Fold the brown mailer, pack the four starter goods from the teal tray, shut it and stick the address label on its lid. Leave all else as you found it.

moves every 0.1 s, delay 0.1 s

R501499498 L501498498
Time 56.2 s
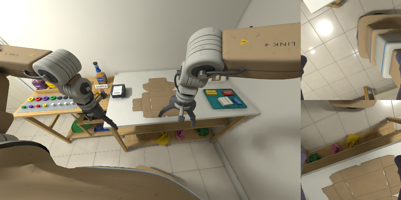C548 R527597311500600500405500532126t500426646i500574647e569511279 L439611313500600500595500468126t500575646i500426647e389529315 E519548

B502499504
B508498513
L501499499 B517496526
B525494538
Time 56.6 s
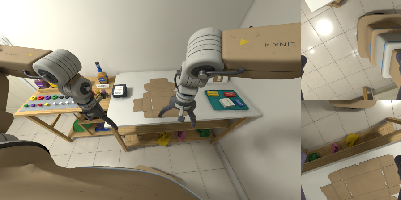C548 R527597311500600500405500532126t500426646i500574647e569511279 L439610314500600500595500468126t500575646i500426647e390529316 E519548

B531492548
B535491555
B538491560
B540490563
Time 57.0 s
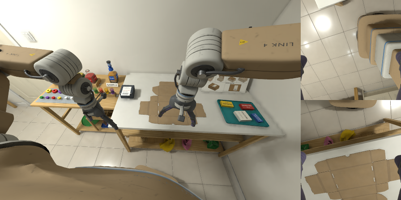C548 R527597311500600500405500532126t500426646i500574647e568511276 L439611314500600500595500468126t500575646i500426647e390529316 E519548

B539491561
B537491558
B533492550
B526493540
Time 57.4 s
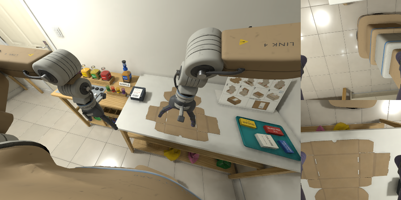C548 R527597310500600500405500532126t500426646i500574647e568511276 L439611313500600500595500468126t500575646i500426647e389529315 E519548

B518496528
B510498516
hold
hold
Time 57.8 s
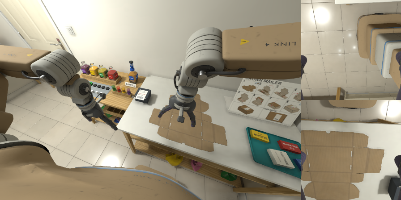C548 R526597310500600500405500532126t500426646i500574647e568510278 L439611313500600500595500468126t500575646i500426647e389529314 E519548

hold
hold
hold
hold
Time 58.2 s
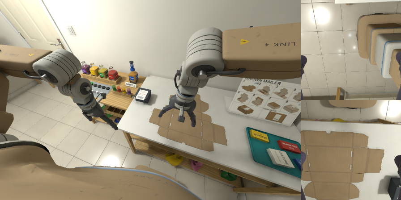C548 R527597311500600500405500532126t500426646i500574647e569511280 L439611313500600500595500468126t500575646i500426647e389529315 E519548

hold
hold
R501500498 L501499498
R501503498e499509502 L501503499e500505500
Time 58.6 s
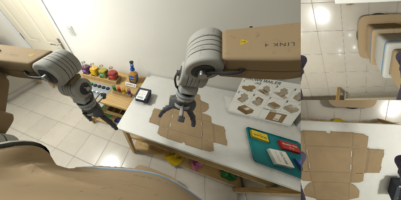C548 R527597311500600500405500532126t500426646i500574647e569511279 L439611313500600500595500468126t500575646i500426647e389529315 E519548

R501507499e500516503 L501507499e500510500
R501512499e500520502 L501511498e500514500
R501516498e500524502 L501516498e500518500
R501521497e500528503 L500520498e500522500
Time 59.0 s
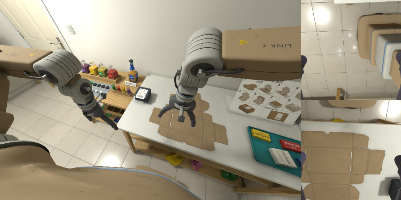C548 R527597311500600500405500532126t500426646i500574647e569512280 L439611313500600500595500468126t500575646i500426647e389528315 E519548

R501523498e500529504 L501523499e500523501
R501521498e499526503 L501521499e500521501
R501518499e499523501 L501518498e500520500
R500519498e498524501 L501519498e500521500
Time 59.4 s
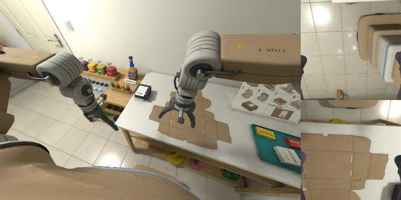C548 R527599310500600500405500532126t500426646i500574647e570515281 L439613313500600500595500468126t500575646i500426647e389529315 E519548

R500522498e499527502 L500521498e500524500
R501521498e499525502 L500520499e500522500
R501518499e499523501 L501518499e500520500
R501520498e499525502 L501520499500500500500e500522501
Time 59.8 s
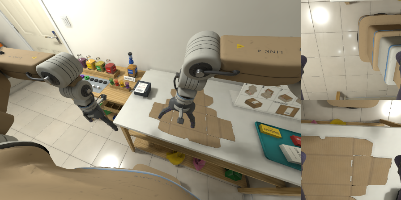C548 R527599310500600500405500532126t500426646i500574647e570517282 L439613313500600500595500468126t500575646i500426647e389529315 E519548

R501518498e499522502 L501518499e500520501
R501516498e499519501 L501516499e500518500
R500517498e499521501 L501517499500500500500e500519500
R500520498e499523501 L500520498e500522501
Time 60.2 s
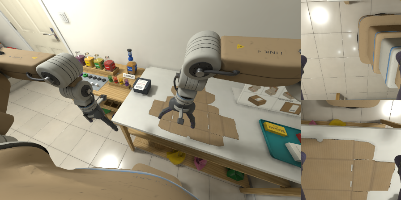C548 R527599310500600500405500532126t500426646i500574647e570518282 L439613313500600499595500468126t500575646i500426647e389529315 E519548

R501519499e499521501 L500519498e500521501
R501517499e499519501 L501518498499500500500e500520501
R501517498e499519501 L501518498e501520501
R501517498e499519501 L500518498e501520501
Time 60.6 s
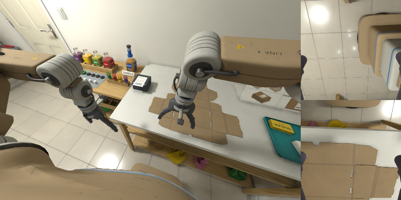C548 R526599309500600500405500532126t500426646i500574647e570518282 L439613312500600498595499468126t500575646i500426647e389529315 E519548

R501515498e499517501 L500516498e500518501
R501514498e499515501 L501514498500500501500e501516501
R501517498e499519501 L501518498e501520502
R501521499e499522501 L500522498499500500500e500524501
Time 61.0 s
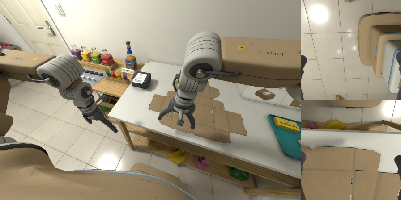C548 R526599309500600500405500532126t500426646i500574647e570518281 L438613311499600498595500468126t500575646i500426647e389529315 E519548

R500520499e499521502 L500521499499500500500e499523500
R500517498e499519501 L500518499e501520502
R500516498e499519501 L501518498499500501500e501520502
R501519498e499521501 L501520498e501522502
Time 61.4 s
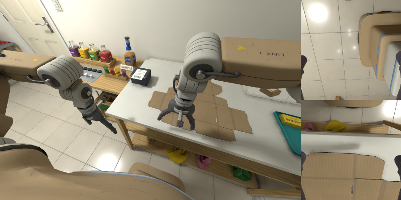C548 R526599308500600500405500532126t500426646i500574647e570518281 L438614310499600497595500468126t500575646i500426647e389530314 E519548

R501520498e500522502 L500522498e500524502
R501516499e500519502 L500518498499500500500e499520501
R501512499e499515501 L501514498e500517501
R501508499e499511500 L501509498e500513501
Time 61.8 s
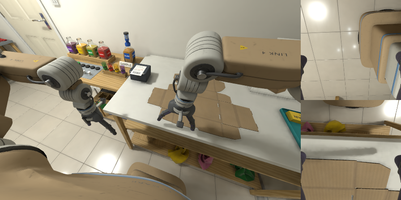C548 R526599307500600500405500532126t500426646i500574647e570518281 L437615309499600495595499468126t500575646i500426647e389531314 E519548

R501503498 L500504498
hold
hold
R500501499
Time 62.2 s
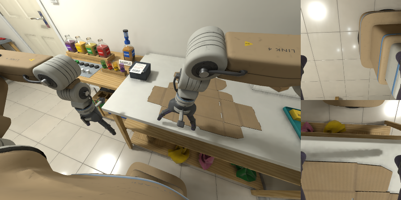C548 R526597306500600500405500532126t500426646i500574647e570517280 L437613308499600495595499468126t500575646i500426647e388531314 E519548

L501499499
R501499499t500502500i500498500 Lt500498500i500502500
R516498504503500499500t500512500i500488500e510493497 L504488510t500488500i500512500e504489500
R536497511506500498500e524483492 L508473526t500488500i500512500e507474500
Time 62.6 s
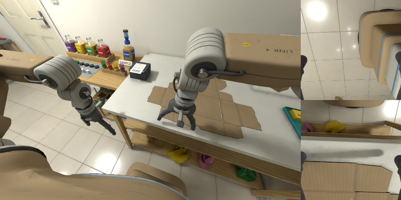C548 R526597307500600500405500532126t500427646i500572647e570518280 L437613309499600495595499468126t500573646i500427647e389531314 E519548

R548497515508500498500t500511500i500489500e529477487 L511464535t500489500i500511500e511465500
R550497516508500498500t500507499i500490499e527475485 L511463537t500493500i500511500e515463499
R549496516508500497500t500506500i500489500e526482486 L510463537502490500500t500494500i500511500e516463497
R548496516509500497500t500505500i500489500e527492488 L509464537505476499500t500495500i500511500e515464494
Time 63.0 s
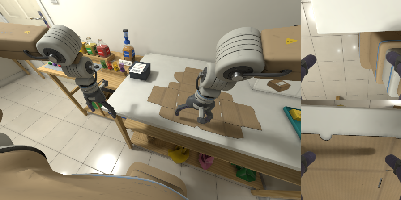C548 R546596314504599511405500532100t500441646i500557647e581508275 L441598324499600495595499469100t500559646i500442647e392517313 E519548

R549496517509500497500t500506500i500488500 L509464537507465499500t500494500i500511500e515465492
R550496516508500497500t500507500i500489500 L510463536508461498500t500493500i500511500e515473494
R550497516508500497500t500508500i500489500 L510463536508459496500t500493500i500511500e514479495
R549497516509500497500t500508500i500488500e528508488 L510464536508459494500t500492500i500511500e515481496
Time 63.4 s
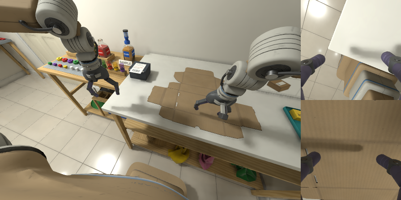C548 R568595322508597523405500532079t500448646i500544647e594506269 L445583341502600505598497521079t500552646i500455647e398502310 E519548

R548497516509500497500t500508500i500488500 L509464536508460493500t500492500i500512500e516484498
R550497517509500497500t500508500i500495500 L510462537507459492500t500492500i500505500
R550497517509500497500t500508500i500495500 L511464536506460491500t500492500i500505500e521489501
R550497516509501497500t500511500i500497500 L512465536506460490500t500491500i500504500e525487500
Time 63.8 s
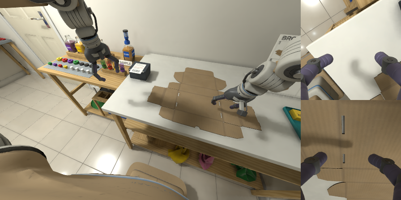C548 R588594330511593535405500532059t500458646i500534647e606509263 L450567358507598517567483572060t500542646i500466647e404496309 E519548

R550496516509501497500t500501499i500496499 L515466537506459488500t500499499i500504499e528490503
R548496516509500497500t500508499i500485497 L520471536505460487500t500492498i500516496
R549497517509500496500t500502500i500499500 L529482533505460486500t500495500i500501500
R549497517509500497500t500509499i500491498e516519492 L539495528505461484500t500495500
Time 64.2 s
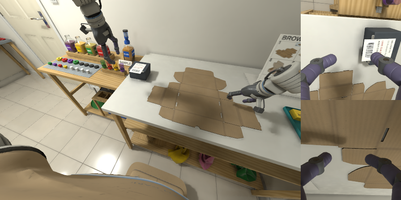C548 R607593337515588545405500532048t500464646i500529646e614512257 L456555372510596527519471594049t500537646i500471646e415491310 E519548

R539507513507500497500t500502500i500507501 L544509518505462483500t500498501
R526521508505500498500i500505501 L545521509504461482500
R511520503503500499500t500499501 L543528502503462480500
R502508500 L541530499503464479500
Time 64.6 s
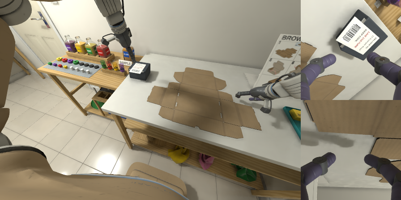C548 R625598343518583553405500532042t500469645i500529646e619520254 L476560382513590541451470582045t500532646i500470647e426497316 E519548

R499500499 L541532497503463477500
L541532496502465477500
L541533496501472480500
L542533497501482486500
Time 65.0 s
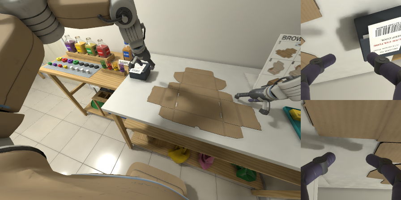C548 R625599343518582554405500532044t500469646i500530647e620522254 L492572381516585551413488548045t500531646i500470647e433507322 E519548

L542532497501491493500
L541532497
L533536497
L522541498500500499500
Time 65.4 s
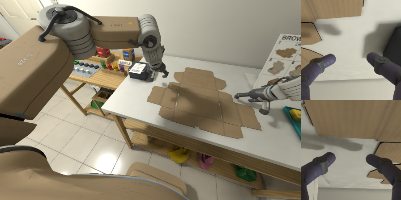C548 R625599343518582554405500532044t500469646i500530647e620522254 L513589380518582554405499532045t500531646i500470647e449518323 E519548

L510531499
L502512499
hold
hold
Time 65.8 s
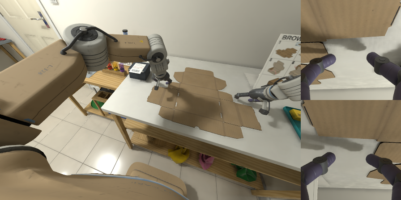C548 R625599343518582554405500532044t500469646i500530647e620522254 L517600380518582554405500532045t500531646i500470647e456527323 E519548

L498499499
hold
hold
R497497499 L497498498
hold
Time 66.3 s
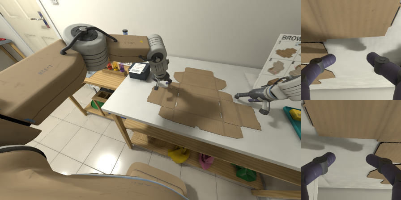C548 R625599343518582554405500532044t500469646i500530647e620522254 L517600380518582554405500532045t500531646i500470647e456527323 E519548

L497498499
hold
hold
R499503498 L499503498
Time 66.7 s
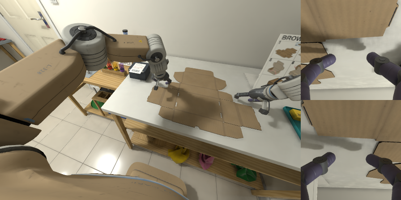C548 R625599343518582554405500532044t500469646i500530647e620522254 L516599380518582554405500532045t500531646i500470647e455526323 E519548

R499508497 L499508498
R499508497 L499509497
R498505497 L498506496
R496501492 L496502492
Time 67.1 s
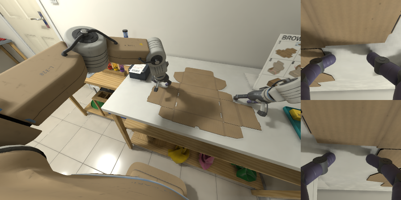C548 R625602343518582554405500532044t500469646i500530647e620523254 L517602380518582554405500532045t500531646i500470647e455528324 E519548

R493501486 L492502486i500499500
R482501479 L481502479e483495505
R471501474i500501500 L470501474i500499500
R464500472e501494496 L464501472
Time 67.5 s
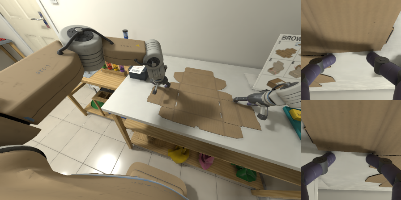C548 R621602338519581555405500532044t500469646i500529646e622523251 L513602375519582555405500532044t500531646i500470647e450527325 E519548

R463500471e499494499 L463501472
R464500472e497494502 L464501472
R465501472i500503501e495494505 L464501472499500501500
R464501471 L463501472
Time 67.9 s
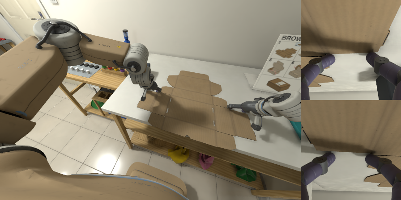C548 R609602328519581555405500532043t500469646i500529646e623520249 L501602365519581555405500532045t500531646i500469646e437524327 E519548

R463501471i500504501 L463501472e475492498
R463501471 L463501472e479487496
R466501473 L466501474t500501500e483485495
R473501479 L473501479499500501500i500501500e488486495
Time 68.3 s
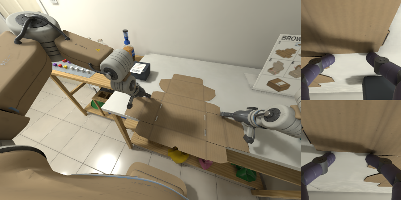C548 R592602315518581555405500532044t500469646i500529646e619516254 L484602352519581555405500532045t500531646i500469646e426520326 E519548

R480499485 L480499485e491490496
R490490494t500500499i500504500 L490490495e493490496
R498481503499501501500t500505499i500497500 L500481500499500501500
R502481507495504510500t500505500i500495500 L513482486494500502500
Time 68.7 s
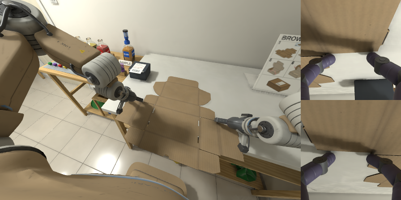C548 R584601309518582555405500532046t500469646i500532647e613513259 L476601347519582554405500533045t500531646i500470646e422515324 E519548

R502488507491507520500 L522489468488500504500e532474492
R503491508489509526500t500504501i500495500 L527492460486500505500e538474490
R503492508489509527500t500505500i500495500 L527493459486500506500e536482491
R502492507489508526500t500505500i500494500 L525496459485500505500e532491493
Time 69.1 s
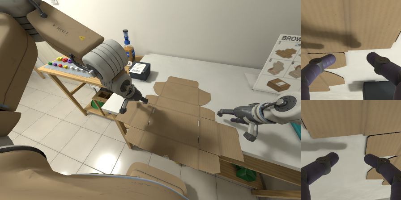C548 R585596312506589546410485540037t500474646i500527647e621513249 L482596338516588545406500533045t500531646i500470646e432505321 E519548

R501492508489509526500t500505500i500495500 L524498457485500505500
R501494508489509526500t500505500i500495500 L521501457485500505500
R502495508489509526500t500505500i500494500 L520504456485500505500
R501496508489509526500t500505500i500495500 L520505457485500504500
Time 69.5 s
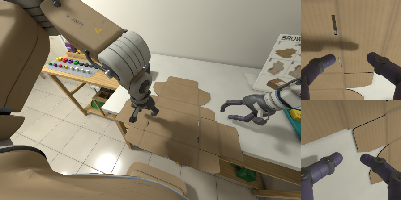C548 R585593316471591531430458558024t500481646i500521647e625518245 L494596318507597523405499533045t500531646i500470646e445502318 E519548

R501497508489509526500t500505500i500494500 L518505460486500504500
R501499508490509525500t500505500i500494500 L510503475492500502500
R501501508489509526500t500505500i500494500
R500503509489509526500t500505500i500494500 L499499498499500500500
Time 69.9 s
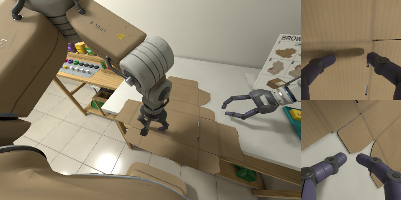C548 R585592320442578523458447574011t500487646i500515647e626526247 L501598302501600506405499533045t500531646i500470646e455505317 E519548

R500505508489509525500t500505500i500494500 L498499500
R500506507489509526500t500505500i500494500
R500506506490509526500t500502500i500496500
R500507506489509526500t500507497i500489495e487535514
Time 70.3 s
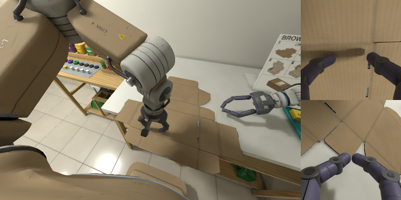C548 R585594323421558520485449585000t500492646i500509647e622537254 L501598301501600505405499533045t500531646i500470646e455505317 E519548

R500507505489510526500t500516492i500477487e483538513
R500507505489510525500t500518490i500474484e479539514
R499506505490509524500t500511495i500484492e477538513
R498503502494505515500t500503499i500495498
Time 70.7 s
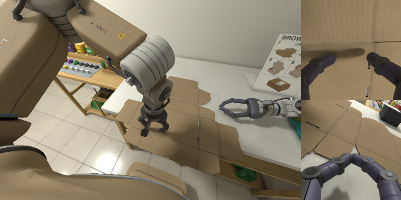C548 R586596327407524526518467593000t500495645i500506646e616551259 L501598302501600505405499533045t500531646i500470646e455505317 E519548

Rt500501499i500497498
R498498499i500497498
Rt500501498
hold
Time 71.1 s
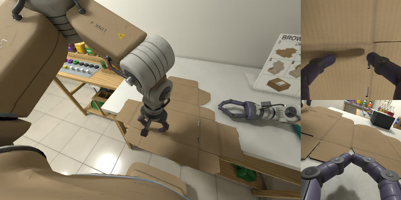C548 R586597328405513529526475593000t500494646i500507646e612557261 L501598301501600505405499533045t500531646i500470646e455505316 E519548

R498498498t500502499
hold
R497497497
L500499499
R498497497
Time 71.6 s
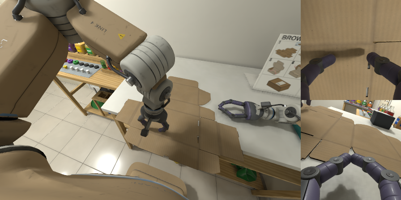C548 R586598328405513530526475593000t500493645i500507646e613557261 L501598301501600505405499533045t500531646i500470646e455505316 E519548

hold
hold
hold
R498498498t500502499 L500504499
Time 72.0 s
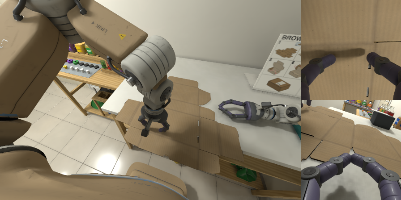C548 R586597328405513530526475593000t500493645i500507646e613557260 L501598301501600505405499533045t500531646i500470646e455505316 E519548

R499498498 L501510498500501499500
R500498498500501500500 L501512498
R500498497 L499510498
R500498497 L498508498
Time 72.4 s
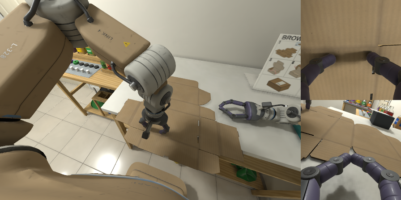C548 R586597328405513530526475593000t500493645i500507646e613557260 L502601301502600504406500533045t500531646i500470646e457508317 E519548

R497497499 L498507498
R482498504500500501500 Li500499500
R466498510501499503500 Lt500499500
R457498513501499504500i500497499 Li500499501
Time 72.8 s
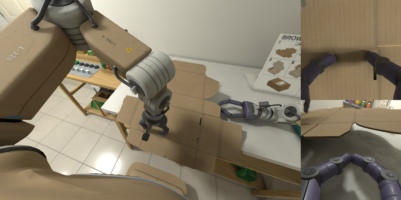C548 R584597328406512530527475593000t500493645i500507646e613557260 L502604301501600505406500533044t500531646i500470646e457510318 E519548

R455498513501499504500
R461499511501499503500 L499500499i500499501
R468499509501500502500 L499499499
R480498505 L499492500e499493497
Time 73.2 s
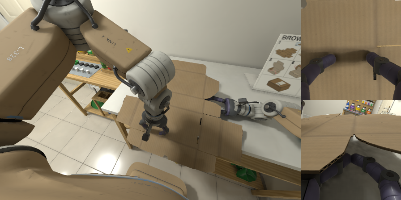C548 R567597334404506528526475593000t500493645i500507646e607561264 L502604301502600505406500533044t500531646i500470647e458510318 E519548

L501485501i500501500
L509480501t500495499i500508498
L518480501501501499500t500491498i500515496
L523482501506507495500t500489497i500517495
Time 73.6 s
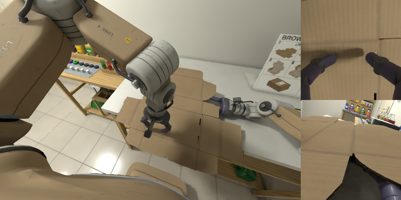C548 R562597336404506529527475593000t500493645i500507646e606562264 L505598301502600505406500534038t500528645i500473646e457506316 E519548

L525486501512513490500t500502501i500496501
L525492501515517486500
L526498500517520485500
L527501501518521484500
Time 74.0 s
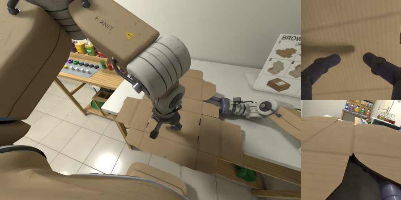C548 R562597336404505529527475593000t500493645i500507646e606562265 L516594303519596520415506552035t500527646i500475646e461502312 E519548

L526502501518521483500
L526502501518520483500
L526502501518520483500e507516505
L526502501518521483500
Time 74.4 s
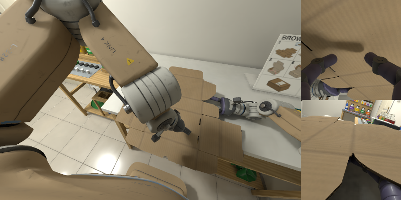C548 R562597336404506529527475593000t500493645i500507646e606562265 L529595303549581533437507577039t500528646i500472646e465505311 E519548

L525503501517520484500
L515509503511512490500
R498499499 L504515505
R498503500499501499500 L500516503
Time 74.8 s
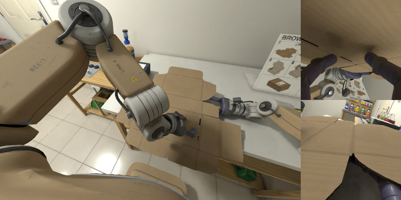C548 R562597336404506529527475593000t500493645i500507646e606562264 L539598305569564533457500590039t500528646i500472646e465516316 E519548

R498506501500501497500t500506497i500491496 L500515502
R497498499513499495500t500514493i500479489 L500513500
R496487496529496493500t500523487i500468479 L501510499t500502501
R495479492538494491500t500524486i500466477 L501508498
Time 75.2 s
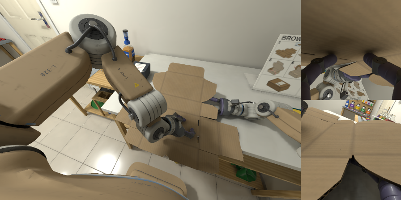C548 R562599336405507529524462589000t500494645i500505646e606563265 L539602307570562535456498590038t500527645i500472646e464522319 E519548

R494477488541493491500 Lt500503502
R493476483542493490500
R492476478544495487500t500524486 Li500498502
R490480472546496485500
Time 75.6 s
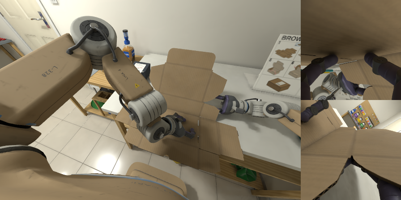C548 R560590331403505523508414551000t500495645i500505645e614561258 L540602306570562535456499590038t500528646i500473646e464523319 E519548

R488485468547496484500 Lt500503501i500497502
R488492466546496484500
R488498467543496484500e519490472
R490503472534496487500e513490479 Li500496502
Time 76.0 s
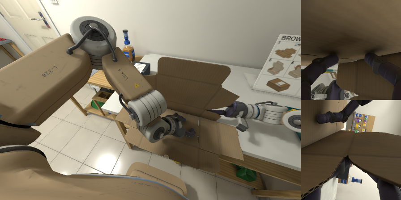C548 R556585320404511524486401492000t500495645i500505645e626558243 L540602307570562534457499590037t500528646i500474646e464523320 E519548

R492506478524497490500 Li500495502
R493507483518498491500
R495507487513499493500 Li500494502
R497505493
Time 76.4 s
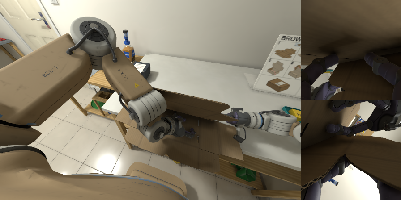C548 R552588310405518527470419450000t500495645i500505646e630555235 L540602307570562534457499590037t500528646i500474646e464523320 E519548

R499503499497500501500 Li500493502
R504499510481501508500
R510494521466502513500i500466477 Li500492502
R516494529456503517500
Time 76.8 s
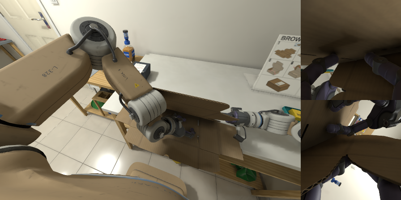C548 R554587313404516525476411462000t500496645i500505646e630556236 L540602307570562534457499590037t500528646i500474646e464523320 E519548

R521499531452504518500 Li500491503
R526506527452505517500 Lt500503501
R530510522456504514500 L499504499t500506501i500487502
R534514515465503508500 L498496498t500507501i500486502e500495499
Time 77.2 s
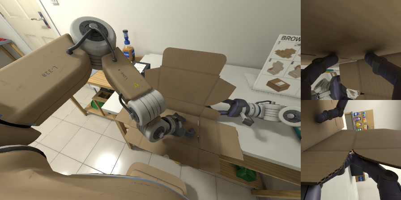C548 R564588324403507523500404530000t500496645i500505646e623559248 L540602307570562534457500590037t500528646i500474646e464523320 E519548

R537515509473502500500 L496488498498501501500t500509501i500483502e495488500
R533511502483501490500 L491486498491507503500i500489500
R524506497490499481500t500517490i500473483 L486489499484515504500t500503499i500499499
R508507497493498478500t500511494i500482490 L484490499480519504500i500504498
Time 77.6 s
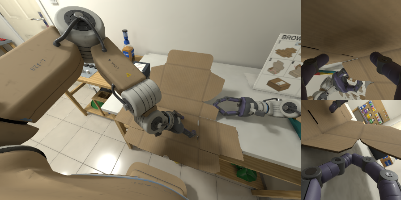C548 R578594327404519521497420560000t500496645i500505646e615554259 L537599306570568523463506593061t500537647i500459648e457519321 E519548

R495510498493497478500t500504498i500492496 L485490500479520504500t500503499i500502499
R489512497493497479500t500500499i500498499 L486491501479520504500
R489511497494497480500t500500499i500498499 L485491503479519504500t500505500i500496500
R493506497496498487500t500500499i500498499 L484490504478520505500
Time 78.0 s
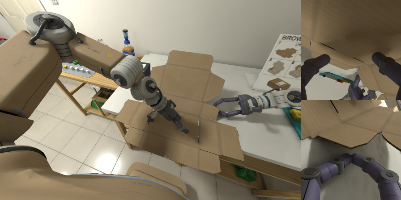C548 R578600327414549514472432567000t500493645i500506646e616543261 L532596305566573483488533594061t500539646i500461647e436521326 E519548

L484491505478520505500t500505500i500494500
R499499498500500499500 L486492505479519505500t500504500
L486492505480519505500t500505500i500494500
L486492506479519505500t500504500
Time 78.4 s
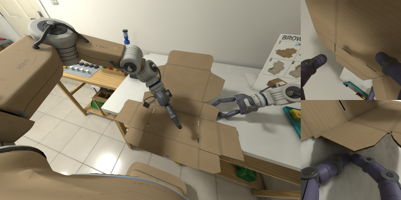C548 R577601326418556511466436569000t500492645i500506646e615539262 L526592306553567448508557582071t500544646i500457647e435524327 E519548

L488493506481518504500t500505500i500494500
L491498501488512503500t500507500i500493500
L495504496
Rt500502500i500497499 L498508495
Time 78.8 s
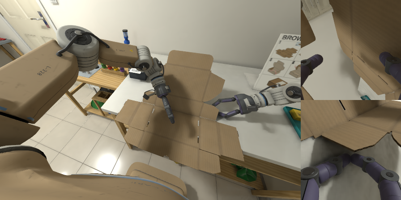C548 R577601326418556512466436569000t500492645i500506646e615539262 L520591308533553422521576561085t500551646i500449647e447528326 E519548

L499508496
hold
hold
Rt500502499 Lt500505500
Lt500506500
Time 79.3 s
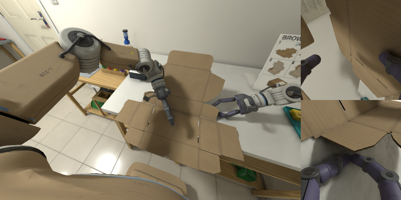C548 R577601326418556512466436569000t500493645i500506646e615539262 L521593308533554422522576562085t500549646i500447647e448530326 E519548

Lt500507500
Rt500502499 Lt500508500
R499499499 Lt500509500
hold
Lt500510499
Lt500511499
hold
Lt500512499
hold
R499496496501500501500 Lt500513499
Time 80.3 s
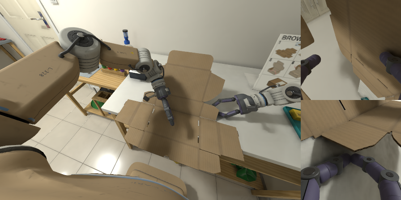C548 R577602326418556512466436569000t500493645i500506646e615539262 L521592308533554422522576562086t500550646i500447647e448529326 E519548

R499491491502499502500 Lt500513498
R497486484504497506500 Lt500514498
R493481478507496510500 Lt500514498
R487479475508496510500 Lt500515498
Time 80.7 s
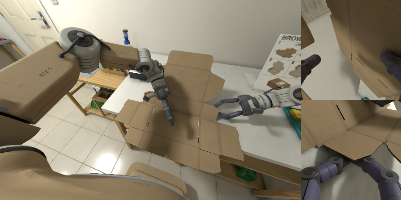C548 R576597322415551512468431565000t500493645i500507646e619539258 L521592308533553422522576561087t500551646i500447647e448529326 E519548

R479478479t500503499
R470480486e510499484
R465485494 Lt500516498
R464490501t500502499
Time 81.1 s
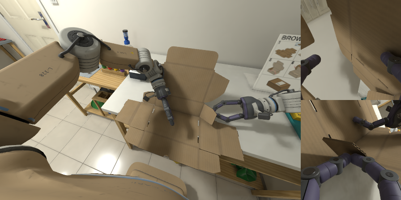C548 R566589315411544512471425560000t500493645i500506646e626541248 L520592308533553422522576561088t500552646i500447647e448530326 E519548

R467497509
R473502512 Lt500516498
R481505513
R487506512 Lt500517498
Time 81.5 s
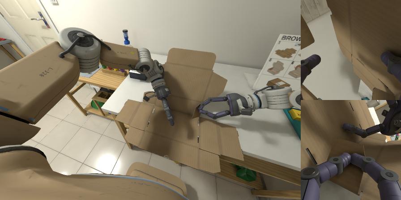C548 R554589319411544512471425560000t500493645i500506646e624543251 L521592308533553422522576561088t500552646i500447647e448530326 E519548

R492505509
R502499498501500500500
R518489481503499500500 Lt500517497
R527488468504498499500
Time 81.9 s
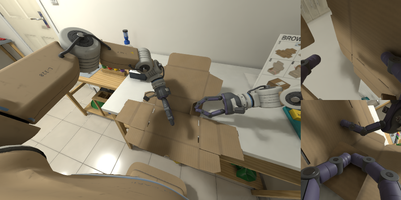C548 R553590320411544512471425559000t500493645i500506646e622544254 L521592308533553422522576561088t500552646i500447647e449529326 E519548

R527495462
R522502459508499501500 Lt500517497
R516505457521498502500 Lt500517497
R509505455532497502500
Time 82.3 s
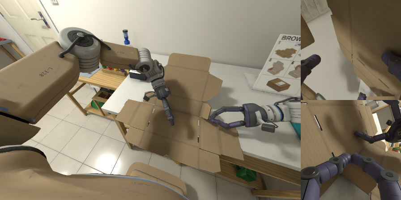C548 R563589306411543514470421553000t500493645i500506646e631543238 L521592308533553422522576562089t500553646i500447647e448529326 E519548

R502505455536497502500
R498505454537498502500
R497505454537498502500 Lt500517497
R497506454537497503500
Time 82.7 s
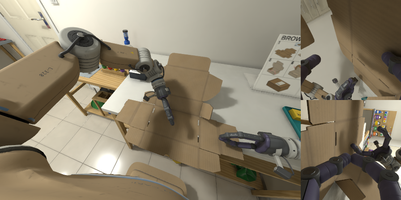C548 R565591285409527532471404499000t500493645i500506646e636546211 L521592308533554422522576562089t500553646i500447647e448529326 E519548

R497508456537497503500
R497515460537497502500
R496525467537498502500
R497534474538498502500e497531521
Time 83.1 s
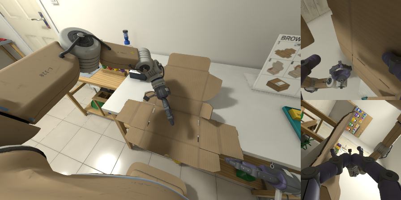C548 R564597268407505537475418448000t500493645i500506646e635547198 L521592308533554422522575562090t500554646i500447647e448530327 E519548

R497540481538497502500
R488532490529498501500
R472515502514499501500
R462502511504500500500
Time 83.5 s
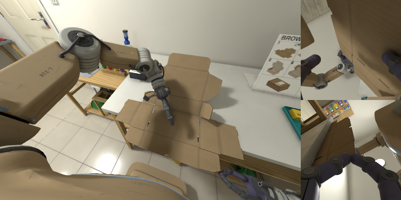C548 R562610261406486532479448417000t500493645i500506646e632563207 L521592308533554422522576562089t500553646i500447647e448529327 E519548

R459499514 L498505498498500501500
R460499514 Lt500517498
R461498514
R469490510496500500500
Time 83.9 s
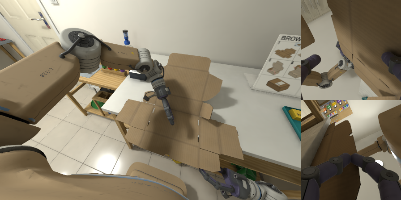C548 R544611267406484532479451415000t500493645i500506646e629569215 L521592308533553422523576561089t500553646i500447647e449530327 E519548

R485475503489499503500
R498465502479498507500e510481494 Lt500518497
R502465507469499511500e509481492
R503468513462501515500
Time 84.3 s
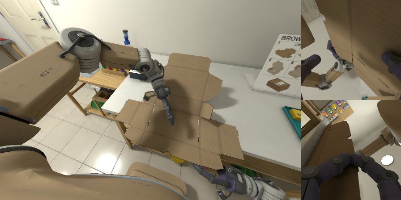C548 R538600269407485534485432428000t500492645i500505646e630567216 L521592308533553422523576561089t500553646i500447647e449529326 E519548

R505473518458503518500
R507479522456504520500i500499499
R508486526455503520500
R509493527455500519500t500502499
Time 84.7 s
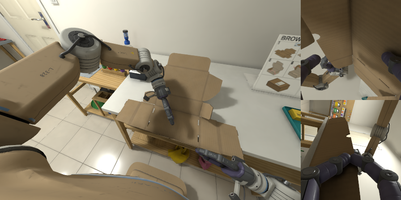C548 R541591278413486546506402483000t500492645i500505646e632563211 L521592308533553422523576561089t500553646i500447647e449530327 E519548

R509499526455498517500e502494509
R507503522458498515500t500502499e502494510 L498506495503500501500
R505506517463499512500e501495508 L497508491511500499500
R504507513471499510500 L497510488518502499500
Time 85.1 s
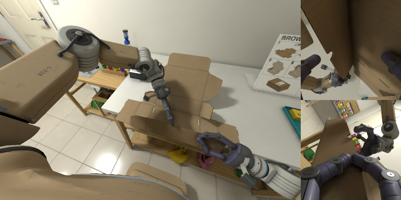C548 R545591288414496550529415543000t500493645i500507646e633560213 L521592308534557425523572565089t500553646i500447647e448529326 E519548

R503507511480500508500 L496512487522504500500e498473495
R503506507489500505500i500496499 L497513487523505501500e504471492
R500502502t500502500 L497514488521504502500
R499498493507500496500t500503500 L497513491518503502500t500517497
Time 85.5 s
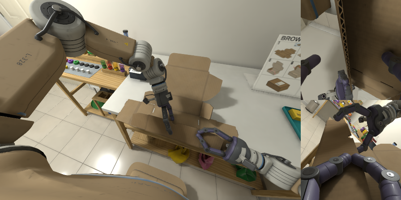C548 R546593292413500550537432563000t500493645i500507646e633561216 L520595304532578446529546584090t500554646i500447647e445516325 E519548

R497494482520500488500i500495498 L497513493515502503500
R499493476526498480500t500503499 L497511496509501503500t500516497
R503495476525494472500t500503499 Lt500515497
R509499477520489466500i500495498 Lt500514498
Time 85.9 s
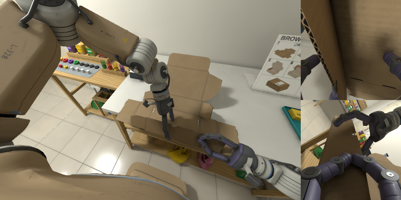C548 R546592285413505549519411542000t500494646i500507646e634557212 L519598302529588463531527591092t500556645i500447647e447508322 E519548

R516503476513485463500 Lt500512498
R522506476507482466500t500504499i500494498 Lt500510499
R527509479505479472500 Lt500510499
R522507485503482482500 Lt500499501i500504500
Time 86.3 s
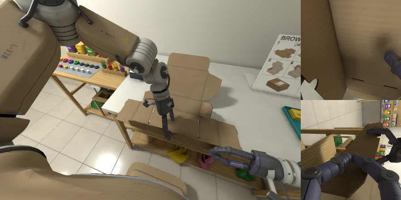C548 R554595275415540533466409523000t500494646i500507647e636545204 L519598302529588464532527591094t500557645i500447647e448508321 E519548

R511502493501490491500t500503499 Lt500496501i500506500
Ri500495498 Lt500495501
L497506498497500502500t500495501i500505500
Lt500497501
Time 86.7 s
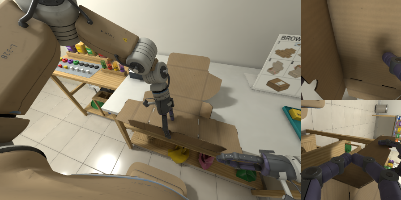C548 R559597272417550524453413516000t500494646i500507647e636543204 L519598303530588464531527591087t500554645i500450646e447508321 E519548

Li500502500
Rt500502498 Lt500498501i500500501
Lt500499501
R499500500
hold
Li500501500
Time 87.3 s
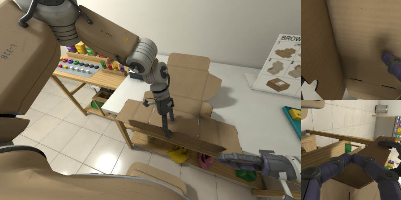C548 R558597271416550523453413516000t500493645i500507647e636543204 L519598303529589464531527591087t500553646i500449647e447508321 E519548

Ri500496498
hold
R499499501 Li500500499
R503498508
R507498517500499500500
R508497527 Li500500501
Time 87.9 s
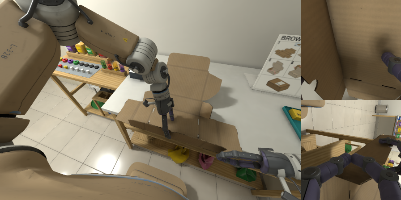C548 R559597273416550523453413516000t500493645i500507646e636543205 L519598303529589464531527591087t500553646i500449646e448508321 E519548

R505496534
R496496537t500502499e498501536
R487497535 Li500499500
R478497529 Li500502500
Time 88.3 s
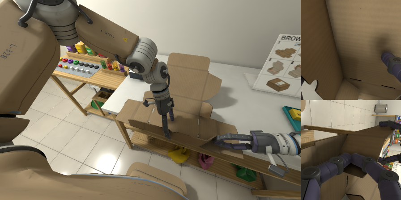C548 R560596288416550522453413516000t500493645i500506646e636544218 L519598303529589464531526591087t500553646i500448647e447508321 E519548

R471498521
R468499511i500497499
R468499502
R471499495
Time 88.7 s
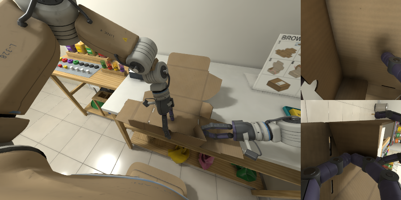C548 R550595296416550522453413516000t500493645i500506646e634546230 L519598303529589464531527591087t500553646i500449647e447508321 E519548

R475499489
R481500487t500502499
R486500488
R492500493
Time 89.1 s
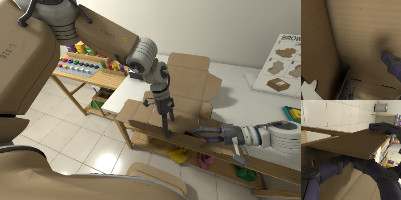C548 R539596292416550523453413516000t500493645i500506646e632548233 L519598302529589464531526591087t500553646i500449647e447508321 E519548

R498499499
R511498509
R524497517t500503499
R538497509i500496498
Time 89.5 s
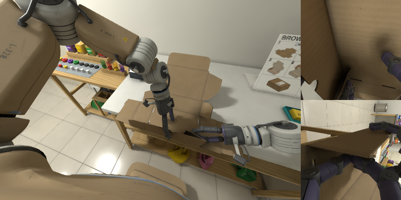C548 R542596294416550523453413516000t500493645i500506646e633548233 L520598303529589464531526591087t500553646i500449647e448508321 E519548

R548497496501501501500
R547489483504505506500t500501500i500498499e511489454
R543483474506509512500t500496500i500504500
R540487471508511515500t500493500i500507500
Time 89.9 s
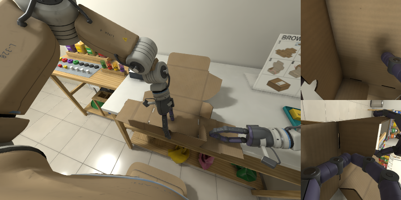C548 R561592291415543529459410515000t500493646i500507646e636545220 L519598302529589464531526591087t500553646i500449647e447508320 E519548

R541497471508512516500
R542508472509512516500t500493501i500507501
R541517475509512516500t500494501i500507501
R539523477508512515500t500494500i500506500
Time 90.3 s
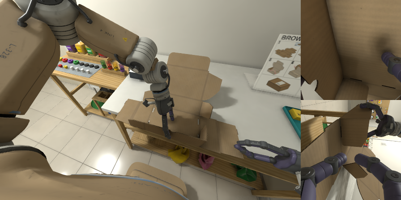C548 R579592280414519548483402508012t500485646i500514646e635543197 L519598303529589464531526591087t500553646i500449647e447508321 E519548

R536527478507511514500t500498500i500502500
R521534485505507509500t500495500i500505500
R506543494t500498500i500503500
R494539502t500494500i500507500
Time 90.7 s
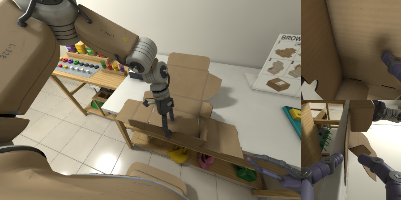C548 R593605272419501559499400501022t500480646i500519647e634550198 L519598303529589464531526591087t500553646i500449647e447508321 E519548

R488526506t500498500i500502500
R484510507t500494500i500507500
R482497507t500498500i500502500
R484485506t500493500i500507500
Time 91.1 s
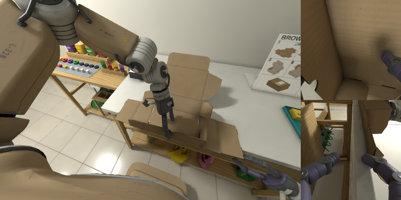C548 R589614274420500559500400500030t500476646i500523647e632561204 L519598303529589464531526591087t500553646i500449647e447508321 E519548

R488474504t500498500i500503500
R488468504500500500500t500493500i500510500
R486466506t500498500i500506500
R484463508501498495500t500493500i500512500
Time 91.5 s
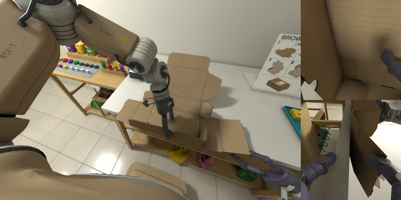C548 R582604277420500560500400500044t500469646i500530647e634554201 L519598303529589464531526591087t500553646i500449647e447508321 E519548

R483459509502496487500t500498500i500507500
R480461514506490481500t500493500i500513499
R477467522511484478500t500497500i500509500
R479478536517478479500t500492500i500513499
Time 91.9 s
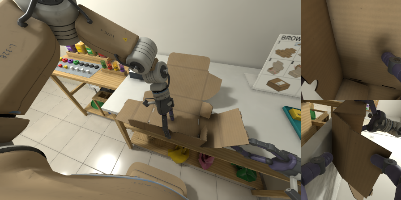C548 R575588283416513552480402492058t500464646i500538646e635544195 L519598303529589464531526591087t500553646i500449647e447508321 E519548

R483491547522475483500t500496500
R487502557526473485500t500493500i500511499
R489510562528472486500e479499601
R492513560528474488500t500493500i500509500e465492598
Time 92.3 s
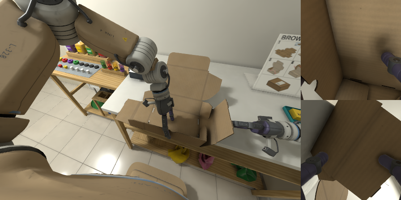C548 R568586303405522524469420450076t500457646i500551645e635547222 L519598303529589464531526591087t500553646i500449647e447508321 E519548

R495513553527479490500i500505500e458492582
R497509534519486493500i500502501e465497554
R498504512508494496500i500497501
R499501501i500494501
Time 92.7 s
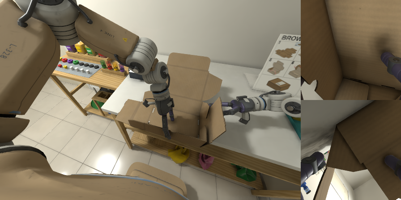C548 R567591321404528505479444420090t500452646i500558645e621545256 L520598302530589464531526591086t500552646i500449647e448508320 E519548

Ri500492501
Ri500492501
R499500500500501499500i500492501
Ri500492501
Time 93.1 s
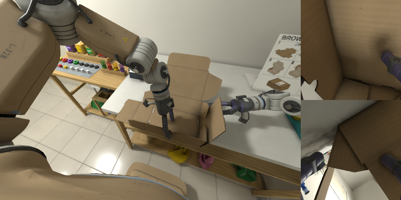C548 R567591321404529505479445419084t500452646i500553646e619545257 L519598302529589464531526591087t500553646i500449647e447508320 E519548

Ri500493501
R497499499500500500500
R493499500501495500500i500495500
R488499502503489500500
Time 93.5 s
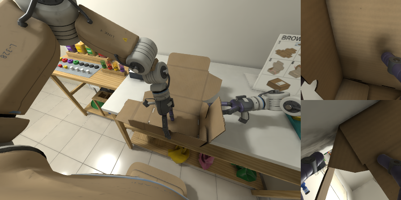C548 R567591321404529506479445419079t500452646i500547647e620545257 L519598302529589464531526591087t500553646i500449647e447508320 E519548

R486499504504486500500i500498500
R487498502504486500500
R490494494503492501500i500500501
R492488486501499503500i500501500
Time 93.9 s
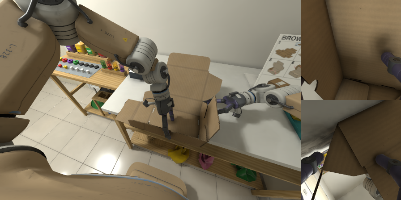C548 R563591322405529490494449414077t500452646i500545647e609546267 L519598302530589464531527591087t500553646i500449647e447508320 E519548

R494485483496503505500i500502500
R493487484490503505500i500502499
R493490487486502505500i500502500
R493492489483503504500t500502500i500502500
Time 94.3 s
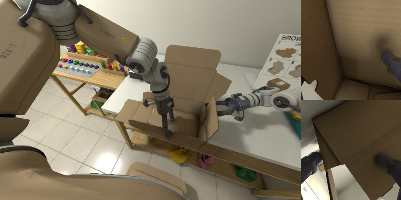C548 R560586316403521489496442419079t500450646i500546647e616544261 L519598302529589464531526591087t500553646i500449647e447508320 E519548

R492494493484512502500t500503500i500502500
R490496497488523500500i500502500
R490498498494526495500
R489499498498525490500t500503500
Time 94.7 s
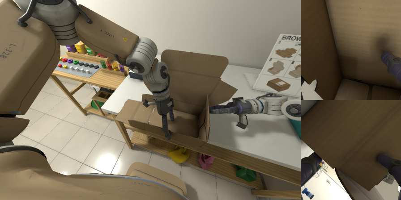C548 R557584314402518508481427435082t500451646i500549647e623548251 L519598302529589464531527591086t500552646i500449647e447508320 E519548

R487501499502522486500
R487503499504518482500i500499500
R487506498507513479500i500498500
R488508497509510477500t500504500i500494500
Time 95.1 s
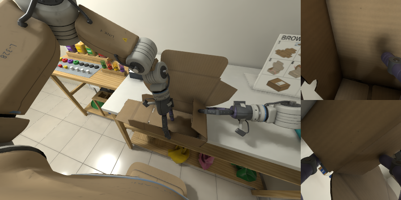C548 R553585315413535534451435442082t500451646i500550646e631548236 L519598302529589464531527591087t500553646i500449647e447508321 E519548

R490508497509505476500t500503500e499485507
R492508496507501475500e496481515
R496505497498501476500t500501500i500499500
R500501497489504477500t500500501i500502500
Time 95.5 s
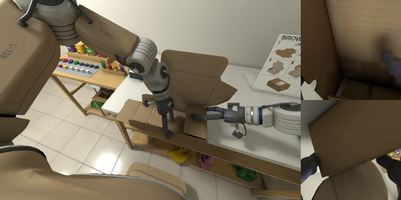C548 R550589315434559547427466441077t500451646i500545646e631542238 L519598302529589464531527591086t500552646i500449647e447508321 E519548

R501498495483509480500t500499500i500504500
R499498493481513484500t500502500i500498500
R497498494482511486500
R496499496483506487500t500507500i500492500
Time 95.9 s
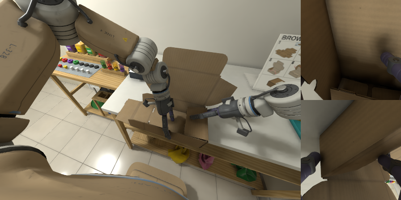C548 R551589312458583537413474458081t500449646i500547646e624529251 L519598302529588464532527591086t500552646i500449647e448508320 E519548

R495499497485504489500
R495500498486505490500t500504500
R496500498484505490500i500495500e463475523
R496500498483505490500t500503500e458471521
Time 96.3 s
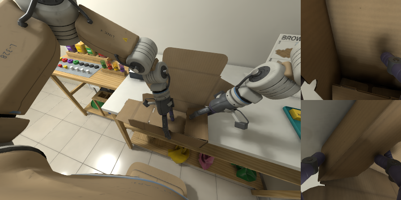C548 R550590311474595518407480471071t500454646i500542646e611519263 L520598302529588464532527591086t500552646i500449647e448508320 E519548

R496500497488508491500t500503500i500496500e465477514
R496501495493511493500t500504500i500495500e475484508
R497502494496514494500t500504500i500495500e483492506
R498503493496517495500t500504500i500495500e486495505
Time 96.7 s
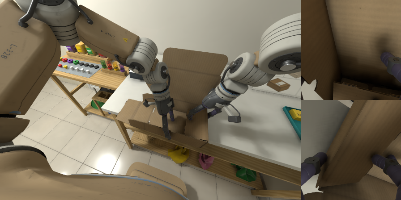C548 R549591309486599505402487487063t500458646i500538646e598509269 L520598302530588464532527591086t500552646i500449647e448508320 E519548

R498503493496519495500t500504500i500495501e487495504
R497503493497519495500e485492503
R498502495498512496500e489494502
Ri500499500
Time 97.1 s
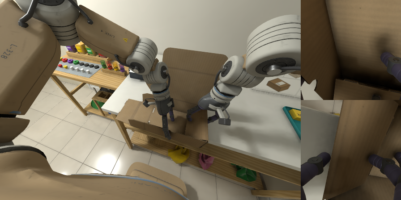C548 R549592307494600502401494513055t500462646i500534646e592506270 L520598302530588464532527591086t500552646i500449647e448508320 E519548

R500500499500501500500
hold
hold
hold
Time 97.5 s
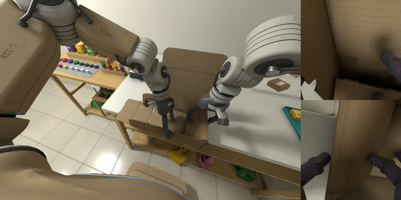C548 R549592307494600502401494515055t500462646i500534646e591506270 L520598302530588464532527591086t500552646i500449647e448508320 E519548

hold
hold
Ri500499500
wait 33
R499503495499510496500
R499507492497519493500t500503499i500495499e484500507
R501509493497514493500e485500506
R502510496499505496500
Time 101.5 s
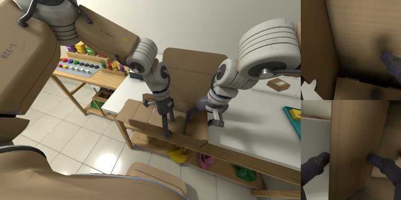C548 R549594305499600500404499529054t500463646i500533646e588506272 L520598302529588464532527591086t500552646i500449647e448508320 E519548

R503511497t500505500i500493500
R504510497t500505500i500493500
R504506498499500497500t500505500
R502502498498500494500t500505500i500494500
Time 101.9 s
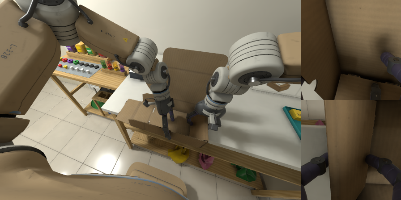C548 R550598304503600499406503533045t500467645i500528645e587508273 L520598302530588464532527591086t500552646i500449647e448508320 E519548

Rt500505500i500494500
Rt500504500i500494500
Rt500504499i500494499
Rt500504500i500494499
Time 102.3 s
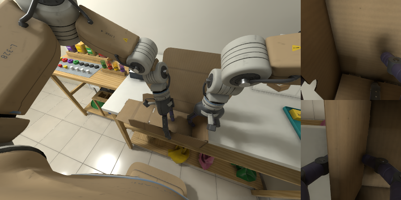C548 R551599304508600497406508533033t500474645i500523645e584508274 L520598302530588464532527591086t500552646i500449647e448508320 E519548

Ri500494499
Rt500503500i500494499
Rt500503500i500493499
Rt500504499i500492498
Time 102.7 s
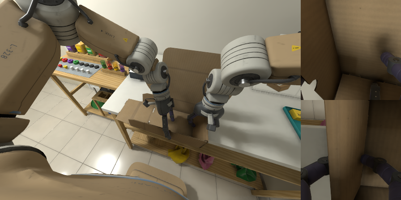C548 R551599304508600497406508533027t500477645i500521645e584508274 L520598302530588464532527591086t500552646i500449647e448508320 E519548

Rt500504499i500490498
Rt500506499i500489497
Rt500506498i500488496
Rt500508498i500487496
Rt500509497i500485495
Ri500484494
R501499499t500510497i500483494
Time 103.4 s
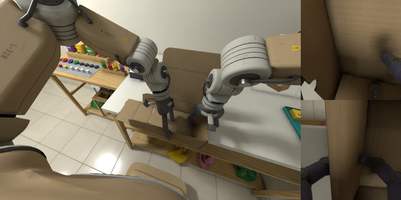C548 R551599304508600498406508533022t500480645i500519646e584508274 L520598302530588464532527591086t500552646i500449647e448508320 E519548

hold
Rt500511496i500482493
R501499499t500512496i500479492
Rt500513495i500477491
Rt500514495i500476490
R501499499501500502500t500515494i500475489
R502499499502500506500i500474489
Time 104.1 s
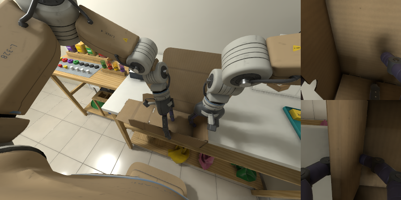C548 R551599304508600498406508533021t500481645i500518646e584508274 L520598302530588464532527591086t500552646i500449647e448508320 E519548

R503499498503500510500t500516494i500473488
R504499498504500511500t500516494i500472487
R503499498504500511500t500517493i500471486
R503498498504500511500t500514495i500475488
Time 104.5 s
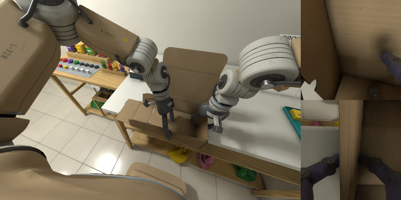C548 R552599303496600502406495533014t500484644i500515645e595509271 L520598302530588464532527591086t500552646i500449647e448508320 E519548

R502497499504500511500t500506498i500486494
R502497499504500510500t500504499i500493497
R503498498503500509500
R503498498502500508500i500492496
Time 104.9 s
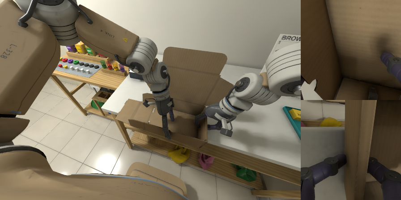C548 R553599303480598507408479532005t500487643i500509644e606513265 L520598302530588464532527591086t500552646i500449647e448508321 E519548

R502498499502500505500t500506498i500487493
R501498499t500508497i500482490
Rt500510496i500478488
Rt500512495i500475485
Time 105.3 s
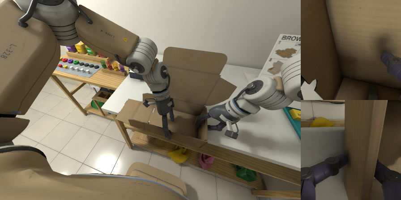C548 R553599303473596510410471532005t500489643i500510645e612516261 L520598302530588464532527591086t500552646i500449647e448508320 E519548

Rt500514493i500472482
Rt500507497i500485493
R501499499499500499500t500499500i500501500
R501497499t500497500i500502500
R500495499t500495500i500504500
R500486499503497500500t500495500i500503499e500490495
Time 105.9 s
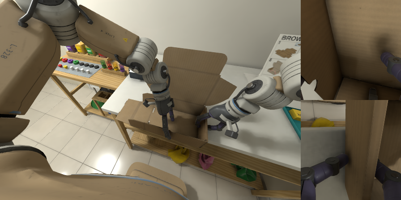C548 R554599303473596509410472532008t500488643i500513646e611516262 L520598302530588464532527591086t500552646i500449647e448508320 E519548

R501473499508491501500t500498500
R502463500514485503500
R504460502520478504500
R510469505524473505500
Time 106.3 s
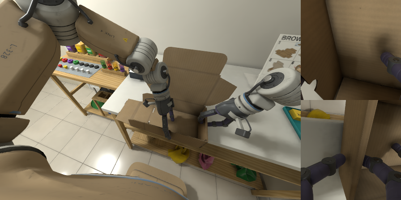C548 R554589303470594517407467517015t500485643i500516645e615510255 L520598302530588464532527591086t500552646i500449647e448508320 E519548

R518483509528469507500t500499501i500502501
R524496513530467507500t500496502i500504501
R527505515531467507500t500495502e525535466
R523508518531467507500t500496502i500503501e517531478
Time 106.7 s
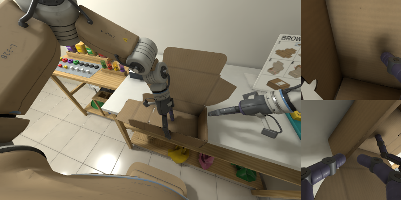C548 R561580308450579535415463462017t500484644i500517646e628518239 L520598302529588464532527591086t500552646i500449647e448508321 E519548

R514507522531468507500t500497501i500502501e507526497
R502504522530469506500t500498501
R491501518529470506500
R482498511522478504500i500501500
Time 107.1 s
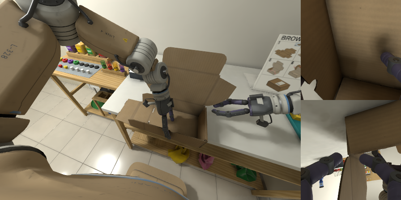C548 R567583317425557535448484416024t500479646i500520647e632529236 L519598302529589464531527591086t500552646i500449647e447508321 E519548

R476496505511489502500
R479497499
R487501494
R494503491
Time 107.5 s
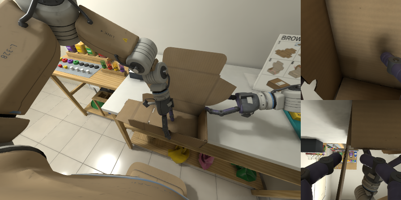C548 R559582319417547529468500405026t500479646i500521647e629532243 L519598302530588464532527591086t500552646i500449647e448508321 E519548

R496504491
R497506494
R498507497
R498507498500500500500t500502500
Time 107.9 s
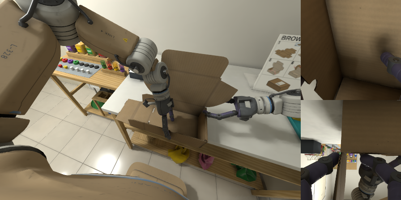C548 R557584317417547529467500406027t500477646i500521647e630534241 L519598302529589464531527591086t500552646i500449647e448508321 E519548

R499508498
R499508498t500503499
R500508498
R500504499t500503499
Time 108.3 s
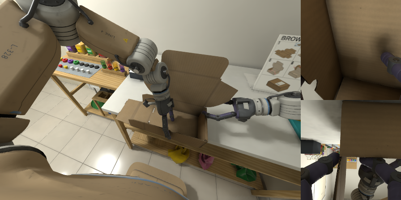C548 R557585317416546529467500406026t500477647i500520646e630535241 L520598302529588464532527591086t500552646i500449647e448508321 E519548

R500499499t500503499
R501494501i500502501
R502490504t500503499
R502490505
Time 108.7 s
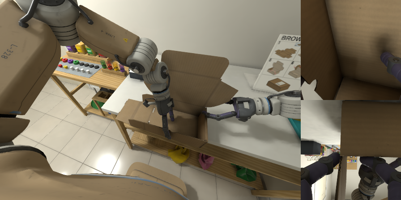C548 R557585317416547529467499406026t500478646i500521647e630534241 L520598302529588464532527591085t500551646i500449647e448508321 E519548

R500494503t500500501i500499500
Rt500499501
Rt500498501
Rt500499500
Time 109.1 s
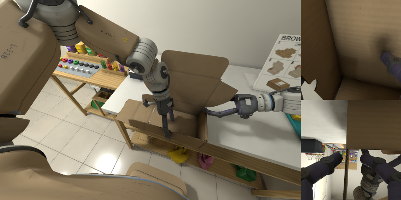C548 R558583318417547529467500406025t500479646i500521647e630533242 L519598302529589464531527591085t500552646i500449647e448508321 E519548

hold
hold
R498498500
hold
R498499500
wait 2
R511499495 L495501493
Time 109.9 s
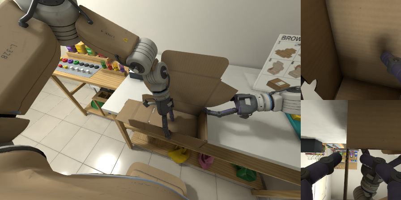C548 R557583319417547529467500406025t500479646i500521647e629533242 L519598302529588464531527591085t500552646i500449647e448508321 E519548

R523500490 L493495490
R526501486 L493484491i500498500
R520502483 L493472496t500495500i500504500
R506500475e508497481 L485461501
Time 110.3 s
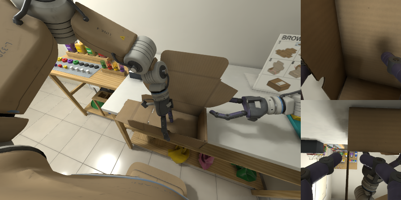C548 R565583315417547529467500406025t500479646i500521647e632533237 L518595300528588462531529591086t500553646i500450647e446506320 E519548

R492496467499501499500t500494500i500506500 L476457508499497500500
R480488467494504492500t500490500i500510500 L469473521497485501500t500497500i500505500
R472484473488507485500 L466494533493471503500i500505500
R465486482485509482500 L464504541491463503500t500498500e452513503
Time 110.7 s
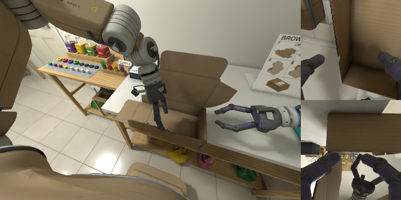C548 R563582303420551530464498407034t500474646i500525647e634531227 L509581304532588464522531593077t500548646i500454647e432499318 E519548

R460490489485510481500e481462535 L463506542490462502500t500498500i500505500e453516500
R457494494485512481500e468455550 L463505543488461501500t500497500i500505500e453519498
R457498501487513481500 L464504542487462500500t500497500i500505500e457521496
R460504510488513481500 L464505542485463499500t500496500i500505500e460528496
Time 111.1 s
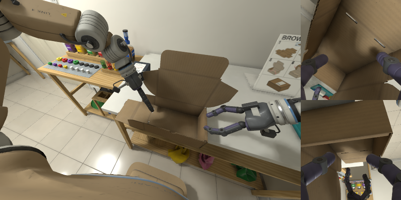C548 R550578298439574527451491414045t500469646i500531647e627515239 L496582320545584471475543587070t500546646i500458647e410506318 E519548

R463510518488514481500 L464506542484463498500t500496500i500505500e464529494
R469517522490515481500 L466507541483465498500t500495500i500505500
R475524522492514481500 L472507539483468497500t500495500i500505500
R485534514495509487500 L495510529490480498500t500495500i500505500
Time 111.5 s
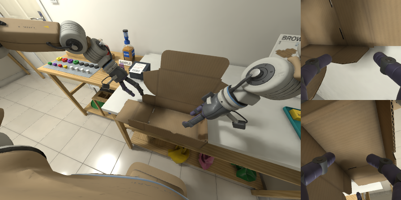C548 R535582303468592521432493427045t500469646i500531647e599501263 L482585339560578482437560549060t500541646i500464647e395517315 E519548

R494541505498504495500 L520514517t500495500i500505500
R501534500 L540516504t500495500i500505500
R501522498 L545514496501500500500t500495500i500506500
R499513498 L529508494t500495500i500506500
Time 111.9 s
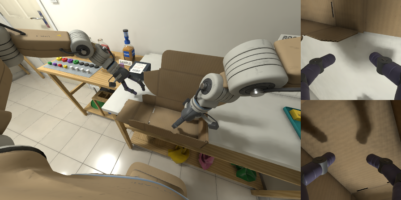C548 R531598309485597518423500436045t500469646i500531647e586507273 L485591350566574487429567524048t500535646i500470647e400522319 E519548

R499508499 Lt500495500i500506500
R499505499 L501499498t500495500i500506500
R500505499500500500500 Lt500495500i500506500
R500505500t500501500 Lt500495500i500506500
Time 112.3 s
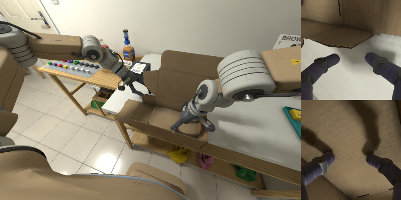C548 R530601309485597518423500436045t500468646i500530646e585509275 L492594350566574487430567524037t500529646i500476647e404524322 E519548

Rt500503500i500497500 Lt500495500i500506500
Rt500506499i500492499 Lt500495500i500506500
Rt500507499i500489499 Lt500495500i500506500
L501498499t500495500i500506500
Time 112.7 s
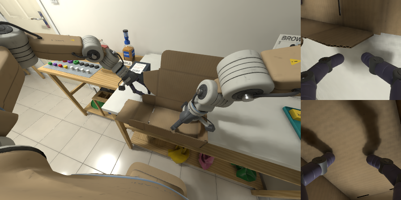C548 R530602309485597518423500436045t500469646i500530646e585509275 L492594350566574487430567524022t500522646i500483647e404524322 E519548

Lt500495500i500506500
Rt500504500i500498500 Lt500495500i500506500
Rt500502501i500502501 L501498498t500495500i500506500
Rt500501500i500503501 Lt500495500i500506500
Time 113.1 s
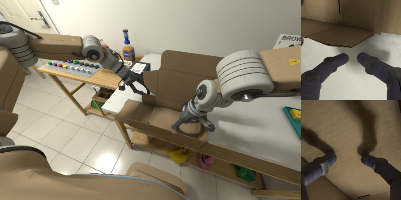C548 R530602309486597519423501436035t500471645i500523645e584509275 L493594350566574487430567525011t500517646i500489647e404524322 E519548

Ri500504501 Lt500495500
Rt500499500i500505501 L498498495t500495500
Rt500499501 L494498487t500495500
Ri500506502 L492498478t500494500
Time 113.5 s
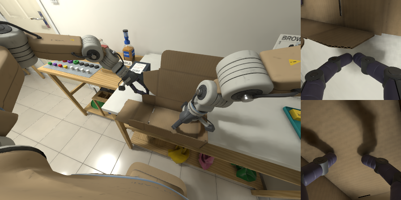C548 R530602309486597519423501436035t500471645i500523644e584509275 L492594349566574487430567525000t500511646i500495647e404524322 E519548

L492498469t500497498i500506497e483498491
L498498464t500495497i500508496
L506498464t500497498i500506497
L516499467t500496499i500506498
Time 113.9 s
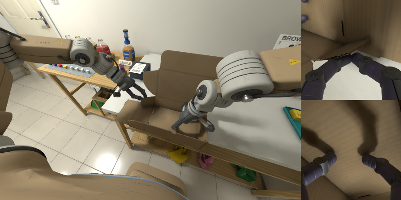C548 R530602309486597519423501436036t500471645i500524645e584509275 L490594337566574488430567525000t500508646i500495647e397523318 E519548

L524499472t500496499
L529498480
Ri500506502 L532498489t500496498i500505497e528496512
Re498501501 L532499498t500497498
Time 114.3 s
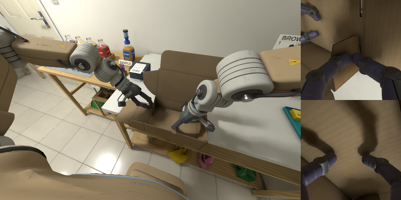C548 R530602309486597519423501436036t500471645i500524645e584509275 L499594326566574488430567525000t500508646i500496647e401523320 E519548

L528499506i500504497
Rt500498501 L522499510
L516499511i500504498
L510499508
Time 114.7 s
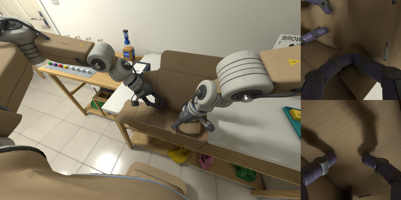C548 R530602310486597519423501436036t500471645i500524645e584508274 L510594328566574487430567525000t500508646i500496646e412522324 E519548

L505499503
L494498495
L481498484
L466498485t500498499i500504498
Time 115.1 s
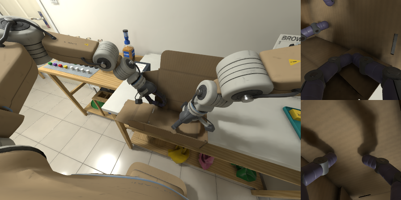C548 R530602309486597519423501436036t500471645i500524645e584508274 L513594330566574487430567525000t500508646i500495646e414523325 E519548

L454499497
L448499503499500499500e456503479
L446498501498501498500
L448497491497502496500
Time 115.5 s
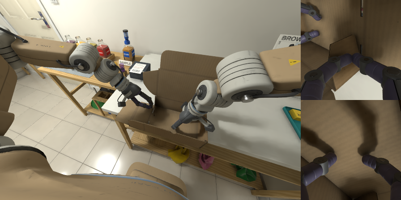C548 R530602309486597519423501436036t500471645i500524645e584508274 L494594327567574488430567524000t500509646i500495646e396524318 E519548

L450499481495504494500
L456500471493505492500
L464500462493505491500
L477501457493504492500
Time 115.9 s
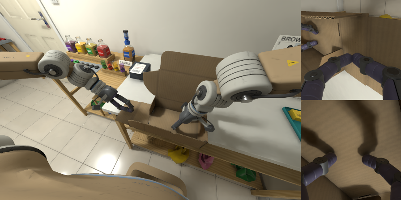C548 R531602310486597519423501436036t500471645i500524645e584508275 L473594320572566480438575522000t500509646i500495646e377531303 E519548

L490501456493504492500
L507501464494504492500
L525502479495504493500
L528502495496503496500
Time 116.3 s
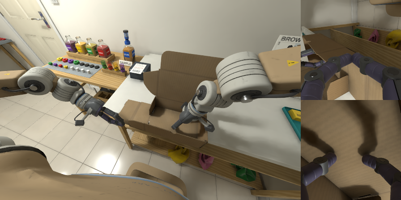C548 R531602310486597519423501436036t500471645i500524645e584509275 L469594303579554471449584518000t500509646i500495646e369537292 E519548

L516500508
L509499518i500503499
L512498526
L520498528
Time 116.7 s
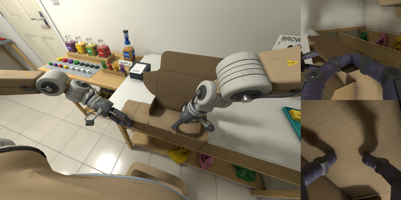C548 R531602310486597519423501436036t500471645i500524645e584509275 L476595305580550467452586516000t500509646i500495646e374536301 E519548

L529498524
L534498516
L536499506i500503498
L534499495t500498499e524500518
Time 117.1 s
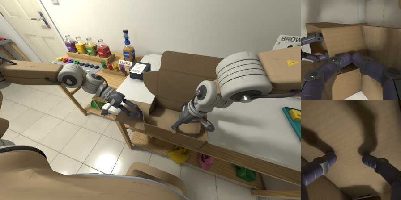C548 R531602310486597519423501436036t500471645i500524645e584509275 L488595315579550466452586516000t500509646i500495646e385535312 E519548

L530499486e520500513
L523498480e514502509
L516498477e509503506
L510499477e505503503
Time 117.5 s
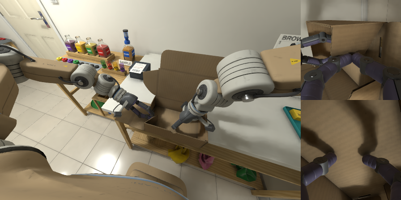C548 R530602309486597519423501436036t500471645i500524645e584508274 L500594310580550467452586516000t500509646i500495646e394535318 E519548

L505499480e503503502
L503499486e502501501
hold
L498499506
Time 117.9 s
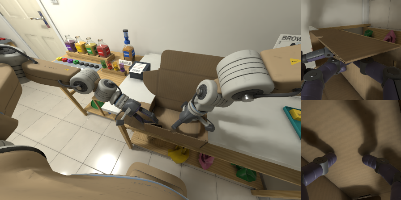C548 R530601309486597519423501436036t500471645i500524645e584508274 L503594303580550467452586516000t500509646i500495646e395536319 E519548

L494499522t500495497i500508496
L484498530t500486493i500521489
L468498529t500478487i500532478
L467499520t500477487i500533477
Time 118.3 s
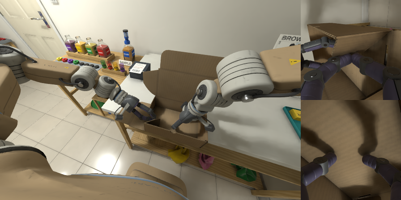C548 R530602309485597519423501436036t500471645i500524645e584508274 L500594311580550467452586516000t500508645i500496645e393535318 E519548

L482499508i500533477
Lt500477487
Lt500480488i500529480
Lt500487493i500521488
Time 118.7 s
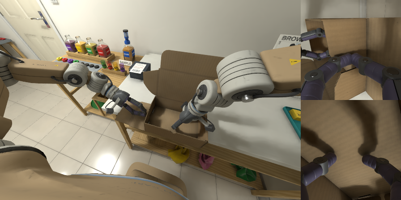C548 R531602309486597519423501436036t500471645i500524645e584508274 L491594316580550467452586516000t500507644i500497645e388535314 E519548

Lt500494496i500512494
Lt500500499i500502499
L497497499500499498500t500501500i500501500
L479492498499495492500i500500499
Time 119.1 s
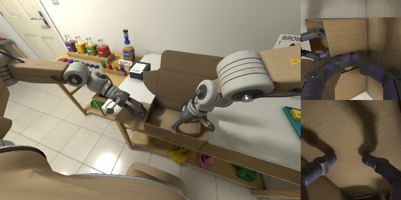C548 R530602309486597519423501436036t500471645i500524645e584508274 L491594316580550467452586516000t500508645i500496645e388535314 E519548

L459488497498490487500i500501499
L448491498498488483500t500499499
L448498500498488482500
R500504498 L450508503497488482500t500496498i500506497
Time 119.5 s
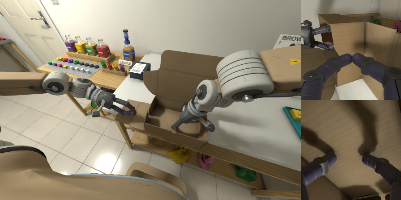C548 R530602309486597519423501436037t500471645i500524645e584508274 L476590316591535477466594509000t500509645i500495645e372539297 E519548

L452516504497488483500t500502501i500497502
L458521504498490485500
L463523504498490486500i500497502
L472526502499492489500t500504501i500493501e512525517
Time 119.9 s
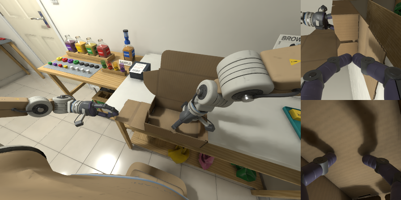C548 R531602310486597519423501436037t500471645i500524645e584508275 L456595319599511492489599501000t500510645i500494646e366543285 E519548

L487531499t500503500i500494500e516533519
L503529498t500504500i500493499
L511523498500500499500i500496500
L515512498t500504500i500495500
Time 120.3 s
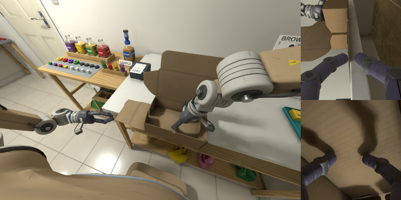C548 R531602310486597519423501436037t500471645i500524645e585508275 L449608320600501499499600500009t500514646i500488647e371554292 E519548

L519501496
L519489495t500505500i500495500
L513477495i500496500
L511469496t500504501i500493500
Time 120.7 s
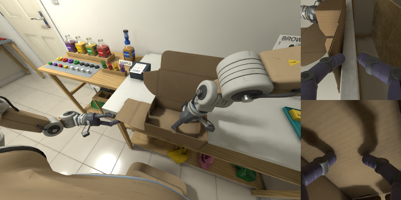C548 R531602310486597519423501436037t500471645i500524645e584508275 L455611318600500499500600500017t500518646i500484647e373556294 E519548

L514466496500500500500i500493500
L518465497500502500500t500505501i500491500
L521466499500507500500t500504500i500491500
L526468501500510500500t500506500i500490500
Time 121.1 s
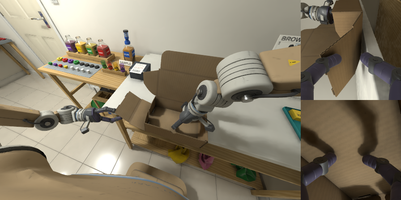C548 R531602310486597519423501436037t500471645i500524645e584508275 L461598317600500499500600500026t500522646i500479646e368547290 E519548

L533470501500509500500i500491500
L538474500500508500500t500505500i500489500
L541480500500509500500
L541487501500509500500t500505500i500490500
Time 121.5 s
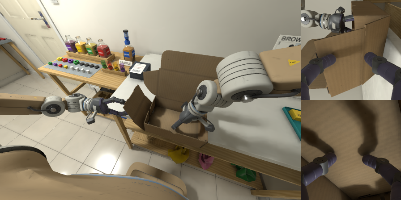C548 R531602310486597519423501436037t500471645i500524645e584508275 L475584317599500485500600500043t500528647i500469646e371546295 E519548

L539494503500508500500
L533498504501507503500t500504499
L523499505502507509500i500498500
L515497505505505517500t500499499i500502500
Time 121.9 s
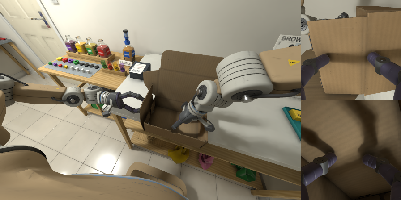C548 R531602310486597519423501436037t500471645i500524645e584508275 L491581318596501472499600500056t500533646i500460646e381548307 E519548

L514494503509503528500t500497500i500506500
L513493500512501536500
L513494497514500541500i500505500e529444520
L512497495514500542500i500504500e549438522
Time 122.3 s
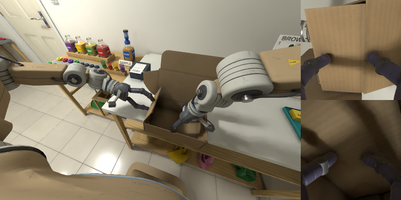C548 R531602309486597519423501436037t500471645i500524645e584508274 L496581320589532469470595510053t500532646i500462646e387536313 E519548

L512500495514500543500t500503500i500503501e568435520
L512501495515500543500e587432510
L512502495515500544500i500503501
L510504495514499541500
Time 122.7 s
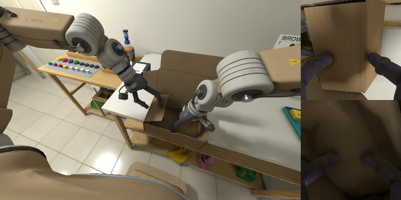C548 R530602309485597519423501436037t500471645i500525645e584508274 L500582319548586483418550528052t500533646i500465646e413509320 E519548

L508509495510499528500
L504516496
R499504498499500500500 L499521498498500495500
L497519499495500488500
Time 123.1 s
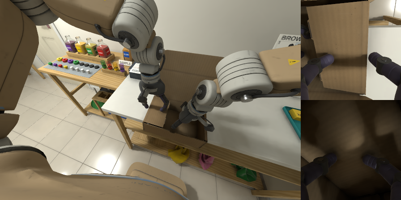C548 R530602310485597519423501436037t500471645i500525645e583508275 L502586318509600497406509532050t500534646i500467647e443497316 E519548

L497510499497500491500
hold
hold
Li500499500
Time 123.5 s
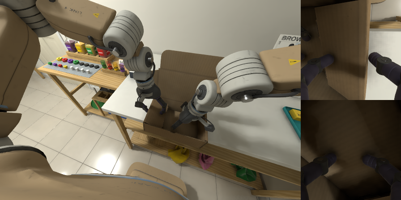C548 R530602309486597519423501436037t500471645i500524645e584508274 L502591318521598493408522531050t500534646i500467647e436503320 E519548

hold
L501501499501500504500t500499500i500503500
L502503499505500514500t500494499i500510498
L502506498507500519500
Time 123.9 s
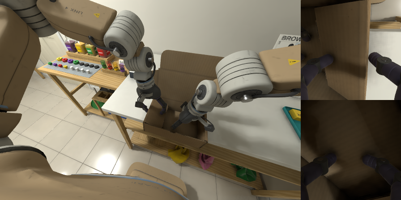C548 R530602309486597519423501436037t500471645i500524645e584508275 L502591318519598493407520531051t500534646i500466647e437503320 E519548

L501510498505500514500
L497514500502500508500t500496500i500507499
L495514501501500504500t500495499i500504500e511505499
L495512501502500503500t500496500i500505500
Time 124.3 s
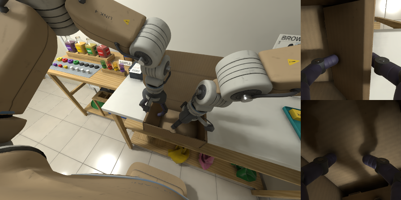C548 R530602310485597519423501436037t500471645i500525645e583508275 L502595318500600500405500532039t500530645i500474645e452502316 E519548

L497506500502500505500t500496500i500505500
L498502499502500506500i500505500
Lt500497500i500505500
Lt500497500i500505500
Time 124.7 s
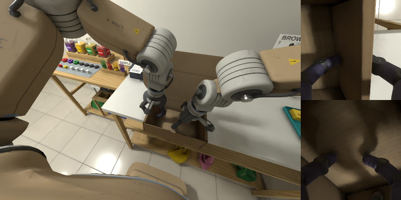C548 R530602309485597519423501436037t500471645i500525645e583508275 L500599318492600502406492532029t500524645i500478645e457502314 E519548

Lt500497500i500505500
Lt500496499i500506499
Lt500495499i500508498
Lt500494499i500510498
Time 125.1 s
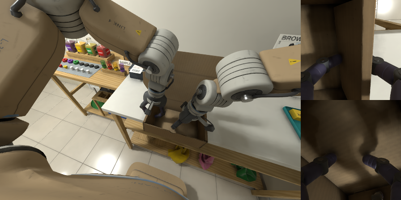C548 R530602309485597519423501436037t500471645i500525645e583508275 L500599318492600503406491532025t500522645i500480645e457502314 E519548

Lt500493498i500511497
Lt500492498i500512497
L499499499500500498500t500490497i500514495
L498500500498500494500t500489497i500515495
L497500500497500491500t500488496i500516494
L497499500496500489500t500488496i500517494
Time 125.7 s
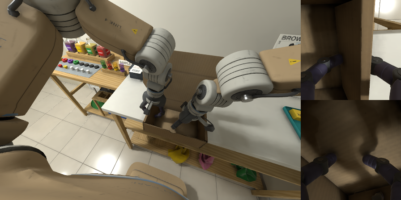C548 R530602310485597519423501436037t500471645i500525645e583508275 L500599318496600501405495532022t500521645i500482645e454502316 E519548

L497499500496500489500t500488496i500519493
L496499500496500489500t500488496i500521492
L496499500496500489500t500488496i500523490
L496499501497500490500t500487496i500525489
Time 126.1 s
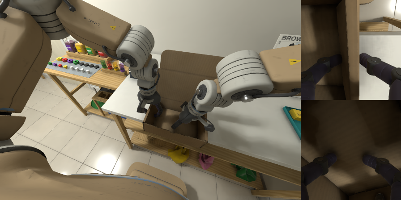C548 R530602309485597519423501436037t500471645i500525645e584508274 L499598319509600497406510532020t500518644i500481646e441505320 E519548

L496499501497500491500i500528487
L496499500497500492500t500488496i500529486
L496499500498500494500i500531484
L498499500499500497500t500487495i500532483
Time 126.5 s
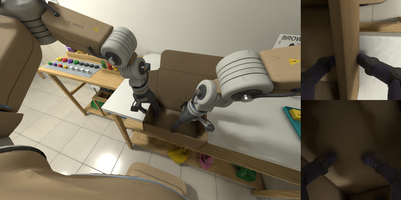C548 R530602309485597519423501436037t500471645i500525645e583508274 L498598319525597491408526531016t500515644i500481647e430508323 E519548

Lt500486495i500532483
hold
Lt500485494i500525486
Lt500490496i500516492
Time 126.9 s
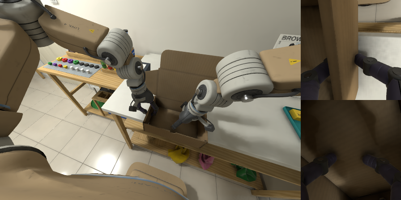C548 R530602309486597519423501436037t500471645i500525645e584508274 L498599319527596490409529530004t500512643i500491644e428509323 E519548

L500499499501500501500t500499499i500503499
R500501498 L500497499501500502500t500502500i500498500
R500493498 L501494499501500504500t500504500i500497499
R503481497498504501500t500505500i500496500 L501485499502500507500t500507501i500492500
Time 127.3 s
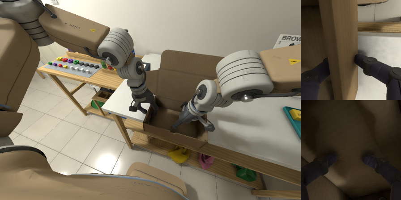C548 R530601309486597519423501436037t500471645i500525645e584508274 L498598319526596491409527531007t500513643i500490645e429509323 E519548

R510469493496513502500t500515497i500481495 L502470498503500509500t500510502i500489501e521472486
R517462490493523502500t500523492i500468487 L502459497504500510500t500507502i500490502
R522460489491531502500t500499501i500501501 L502458497504500510500
R524464490490534502500t500493503 L500466499503500508500
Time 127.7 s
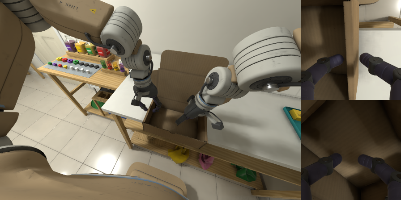C548 R534591307487598516413496451012t500483643i500512642e587502270 L498588319514599495406515531025t500522645i500480645e436499317 E519548

R528472490490533501500 L493480502501500505500
R532480489491533500500 L488494503
R535489488492533499500e517496487 L488504503
R534497488492530499500 L491506502
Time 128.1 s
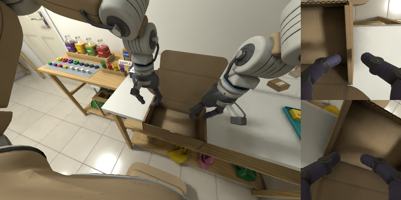C548 R546579303490599508400490499029t500476646i500522646e594497264 L495579320506600498405507532028t500523646i500478646e438492313 E519548

R524505491494520499500 L496503500
R512510495497510499500 Lt500501500
hold
R500501499
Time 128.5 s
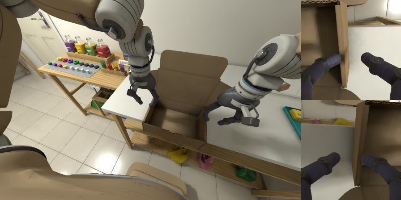C548 R557580299493600502405492531030t500476646i500523646e600498261 L493580321506600498405507532028t500523646i500478646e436493314 E519548

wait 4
L499499499
hold
hold
R499502498500501500500 L499503500500501500500
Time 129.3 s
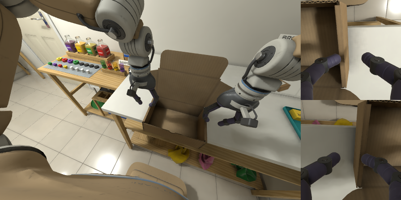C548 R557581299493600502405493532030t500476646i500523646e600499261 L493580321506600497405507532029t500524646i500478646e436493314 E519548

R498506497 L498506500
R498508498 L499508500
R499509499 L499509499
R499509499 L499509499i500499501
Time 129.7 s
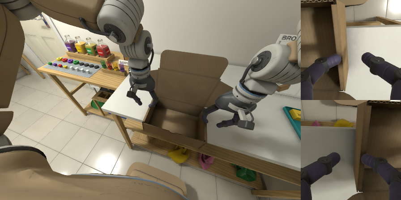C548 R556583299493600502406493533030t500476646i500523646e600500262 L493582321506600497406507532029t500524646i500478646e436495315 E519548

R501511498 L499511499
R502512498i500502503 L498512499i500498503
R502512498 L498512499
Ri500503505 Li500496505
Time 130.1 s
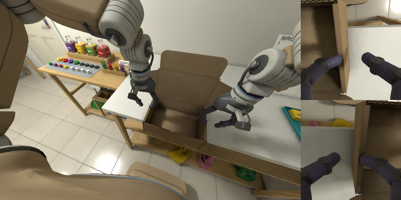C548 R556585300492600504406491532029t500476646i500522643e602502263 L494585322508600498406508533028t500524646i500479643e436496317 E519548

Ri500503506 Li500495506
Ri500504507 Li500494507
Ri500505508
Ri500506508 L496511500i500493508
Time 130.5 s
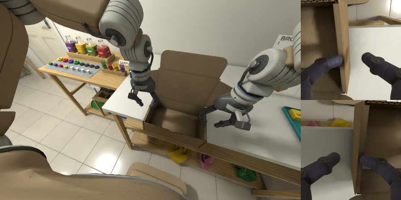C548 R556585300491599504406490532028t500476646i500521643e602502263 L494585322509600497406509533027t500524646i500480643e436497317 E519548

Ri500507508 Li500492508
R503511498 L496510500i500491508
R503502498i500509507 L497501500
R501492499499501496500 L499492500501500503500i500490507
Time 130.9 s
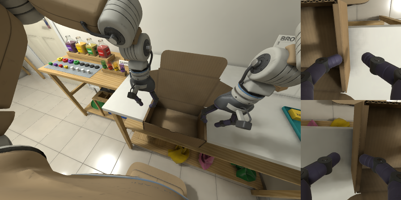C548 R556584300491599504406490532027t500476646i500520646e602502263 L493584322509600497406509533028t500524646i500479646e435496317 E519548

R494491507502501495500i500509505 L510491502504500503500e516489491
R488494514505500494500i500500499 L518494503507500502500i500500498
R490505511506500494500i500496496 L515505501509500501500i500506495
R494517505506500494500i500494495 L508516500509500500500
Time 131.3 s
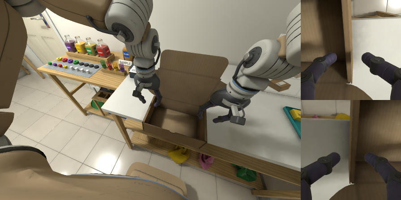C548 R553581303497600507406495533035t500476646i500528651e596499263 L498582323506600503406504533035t500524646i500472651e440493313 E519548

R497524501506500494500e491507510 L503523499509500500500
R499523499506500495500 L501523498508500500500i500501499
R499514498504500497500 L500514498505500500500
hold
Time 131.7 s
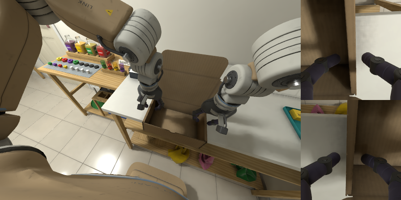C548 R553590304505599515405500533030t500476646i500523647e592501267 L499590323506599514406501533030t500524646i500477647e446496314 E519548

L499500499
R500499499t500505500i500495500 Lt500496500i500505500
hold
Rt500505500i500495500 Lt500496500i500505500
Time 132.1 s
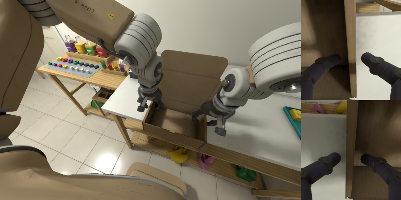C548 R553592304505599516405500533026t500478646i500521647e591502268 L499592323506599516406500533027t500522646i500479647e447497314 E519548

Rt500505500i500495500 Lt500496500i500505500
Rt500505500i500495500 Lt500496500i500505500
Rt500505500i500495500 Lt500496500i500505500
Rt500505500i500495500 Lt500496500i500505500
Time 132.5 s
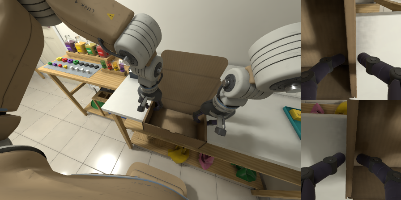C548 R553592304505599516405500533014t500485646i500515647e591502268 L499592323506599516406500533016t500517646i500485647e447497314 E519548

Rt500505500i500495500 Lt500496500i500505500
Rt500503500i500495500 Lt500496500i500505500
Rt500500499i500497500 Lt500501500i500505500
Rt500507497i500490496 Li500506500
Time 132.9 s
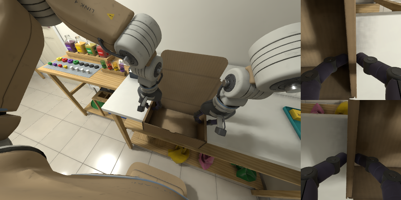C548 R553592304505599516405500533007t500487647i500511647e591502268 L499592323505599516406500533008t500514646i500490647e447497314 E519548

Rt500514494i500482491 Lt500496498i500506497
Rt500519491i500475486 Lt500488496i500514493
Lt500482493i500522487
Lt500482492i500523486
Li500524486
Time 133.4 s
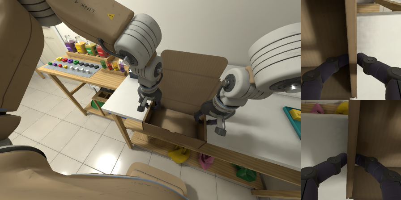C548 R553592304505599516405500533003t500489646i500510646e591502268 L499592323505599516406500533004t500513646i500492646e447497314 E519548

Li500523487
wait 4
R500499499
hold
R500499499
hold
hold
R500493499 L499493499
R500488499 L499488499
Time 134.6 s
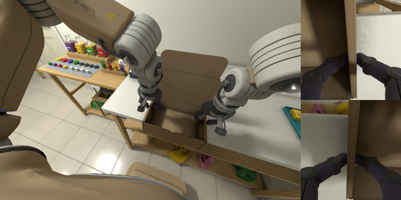C548 R553592304505599516405500533003t500490646i500510646e591502268 L499592323506599516406500533003t500513645i500493646e447497314 E519548

R500489498 L500489499
R500492499 L500492499
hold
hold
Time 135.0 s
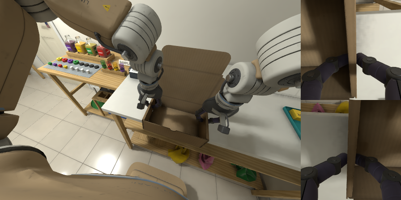C548 R553588304505599516405500533003t500490645i500510646e592500267 L499588323506599516406500533003t500513645i500492646e446495313 E519548

hold
B500498500
B502490500
B503479500
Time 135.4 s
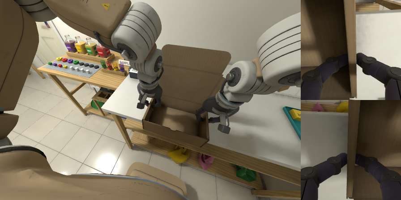C548 R553588304505599516405500533003t500490645i500510646e592500267 L499588323506599516406500533003t500513645i500493646e446495313 E519548

B505469500
B506459501
L501498499 B508450501
B509443500
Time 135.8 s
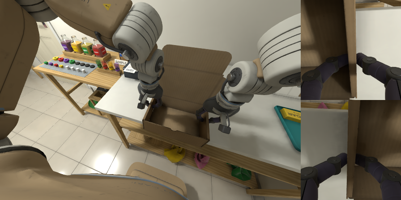C548 R553588304506599516405500533003t500490645i500510646e593500266 L500588323506599516406500533003t500513645i500493646e447495313 E519548

B509439500
B510435501
R499498498 B510433501
B510434500
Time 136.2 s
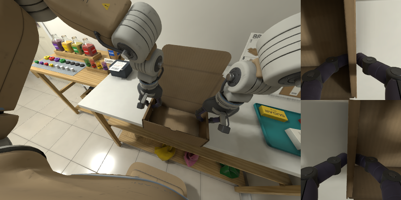C548 R553588304505599516405500533003t500490645i500510646e592500267 L499588323506599516406500533003t500513645i500492646e446495313 E519548

B509437500
B509442500
B508448501
B507455501
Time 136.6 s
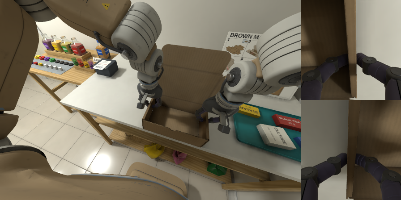C548 R553588304505599516405500533003t500490645i500510646e594500266 L499588323505599516406500533003t500513645i500493646e448495313 E519548

B505465500
Lt500483492i500522488 B504474500
B502485500
Rt500516492i500475486
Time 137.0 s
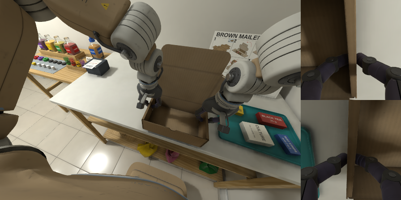C548 R552588304505599516405500533003t500490645i500510646e590500267 L499588323505599516406500533003t500513645i500492646e445495313 E519548

hold
hold
hold
hold
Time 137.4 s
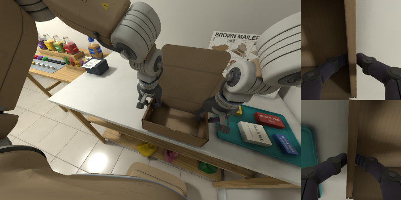C548 R553588304506599516405500533003t500490645i500510646e592500267 L499588323506599516406500533003t500513645i500492646e446495313 E519548

hold
hold
R507499510 L506499510
R514500520 L513500520
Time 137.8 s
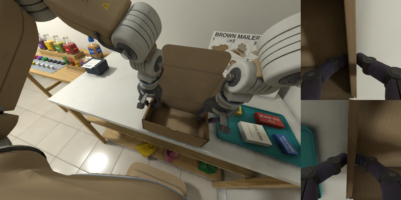C548 R553588304505599516405500533003t500490645i500510646e592500267 L499588323505599516406500533003t500513645i500492646e446495313 E519548

R516506521 L514507521
R512512515t500512494i500481490 L510512515t500487494i500517492
R506509507t500504498i500493497 L504509508t500496498i500506497
Rt500499500i500501500 Lt500502500i500499500
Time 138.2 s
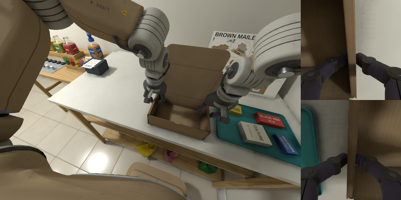C548 R558591312505599515405500533003t500490645i500510646e593503268 L504591331505599515406500533003t500512645i500492646e451499314 E519548

Rt500496500i500503500 Lt500504500i500498500
Rt500495500i500504500 Lt500506500i500496499
Rt500489500i500510499 L500499499t500510500i500488499
Rt500492500i500511499 Lt500506501i500487500
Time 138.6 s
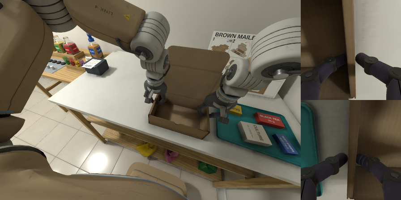C548 R559592313505599516405500533011t500486645i500514647e593504268 L505592332506599516406500533010t500516645i500488647e451499315 E519548

Ri500507500 Li500491501
Li500497501
Ri500500501
Ri500499500 Li500501500
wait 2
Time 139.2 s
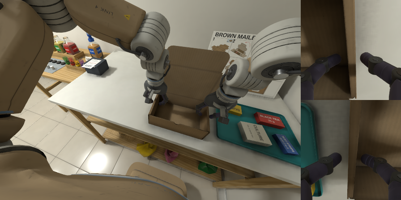C548 R559592313505599516405500533027t500478646i500522647e593504268 L505592332506599516406500533027t500522646i500478647e451499315 E519548

E492500
E468499
E435499
E404498
E385498
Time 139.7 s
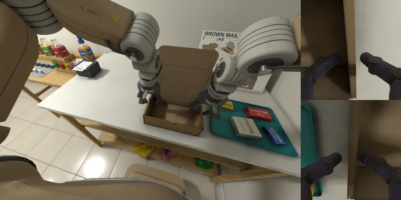C548 R550592319504599516402500522027t500478646i500522646e588504278 L494592332504599516403500523027t500522646i500478647e443499309 E512548

E384498
E402498
E436499
hold
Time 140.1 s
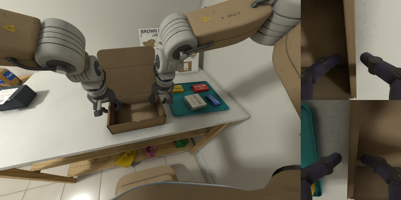C548 R504592333496599516403500475027t500478646i500522646e557504315 L449592319496599516403500475027t500522646i500478647e414500275 E485548

hold
hold
hold
hold
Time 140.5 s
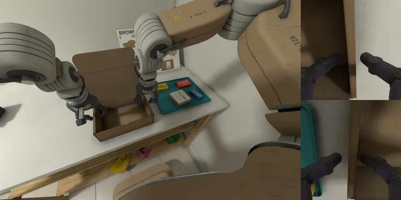C548 R493592333494599516407500464027t500478646i500522646e548504321 L439592313494599516407500464027t500522646i500478647e410500265 E478548

hold
R501477496 L502477495
R505458495t500493500i500506500e509473486 L502455492
R518461505t500481500i500518500e519475488 L500449491501505501500
R530479519t500470500i500530500 L495455492502513503500
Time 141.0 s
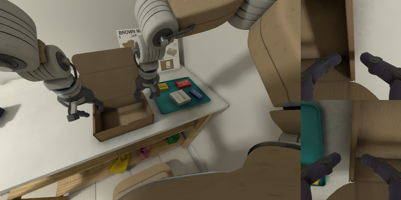C548 R495581333494599516407500464032t500475646i500524646e550498318 L440580311494598516406500465027t500522646i500478647e410494261 E478548

R537494530t500469500i500533500 L483465489503523505500e489478472
R539503532t500477500 L471473483504532507500e476481464
R540507531t500488500 L463478478505537509500e469486460
R539508530 L462480476505537511500e469491459
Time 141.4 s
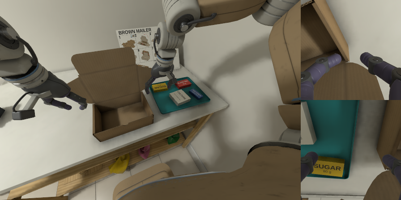C548 R510580345493599515407499464099t500441646i500557647e563497319 L431566306494597524400493503027t500522646i500478647e404484248 E478548

R539509530502500500500 L462481476504537512500e468498460
R540510530503501500500i500501500 L462481477504536513500e466506461
R540510531503501500500 L462481477504536514500e467510459
R539509530503500501500 L462482477504536515500e468516461
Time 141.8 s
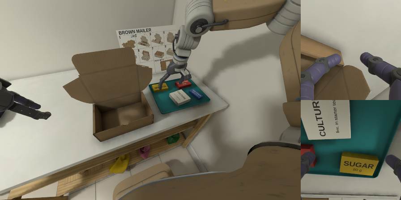C548 R528584359493598517407500464104t500439646i500560647e576501320 L414558296494593535419474553027t500522646i500478647e389483230 E478548

R540507530503500501500 L463482477504535516500e472519462
R540505530503501500500e520516501 L466483479504531515500
R539502529503501500500 L480489487503519510500
R536500527503501501500
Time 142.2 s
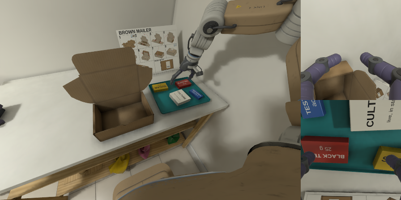C547 R545588373492598520406500465104t500439646i500560647e587507321 L399551288494589545459457580027t500522646i500478647e377491212 E478548

R523499517
hold
R500498499501500499500
hold
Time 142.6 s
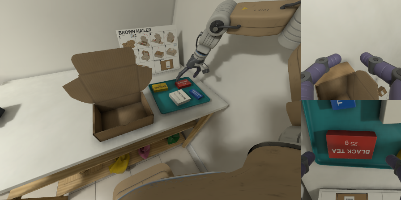C548 R553588379491597522406499465104t500439646i500560647e591510320 L398551288493589545462456581027t500522646i500478647e375492209 E478548

R499500499
R499510501
R499520504e497516508
R498524505 L500499499
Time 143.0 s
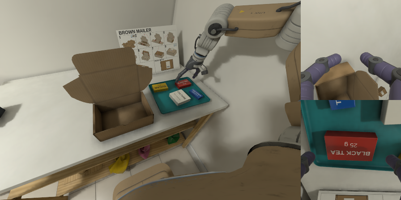C547 R553590380492597523406500465104t500439646i500560647e590511321 L399551288493589545462456581027t500522646i500478647e376492210 E478548

R498524505
R499518503
R499510501
R500503500
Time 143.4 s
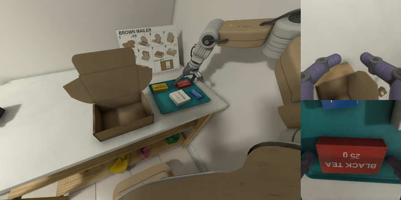C548 R552601382492597523406500465104t500439646i500560647e589517324 L398551288493589545462456581027t500522646i500478647e376492210 E478548

R500500499
hold
Rt500506500i500495500
hold
Rt500505500
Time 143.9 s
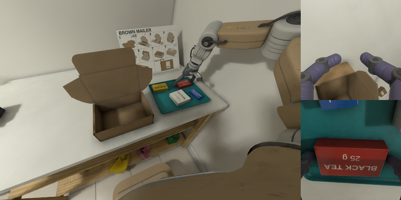C548 R552601382492597523406500465103t500440646i500559647e589518324 L398551288493589545462456581027t500522646i500478647e376492210 E478548

Ri500495500
Rt500501500i500495500
Rt500501500i500495500
Rt500503500i500495500
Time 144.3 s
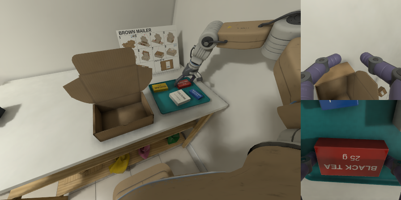C548 R552601382492597523406500465091t500445646i500552647e589518324 L398551288493589545462456581027t500522646i500478647e376492210 E478548

Rt500504500i500495500
Rt500502500i500499500
Rt500502500i500495500
Rt500506500i500489500
Rt500509501i500485500
hold
Rt500511500i500484499
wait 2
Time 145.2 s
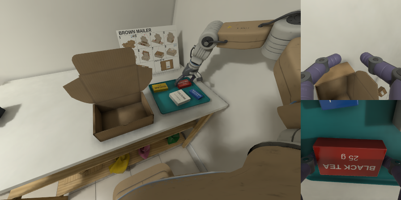C548 R552601382492597523406500465084t500448646i500548647e589518324 L398551288493589545462456581027t500522646i500478647e376492210 E478548

R498479497
R494461493
R483463483
R472475474
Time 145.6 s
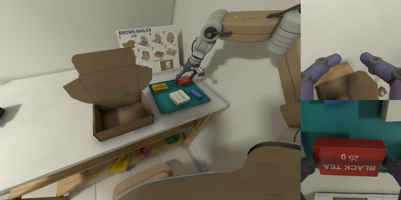C548 R550591380491597523406500465084t500448646i500548647e589514323 L398551288493589545462456581027t500522646i500478647e375492210 E478548

R465483470
R464486468e484487500
R463487466e482485499
R464488466e479482497
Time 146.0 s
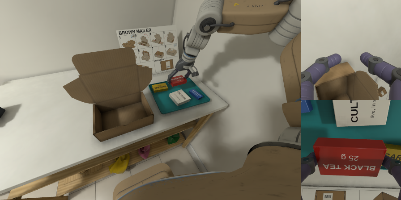C548 R535584368492597523406501465084t500448646i500548647e585508322 L398551288493589545462456581027t500522646i500478647e376492210 E478548

R463489465e476483497
R464490465499498500500e475486498
R464492465498489499500
R464492466497479498500
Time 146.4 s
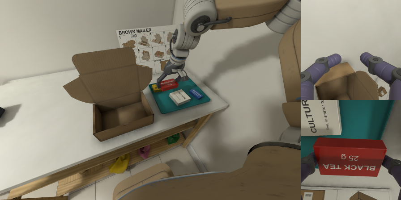C547 R519580353492597523407501463084t500448646i500548647e576501320 L398551288493589545462456581027t500522646i500478647e376492210 E478548

R464492466497472498500
R464492466497469498500
R464494467497469499500
R462495469498469499500e471494495
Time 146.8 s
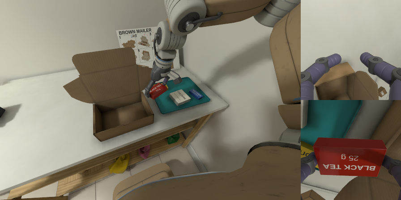C547 R503578338488598515431502428084t500448646i500548647e565498320 L398551288493589545462456581027t500522646i500478647e376492210 E478548

R461497473498470500500e469495494
R459498474498469501500e467501496
R458500476499470502500e466506497
R456501478499469502500
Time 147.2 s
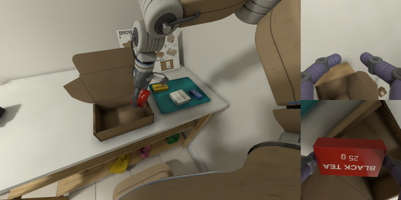C547 R485577327484599505470500405084t500448646i500548647e552496317 L398551288493589545462456581027t500522646i500478647e376492210 E478548

R456502481499469503500
R455503482500469504500
R455503483500470505500
R458503485500472505500
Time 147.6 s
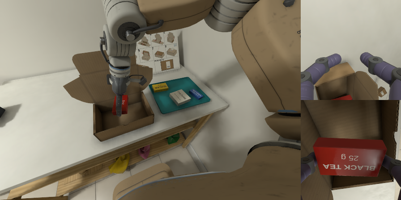C547 R468578319480598497510499400084t500448646i500548647e536498314 L399551288493589545462456581027t500522646i500478647e376492210 E478548

R475501491501483504500
R492500496501494502500
hold
hold
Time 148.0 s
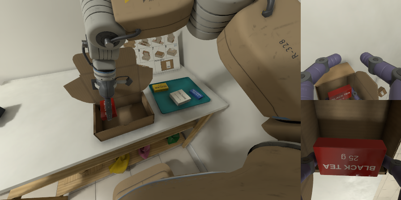C547 R456579315478597491536500407084t500448646i500548647e527501310 L399551288493589545462456581027t500522646i500478647e377492210 E478548

hold
hold
R502498500
R503498500
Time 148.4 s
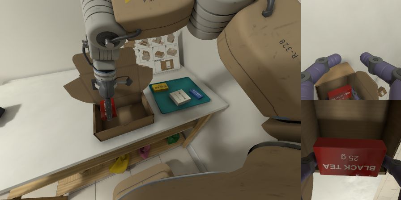C547 R456579315477597492536500407084t500448646i500548647e527501310 L399551288493589545462456581027t500522646i500478647e376492210 E478548

hold
hold
hold
R502504499
R503511498
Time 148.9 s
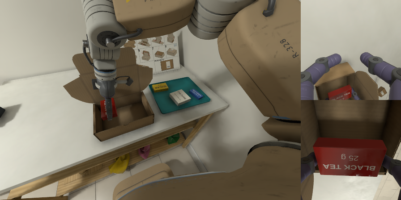C547 R456579315477597492536500407084t500448646i500548647e527501310 L399551288493589545462456581027t500522646i500478647e376492210 E478548

R503523499
R503533499
R502538499
R501536499
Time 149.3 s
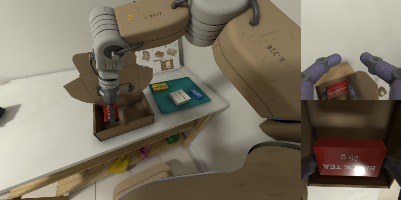C547 R456587315478597492536500407084t500448646i500548647e527506313 L399551288493589545462456581027t500522646i500478647e376492210 E478548

R501525499e495513503
R502513499t500508500i500489500
R502504499t500503500i500496500
Rt500499500i500501500
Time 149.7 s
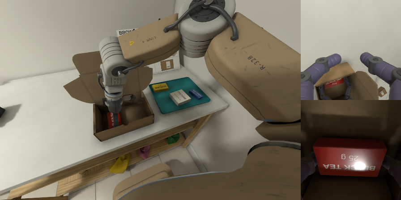C547 R456600315478597491536500407084t500448646i500548647e525512315 L399551288493589545462456581027t500522646i500478647e376492210 E478548

Rt500497500i500503500
Rt500495500i500505500
Rt500494500i500507500
Rt500498500
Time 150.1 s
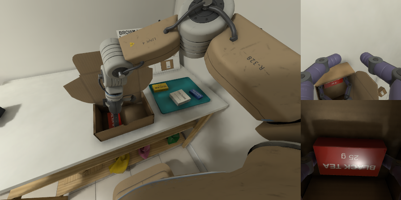C547 R457601315477597492536500407090t500444646i500551647e525512315 L399551288493589545462456581027t500522646i500478647e376492210 E478548

Ri500503500
Rt500502500
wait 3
R501481499
R501462499
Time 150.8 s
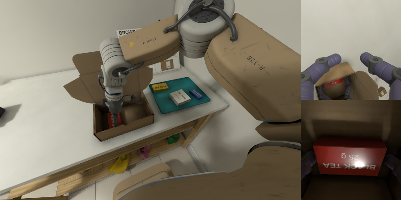C547 R456601315477597492536500407097t500443646i500556647e525512315 L399551288493589545462456581027t500522646i500478647e376492210 E478548

R502455499
R505457500t500499500i500501500
R522468503
R541482507
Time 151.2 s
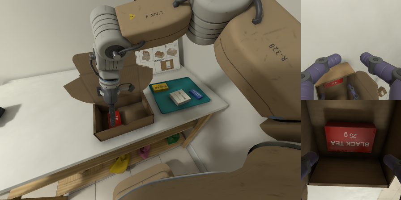C547 R457584315477597492536501407097t500443646i500556647e528503312 L399551288493589545462456581027t500522646i500478647e376492210 E478548

R551489511t500499500i500501500
R553492513500502499500
R553493516500509498500e545493508
R552495518499518497500e543494504
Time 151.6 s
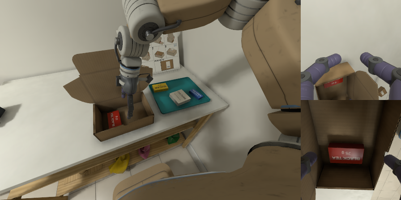C547 R473579319477597492535501406098t500442646i500557647e547498317 L399551288493589545462456581027t500522646i500478647e376492210 E478548

R552497520499530496500
R551499521500539496500
R551501522500544496500
R551503522500545497500
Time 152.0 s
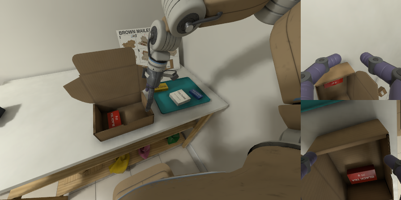C547 R498577328479598501494500400099t500442646i500557647e566496319 L398551288493589545462456581027t500522646i500478647e376492210 E478548

R550506521501544499500e532505498
R550510521503545501500e532507497
R549512521503545502500
R547514521503540503500
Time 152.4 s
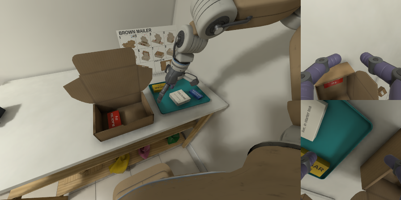C547 R520580338485598514433501426099t500442646i500557647e582499318 L398551288493589545462456581027t500522646i500478647e376492210 E478548

R546515521502524502500
R544514520501510500500
R526508511
R509502503
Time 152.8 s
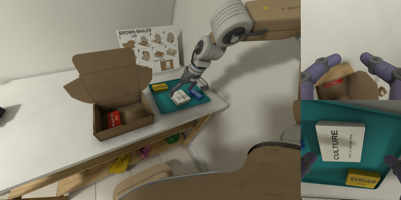C547 R539587348489597522410499457099t500442646i500557647e596507316 L398551288493589545462456581027t500522646i500478647e375492210 E478548

hold
hold
hold
hold
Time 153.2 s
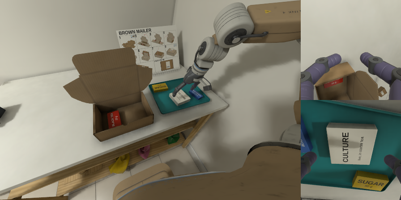C547 R542588349490597522410500457099t500442646i500557647e598508316 L398551288493589545462456581027t500522646i500478647e376492210 E478548

R499498499
hold
R499498498
hold
hold
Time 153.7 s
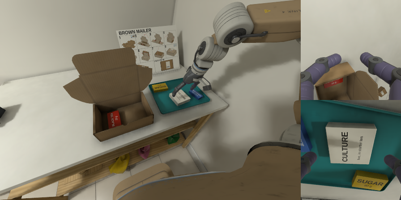C547 R541588349490597522410500457099t500442646i500557647e597508316 L398551288493589545462456581027t500522646i500478647e376492210 E478548

hold
R499510502
R498521504e495508507
R498526506e494510508
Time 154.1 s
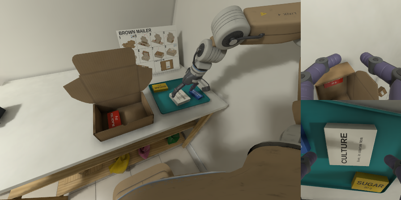C547 R541591349490597522410500457099t500442646i500557647e597509317 L398551288493589545462456581027t500522646i500478647e376492210 E478548

R498524505
R499517503
R500510501
R500504500
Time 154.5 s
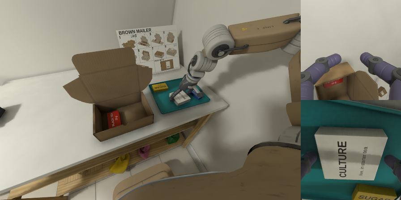C548 R540600352490597522410500457099t500442646i500557647e595513320 L398551288493589545462456581027t500522646i500478647e376492210 E478548

hold
hold
Rt500506500i500495500
hold
hold
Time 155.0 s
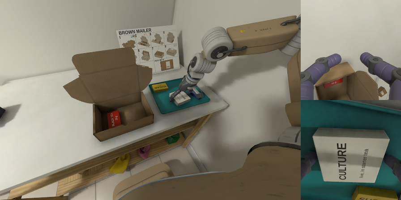C547 R540601352490597522410500457095t500444646i500556647e594514320 L398551288493589545462456581027t500522646i500478647e376492210 E478548

Ri500495500
Rt500501500i500495500
Rt500501500i500495500
Rt500503500i500495500
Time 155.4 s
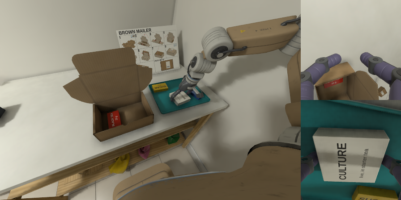C547 R540601352490597522410500457085t500448646i500550647e594514320 L398551288493589545462456581027t500522646i500478647e376492210 E478548

Rt500504500i500495500
Rt500504500i500499500
Rt500501500i500496500
Rt500504500i500491500
Rt500508500i500485499
Rt500509500
Rt500511500i500485499
Ri500485499
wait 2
R499481498
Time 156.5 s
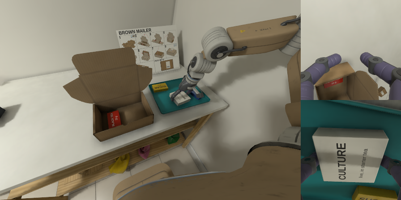C547 R540601352490597522410500457079t500450646i500546646e594514320 L398551288493589545462456581027t500522646i500478647e376492210 E478548

R496464497
R486462490
R475470483500499500500
R467476480499493499500e473479501
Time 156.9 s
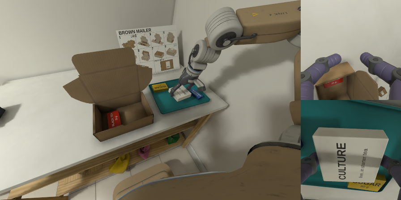C547 R536589349490597522410500457079t500450646i500546646e593508318 L398551288493589545462456581027t500522646i500478647e375492210 E478548

R463479478499485498500e470479500
R462481477498474498500e471484500
R462483477497466498500e473489501
R461486479497463498500e471490501
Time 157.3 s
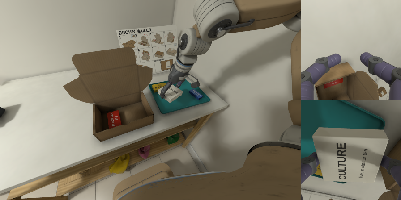C547 R520580340487598517426502433079t500450646i500546646e582500318 L398551288493589545462456581027t500522646i500478647e376492210 E478548

R460490481498462499500e469492501
R458494482498461500500e468496502
R456496482498460502500e466499502
R456500484499461503500e466501501
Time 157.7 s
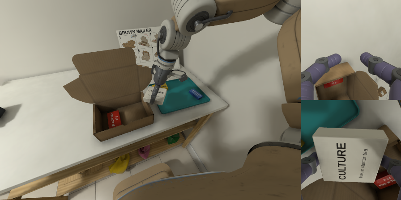C547 R502577331483598504475500403079t500450646i500546646e569496318 L398551288493589545462456581027t500522646i500478647e376492210 E478548

R457502485500462504500
R459503486500467504500
R462503487501472505500
R476501492501483504500
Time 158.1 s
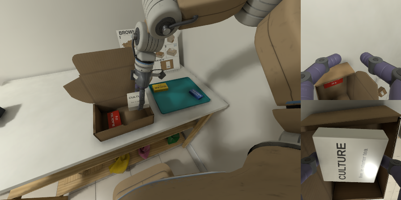C547 R485578326479598494522499402079t500450646i500546646e553497318 L398551288493589545462456581027t500522646i500478647e376492210 E478548

R494499497
hold
hold
hold
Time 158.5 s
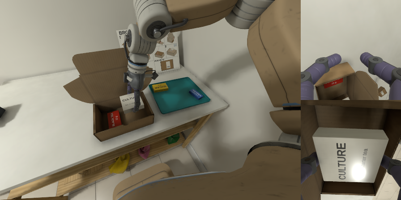C547 R479579324477597492536500407079t500450646i500546646e549498318 L399551288493589545462456581027t500522646i500478647e376492210 E478548

hold
hold
R503499500
hold
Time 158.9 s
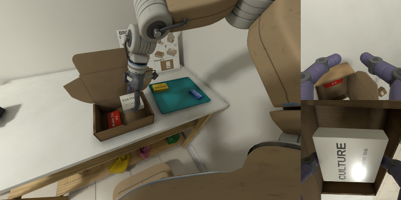C547 R479579324477597492536501407079t500450646i500546646e549498318 L399551288493589545462456581027t500522646i500478647e376492210 E478548

hold
hold
R502504499
R504511499
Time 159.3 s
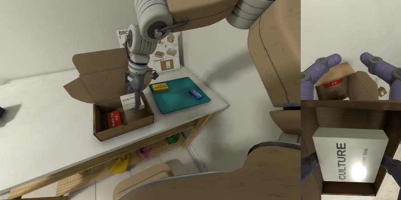C547 R479579324477597492536501407079t500450646i500546646e549498318 L399551288493589545462456581027t500522646i500478647e376492210 E478548

R504523499
R502533499
R501537499
R502535499
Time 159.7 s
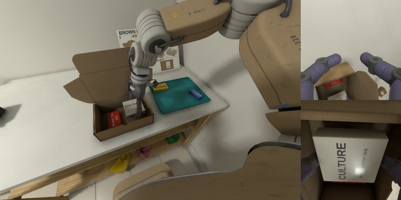C547 R480591324477597492536500407079t500450646i500546646e549504321 L399551288493589545462456581027t500522646i500478647e376492210 E478548

R502525499
R501513499t500508500i500489500
R501504499t500503500i500496500
Rt500499500i500501500
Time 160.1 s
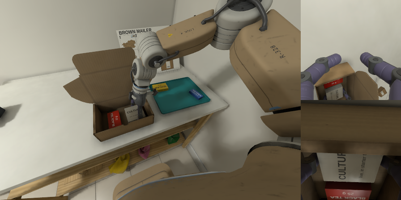C547 R480601324477597492536500407080t500450646i500546646e547511324 L399551288493589545462456581027t500522646i500478647e376492210 E478548

Rt500497500i500503500
Rt500495500i500505500
Rt500495500i500507500
Rt500498500i500505500
hold
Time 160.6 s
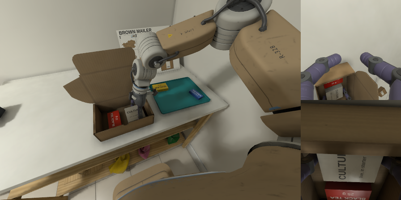C547 R480601324477597492536501407089t500445646i500551647e547511324 L399551288493589545462456581027t500522646i500478647e376492210 E478548

Rt500501500
Rt500501500
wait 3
R501481500e502487495
R501462500e505476490
R501454499
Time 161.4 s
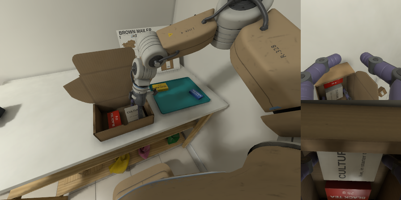C547 R480600324477597492536500407091t500446646i500554647e547509324 L399551288493589545462456581027t500522646i500478647e376492210 E478548

R505457499500503500500t500494500i500505500
R520467504500514498500
R538478510499526496500i500505500
R547483514499533495500
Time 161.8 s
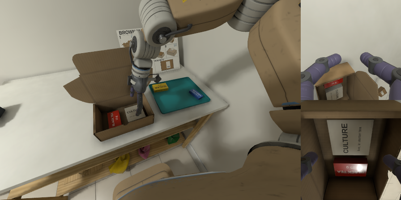C547 R481582324477597493532501405096t500443646i500556647e553499320 L399551288493589545462456581027t500522646i500478647e376492210 E478548

R549485515499534496500
R547487519500535497500e532493495
R544490525500535497500
R538496533501535498500
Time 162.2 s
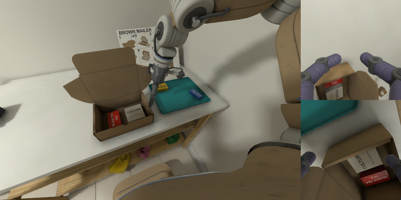C547 R503575332482598504477499403103t500440646i500559647e569496318 L398551288493589545462456581027t500522646i500478647e376492210 E478548

R532502540501535499500
R526507544502535499500
R520510546503535500500
R511513543503533501500
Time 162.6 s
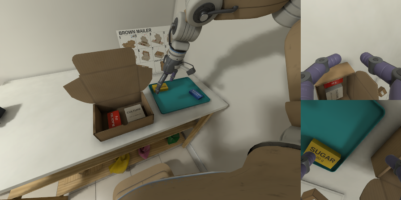C547 R517576349487598513431501427103t500440646i500559647e575498319 L398551288493589545462456581027t500522646i500478647e376492210 E478548

R503517540504531502500e481513510
R490523533504526502500e472515511
R480525526504521502500
R484517515503512502500
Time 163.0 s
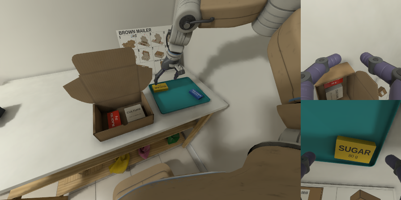C548 R519583366493598521406501465103t500440646i500559647e568504323 L398551288493589545462456581027t500522646i500478647e376492210 E478548

R493506504502504501500
R499500499
hold
hold
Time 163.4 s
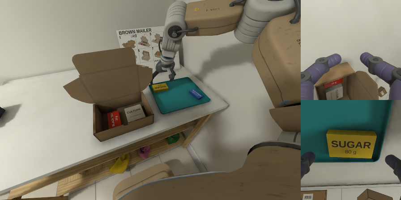C548 R515588370494597524403500476103t500440646i500559647e563507325 L399551288493589545462456581027t500522646i500478647e376492210 E478548

hold
R500499499
R499499499
hold
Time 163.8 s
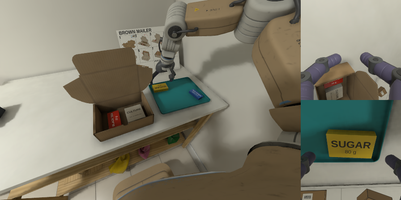C548 R515588371494597524403500475103t500440646i500559647e563507325 L398551288493589545462456581027t500522646i500478647e376492210 E478548

hold
hold
R501507501
R500515504
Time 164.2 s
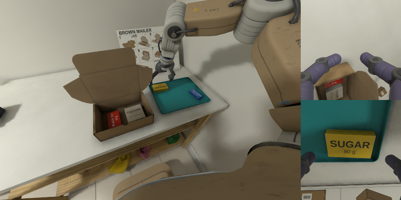C547 R514588371494597524403500475103t500440646i500559647e562507325 L398551288493589545462456581027t500522646i500478647e376492210 E478548

R500518505
R500517505
R500514504
R501509502
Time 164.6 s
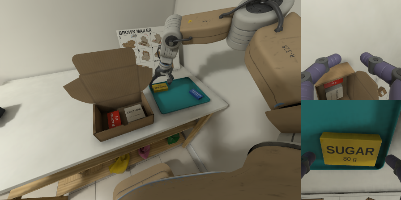C548 R514596373494597524403500475103t500440646i500559647e561512327 L398551288493589545462456581027t500522646i500478647e376492210 E478548

R503504501
R506500501
R510498501
R511498501
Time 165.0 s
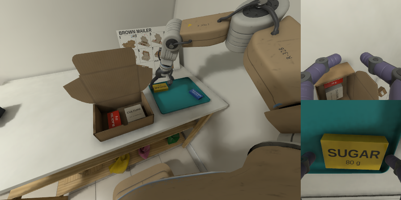C548 R515599374494597524403500475103t500440646i500559647e561514327 L399551288493589545462456581027t500522646i500478647e376492210 E478548

R506500500500501500500
R498501499
R496505498
R498508498
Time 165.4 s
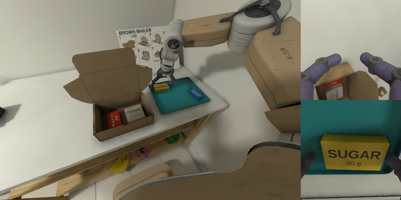C548 R516599374494597524403500476103t500440646i500560647e563514328 L398551288493589545462456581027t500522646i500478647e376492210 E478548

R500506499
hold
hold
Rt500507500i500495500
hold
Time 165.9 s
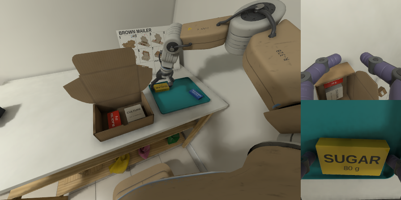C548 R516602374494597524403500476103t500440646i500560647e562516328 L399551288493589545462456581027t500522646i500478647e376492210 E478548

Ri500495500
Rt500502500i500495500
Ri500495500
Ri500494500
Rt500502500i500494500
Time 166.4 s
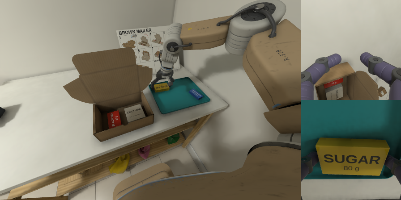C548 R516601374494597524403500476090t500447646i500553646e562516328 L398551288493589545462456581027t500522646i500478647e376492210 E478548

Rt500503500i500494500
Rt500501500i500497500
Rt500504501i500492501
Rt500508500i500487500
Rt500509500i500485500
Rt500511500i500484500
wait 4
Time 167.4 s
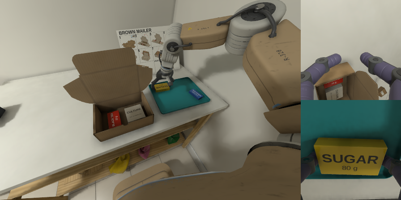C548 R516601374494597524403500476084t500448646i500549647e562516328 L398551288493589545462456581027t500522646i500478647e376492210 E478548

R502499499
hold
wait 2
R502478497500496500500
R504459493499492499500e503475491
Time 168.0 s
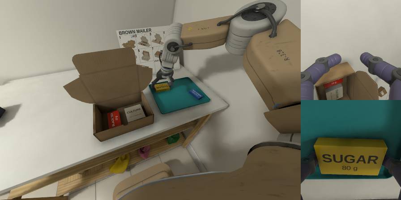C548 R516601374494597523403500475084t500448646i500549647e562516328 L398551288493589545462456581027t500522646i500478647e376492210 E478548

R507455483498487498500e510471488
R510460471498481498500e518474487
R511465464498478498500e523477486
R509470462497478498500
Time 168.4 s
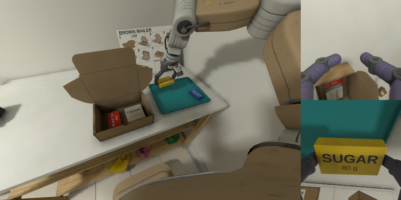C548 R519583366491598520411502454084t500448646i500549647e569504323 L399551288493589545462456581027t500522646i500478647e376492210 E478548

R500473459497478498500
R490477458497478498500
R480483460498478499500
R471488462498478499500
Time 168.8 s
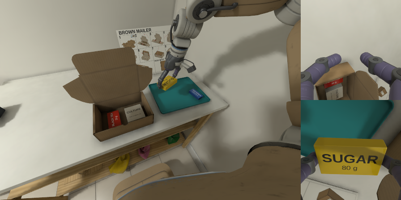C547 R517573349488598514430502428084t500448646i500549647e575497318 L398551288493589545462456581027t500522646i500478647e376492210 E478548

R467492464498478500500
R465493465498478500500e476491496
R463495467498478501500e473493496
R462498470499478501500e471497498
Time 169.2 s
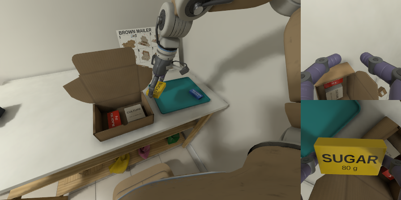C547 R503570333486599508457501410084t500448646i500549647e567493316 L398551288493589545462456581027t500522646i500478647e376492210 E478548

R460502474499478502500e467501499
R458504477499479502500e465502498
R458506481499479502500
R457509484500478503500
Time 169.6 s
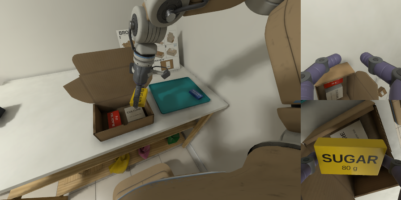C547 R487571324483599502484499401084t500448646i500549647e553492315 L398551288493589545462456581027t500522646i500478647e376492210 E478548

R456511486500478504500
R456512488500479504500
R456513490500479504500
R459511491501480504500
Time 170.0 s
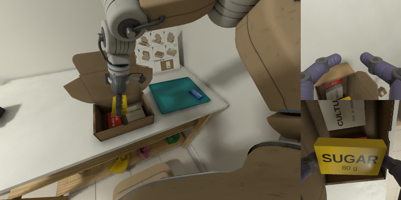C547 R465577317480598494521499402084t500448646i500549647e537496312 L399551288493589545462456581027t500522646i500478647e376492210 E478548

R475506494501488503500
R492502497501496502500
hold
R503498501
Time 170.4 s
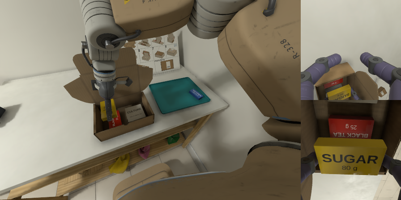C547 R456580315478597492536500407084t500448646i500549647e527500309 L399551288493589545462456581027t500522646i500478647e376492210 E478548

R502499500
R502504499
R503510499
R503517499
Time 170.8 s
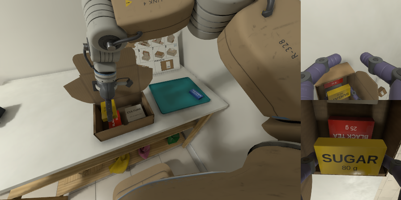C547 R456581315478597492536500407084t500448646i500549647e527501310 L399551288493589545462456581027t500522646i500478647e376492210 E478548

R503522499
R502524500
R501524500
R501519499
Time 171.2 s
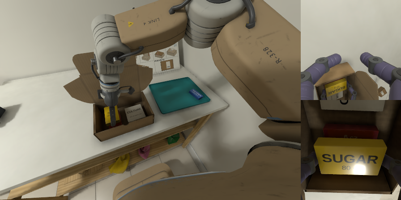C547 R456591315478597492535500407084t500448646i500549647e526506313 L399551288493589545462456581027t500522646i500478647e376492210 E478548

R502511499t500508500i500489500
R502504499t500503500i500496500
Rt500499500i500501500
Rt500497500i500503500
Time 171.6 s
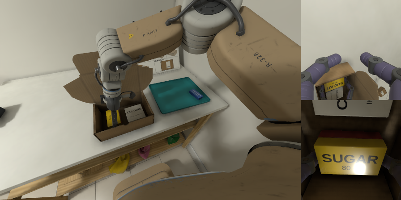C547 R456596315478597492536500407086t500447646i500550647e526509314 L399551288493589545462456581027t500522646i500478647e376492210 E478548

Rt500495500i500505500
Rt500495500i500506500
Rt500497500
hold
Rt500501500i500501500
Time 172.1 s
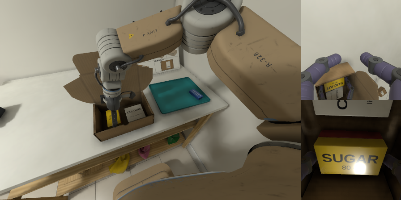C547 R456596315478597492535500407097t500442646i500556647e526509314 L399551288493589545462456581027t500522646i500478647e376492210 E478548

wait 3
R501486499e499490494
R501473499
R502466499
R505469500t500506500i500494500
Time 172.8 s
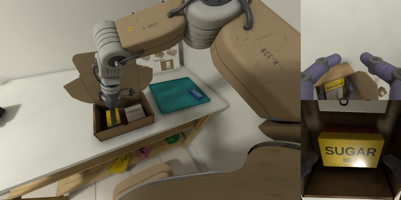C547 R456590315477597492536501407097t500443646i500557647e526505312 L399551288493589545462456581027t500522646i500478647e376492210 E478548

R524476504t500512500i500488500
R544484508
R555489511t500508500i500488500
R556491512t500504500i500488500
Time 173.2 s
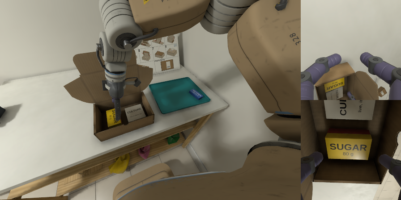C547 R465580317477597492535501406078t500453646i500548647e537498314 L399551288493589545462456581027t500522646i500478647e377492210 E478548

R555493513500500499500t500503500i500488500
R554496516500501498500t500505500i500495500e545495504
R553499519498507497500t500507500i500495500e540498502
R551501521496515495500t500501500e535502502
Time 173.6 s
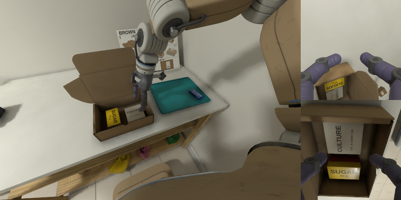C547 R488578323477597493535501406061t500457646i500536647e558495318 L398551288493589545462456581027t500522646i500478647e376492210 E478548

R552502523496522494500t500504500i500490499e531504501
R552503523496526493500t500505500i500498500e527504499
R550504522496527492500t500505500
R549504522496527492500t500501500i500502500
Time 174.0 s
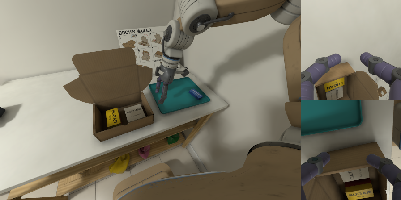C547 R508579331481598493511495401052t500461646i500531646e574496318 L398551288493589545462456581027t500522646i500478647e376492210 E478548

R550505524497528492500t500502500i500502500
R549506524498528492500
R548507524498528492500
R548507524499528492500e508504500
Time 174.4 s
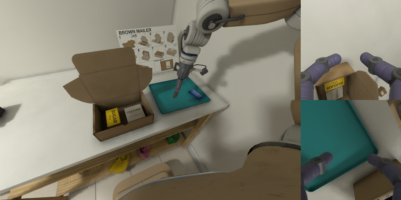C547 R529581341489599493469490405050t500465646i500532647e584499317 L398551288493589545462456581027t500522646i500478647e376492210 E478548

R548508524500527492500
R549507525500528492500
R549508525501528492500
R546507524502526492500
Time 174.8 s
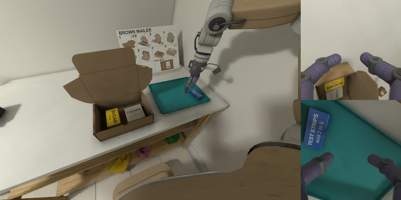C547 R552585353498600493429494430049t500467646i500532647e588502317 L398551288493589545462456581027t500522646i500478647e376492210 E478548

R529504515501517495500
R510501504
hold
R499498499501500499500
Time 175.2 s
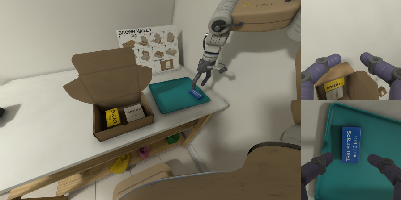C548 R565588360502600493413499450049t500467646i500532647e589505318 L398551288493589545462456581027t500522646i500478647e375492210 E478548

hold
hold
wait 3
R499498499
hold
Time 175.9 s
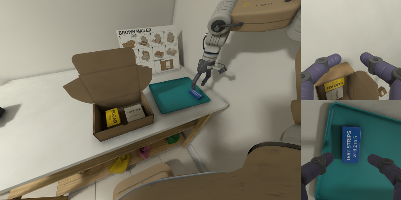C548 R565588360503600494413500450049t500467646i500532647e589505318 L398551288493589545462456581027t500522646i500478647e376492210 E478548

hold
hold
R501510498
R501522497
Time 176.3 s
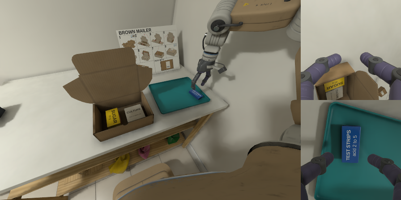C547 R565588360503600494413500450049t500467646i500532647e589505318 L398551288493589545462456581027t500522646i500478647e376492210 E478548

R501526497
R502524497e501511505
R501518498
R501511498
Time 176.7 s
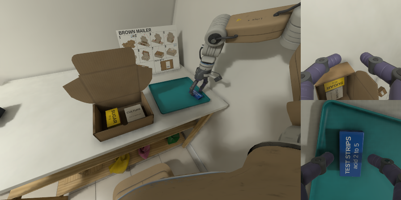C548 R565599359504600494413500450049t500467646i500532647e590510320 L398551288493589545462456581027t500522646i500478647e376492210 E478548

R500504499
hold
hold
Rt500505500i500495500
hold
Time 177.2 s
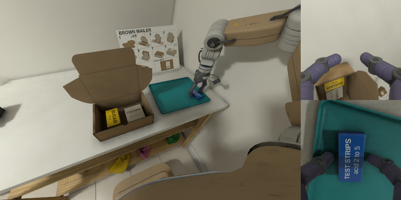C548 R565601359503600494413500450049t500467646i500532647e591511321 L398551288493589545462456581027t500522646i500478647e376492210 E478548

Rt500505500i500495500
Rt500505500i500495500
Rt500505500i500495500
Rt500505500i500495500
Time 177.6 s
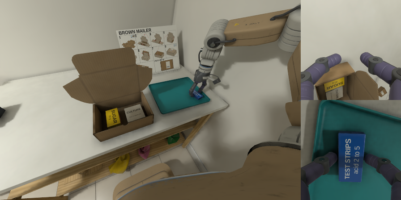C548 R565601359503600494413500450038t500472646i500527647e591511321 L398551288493589545462456581027t500522646i500478647e376492210 E478548

Rt500505500i500495500
Rt500502499i500497499
Rt500505498i500493498
Rt500508497i500488496
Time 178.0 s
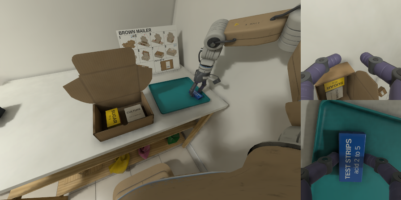C547 R565601359503600494413500450032t500476647i500525647e591511321 L398551288493589545462456581027t500522646i500478647e376492210 E478548

Rt500509497i500487496
Ri500486496
Ri500487496
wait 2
R498479497500494500500
R494460495500487500500
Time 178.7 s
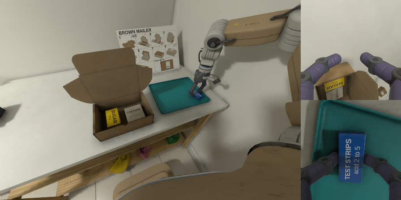C548 R565601359504600494414500449030t500477646i500523646e591511321 L398551288493589545462456581027t500522646i500478647e375492210 E478548

R482459488501477501500
R470469482501469501500
R462479479500465500500e481480496
R458485478500463500500e475482498
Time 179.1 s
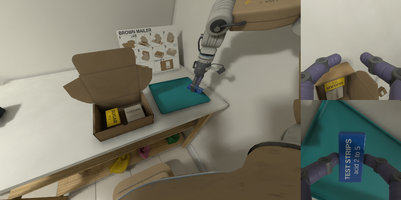C547 R556585354504600497439500421030t500477646i500523646e589503317 L398551288493589545462456581027t500522646i500478647e375492210 E478548

R456490479500463500500e473486499
R455492479500463500500e470488500
R456493480500464500500
R456493480499465500500
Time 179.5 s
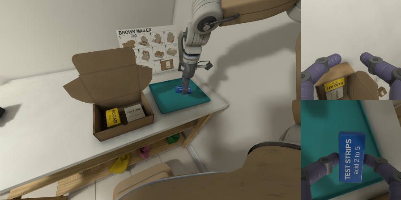C547 R539582347506600500484501401030t500477646i500523646e578495316 L398551288493589545462456581027t500522646i500478647e376492210 E478548

R455493479499468500500
R456493480500473499500
R456493479500483500500
R457493480
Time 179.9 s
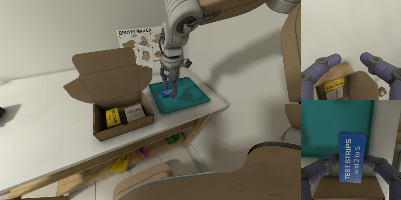C547 R517579337507600503534500406030t500477646i500523646e563491315 L398551288493589545462456581027t500522646i500478647e376492210 E478548

R457494481e461498492
R456495482
R455498483
R455502484
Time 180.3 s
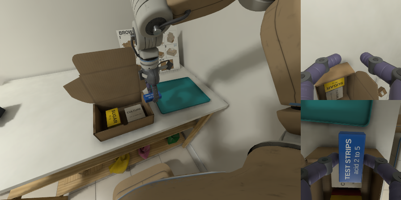C547 R498577329507600503536500407030t500477646i500523646e547490312 L399551288493589545462456581027t500522646i500478647e376492210 E478548

R454505486
R459506488
R475503492
R492500497
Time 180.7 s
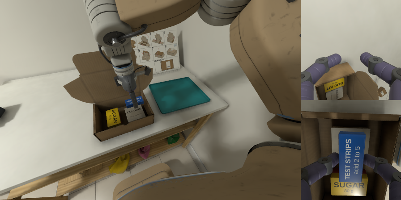C547 R479579324507600503536500407030t500477646i500523646e529495306 L399551288493589545462456581027t500522646i500478647e376492210 E478548

hold
hold
hold
hold
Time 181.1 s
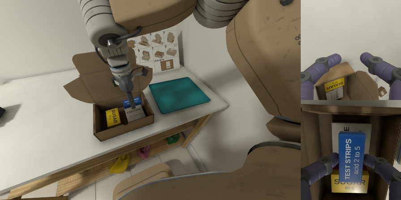C547 R478579324506600503535500406030t500477646i500523646e526495305 L399551288493589545462456581027t500522646i500478647e376492210 E478548

R503499499
R503499500
hold
hold
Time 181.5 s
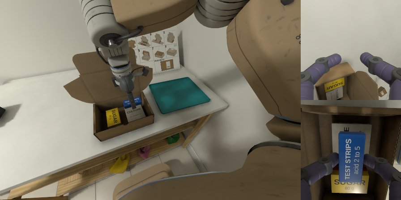C547 R479579324506600503536500407030t500477646i500523646e527495306 L399551288493589545462456581027t500522646i500478647e376492210 E478548

R502499499
hold
R502502499
R502508500
R502515500
R502521500
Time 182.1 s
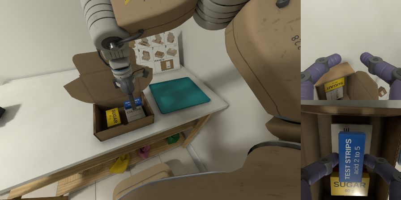C547 R479582324506600503535500407030t500477646i500523646e527496306 L399551288493589545462456581027t500522646i500478647e376492210 E478548

R502524499
R502524499
R501520499
R501514499
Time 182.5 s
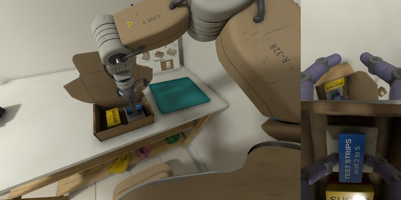C547 R479593324506600503535500406030t500477646i500523646e526502310 L399551288493589545462456581027t500522646i500478647e376492210 E478548

R502507499t500504499i500493498
Rt500501500i500499500
Rt500498500i500502500
R501499500t500496500i500504500
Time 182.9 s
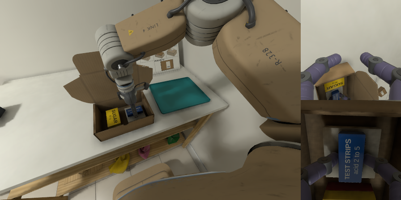C547 R479596324506600503535500407031t500476646i500523646e526504311 L399551288493589545462456581027t500522646i500478647e376492210 E478548

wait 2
Ri500502500
Ri500502500
hold
Ri500502501
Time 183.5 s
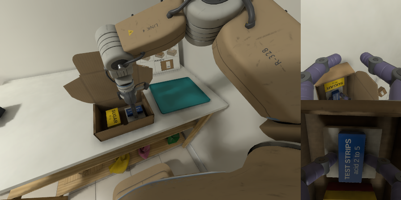C547 R479596324506600503535500407038t500472646i500527646e525504311 L399551288493589545462456581027t500522646i500478647e376492210 E478548

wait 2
R501486499
R501473499i500502500
R502467499i500500499
R502467499t500505500i500495500
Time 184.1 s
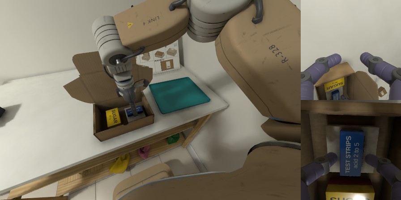C547 R479592324506600503535500406040t500472646i500528647e526501310 L399551288493589545462456581027t500522646i500478647e376492210 E478548

R503465499501500501500i500495500e503480486
R505464500502500501500
R514469503504500503500t500505500i500495500
R524475506505500505500i500495500
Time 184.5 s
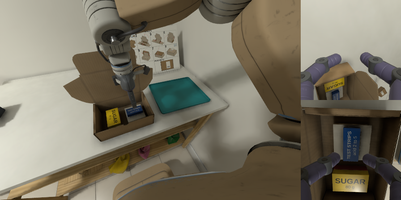C547 R480576324505600505536502407031t500477646i500525647e529493305 L399551288493589545462456581027t500522646i500478647e376492210 E478548

R537480509507500506500t500501500i500498500
R544481511508500507500t500505499i500492498
R547481512508500508500t500500501i500499500
R548482512508501508500t500505499i500493498
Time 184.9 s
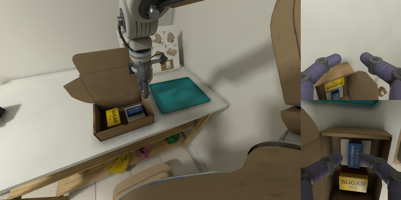C547 R493566328496599515535515407024t500480646i500520646e549485308 L399551288493589545462456581027t500522646i500478647e376492210 E478548

R547482512508501507500t500499501i500501501e560496495
R547481512509500507500t500499500e560499490
R547481512509500507500e560506489
R547482512508500507500e558512488
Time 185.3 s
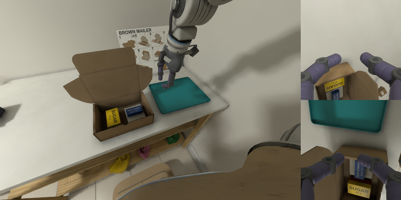C547 R513559334484595527531531410019t500482646i500517646e577484306 L398551288493589545462456581027t500522646i500478647e376492210 E478548

R545483512507500506500e553516486
R541484511505501505500e544518486
R525490507503501502500
R508496502501500500500
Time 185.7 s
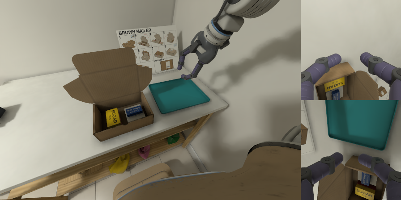C547 R529552339475590536528543414021t500481646i500518647e601491300 L398551288493589545462456581027t500522646i500478647e375492210 E478548

hold
hold
hold
hold
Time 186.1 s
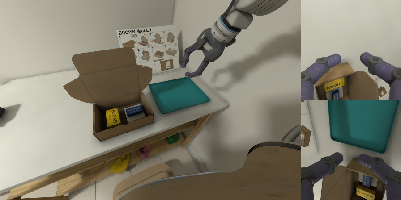C547 R533551341475589538527544414021t500481646i500518647e603491299 L398551288493589545462456581027t500522646i500478647e376492210 E478548

hold
R500498499
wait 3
R500497498 L501497499
R500492498e499501510 L500491499e495501509
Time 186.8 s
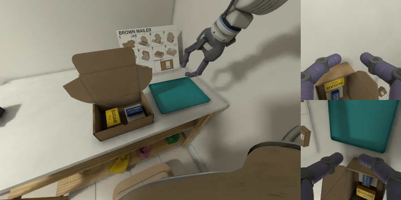C547 R533550341475589538527544414021t500481646i500518647e603491299 L398551288493589545462456581027t500522646i500478647e376492210 E478548

R501485499e499499516 L500484498e491499513
R501479500e498493515 L500479499e492493513
R501474499e496488511 L501475499e496488511
R500472498e496484506 L501473499e499483507
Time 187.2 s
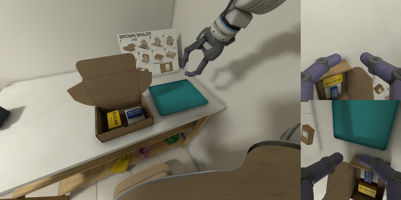C547 R533550341475589538527544415021t500481646i500518647e602495304 L398550289493589545462456581027t500522646i500478647e373496214 E478548

R500475498e497481503 L501475499e501480504
R500479499e498480501 L500478499e501480502
R500480499e499480500 L500479499e501480501
R500480499e499481500 L501480499e501480501
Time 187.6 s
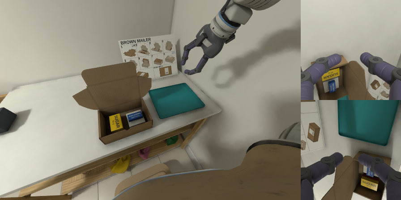C547 R532549342475589538527544414021t500481646i500518647e601498306 L398549290493589545462456581027t500522646i500478647e372498217 E478548

R500479499e499481500 L501480499e501480502
R501479499e499480500 L500479499e500480502
R501478499e499479501 L500478499e500479502
R500478499e499479501 L500478499e500479501
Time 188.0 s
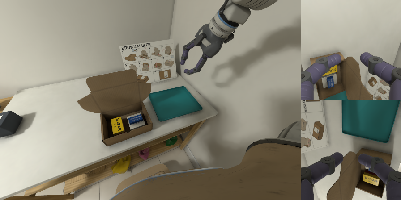C547 R532549343475589538527544414021t500481646i500518647e600498307 L397549291493589545462456581027t500522646i500478647e372498217 E478548

R500481499e499480501 L501481499e500480501
R500487499e500484502 L501487499e499484502
R501493499
L500498498
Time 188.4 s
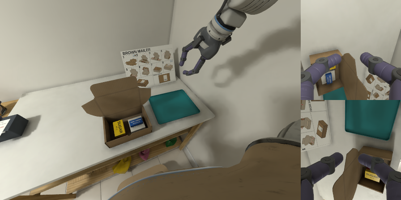C547 R532551344475589538527544415021t500481646i500518647e600497308 L397551291493589545462456581027t500522646i500478647e371498218 E478548

hold
hold
R500498498
hold
B491500499
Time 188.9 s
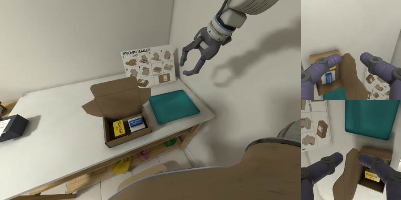C547 R532551344475589538527544414021t500481646i500518647e600498308 L397551291493589545462456581027t500522646i500478647e371498218 E478548

B476501498
B463502498
B457502498
B461502498
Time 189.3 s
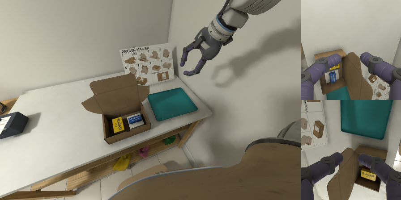C548 R532551342475589537527544414021t500481646i500518647e602497305 L397551290493589545461456581027t500522646i500478647e372498215 E478548

B472501498
L498501506499500500500 B488500499
hold
hold
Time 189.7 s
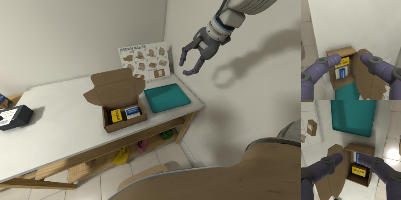C547 R532550345475589538527544415021t500481646i500518647e599498310 L397551292493589546462455581027t500522646i500478647e371498221 E478548

hold
hold
hold
hold
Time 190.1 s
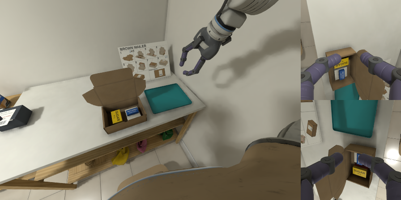C547 R532551344475589538527544414021t500481646i500518647e601497307 L397551291493589545462456581027t500522646i500478647e372498218 E478548

hold
hold
hold
E504500
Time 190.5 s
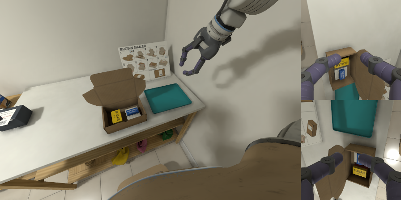C547 R532551344475589538527544414021t500481646i500518647e600497308 L397551291493589545462456581027t500522646i500478647e372498218 E478548

E523503
E550506
E572509
E575509
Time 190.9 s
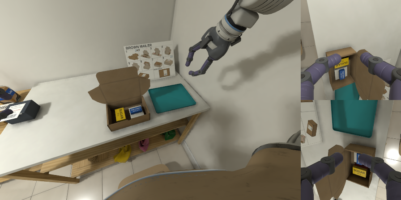C548 R541551341478589540520544413021t500481646i500518647e606497299 L402551299497589546469456584027t500522646i500478647e371498229 E483548

E555507
hold
hold
hold
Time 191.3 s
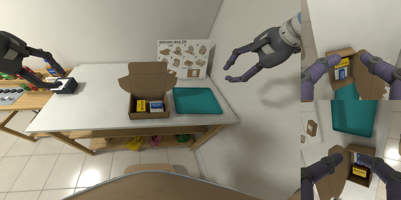C550 R567550326489589544497544410021t500481646i500518647e620497270 L422550322509589545491456589027t500522646i500478647e374497262 E498550

hold
hold
hold
R488505514e487492510 L513506514t500498500i500503500e513491510
R476512530498500501500e474487521 L527512530t500496499i500506499e526486523
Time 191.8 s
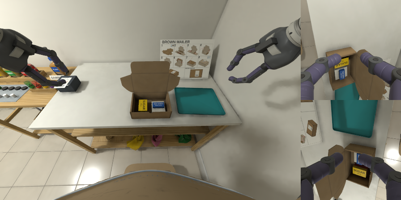C550 R568550326489589544496544410021t500481646i500519647e620497268 L424550324509589545492456589027t500522646i500478647e374497264 E499550

R471515540496499501500 L532515539497500499500t500499500i500501500e534490534
R471515540495499502500 L532516539495501498500t500499500i500501500e535499537
R470514539494499502500 L533515539492502497500e539503538
R469514538494498502500 L533515538490502496500e545506538
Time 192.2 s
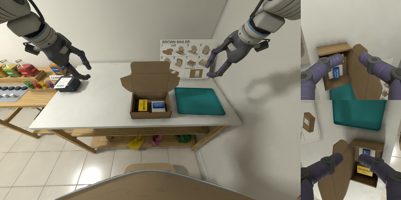C550 R557556341488592538496538408021t500481646i500519647e607493279 L436557338510591540492461592022t500520646i500481647e388493276 E499550

R469516538494498502500 L533516538490502496500
R471519537494499503500 L532517538491502496500
R472523535494499503500 L531520537
R474527533495499502500 L529525535
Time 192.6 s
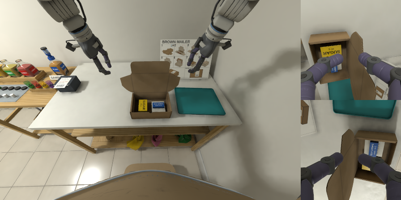C550 R544564357484595528497528404021t500481646i500519647e588497293 L450564354516596525493476597021t500519646i500481647e409497291 E499550

R479531525498499501500 L522531527501500500500
R485532516 L514532518
R492521507 L508521508
R497507501
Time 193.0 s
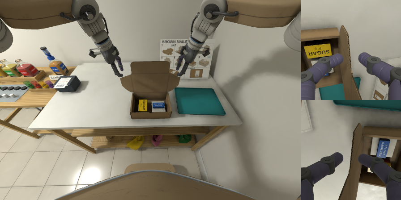C550 R535578368483596522498522403021t500481646i500519647e572506301 L460578367516596523494478597021t500519646i500481647e424506299 E499550

hold
L500499498
hold
hold
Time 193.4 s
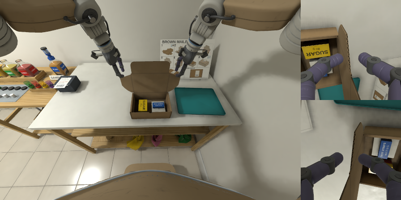C550 R535579369482596523498523403021t500481646i500519647e572508302 L461579368517596524494477597021t500519646i500481647e425508300 E499550

hold
hold
L499498496
R500499497
hold
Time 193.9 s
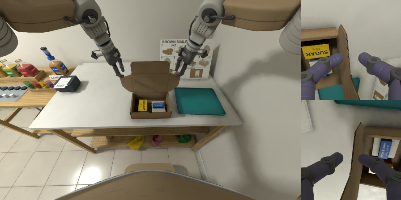C550 R535579369482596523498523403021t500481646i500519647e572508302 L461579367517596524494477597021t500519646i500481647e425508300 E499550

hold
hold
R500509497 L500509497
R500519497 L500520497
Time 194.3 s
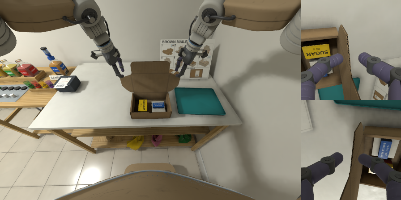C550 R535580369482596523498523403021t500481646i500519647e572508302 L461579367517596524494477597021t500519646i500481647e424507300 E499550

R501523498 L500524498
R501521499 L500521498
R500513498 L500512498
L500503498
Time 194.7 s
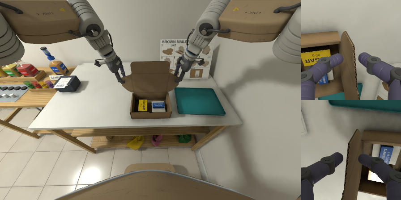C550 R535588369482596523498523403021t500481646i500519647e574513304 L461588367516596524494477597021t500519646i500481647e422512301 E499550

hold
Rt500505500i500495500 Lt500495500i500505500
hold
Rt500505500i500495500 Lt500495500i500505500
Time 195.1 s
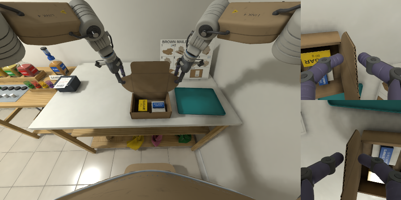C550 R535590369482596523498523403018t500483646i500517647e574513304 L461589367517596524494477597017t500517646i500483647e422513302 E499550

Rt500505500i500495500 Lt500495500i500505500
Rt500505500i500495500 Lt500495500i500505500
Rt500505500i500495500 Lt500495500i500505500
Rt500505500i500495500 Lt500495500i500505500
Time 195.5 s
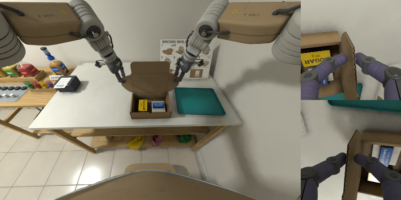C550 R535590369482596523498523403005t500489646i500511647e574513304 L461589367517596524494477597006t500511646i500489647e422513302 E499550

Rt500505500i500495500 Lt500495500i500505500
Rt500501500i500499500 Lt500499500i500506500
Rt500505497i500492496 Lt500495497i500508496
Rt500509495i500485492 Lt500491495i500514492
Rt500513493i500480489 Lt500486492i500518489
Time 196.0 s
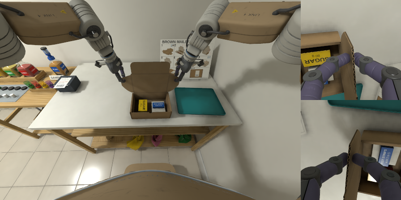C550 R535590369482596523498523403000t500492646i500508647e574513304 L461589367517596524494477597000t500509646i500492647e422513302 E499550

Ri500482491 Lt500487493
Ri500482491 Lt500487494i500518491
R501498497500502501500 L499498497500498499500
R500498493499511503500 L500498493499489497500
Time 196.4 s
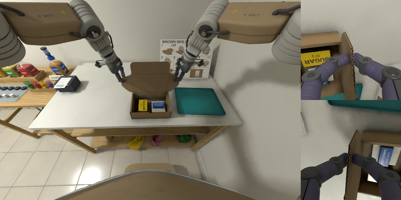C550 R535590369482596523497523403000t500493645i500507646e574513304 L461590367517596524493477597000t500507645i500493646e422513302 E499550

R500499488499522505500 L501499488499478495500
R498499485498530507500 L503499485498470493500
R496499484497535508500 L505499485498466492500
R493499485497536508500 L507499486498464492500
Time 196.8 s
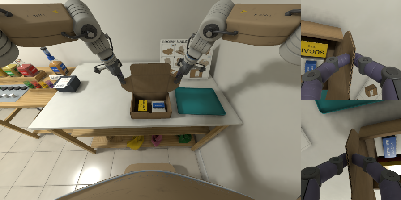C550 R535590365483595527469520407000t500493645i500507646e580514304 L461589363516595527465480591000t500507646i500493646e417514301 E499550

R490498486498537508500e496503502 L510499486498462492500e504503502
R487499486499537508500e492502502 L513499487499463491500e508502502
R485499486499538509500e489498501 L515499487500463491500e511499501
R484500487500538510500e488499502 L516500488501462490500e513497500
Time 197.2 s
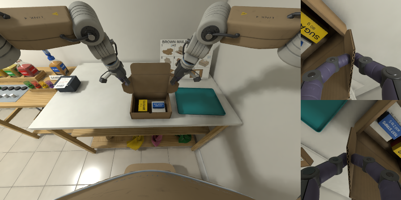C550 R532590360489594532423512437000t500492646i500506646e581515304 L464590359510594532420489559000t500508646i500493646e416515302 E499550

R484500488502537511500e487501503 L516500489502463489500e515495500
R485502488502534512500e490499501 L515502489502465488500
R487503488502528512500 L513503488503472488500
R491506485503517513500 L508506486504483488500
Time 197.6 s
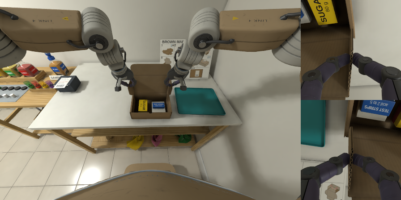C550 R526591355493592539400496492000t500492645i500506646e577514304 L471591354506592539400504504000t500507646i500493646e421514302 E499550

R496508482504505513500 L503508483505495488500
R500511481505498512500 L500511482506501488500
R500514481505495511500 L499513482506504488500
R501515483506494511500 L499514483506506489500e465526495
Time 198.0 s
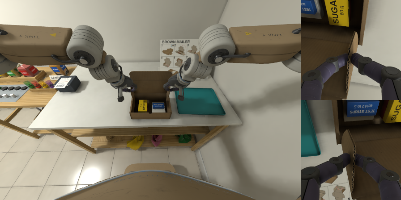C550 R524594350482587545402480500000t500493645i500507646e586519304 L472594348516587546402520496000t500507645i500493646e412519302 E499550

R501515485507494510500 L499514485507506491500e469527494
R501516486508495507500 L499514487508504494500e478525495
R500516487509497504500 L500514488510503496500
R500516489510497501500 L500514489510502498500
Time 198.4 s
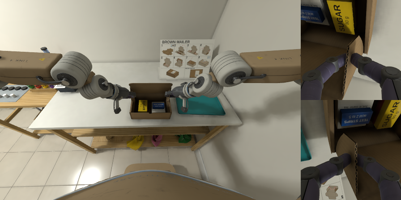C550 R524600344467578553406467490000t500493644i500507646e599529301 L472600343530579553405532506000t500506645i500492647e399529300 E499550

R500514491510497499500 L499512491510502501500
R502512492509495497500 L498511493509505503500
R503510494508493496500 L497508495508506504500t500489495i500520489
R502506497505495497500 L498503497505504503500
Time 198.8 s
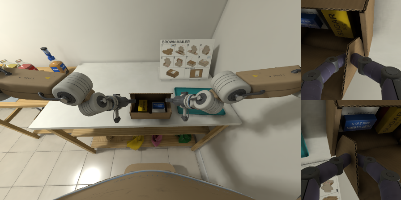C550 R525606340465570562407471479000t500494644i500508646e602536300 L471606339533570564406529517000t500506645i500492647e396537299 E499550

L500500498
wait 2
Rt500510496i500480490
hold
L501499500
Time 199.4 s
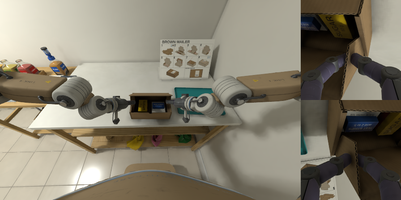C550 R526606340464568564407473476000t500494644i500508647e605539299 L471607339533568565406526520000t500506645i500492647e395539299 E499550

L502499500
hold
hold
hold
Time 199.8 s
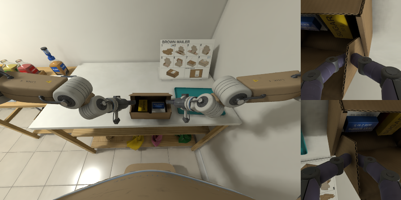C550 R526606340464568564407473476000t500494645i500508647e605539299 L471607339533568565406526520000t500506645i500492647e395539299 E499550

Rt500505498i500489495
Rt500501500i500499500
Rt500498500i500502500
Rt500496500i500504500
Rt500490500i500508499
Rt500489501
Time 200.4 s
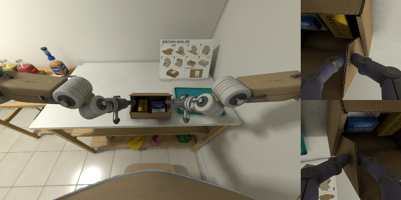C550 R526607340464568563407473476003t500491645i500511647e605539299 L471607339533568565406526520000t500506645i500492647e395539299 E499550

Rt500489501
Rt500497501i500502500 L500499499t500490496
R500495494500499499500
R501487486501497498500
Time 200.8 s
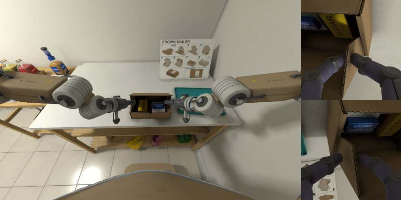C550 R526607340464569563407473476020t500480646i500517646e605539299 L471607339533568565406526520000t500506645i500492647e395539299 E499550

R504482480
R508480478501499499500t500501500
R520482482
R535487489
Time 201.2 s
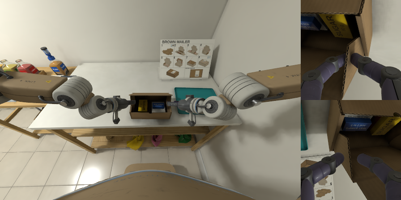C550 R528600332463568563407475472018t500482646i500517646e605533299 L471607339533568565406526520000t500506645i500492647e395539299 E499550

R533481500499493495500t500488500i500512500
R516467514499482488500t500485500i500515500
R495459522499475483500
R482458523499472483500
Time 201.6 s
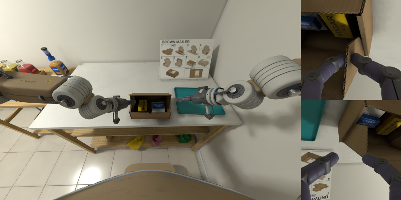C550 R538590335461573556411486457039t500471646i500527647e617528288 L471607339533568565406526520000t500506645i500492647e394539299 E499550

R470466517499471484500
R458477511500469485500e457474522
R450486507500467487500e449480524
R445491504500466488500e443484522
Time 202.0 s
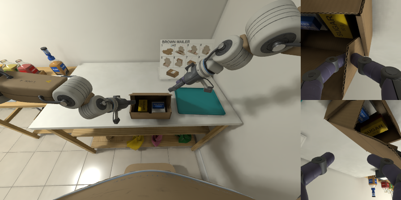C550 R527578341459582540433502426047t500468646i500532647e606515294 L471607339533568565406526520000t500506645i500492647e395539299 E499550

R444493503501465490500e439487518
R445494503501464491500
R452499503501469494500
R460508503501477497500
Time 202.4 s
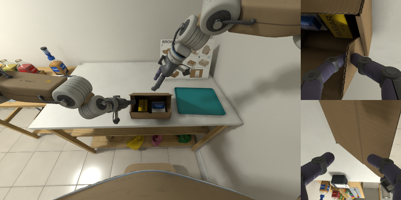C550 R500575342458589515486509401048t500468646i500532647e580508302 L471607339533568565406526520000t500506645i500492647e395539299 E499550

R475514500501487499500
R491513494
R500508492 Lt500491496i500521488
hold
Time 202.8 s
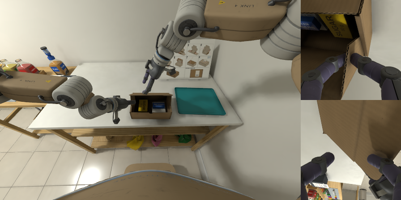C550 R491581342458590508502510401048t500468646i500532647e566510304 L472607339533568565406527520000t500506645i500492647e396539298 E499550

hold
hold
hold
hold
R503499500
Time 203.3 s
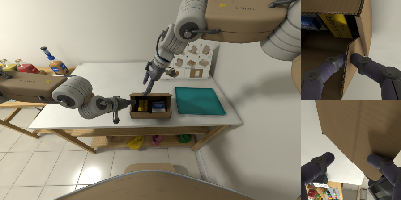C550 R491581341458590508502510401047t500468646i500532646e567511304 L471607339533568565406527520000t500506645i500492647e395539298 E499550

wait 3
Lt500495498i500511495
Lt500501500i500501500
Lt500502500i500498500
Lt500504500i500496500
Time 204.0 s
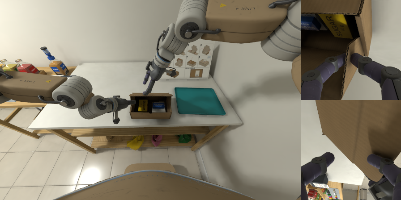C550 R492581342458590508502510401047t500468646i500532646e567511304 L471607339533568565406527520000t500507645i500491647e395539298 E499550

Lt500509500i500491499
Lt500510500
Li500495500
Lt500503500
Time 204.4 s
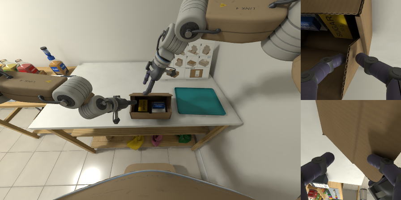C550 R492581341458590508502510401047t500468646i500532646e567511304 L471607339533569565406527520016t500516645i500484646e395539298 E499550

L501494494500501500500
L501487486501503501500
L497481480501503502500
L493480478
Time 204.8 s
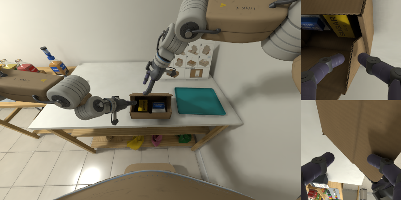C550 R492581341458590508502510401047t500468646i500532646e567511304 L472604336534568564406526522018t500518645i500483647e395537298 E499550

L482482481
L467487486t500500501
L454488491e444499461
L449487495
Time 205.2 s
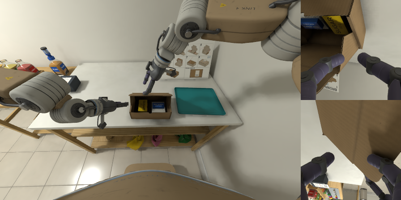C550 R492581341457590508502510401047t500468646i500532646e567511304 L460597329534569564406525524018t500518646i500483647e388531294 E499550

L460488497
L481493498
hold
hold
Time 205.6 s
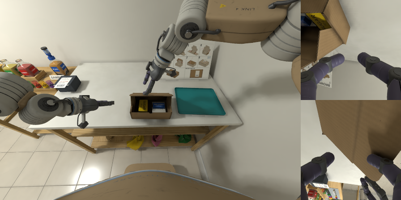C550 R492582342458590508502510401047t500468646i500531646e568511304 L447594328535568564406525524018t500518646i500483647e370532277 E499550

hold
Lt500504501i500496501
Lt500526504i500474504
Lt500555498i500446499
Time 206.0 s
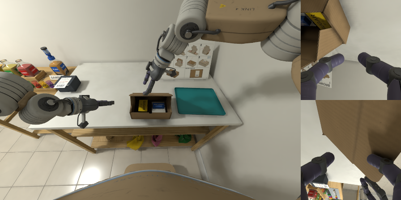C550 R492582342458590508502510401047t500468646i500532646e568511304 L447594328534569564406525524022t500520647i500481647e370532277 E499550

Lt500570485i500428486
Lt500555480i500436478
Lt500534480
L501498498t500515488
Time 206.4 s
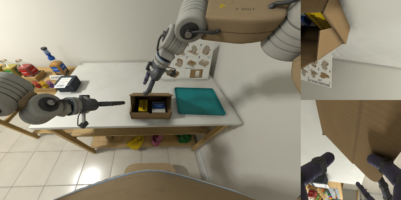C550 R492582342458590508502510401047t500468646i500532646e568511304 L447594328534569564406525523126t500591635i500409637e370532277 E499550

Li500494495
Ri500501501
hold
L504503502501505499500t500489509i500513508
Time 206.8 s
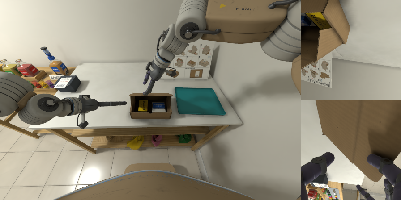C550 R492582342458590508502510401047t500468646i500532647e568511304 L447594328534569564406525523126t500601627i500398629e370532277 E499550

L506510509502515497500t500488510
L506513515505522495500t500488510i500512507
Ri500502500 L505513517507524493500t500489508i500510506
L506514518508524493500t500491506i500506504
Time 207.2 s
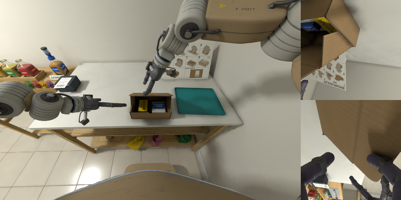C550 R492582342458590508502510401047t500468646i500531647e568511304 L450599333551564557415528545126t500589637i500410637e365540270 E499550

L507515518509524492500t500496503
L507515517510523491500t500497502i500504503
L507515517511523491500i500504503
Ri500502499 L507515517511521491500t500499500i500504502
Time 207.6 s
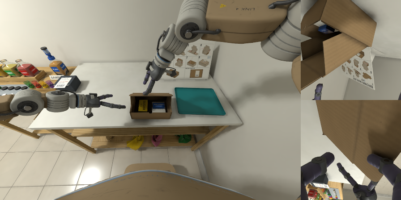C550 R492582342458590509502510401047t500468646i500532647e568511304 L453605339573552544436530571126t500583641i500416640e366547270 E499550

L507516517511520490500t500492503i500514505
L508516517512520489500t500499500i500505502
Ri500502500 L509515517512519489500t500494503i500511505
L513514514511516490500t500504499i500494498
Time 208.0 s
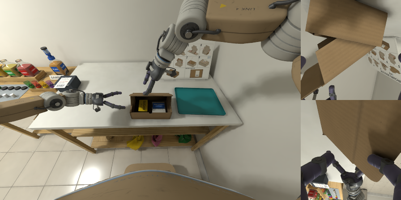C550 R492582342458590509502510401048t500468646i500532646e568511304 L457612348592531522470522593126t500578643i500425645e376557280 E499550

L522512510509511492500
L522508506505506495500i500493497
Ri500501501 L511502502502502499500
L503499499
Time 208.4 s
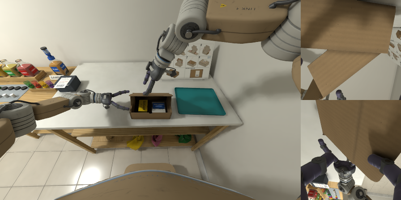C550 R492582341458590508502510401048t500468646i500533646e568511304 L464617351597520511486514598126t500581643i500421643e393567289 E499550

hold
hold
L511500500500500500500
L522503501500501500500
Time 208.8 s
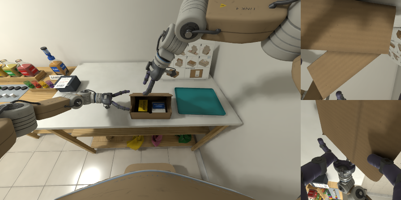C550 R492582341458590508502510401048t500468646i500532647e568511304 L464617352597520511486513598126t500581642i500420643e393567289 E499550

L527504502500502500500
L524503501t500496502i500503502
R501498498501501500500 L514501500t500493503i500505502
R500497498501502500500i500501500 L504498499499499500500t500494503i500503502
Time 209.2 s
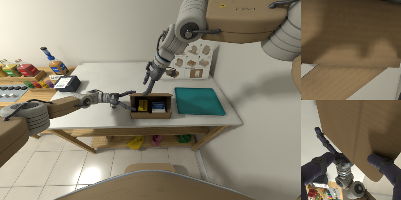C550 R492582341458590508502510401048t500468646i500532647e568511304 L474619353598520508489513598126t500581643i500420643e401570292 E499550

L499497498i500503502
L498497498
R501498500i500501500 L499498499499499501500t500498501i500504502
R501497501i500500499 Lt500497500i500505501
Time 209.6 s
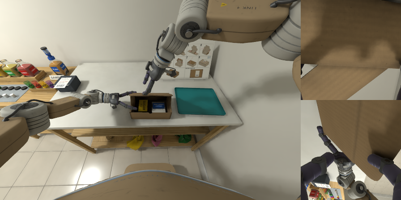C550 R492581341458590510500511401048t500468646i500533647e568511304 L474619353598520509488515598126t500575646i500424646e401570292 E499550

R501500496503500500500i500499500 Lt500497500
R501506489506500500500 Lt500496502i500507503
R502510486509500500500 Lt500490503i500515504
R502512486512500500500 Lt500488503i500519504
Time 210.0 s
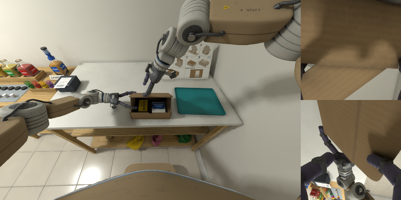C550 R492583339458589515500517401046t500468646i500531646e569511304 L474619353597521510487515598125t500571647i500430648e400569292 E499550

R501513488513500500500i500503501 Lt500490502i500515503
R501515489514500500500 Lt500491502
R501516492514500500500i500507502 Lt500494502i500506502
R501516495513500500500i500508502 Lt500496501i500502501
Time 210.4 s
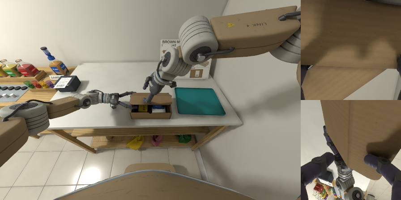C550 R492587336458586530500533406043t500468646i500527645e573512304 L474619353597521510487514598115t500569647i500437649e400570292 E499550

R501516497512500500500i500510502 Lt500498501i500499500
R501515498512500500500i500511502 L502496498498500500500t500498501i500499500
R501515499512500500500i500512502 Lt500499501i500498500
R501514500512500500500i500512502e491510503 L501497498
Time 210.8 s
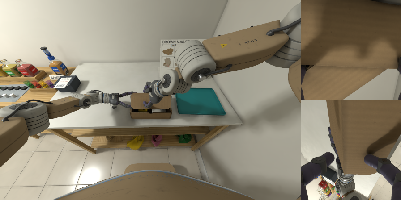C550 R491593335458578546500551414044t500468646i500528645e572516305 L474619353597520510487514598121t500572646i500434648e400570292 E499550

R502512503512500500500i500511502 Lt500498500i500498499
R502510505511501500500 Lt500497501i500500499
R502509506509501500500i500504501 Lt500495502i500504501
R501507506506500500500i500501501 Lt500496502i500503501
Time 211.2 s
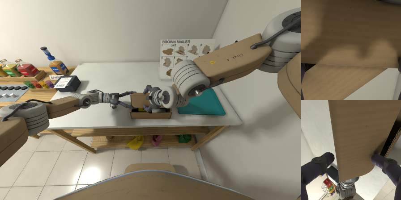C550 R492598337458570557500563422054t500468646i500538647e568519306 L474619353597520510487515598122t500572646i500433648e400570292 E499550

R501504504i500498501 Lt500496501i500502500
R502501502502500500500i500497500 Li500500499
Ri500495500 Li500501500
R501499499i500494499 Li500499500
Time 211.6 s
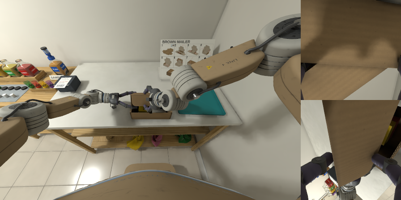C550 R492600339457567561500567426054t500468646i500539648e568522307 L474619353597521510487515598119t500571646i500434648e400569292 E499550

Ri500494499 Lt500498500
Rt500502500i500496499 Lt500499500i500498500
Rt500508499i500489498 L501498497500501500500t500503499i500495498
Rt500513497i500482496 L500498495500503500500t500509497i500488496
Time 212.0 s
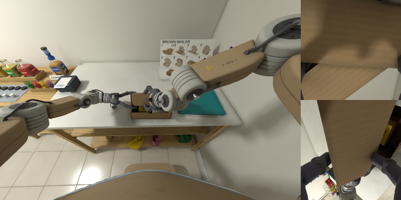C550 R492600339458567561500567426053t500467646i500537647e568522307 L474619353597521509487516598121t500571646i500433648e400569292 E499550

Rt500514497i500480496 L500498494501504499500t500510496i500484493
Ri500485497 L500498495501504499500t500508496
Rt500508499i500493499 L500499495500504500500t500508496
R501500499t500505499i500498500 L501498494500504500500t500504498
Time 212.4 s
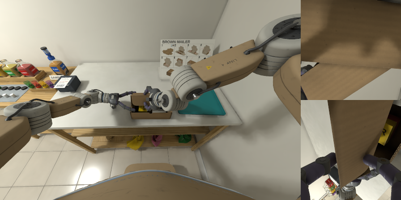C550 R492600339458567561500567426034t500474645i500525645e568522307 L473619351598519504493515599126t500581642i500418642e402570293 E499550

R501503498t500502500i500502501 L501498494501504499500
R501507498 L500498495501504499500
R501511497t500501500 L501498496500502500500
R501513497t500500501i500502500
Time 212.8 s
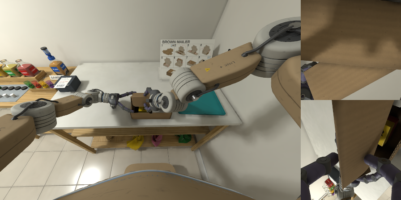C550 R492602338457567561500567426036t500475645i500527646e568523307 L473619350598518499499515599126t500585640i500417641e405570294 E499550

R501514496
R501514495498500500500i500501500
R501513499490500499500t500500499
R502512502480500499500i500500501 L499498498
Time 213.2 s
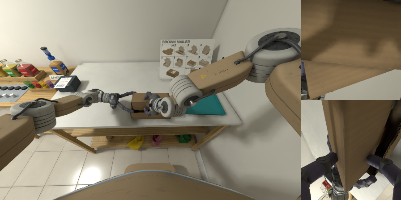C550 R492608337458569559500565424041t500473646i500531646e567528308 L473619350598519499499515599126t500586640i500416641e405570294 E499550

R502510501475500500500e510500500 L491495499t500498501
R502507497474500500500t500501500e506500500 L483492500
R501506496475500500500e502501500 L479491500
R501506497474500500500 L478490500t500500499
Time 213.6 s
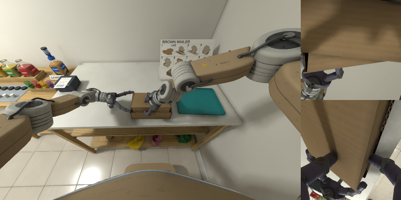C550 R492612336458584535500539408045t500472645i500534647e570528308 L469618350598519498499515599126t500584640i500416641e403569294 E499550

R501506498477500500500t500496500 L479490500t500501500
R501505498481500500500t500495500i500501500 L480491499
R501504498487500500500t500494500 L488493498
R501503498494500500500 L497496498
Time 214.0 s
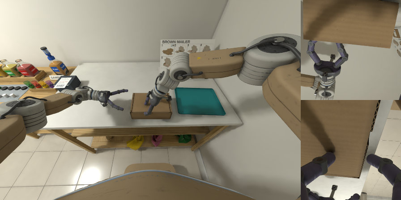C550 R492615335458591503500504400046t500469646i500531647e568530308 L459614351598519499498515599126t500585640i500416641e400567293 E499550

R501502498498500500500
hold
Rt500498501
hold
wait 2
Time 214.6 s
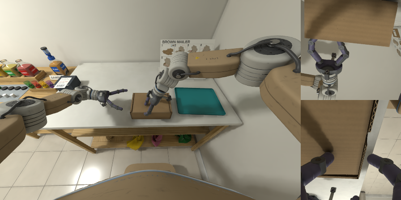C550 R492616334458591501500501400048t500467646i500532647e567531308 L459614351598519498499515599126t500585640i500416641e399567293 E499550

R501501499t500498501
L501497497
hold
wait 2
R507488499 L493498501488492498500t500486506i500511506
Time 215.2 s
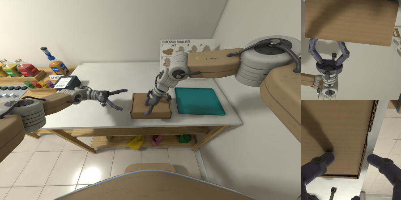C550 R492616335458591501500501400048t500468646i500532647e567531308 L459614350598519498499515599126t500585640i500416641e399567293 E499550

R515475499t500505501i500494500 L485499504476483496500
R526472499503501498500t500513500i500488500 L482498504471480494500i500511505
R538476499507502496500t500510499i500492500 L482498504470480492500t500495501i500510502
R544478500509502495500t500508497i500488497 L483498504471481490500t500497500i500514501
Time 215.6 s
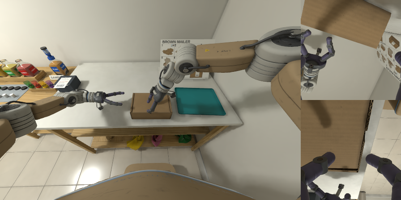C550 R498608334459591503499503400040t500471647i500528647e573526307 L453614353598515513482543589126t500572646i500426646e391568287 E499550

R545479500509502494500t500503500i500496500 L483499505471482488500t500497500i500512500
R544479501509502494500t500508498i500490497e529478487 L482499506472482486500t500494500i500512500
R544479501510502494500t500513496i500483494 L481499506472482485500t500490500i500511500
R544479500509502494500t500502500i500497500 L482499505474483483500t500490500i500512500
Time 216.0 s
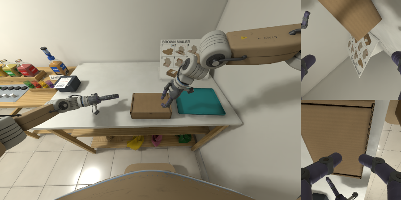C550 R517599336467593517497517401022t500480646i500518646e588516303 L445614356593509535473580554110t500567646i500441647e384574278 E499550

R545478500509503494500t500495502i500506503 L482499505474483481500t500492500i500512500
R545479501509503493500 L483499505475484479500t500493500i500511500
R545479501509502493500 L484498505478486480500t500493500i500512500
R545479501509502493500e525487478 L490498503486491487500t500492500i500512500e501507491
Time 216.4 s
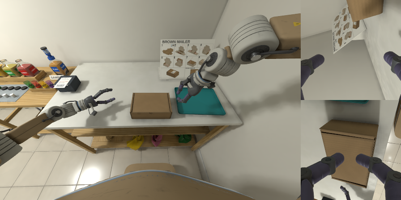C550 R534591336474592530495529405016t500482645i500515646e601509295 L438614359585503552485597518087t500557646i500453647e381581268 E499550

R544479500509503493500i500502500 Lt500491500i500512500
R544479501509503493500 L501498500500499499500t500491500i500512500
R540482500508502494500 Lt500491500i500512500
R525489500 Lt500492500i500512500
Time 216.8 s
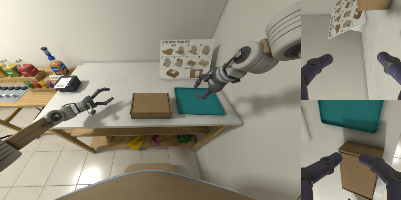C550 R555582338486588544496544410023t500480646i500520647e612505285 L434614361579500561500600500061t500546646i500467647e381583265 E499550

R509495499501501498500 Lt500489500i500513500
L500499499t500488500i500506500
Lt500488500i500506500
Lt500487500
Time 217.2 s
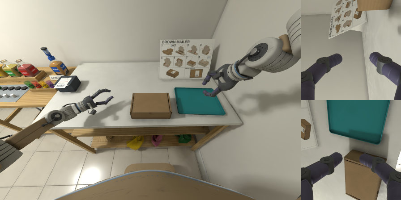C550 R562579338489587548496548412024t500479646i500520647e616505281 L434614361579500561500600500036t500534647i500481647e381583265 E499550

Lt500487500
Lt500493498i500510497
R499499499 Lt500495500i500501500
hold
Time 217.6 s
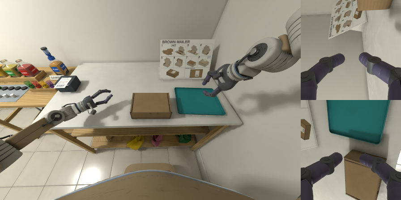C550 R562579338490587548496548412024t500479646i500520647e615505281 L434614361579500561500600500018t500519646i500485647e381583265 E499550

hold
Lt500499500
Li500499500
B500502500
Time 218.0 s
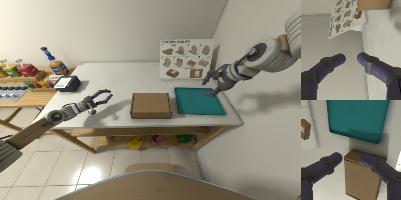C550 R561579338490587548496548412024t500479646i500520647e615505282 L434614361579500561500600500016t500517646i500485647e381583265 E499550

B501509500
B503519500
B504528500
R496498499 B505537500
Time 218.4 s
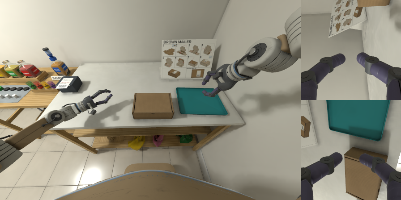C550 R561579338489587548496548412024t500479646i500520647e615505282 L433614361579500561500600500016t500517646i500484647e381583265 E499550

B507545500
B508552500
B509559500
B509563500
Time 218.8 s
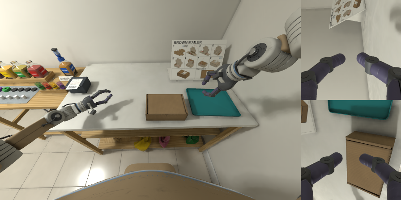C550 R561579338489587548496548412024t500479646i500520647e614505282 L433614361579500561500600500016t500517646i500484647e380583266 E499550

B510568500
B510569500
B510567500
B509566500
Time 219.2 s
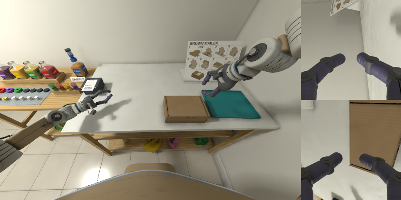C550 R561579338490587548496548412024t500479646i500520647e615505282 L434614361579500561500600500016t500517646i500484647e381583265 E499550

B509566500
B509561500
B508555501
B507548501
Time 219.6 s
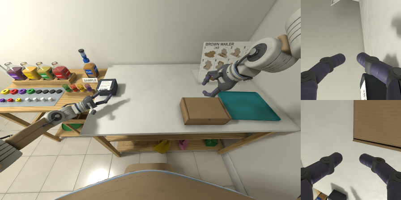C550 R562579338490587548496548412024t500479646i500520647e619505281 L434614361579500561500600500016t500517646i500484647e385583265 E499550

B506540500
B505533500
B503523500
B502513500
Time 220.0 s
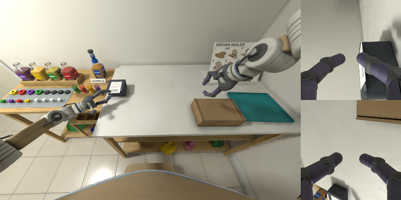C550 R562579338490587548496548412024t500479646i500520647e618505281 L434614361579500561500600500016t500517646i500484647e383583265 E499550

hold
hold
hold
hold
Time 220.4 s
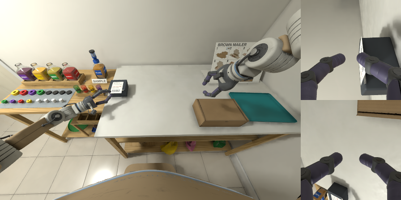C550 R562579338489587548496548412024t500479646i500520647e615505281 L434614361579500561500600500016t500517646i500484647e381583265 E499550

hold
hold
hold
L502504498
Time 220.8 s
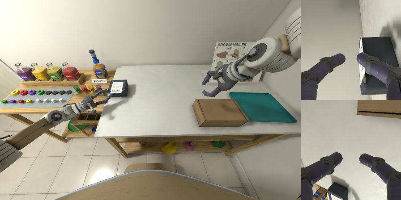C550 R561579338490587548496548412024t500479646i500520647e615505282 L434614361579500561500600500016t500517646i500484647e381583265 E499550

L502510497
L502511498500499500500
L503509500
L507504506
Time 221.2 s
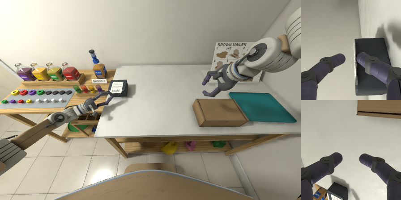C550 R561579338490587548496548412024t500479646i500520647e615505281 L434618361579500561500600500016t500517646i500484647e383584266 E499550

L509499514
L512498518
L511498517
L507498510
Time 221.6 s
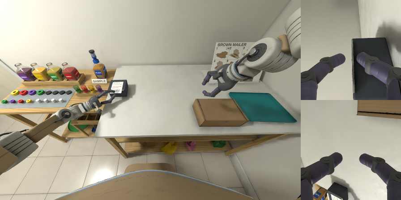C550 R561579338490587548496548412024t500479646i500520647e615505281 L438619367579499561500600501016t500517646i500484647e388585272 E499550

hold
hold
Lt500494500i500505500
hold
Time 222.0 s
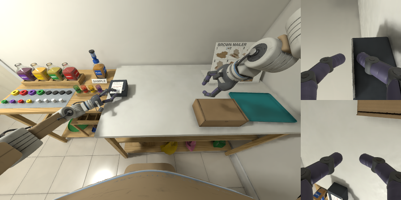C550 R561579338489587548496548412024t500479646i500520647e615505281 L439619369579500561500600500016t500517646i500484647e391584275 E499550

Li500505500
Lt500494500i500505500
Lt500495500i500505500
Lt500495500i500505500
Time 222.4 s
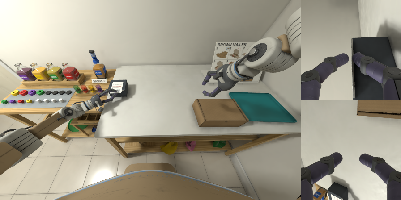C550 R561579338489587548496548412024t500479646i500520647e615505281 L439619369579500561500600500002t500509646i500490647e391584275 E499550

Lt500499499i500502499
Lt500491496i500513494
Lt500484491i500524487
Lt500478487i500530481
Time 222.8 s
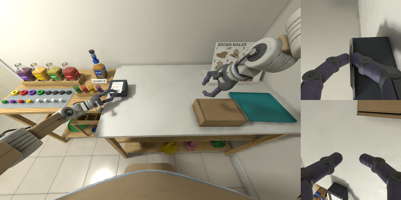C550 R561579338489587548496548412024t500479646i500520647e615505281 L439619369579500561500600500000t500507646i500493646e391584275 E499550

Lt500479488
hold
L500497494
L500494489
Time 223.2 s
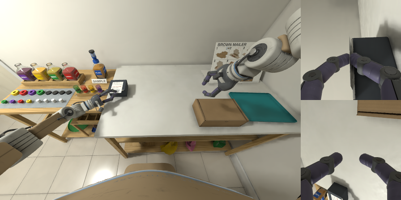C550 R561579338489587548496548412024t500479646i500520647e615505281 L439619369579500562500600500000t500505645i500494646e391584275 E499550

L500490482t500481489
L500484477
L501477472
L506474471
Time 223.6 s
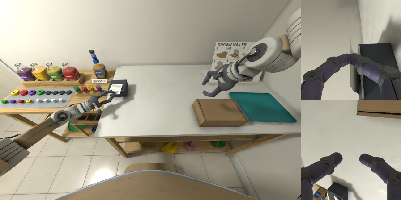C550 R561579338489587548496548412024t500479646i500520647e615505281 L440614361579500562500600500000t500505645i500494646e384585266 E499550

L523481478500501500500
L541490487499501500500
L550495492
L550496493499502499500
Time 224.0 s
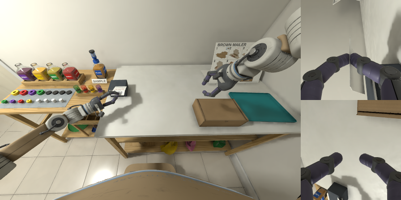C550 R561579338490587548496548412024t500479646i500520647e615505282 L451608354579501561500600499000t500505645i500494646e380586258 E499550

L551496492
L550495492499501500500
L551495491
L549495492499501500500e523510511
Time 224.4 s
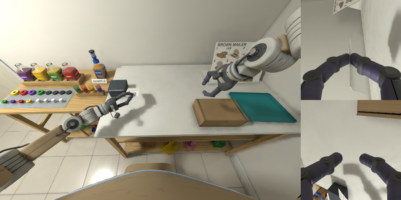C550 R561579338490587548496548412024t500479646i500520647e615505282 L473607351580501560500600497000t500505645i500494646e388592260 E499550

L550496492498501500500
L549496492
L549496492499501500500
L549496492499501500500
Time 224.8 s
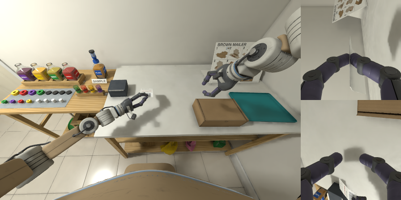C550 R561579338490587548496548412024t500479646i500520647e615505282 L492606348581502559500600496000t500505645i500494646e399597264 E499550

L548496492498501500500
L548496492
L548496492499501501500
L548496491
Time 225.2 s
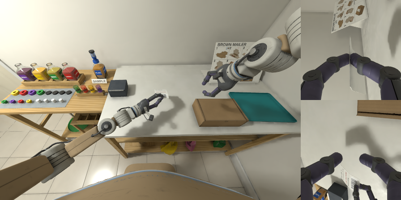C550 R561579338489587548496548412024t500479646i500520647e615505282 L516605345582504558500600493000t500505645i500494646e414600267 E499550

L548495492498500500500
L545496493
L527497495
L508498497500501500500
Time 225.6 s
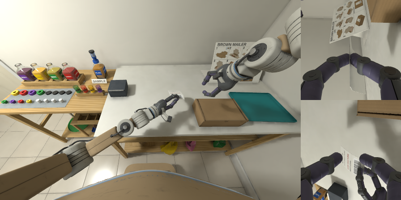C550 R561579338489587548496548412024t500479646i500520647e614505282 L536603342582505557500600492000t500505645i500494646e431601269 E499550

L499498498
L497498499500500500500
hold
hold
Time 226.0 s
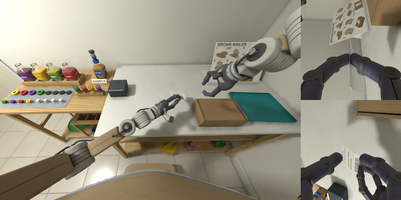C550 R561579338489587548496548412024t500479646i500520647e615505282 L537603342582505557500600491000t500505645i500494646e433600269 E499550

B499495500
B497486500
B494477500
B492468500
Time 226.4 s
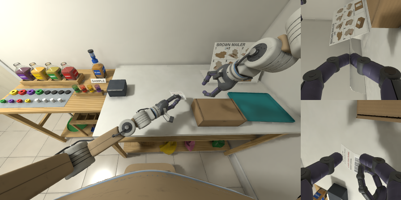C550 R562579338490587548496548412024t500479646i500520647e615505281 L537603342582505557500600491000t500505645i500494646e433600269 E499550

B490460500
B489453500
B488448500
B487446500
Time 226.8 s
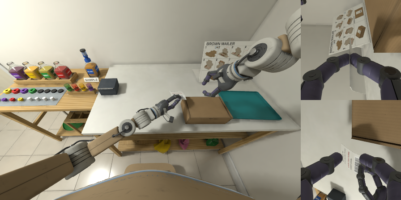C550 R561579338490587548496548412024t500479646i500520647e612505282 L537603342582505557500600491000t500505645i500494646e430600269 E499550

B486444499
B486443499
B487447500
B488450500
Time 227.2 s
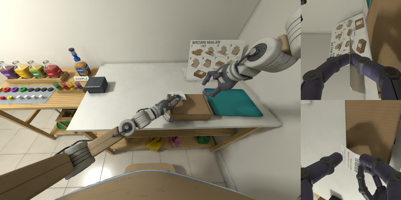C550 R561579338489587548496548412024t500479646i500520647e611505282 L537603342582505557500600491000t500505645i500494646e430600270 E499550

B490457500
B492465500
B493472500
B495481500
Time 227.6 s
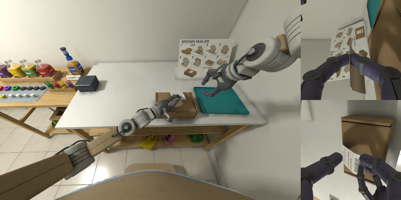C550 R561579338489587548496548412024t500479646i500520647e612505282 L536603342582505557500600491000t500505645i500494646e430600269 E499550

B498491500
hold
hold
hold
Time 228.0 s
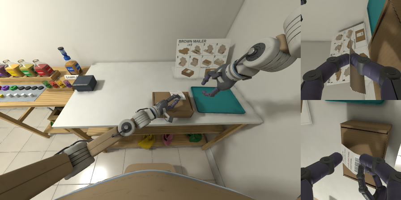C550 R561579338489587548496548412024t500479646i500520647e614505282 L536603342582505557500600491000t500505645i500494646e432600269 E499550

hold
R486499501502483493500 L501501499492499500500
R469499505504466485500 L499503500484499500500t500479487i500533478
R461500509505458481500 L498504500480499500500t500478487i500533477
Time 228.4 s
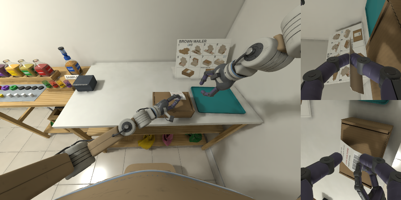C550 R557579339487587547515549414024t500479646i500520647e613505283 L537604342582510557500599483000t500505645i500494646e433600269 E499550

R463501511505458482500e474496517 L498504500482499500500i500534477
R467504515506457482500e475499516 L500504500486499501500
R472507519507458483500e478504516 L500504499491499501500
R476513522508458483500e480508516 L500502499495500500500
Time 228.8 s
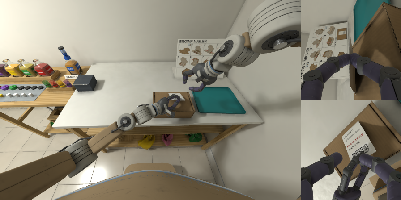C550 R542581345483588545573542446024t500479646i500520647e602503290 L537607342581523554500592461000t500505645i500494646e435599270 E499550

R481518524509457484500e483511515 L499500499498500500500
R490524521509457484500
R498529517510458484500
R503533514511458484500
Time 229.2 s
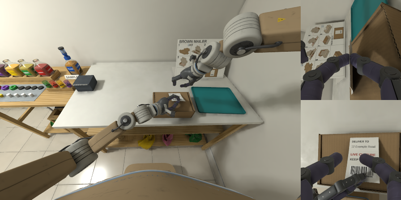C550 R536590355477588542597523506024t500479646i500520647e595507297 L537608342581525554500591458000t500505645i500494646e435599270 E499550

R506535511511459485500e504528509
R505538506508471490500
R503540502505484495500
R500531500503493498500
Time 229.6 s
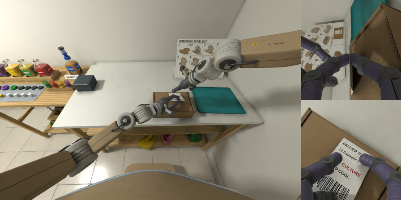C550 R537607359472587540584502554024t500479646i500520647e595517300 L537608342581525554500591458000t500505645i500494646e435599270 E499550

R499519499501498499500
R499511498
R500509498 L499498499t500483491i500526484
R500505498 L499497500t500494497i500510495
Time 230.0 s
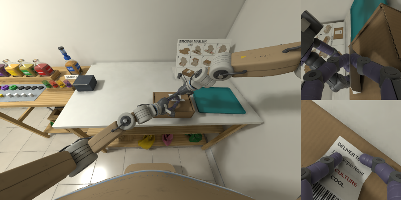C550 R537615360472587540582500557024t500479646i500520647e594523302 L537608342581525554500591458000t500505645i500495646e435599270 E499550

R500504498 L499495501t500501500i500499500
L500494502t500503500i500496500
L500493502t500504499i500494500
L500493496t500508500i500489501
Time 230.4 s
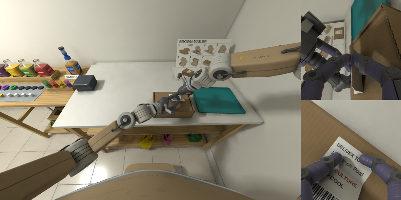C550 R538615360472587540582501557024t500479646i500520646e594524303 L537607342581525553499591458000t500508646i500495645e435599271 E499550

L499494487t500508500i500486502
L500496475t500506500i500485503
Ri500502502 L501497467i500490502
Ri500503502 L501496474i500499500
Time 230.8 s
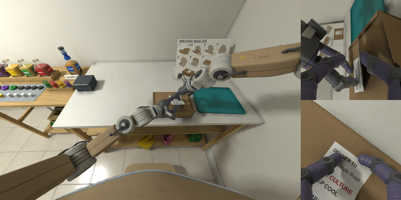C550 R537615359471587540582501557022t500480646i500518646e594524302 L536607338580526554500591458019t500520647i500484646e434601268 E499550

Lt500497499i500503500
Lt500497499
Ri500504502 Lt500497499i500503500
Lt500497500
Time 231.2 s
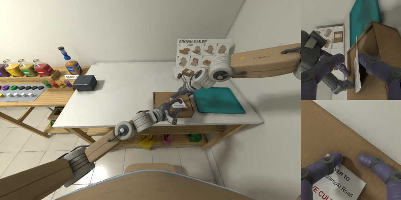C550 R538615360472587541582500557022t500480646i500518646e594524303 L537606332581525554500591458017t500517646i500484647e433603265 E499550

Ri500505502
L499499500t500498500
L498500500
Ri500506502
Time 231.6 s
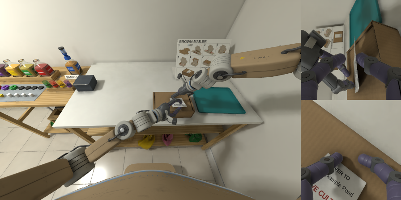C550 R538615360472587541582500557022t500480646i500518646e594524303 L537606332581525554500591458013t500515646i500485647e433603265 E499550

hold
Lt500500501
Rt500499501i500507503 Lt500501501
L499499500
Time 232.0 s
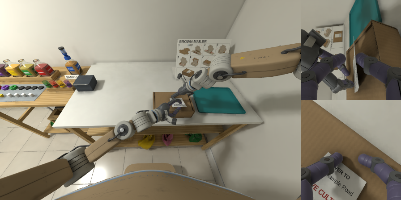C550 R537615360472587541582500557022t500480646i500518646e594524303 L537606333581525554500591458013t500514646i500485647e433603265 E499550

Ri500508503 L499500502
L499500503t500499500i500505500
L499500502
Ri500508503 Li500506500
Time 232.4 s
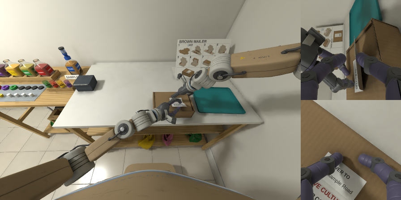C550 R537615360472587541582500557022t500480646i500519646e594524303 L536607333581525554500591458013t500515646i500485647e433602265 E499550

Rt500498501i500509503 Li500506500
Li500506500
Lt500499500i500503500
Rt500497500 Lt500494498i500506497
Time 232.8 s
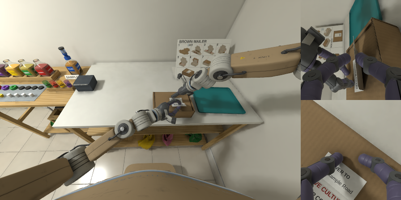C550 R537615360472587541582500557022t500480646i500519646e594524303 L536607334581525554500591458004t500514646i500493647e433602265 E499550

Ri500510503 Lt500488495i500515491
R500499499 L500497500503500500500t500482491i500524485
R500486499i500511503 L499492501509500500500t500482490i500525483
R500474499t500501500 L498490504514500500500t500482491i500525484
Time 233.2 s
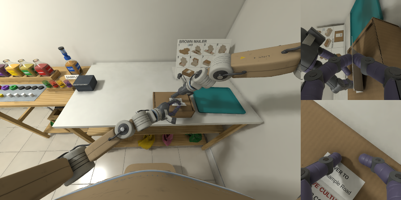C550 R538615360472587540582500557027t500478646i500522648e594524303 L536606334581523554500592461000t500509644i500497645e433602265 E499550

R499469499i500499499 L497491507515500500500
R499473500i500493498 L497494510512500499500
R499485500i500492498 L497498512506500499500
L497499511
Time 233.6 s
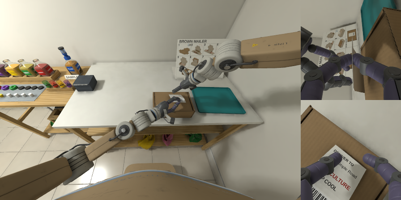C550 R538604360472587540582500557028t500479646i500524648e595517300 L536603338581513558500598478000t500508644i500497644e432602265 E499550

L498499506
hold
hold
hold
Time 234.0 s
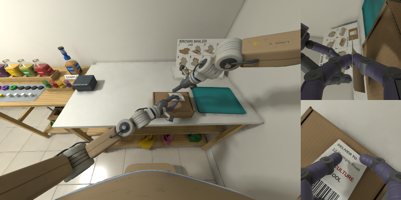C550 R538604360472587540582500557025t500479646i500520647e595517300 L535604340581512558500598479000t500508644i500497644e432601267 E499550

hold
hold
R498499499
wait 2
R499498499
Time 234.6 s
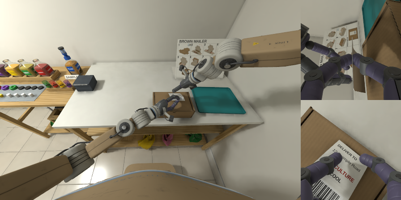C550 R537604360472587540582500557025t500479646i500520647e595517300 L535604340581512558500598479000t500508644i500497644e432601267 E499550

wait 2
L500500500496500500500
R499499499 L501502502491499501500
R499504499 L501503503488498501500
R500511498 L501503503488498500500
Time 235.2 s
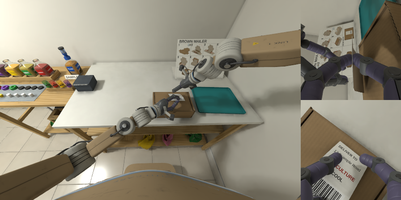C550 R537604360472587540582500557025t500479646i500520647e595517300 L536604341580516557500596473000t500508644i500497644e433601268 E499550

R500515497 L501504503490499500500
R499516497 L501503503493499500500
R498515498 L501502501
R499513499 L500500500499500500500
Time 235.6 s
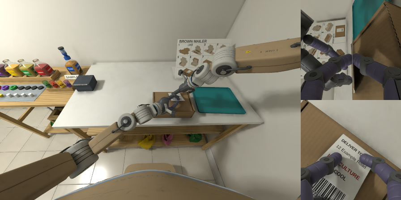C550 R537611359472587540582500557025t500479646i500520647e595521301 L537607343579525556500591458000t500508644i500497644e436600269 E499550

R499511499 L499499499
R499510498
R499506498
L499497500500500500500
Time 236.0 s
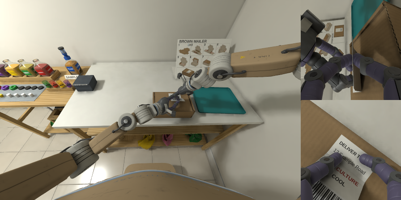C550 R537615360472587540582500557024t500479646i500520647e594524303 L537608343579526556500591458000t500509644i500498644e436600270 E499550

hold
hold
Lt500489495i500515492
Lt500498499i500503499
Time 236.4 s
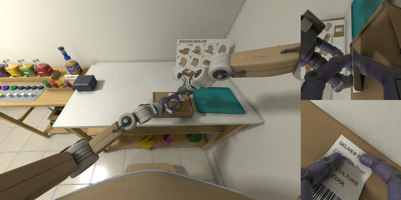C550 R537615360472587540582500557024t500479646i500520646e594524303 L537607343579526556500591458000t500509644i500498644e436599270 E499550

Rt500501500 L499498499t500502500i500498500
Lt500504500i500496500
Lt500505500i500491500
Lt500507501i500487502
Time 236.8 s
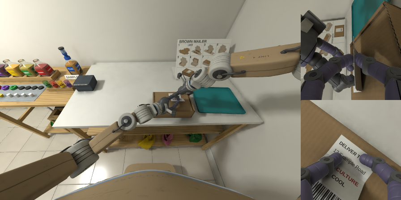C550 R537615360472587540582500557024t500479646i500520646e594524303 L537607343579526556500591458000t500512645i500497644e436600270 E499550

Lt500507501i500484503
Lt500507501i500482504
Lt500506501i500482504
Lt500504501i500482504
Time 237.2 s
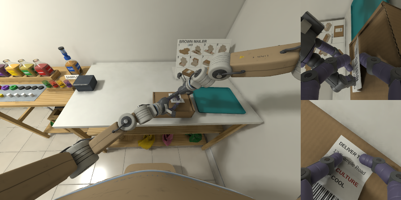C550 R537615360472587540582501557023t500480646i500520646e594524303 L537608342579526556500591458011t500519645i500491644e436600270 E499550

R500504496t500499501 Lt500502501i500482504
Li500482504
Lt500500501i500482504
Rt500499500i500502501 Lt500499501
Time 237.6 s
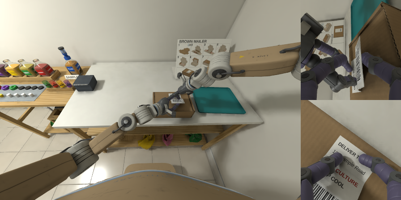C550 R537615361472588539582501557022t500480646i500519646e594524303 L537608342579526555500591458018t500522646i500487645e436600269 E499550

Lt500498501i500483504
Lt500498500
Rt500498500i500503502 Li500483504
L499495499i500484503
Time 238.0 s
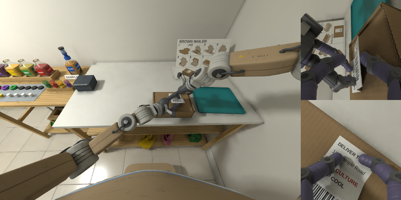C550 R537615361472588539582501557022t500480646i500519646e594524303 L537608342579526555500591458018t500519647i500485647e436600269 E499550

L499495492
Ri500504502 L499496481t500499499e495505493
L500496468i500490502e492508486
Rt500501500i500507503 L501497468t500495498i500499500
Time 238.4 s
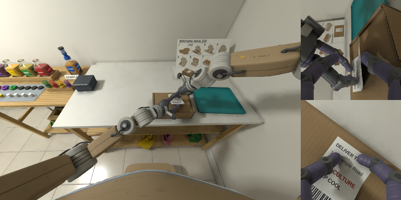C550 R537615359472588539582501557022t500478646i500517646e594524302 L536607338578526557500591458033t500522648i500472649e435601267 E499550

Rt500501500 L500497481i500511498
Ri500507502 L500499494i500513497
Lt500498499i500511498
Ri500508503
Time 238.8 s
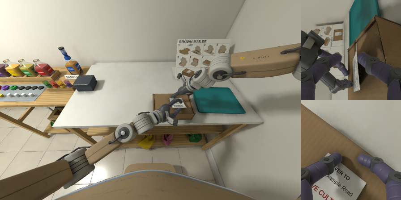C550 R537615360472587540582500557021t500479646i500517646e594525303 L537606332579526556500591458022t500517646i500478648e434603264 E499550

Ri500509503 Li500503499
Rt500500501i500510503 Lt500501500
hold
Ri500511503 L499500500
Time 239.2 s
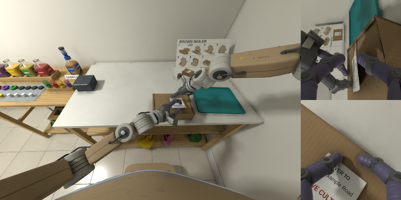C550 R537615360472587541582500557021t500479646i500518646e594525303 L537607332579526556500591458015t500517645i500485646e434603264 E499550

L499500502t500501500
Ri500511503 L500500503t500502501i500504500
hold
Li500504500
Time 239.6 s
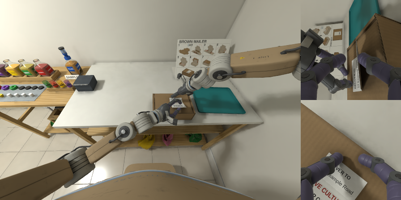C550 R537615360471587541582500557021t500480646i500518646e595525303 L537607333579526556500591458015t500518645i500486646e434603264 E499550

Ri500511503 L499499499i500505500
Ri500512503 Li500505500
hold
Rt500498500 Li500505500
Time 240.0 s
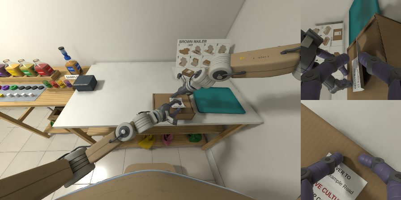C550 R537615360471587541582500557021t500480646i500519646e595525303 L537607333579526556500591458011t500519646i500491647e434603264 E499550

Lt500497499i500502499
Ri500513504 Lt500491497i500511495
Lt500484493i500520488
Rt500498501i500514504 Lt500480490i500526483
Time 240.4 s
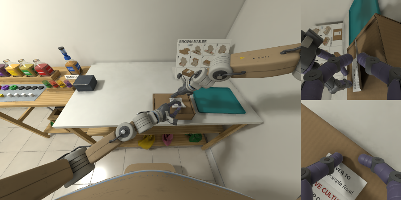C550 R537615360472587541582500557022t500480646i500518646e594525303 L537607333579526556500591458005t500517646i500495645e434603264 E499550

Lt500484492i500521486
R501499499499501499500 L499498500t500483493i500521487
R501490499496504498500i500515504 L500496501t500484493
R499483498492509497500 L499495503i500521487
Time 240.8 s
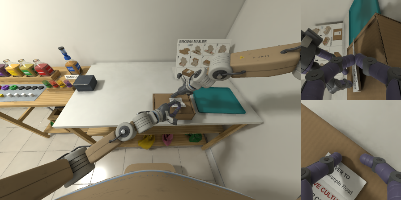C550 R537615360473588540583500556028t500478647i500523648e594524303 L537607333579526556500591458000t500512644i500500643e434603264 E499550

R497481496488515495500t500501500i500501500 L498495507i500522486
R497485494485519493500i500491497 L496497511500499500500
R497491493485519492500i500488497 L496501512
R497498494488516493500 L497502509
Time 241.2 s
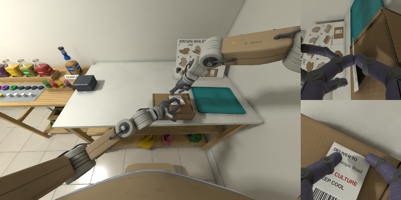C550 R537609358487595527593502536031t500479647i500527648e585519304 L536606337578526556500591458000t500511644i500500643e434602266 E499550

R498506496494508496500 L499501504
R499510498
R500511498500500500500
R500509498
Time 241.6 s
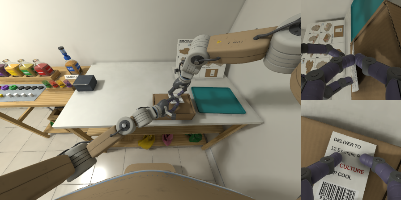C550 R537612357495598520597500526025t500479647i500521647e575520306 L536607339578526556500591458000t500511644i500500643e434601267 E499550

R500508499
R500506499
hold
Rt500500499
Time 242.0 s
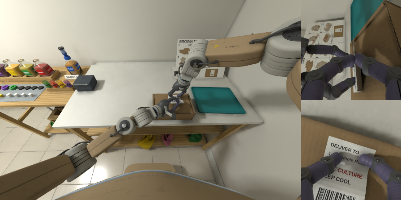C550 R537615357495598521597500526024t500479647i500520646e575522307 L536607339578526556500591458000t500511644i500500643e434601267 E499550

hold
hold
Lt500491496i500513493
Lt500499500i500501500
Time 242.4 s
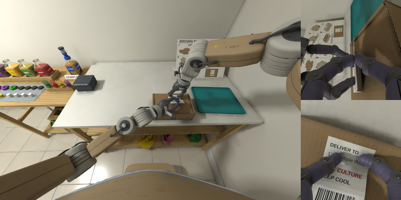C550 R537615357495598521597500526023t500479646i500519646e575522307 L536607339578526556500591458000t500511644i500500643e434601267 E499550

Ri500501501 Lt500502500i500498500
Lt500504500i500496500
R499501499 L499499499
Ri500502501 Li500498500
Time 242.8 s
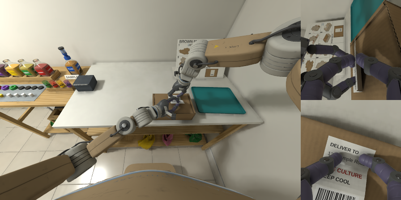C550 R537615357495598521597500526023t500479646i500519646e575522307 L536607339578526556500591458000t500514644i500498643e434601267 E499550

Rt500500501
hold
hold
hold
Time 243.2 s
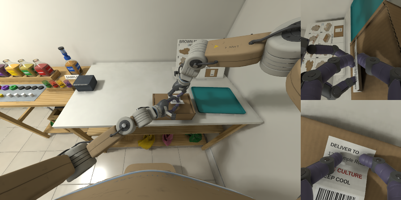C550 R537615357495598521597500526023t500480646i500520646e575522307 L536607339578526556500591458003t500516644i500497643e434601268 E499550

L499498495
Ri500502502 L500498491
L500498487
L501496484t500498499
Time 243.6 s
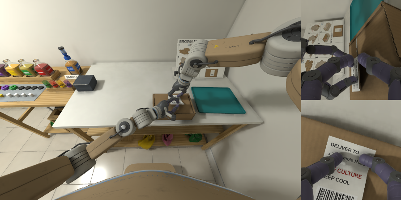C550 R537615357495598520597500526023t500480646i500520646e575522307 L535607337578526557500590457005t500518645i500497643e434602266 E499550

L501497487
L499499495t500498501i500492502
Rt500499500 Li500490502
Ri500504501 Li500490503
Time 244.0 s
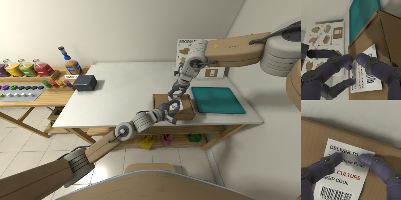C550 R537615357495598521597500526022t500480646i500519647e575522307 L536607334578526556500591458003t500516644i500496643e434603264 E499550

Lt500500501i500493502
hold
Ri500505501 Lt500501501
L499498498t500501500
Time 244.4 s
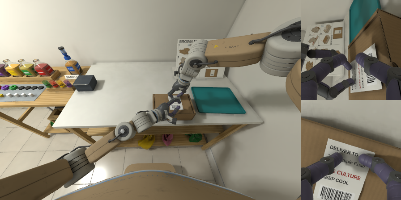C550 R537615357495598521597500526022t500480646i500519646e575522307 L536607334578526556500591458013t500515646i500485646e434603264 E499550

R500502498t500498501i500505502 L496495492
L489491485t500507500i500493500
R499495497 L477485483t500513500i500487500
R499490492i500505502 L466481485
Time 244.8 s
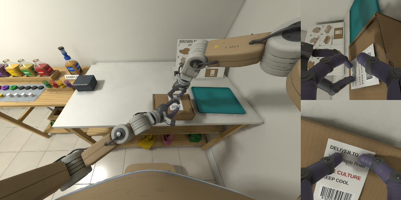C550 R537615357494598521597500526023t500480646i500520647e575522307 L532604329578526556500591458020t500519646i500483646e431604262 E499550

R499490478t500500499i500502501 L459481491
R500496466t500501499i500498499 L455481497
R500506474i500497499 L455482500e457489507
R500513488 L454482501e455485508
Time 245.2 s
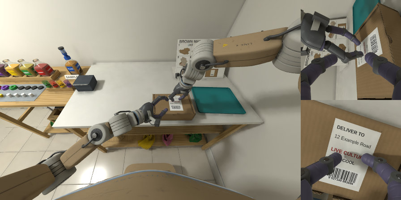C550 R537613347494598521597500526027t500479646i500523648e580519306 L515597327578526557500591458039t500529646i500472646e417604260 E499550

R499509497i500498499 L454483501e456483507
R499502498e496500500 L459485501500500500500e460482505
R499495498i500498500 L476490501
R499490495t500504499i500493498 L492495500
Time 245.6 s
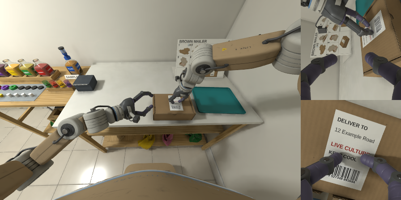C550 R537615346495598521597499526025t500480646i500521646e580520306 L497590327578526557500591458040t500529646i500472646e399597262 E499550

R501490481t500507498i500489497
R502496469t500499500i500501500
R501506475t500497501
R500512489i500506502
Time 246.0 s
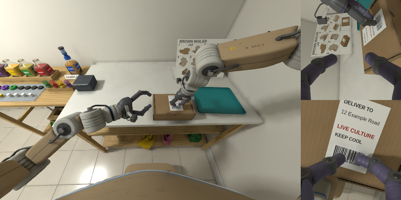C550 R537613338494598521597500526016t500483645i500515645e583517304 L496590327578526557500591458040t500529646i500472646e396596262 E499550

R500509497
hold
R500502499i500501501
Rt500499501
Rt500498501i500502501
hold
Ri500502502
hold
Rt500497501 L501499499
hold
Rt500497501i500503502 L501499499
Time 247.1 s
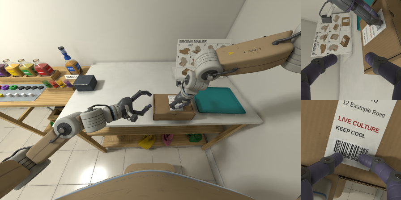C550 R537616337495598521597500526022t500480646i500519646e583519305 L496590328578526557500591458040t500529646i500472646e397596263 E499550

R500503499
Ri500504502
hold
R500496499t500497501
R500486499t500496501i500506502
R509474500t500492500i500511500
R522466500t500494500i500507499
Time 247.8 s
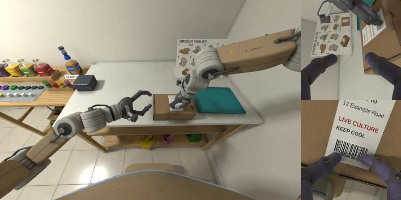C550 R537615337495598520597500526027t500478647i500521648e584517304 L497590327578526557500591458040t500529646i500472646e397596262 E499550

R535467501t500496499
R546471502i500500499
R552475503
R553476502e535489475
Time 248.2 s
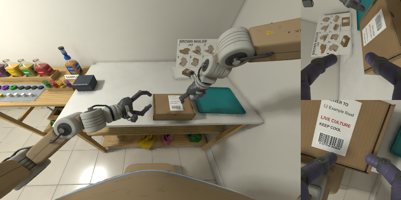C550 R548602337494598521597500526040t500472646i500529647e597510297 L497590327578526556500591458040t500529646i500472646e397596262 E499550

R551476502
R548476502
R535483502
R516492500
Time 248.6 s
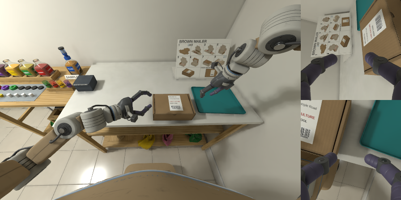C550 R573591339494598521597501526039t500472646i500528647e611506286 L496590327578526556500591458040t500529646i500472646e396596262 E499550

hold
hold
hold
hold
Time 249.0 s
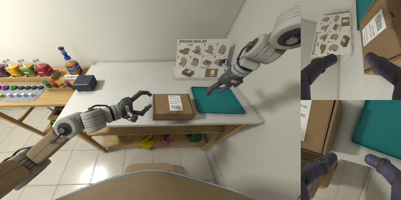C550 R577589339494598520597500526039t500472646i500528647e613506284 L497590327578526557500591458040t500529646i500472646e397596262 E499550

hold
hold
hold
hold
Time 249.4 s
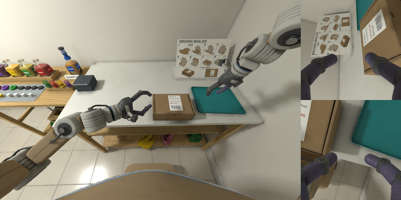C550 R577589339494598520597500526039t500472646i500528647e613506284 L497590327578526557500591458040t500529646i500472646e396596262 E499550

hold
hold
hold
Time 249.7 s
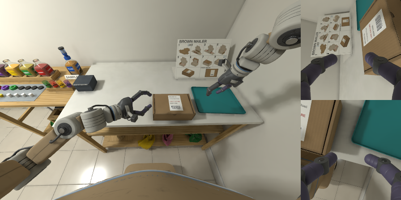C550 R577589339494598520597500526039t500472646i500528647e613506284 L497590327578526557500591458040t500529646i500472646e397596262 E499550

hold
hold
hold
R500498499
done
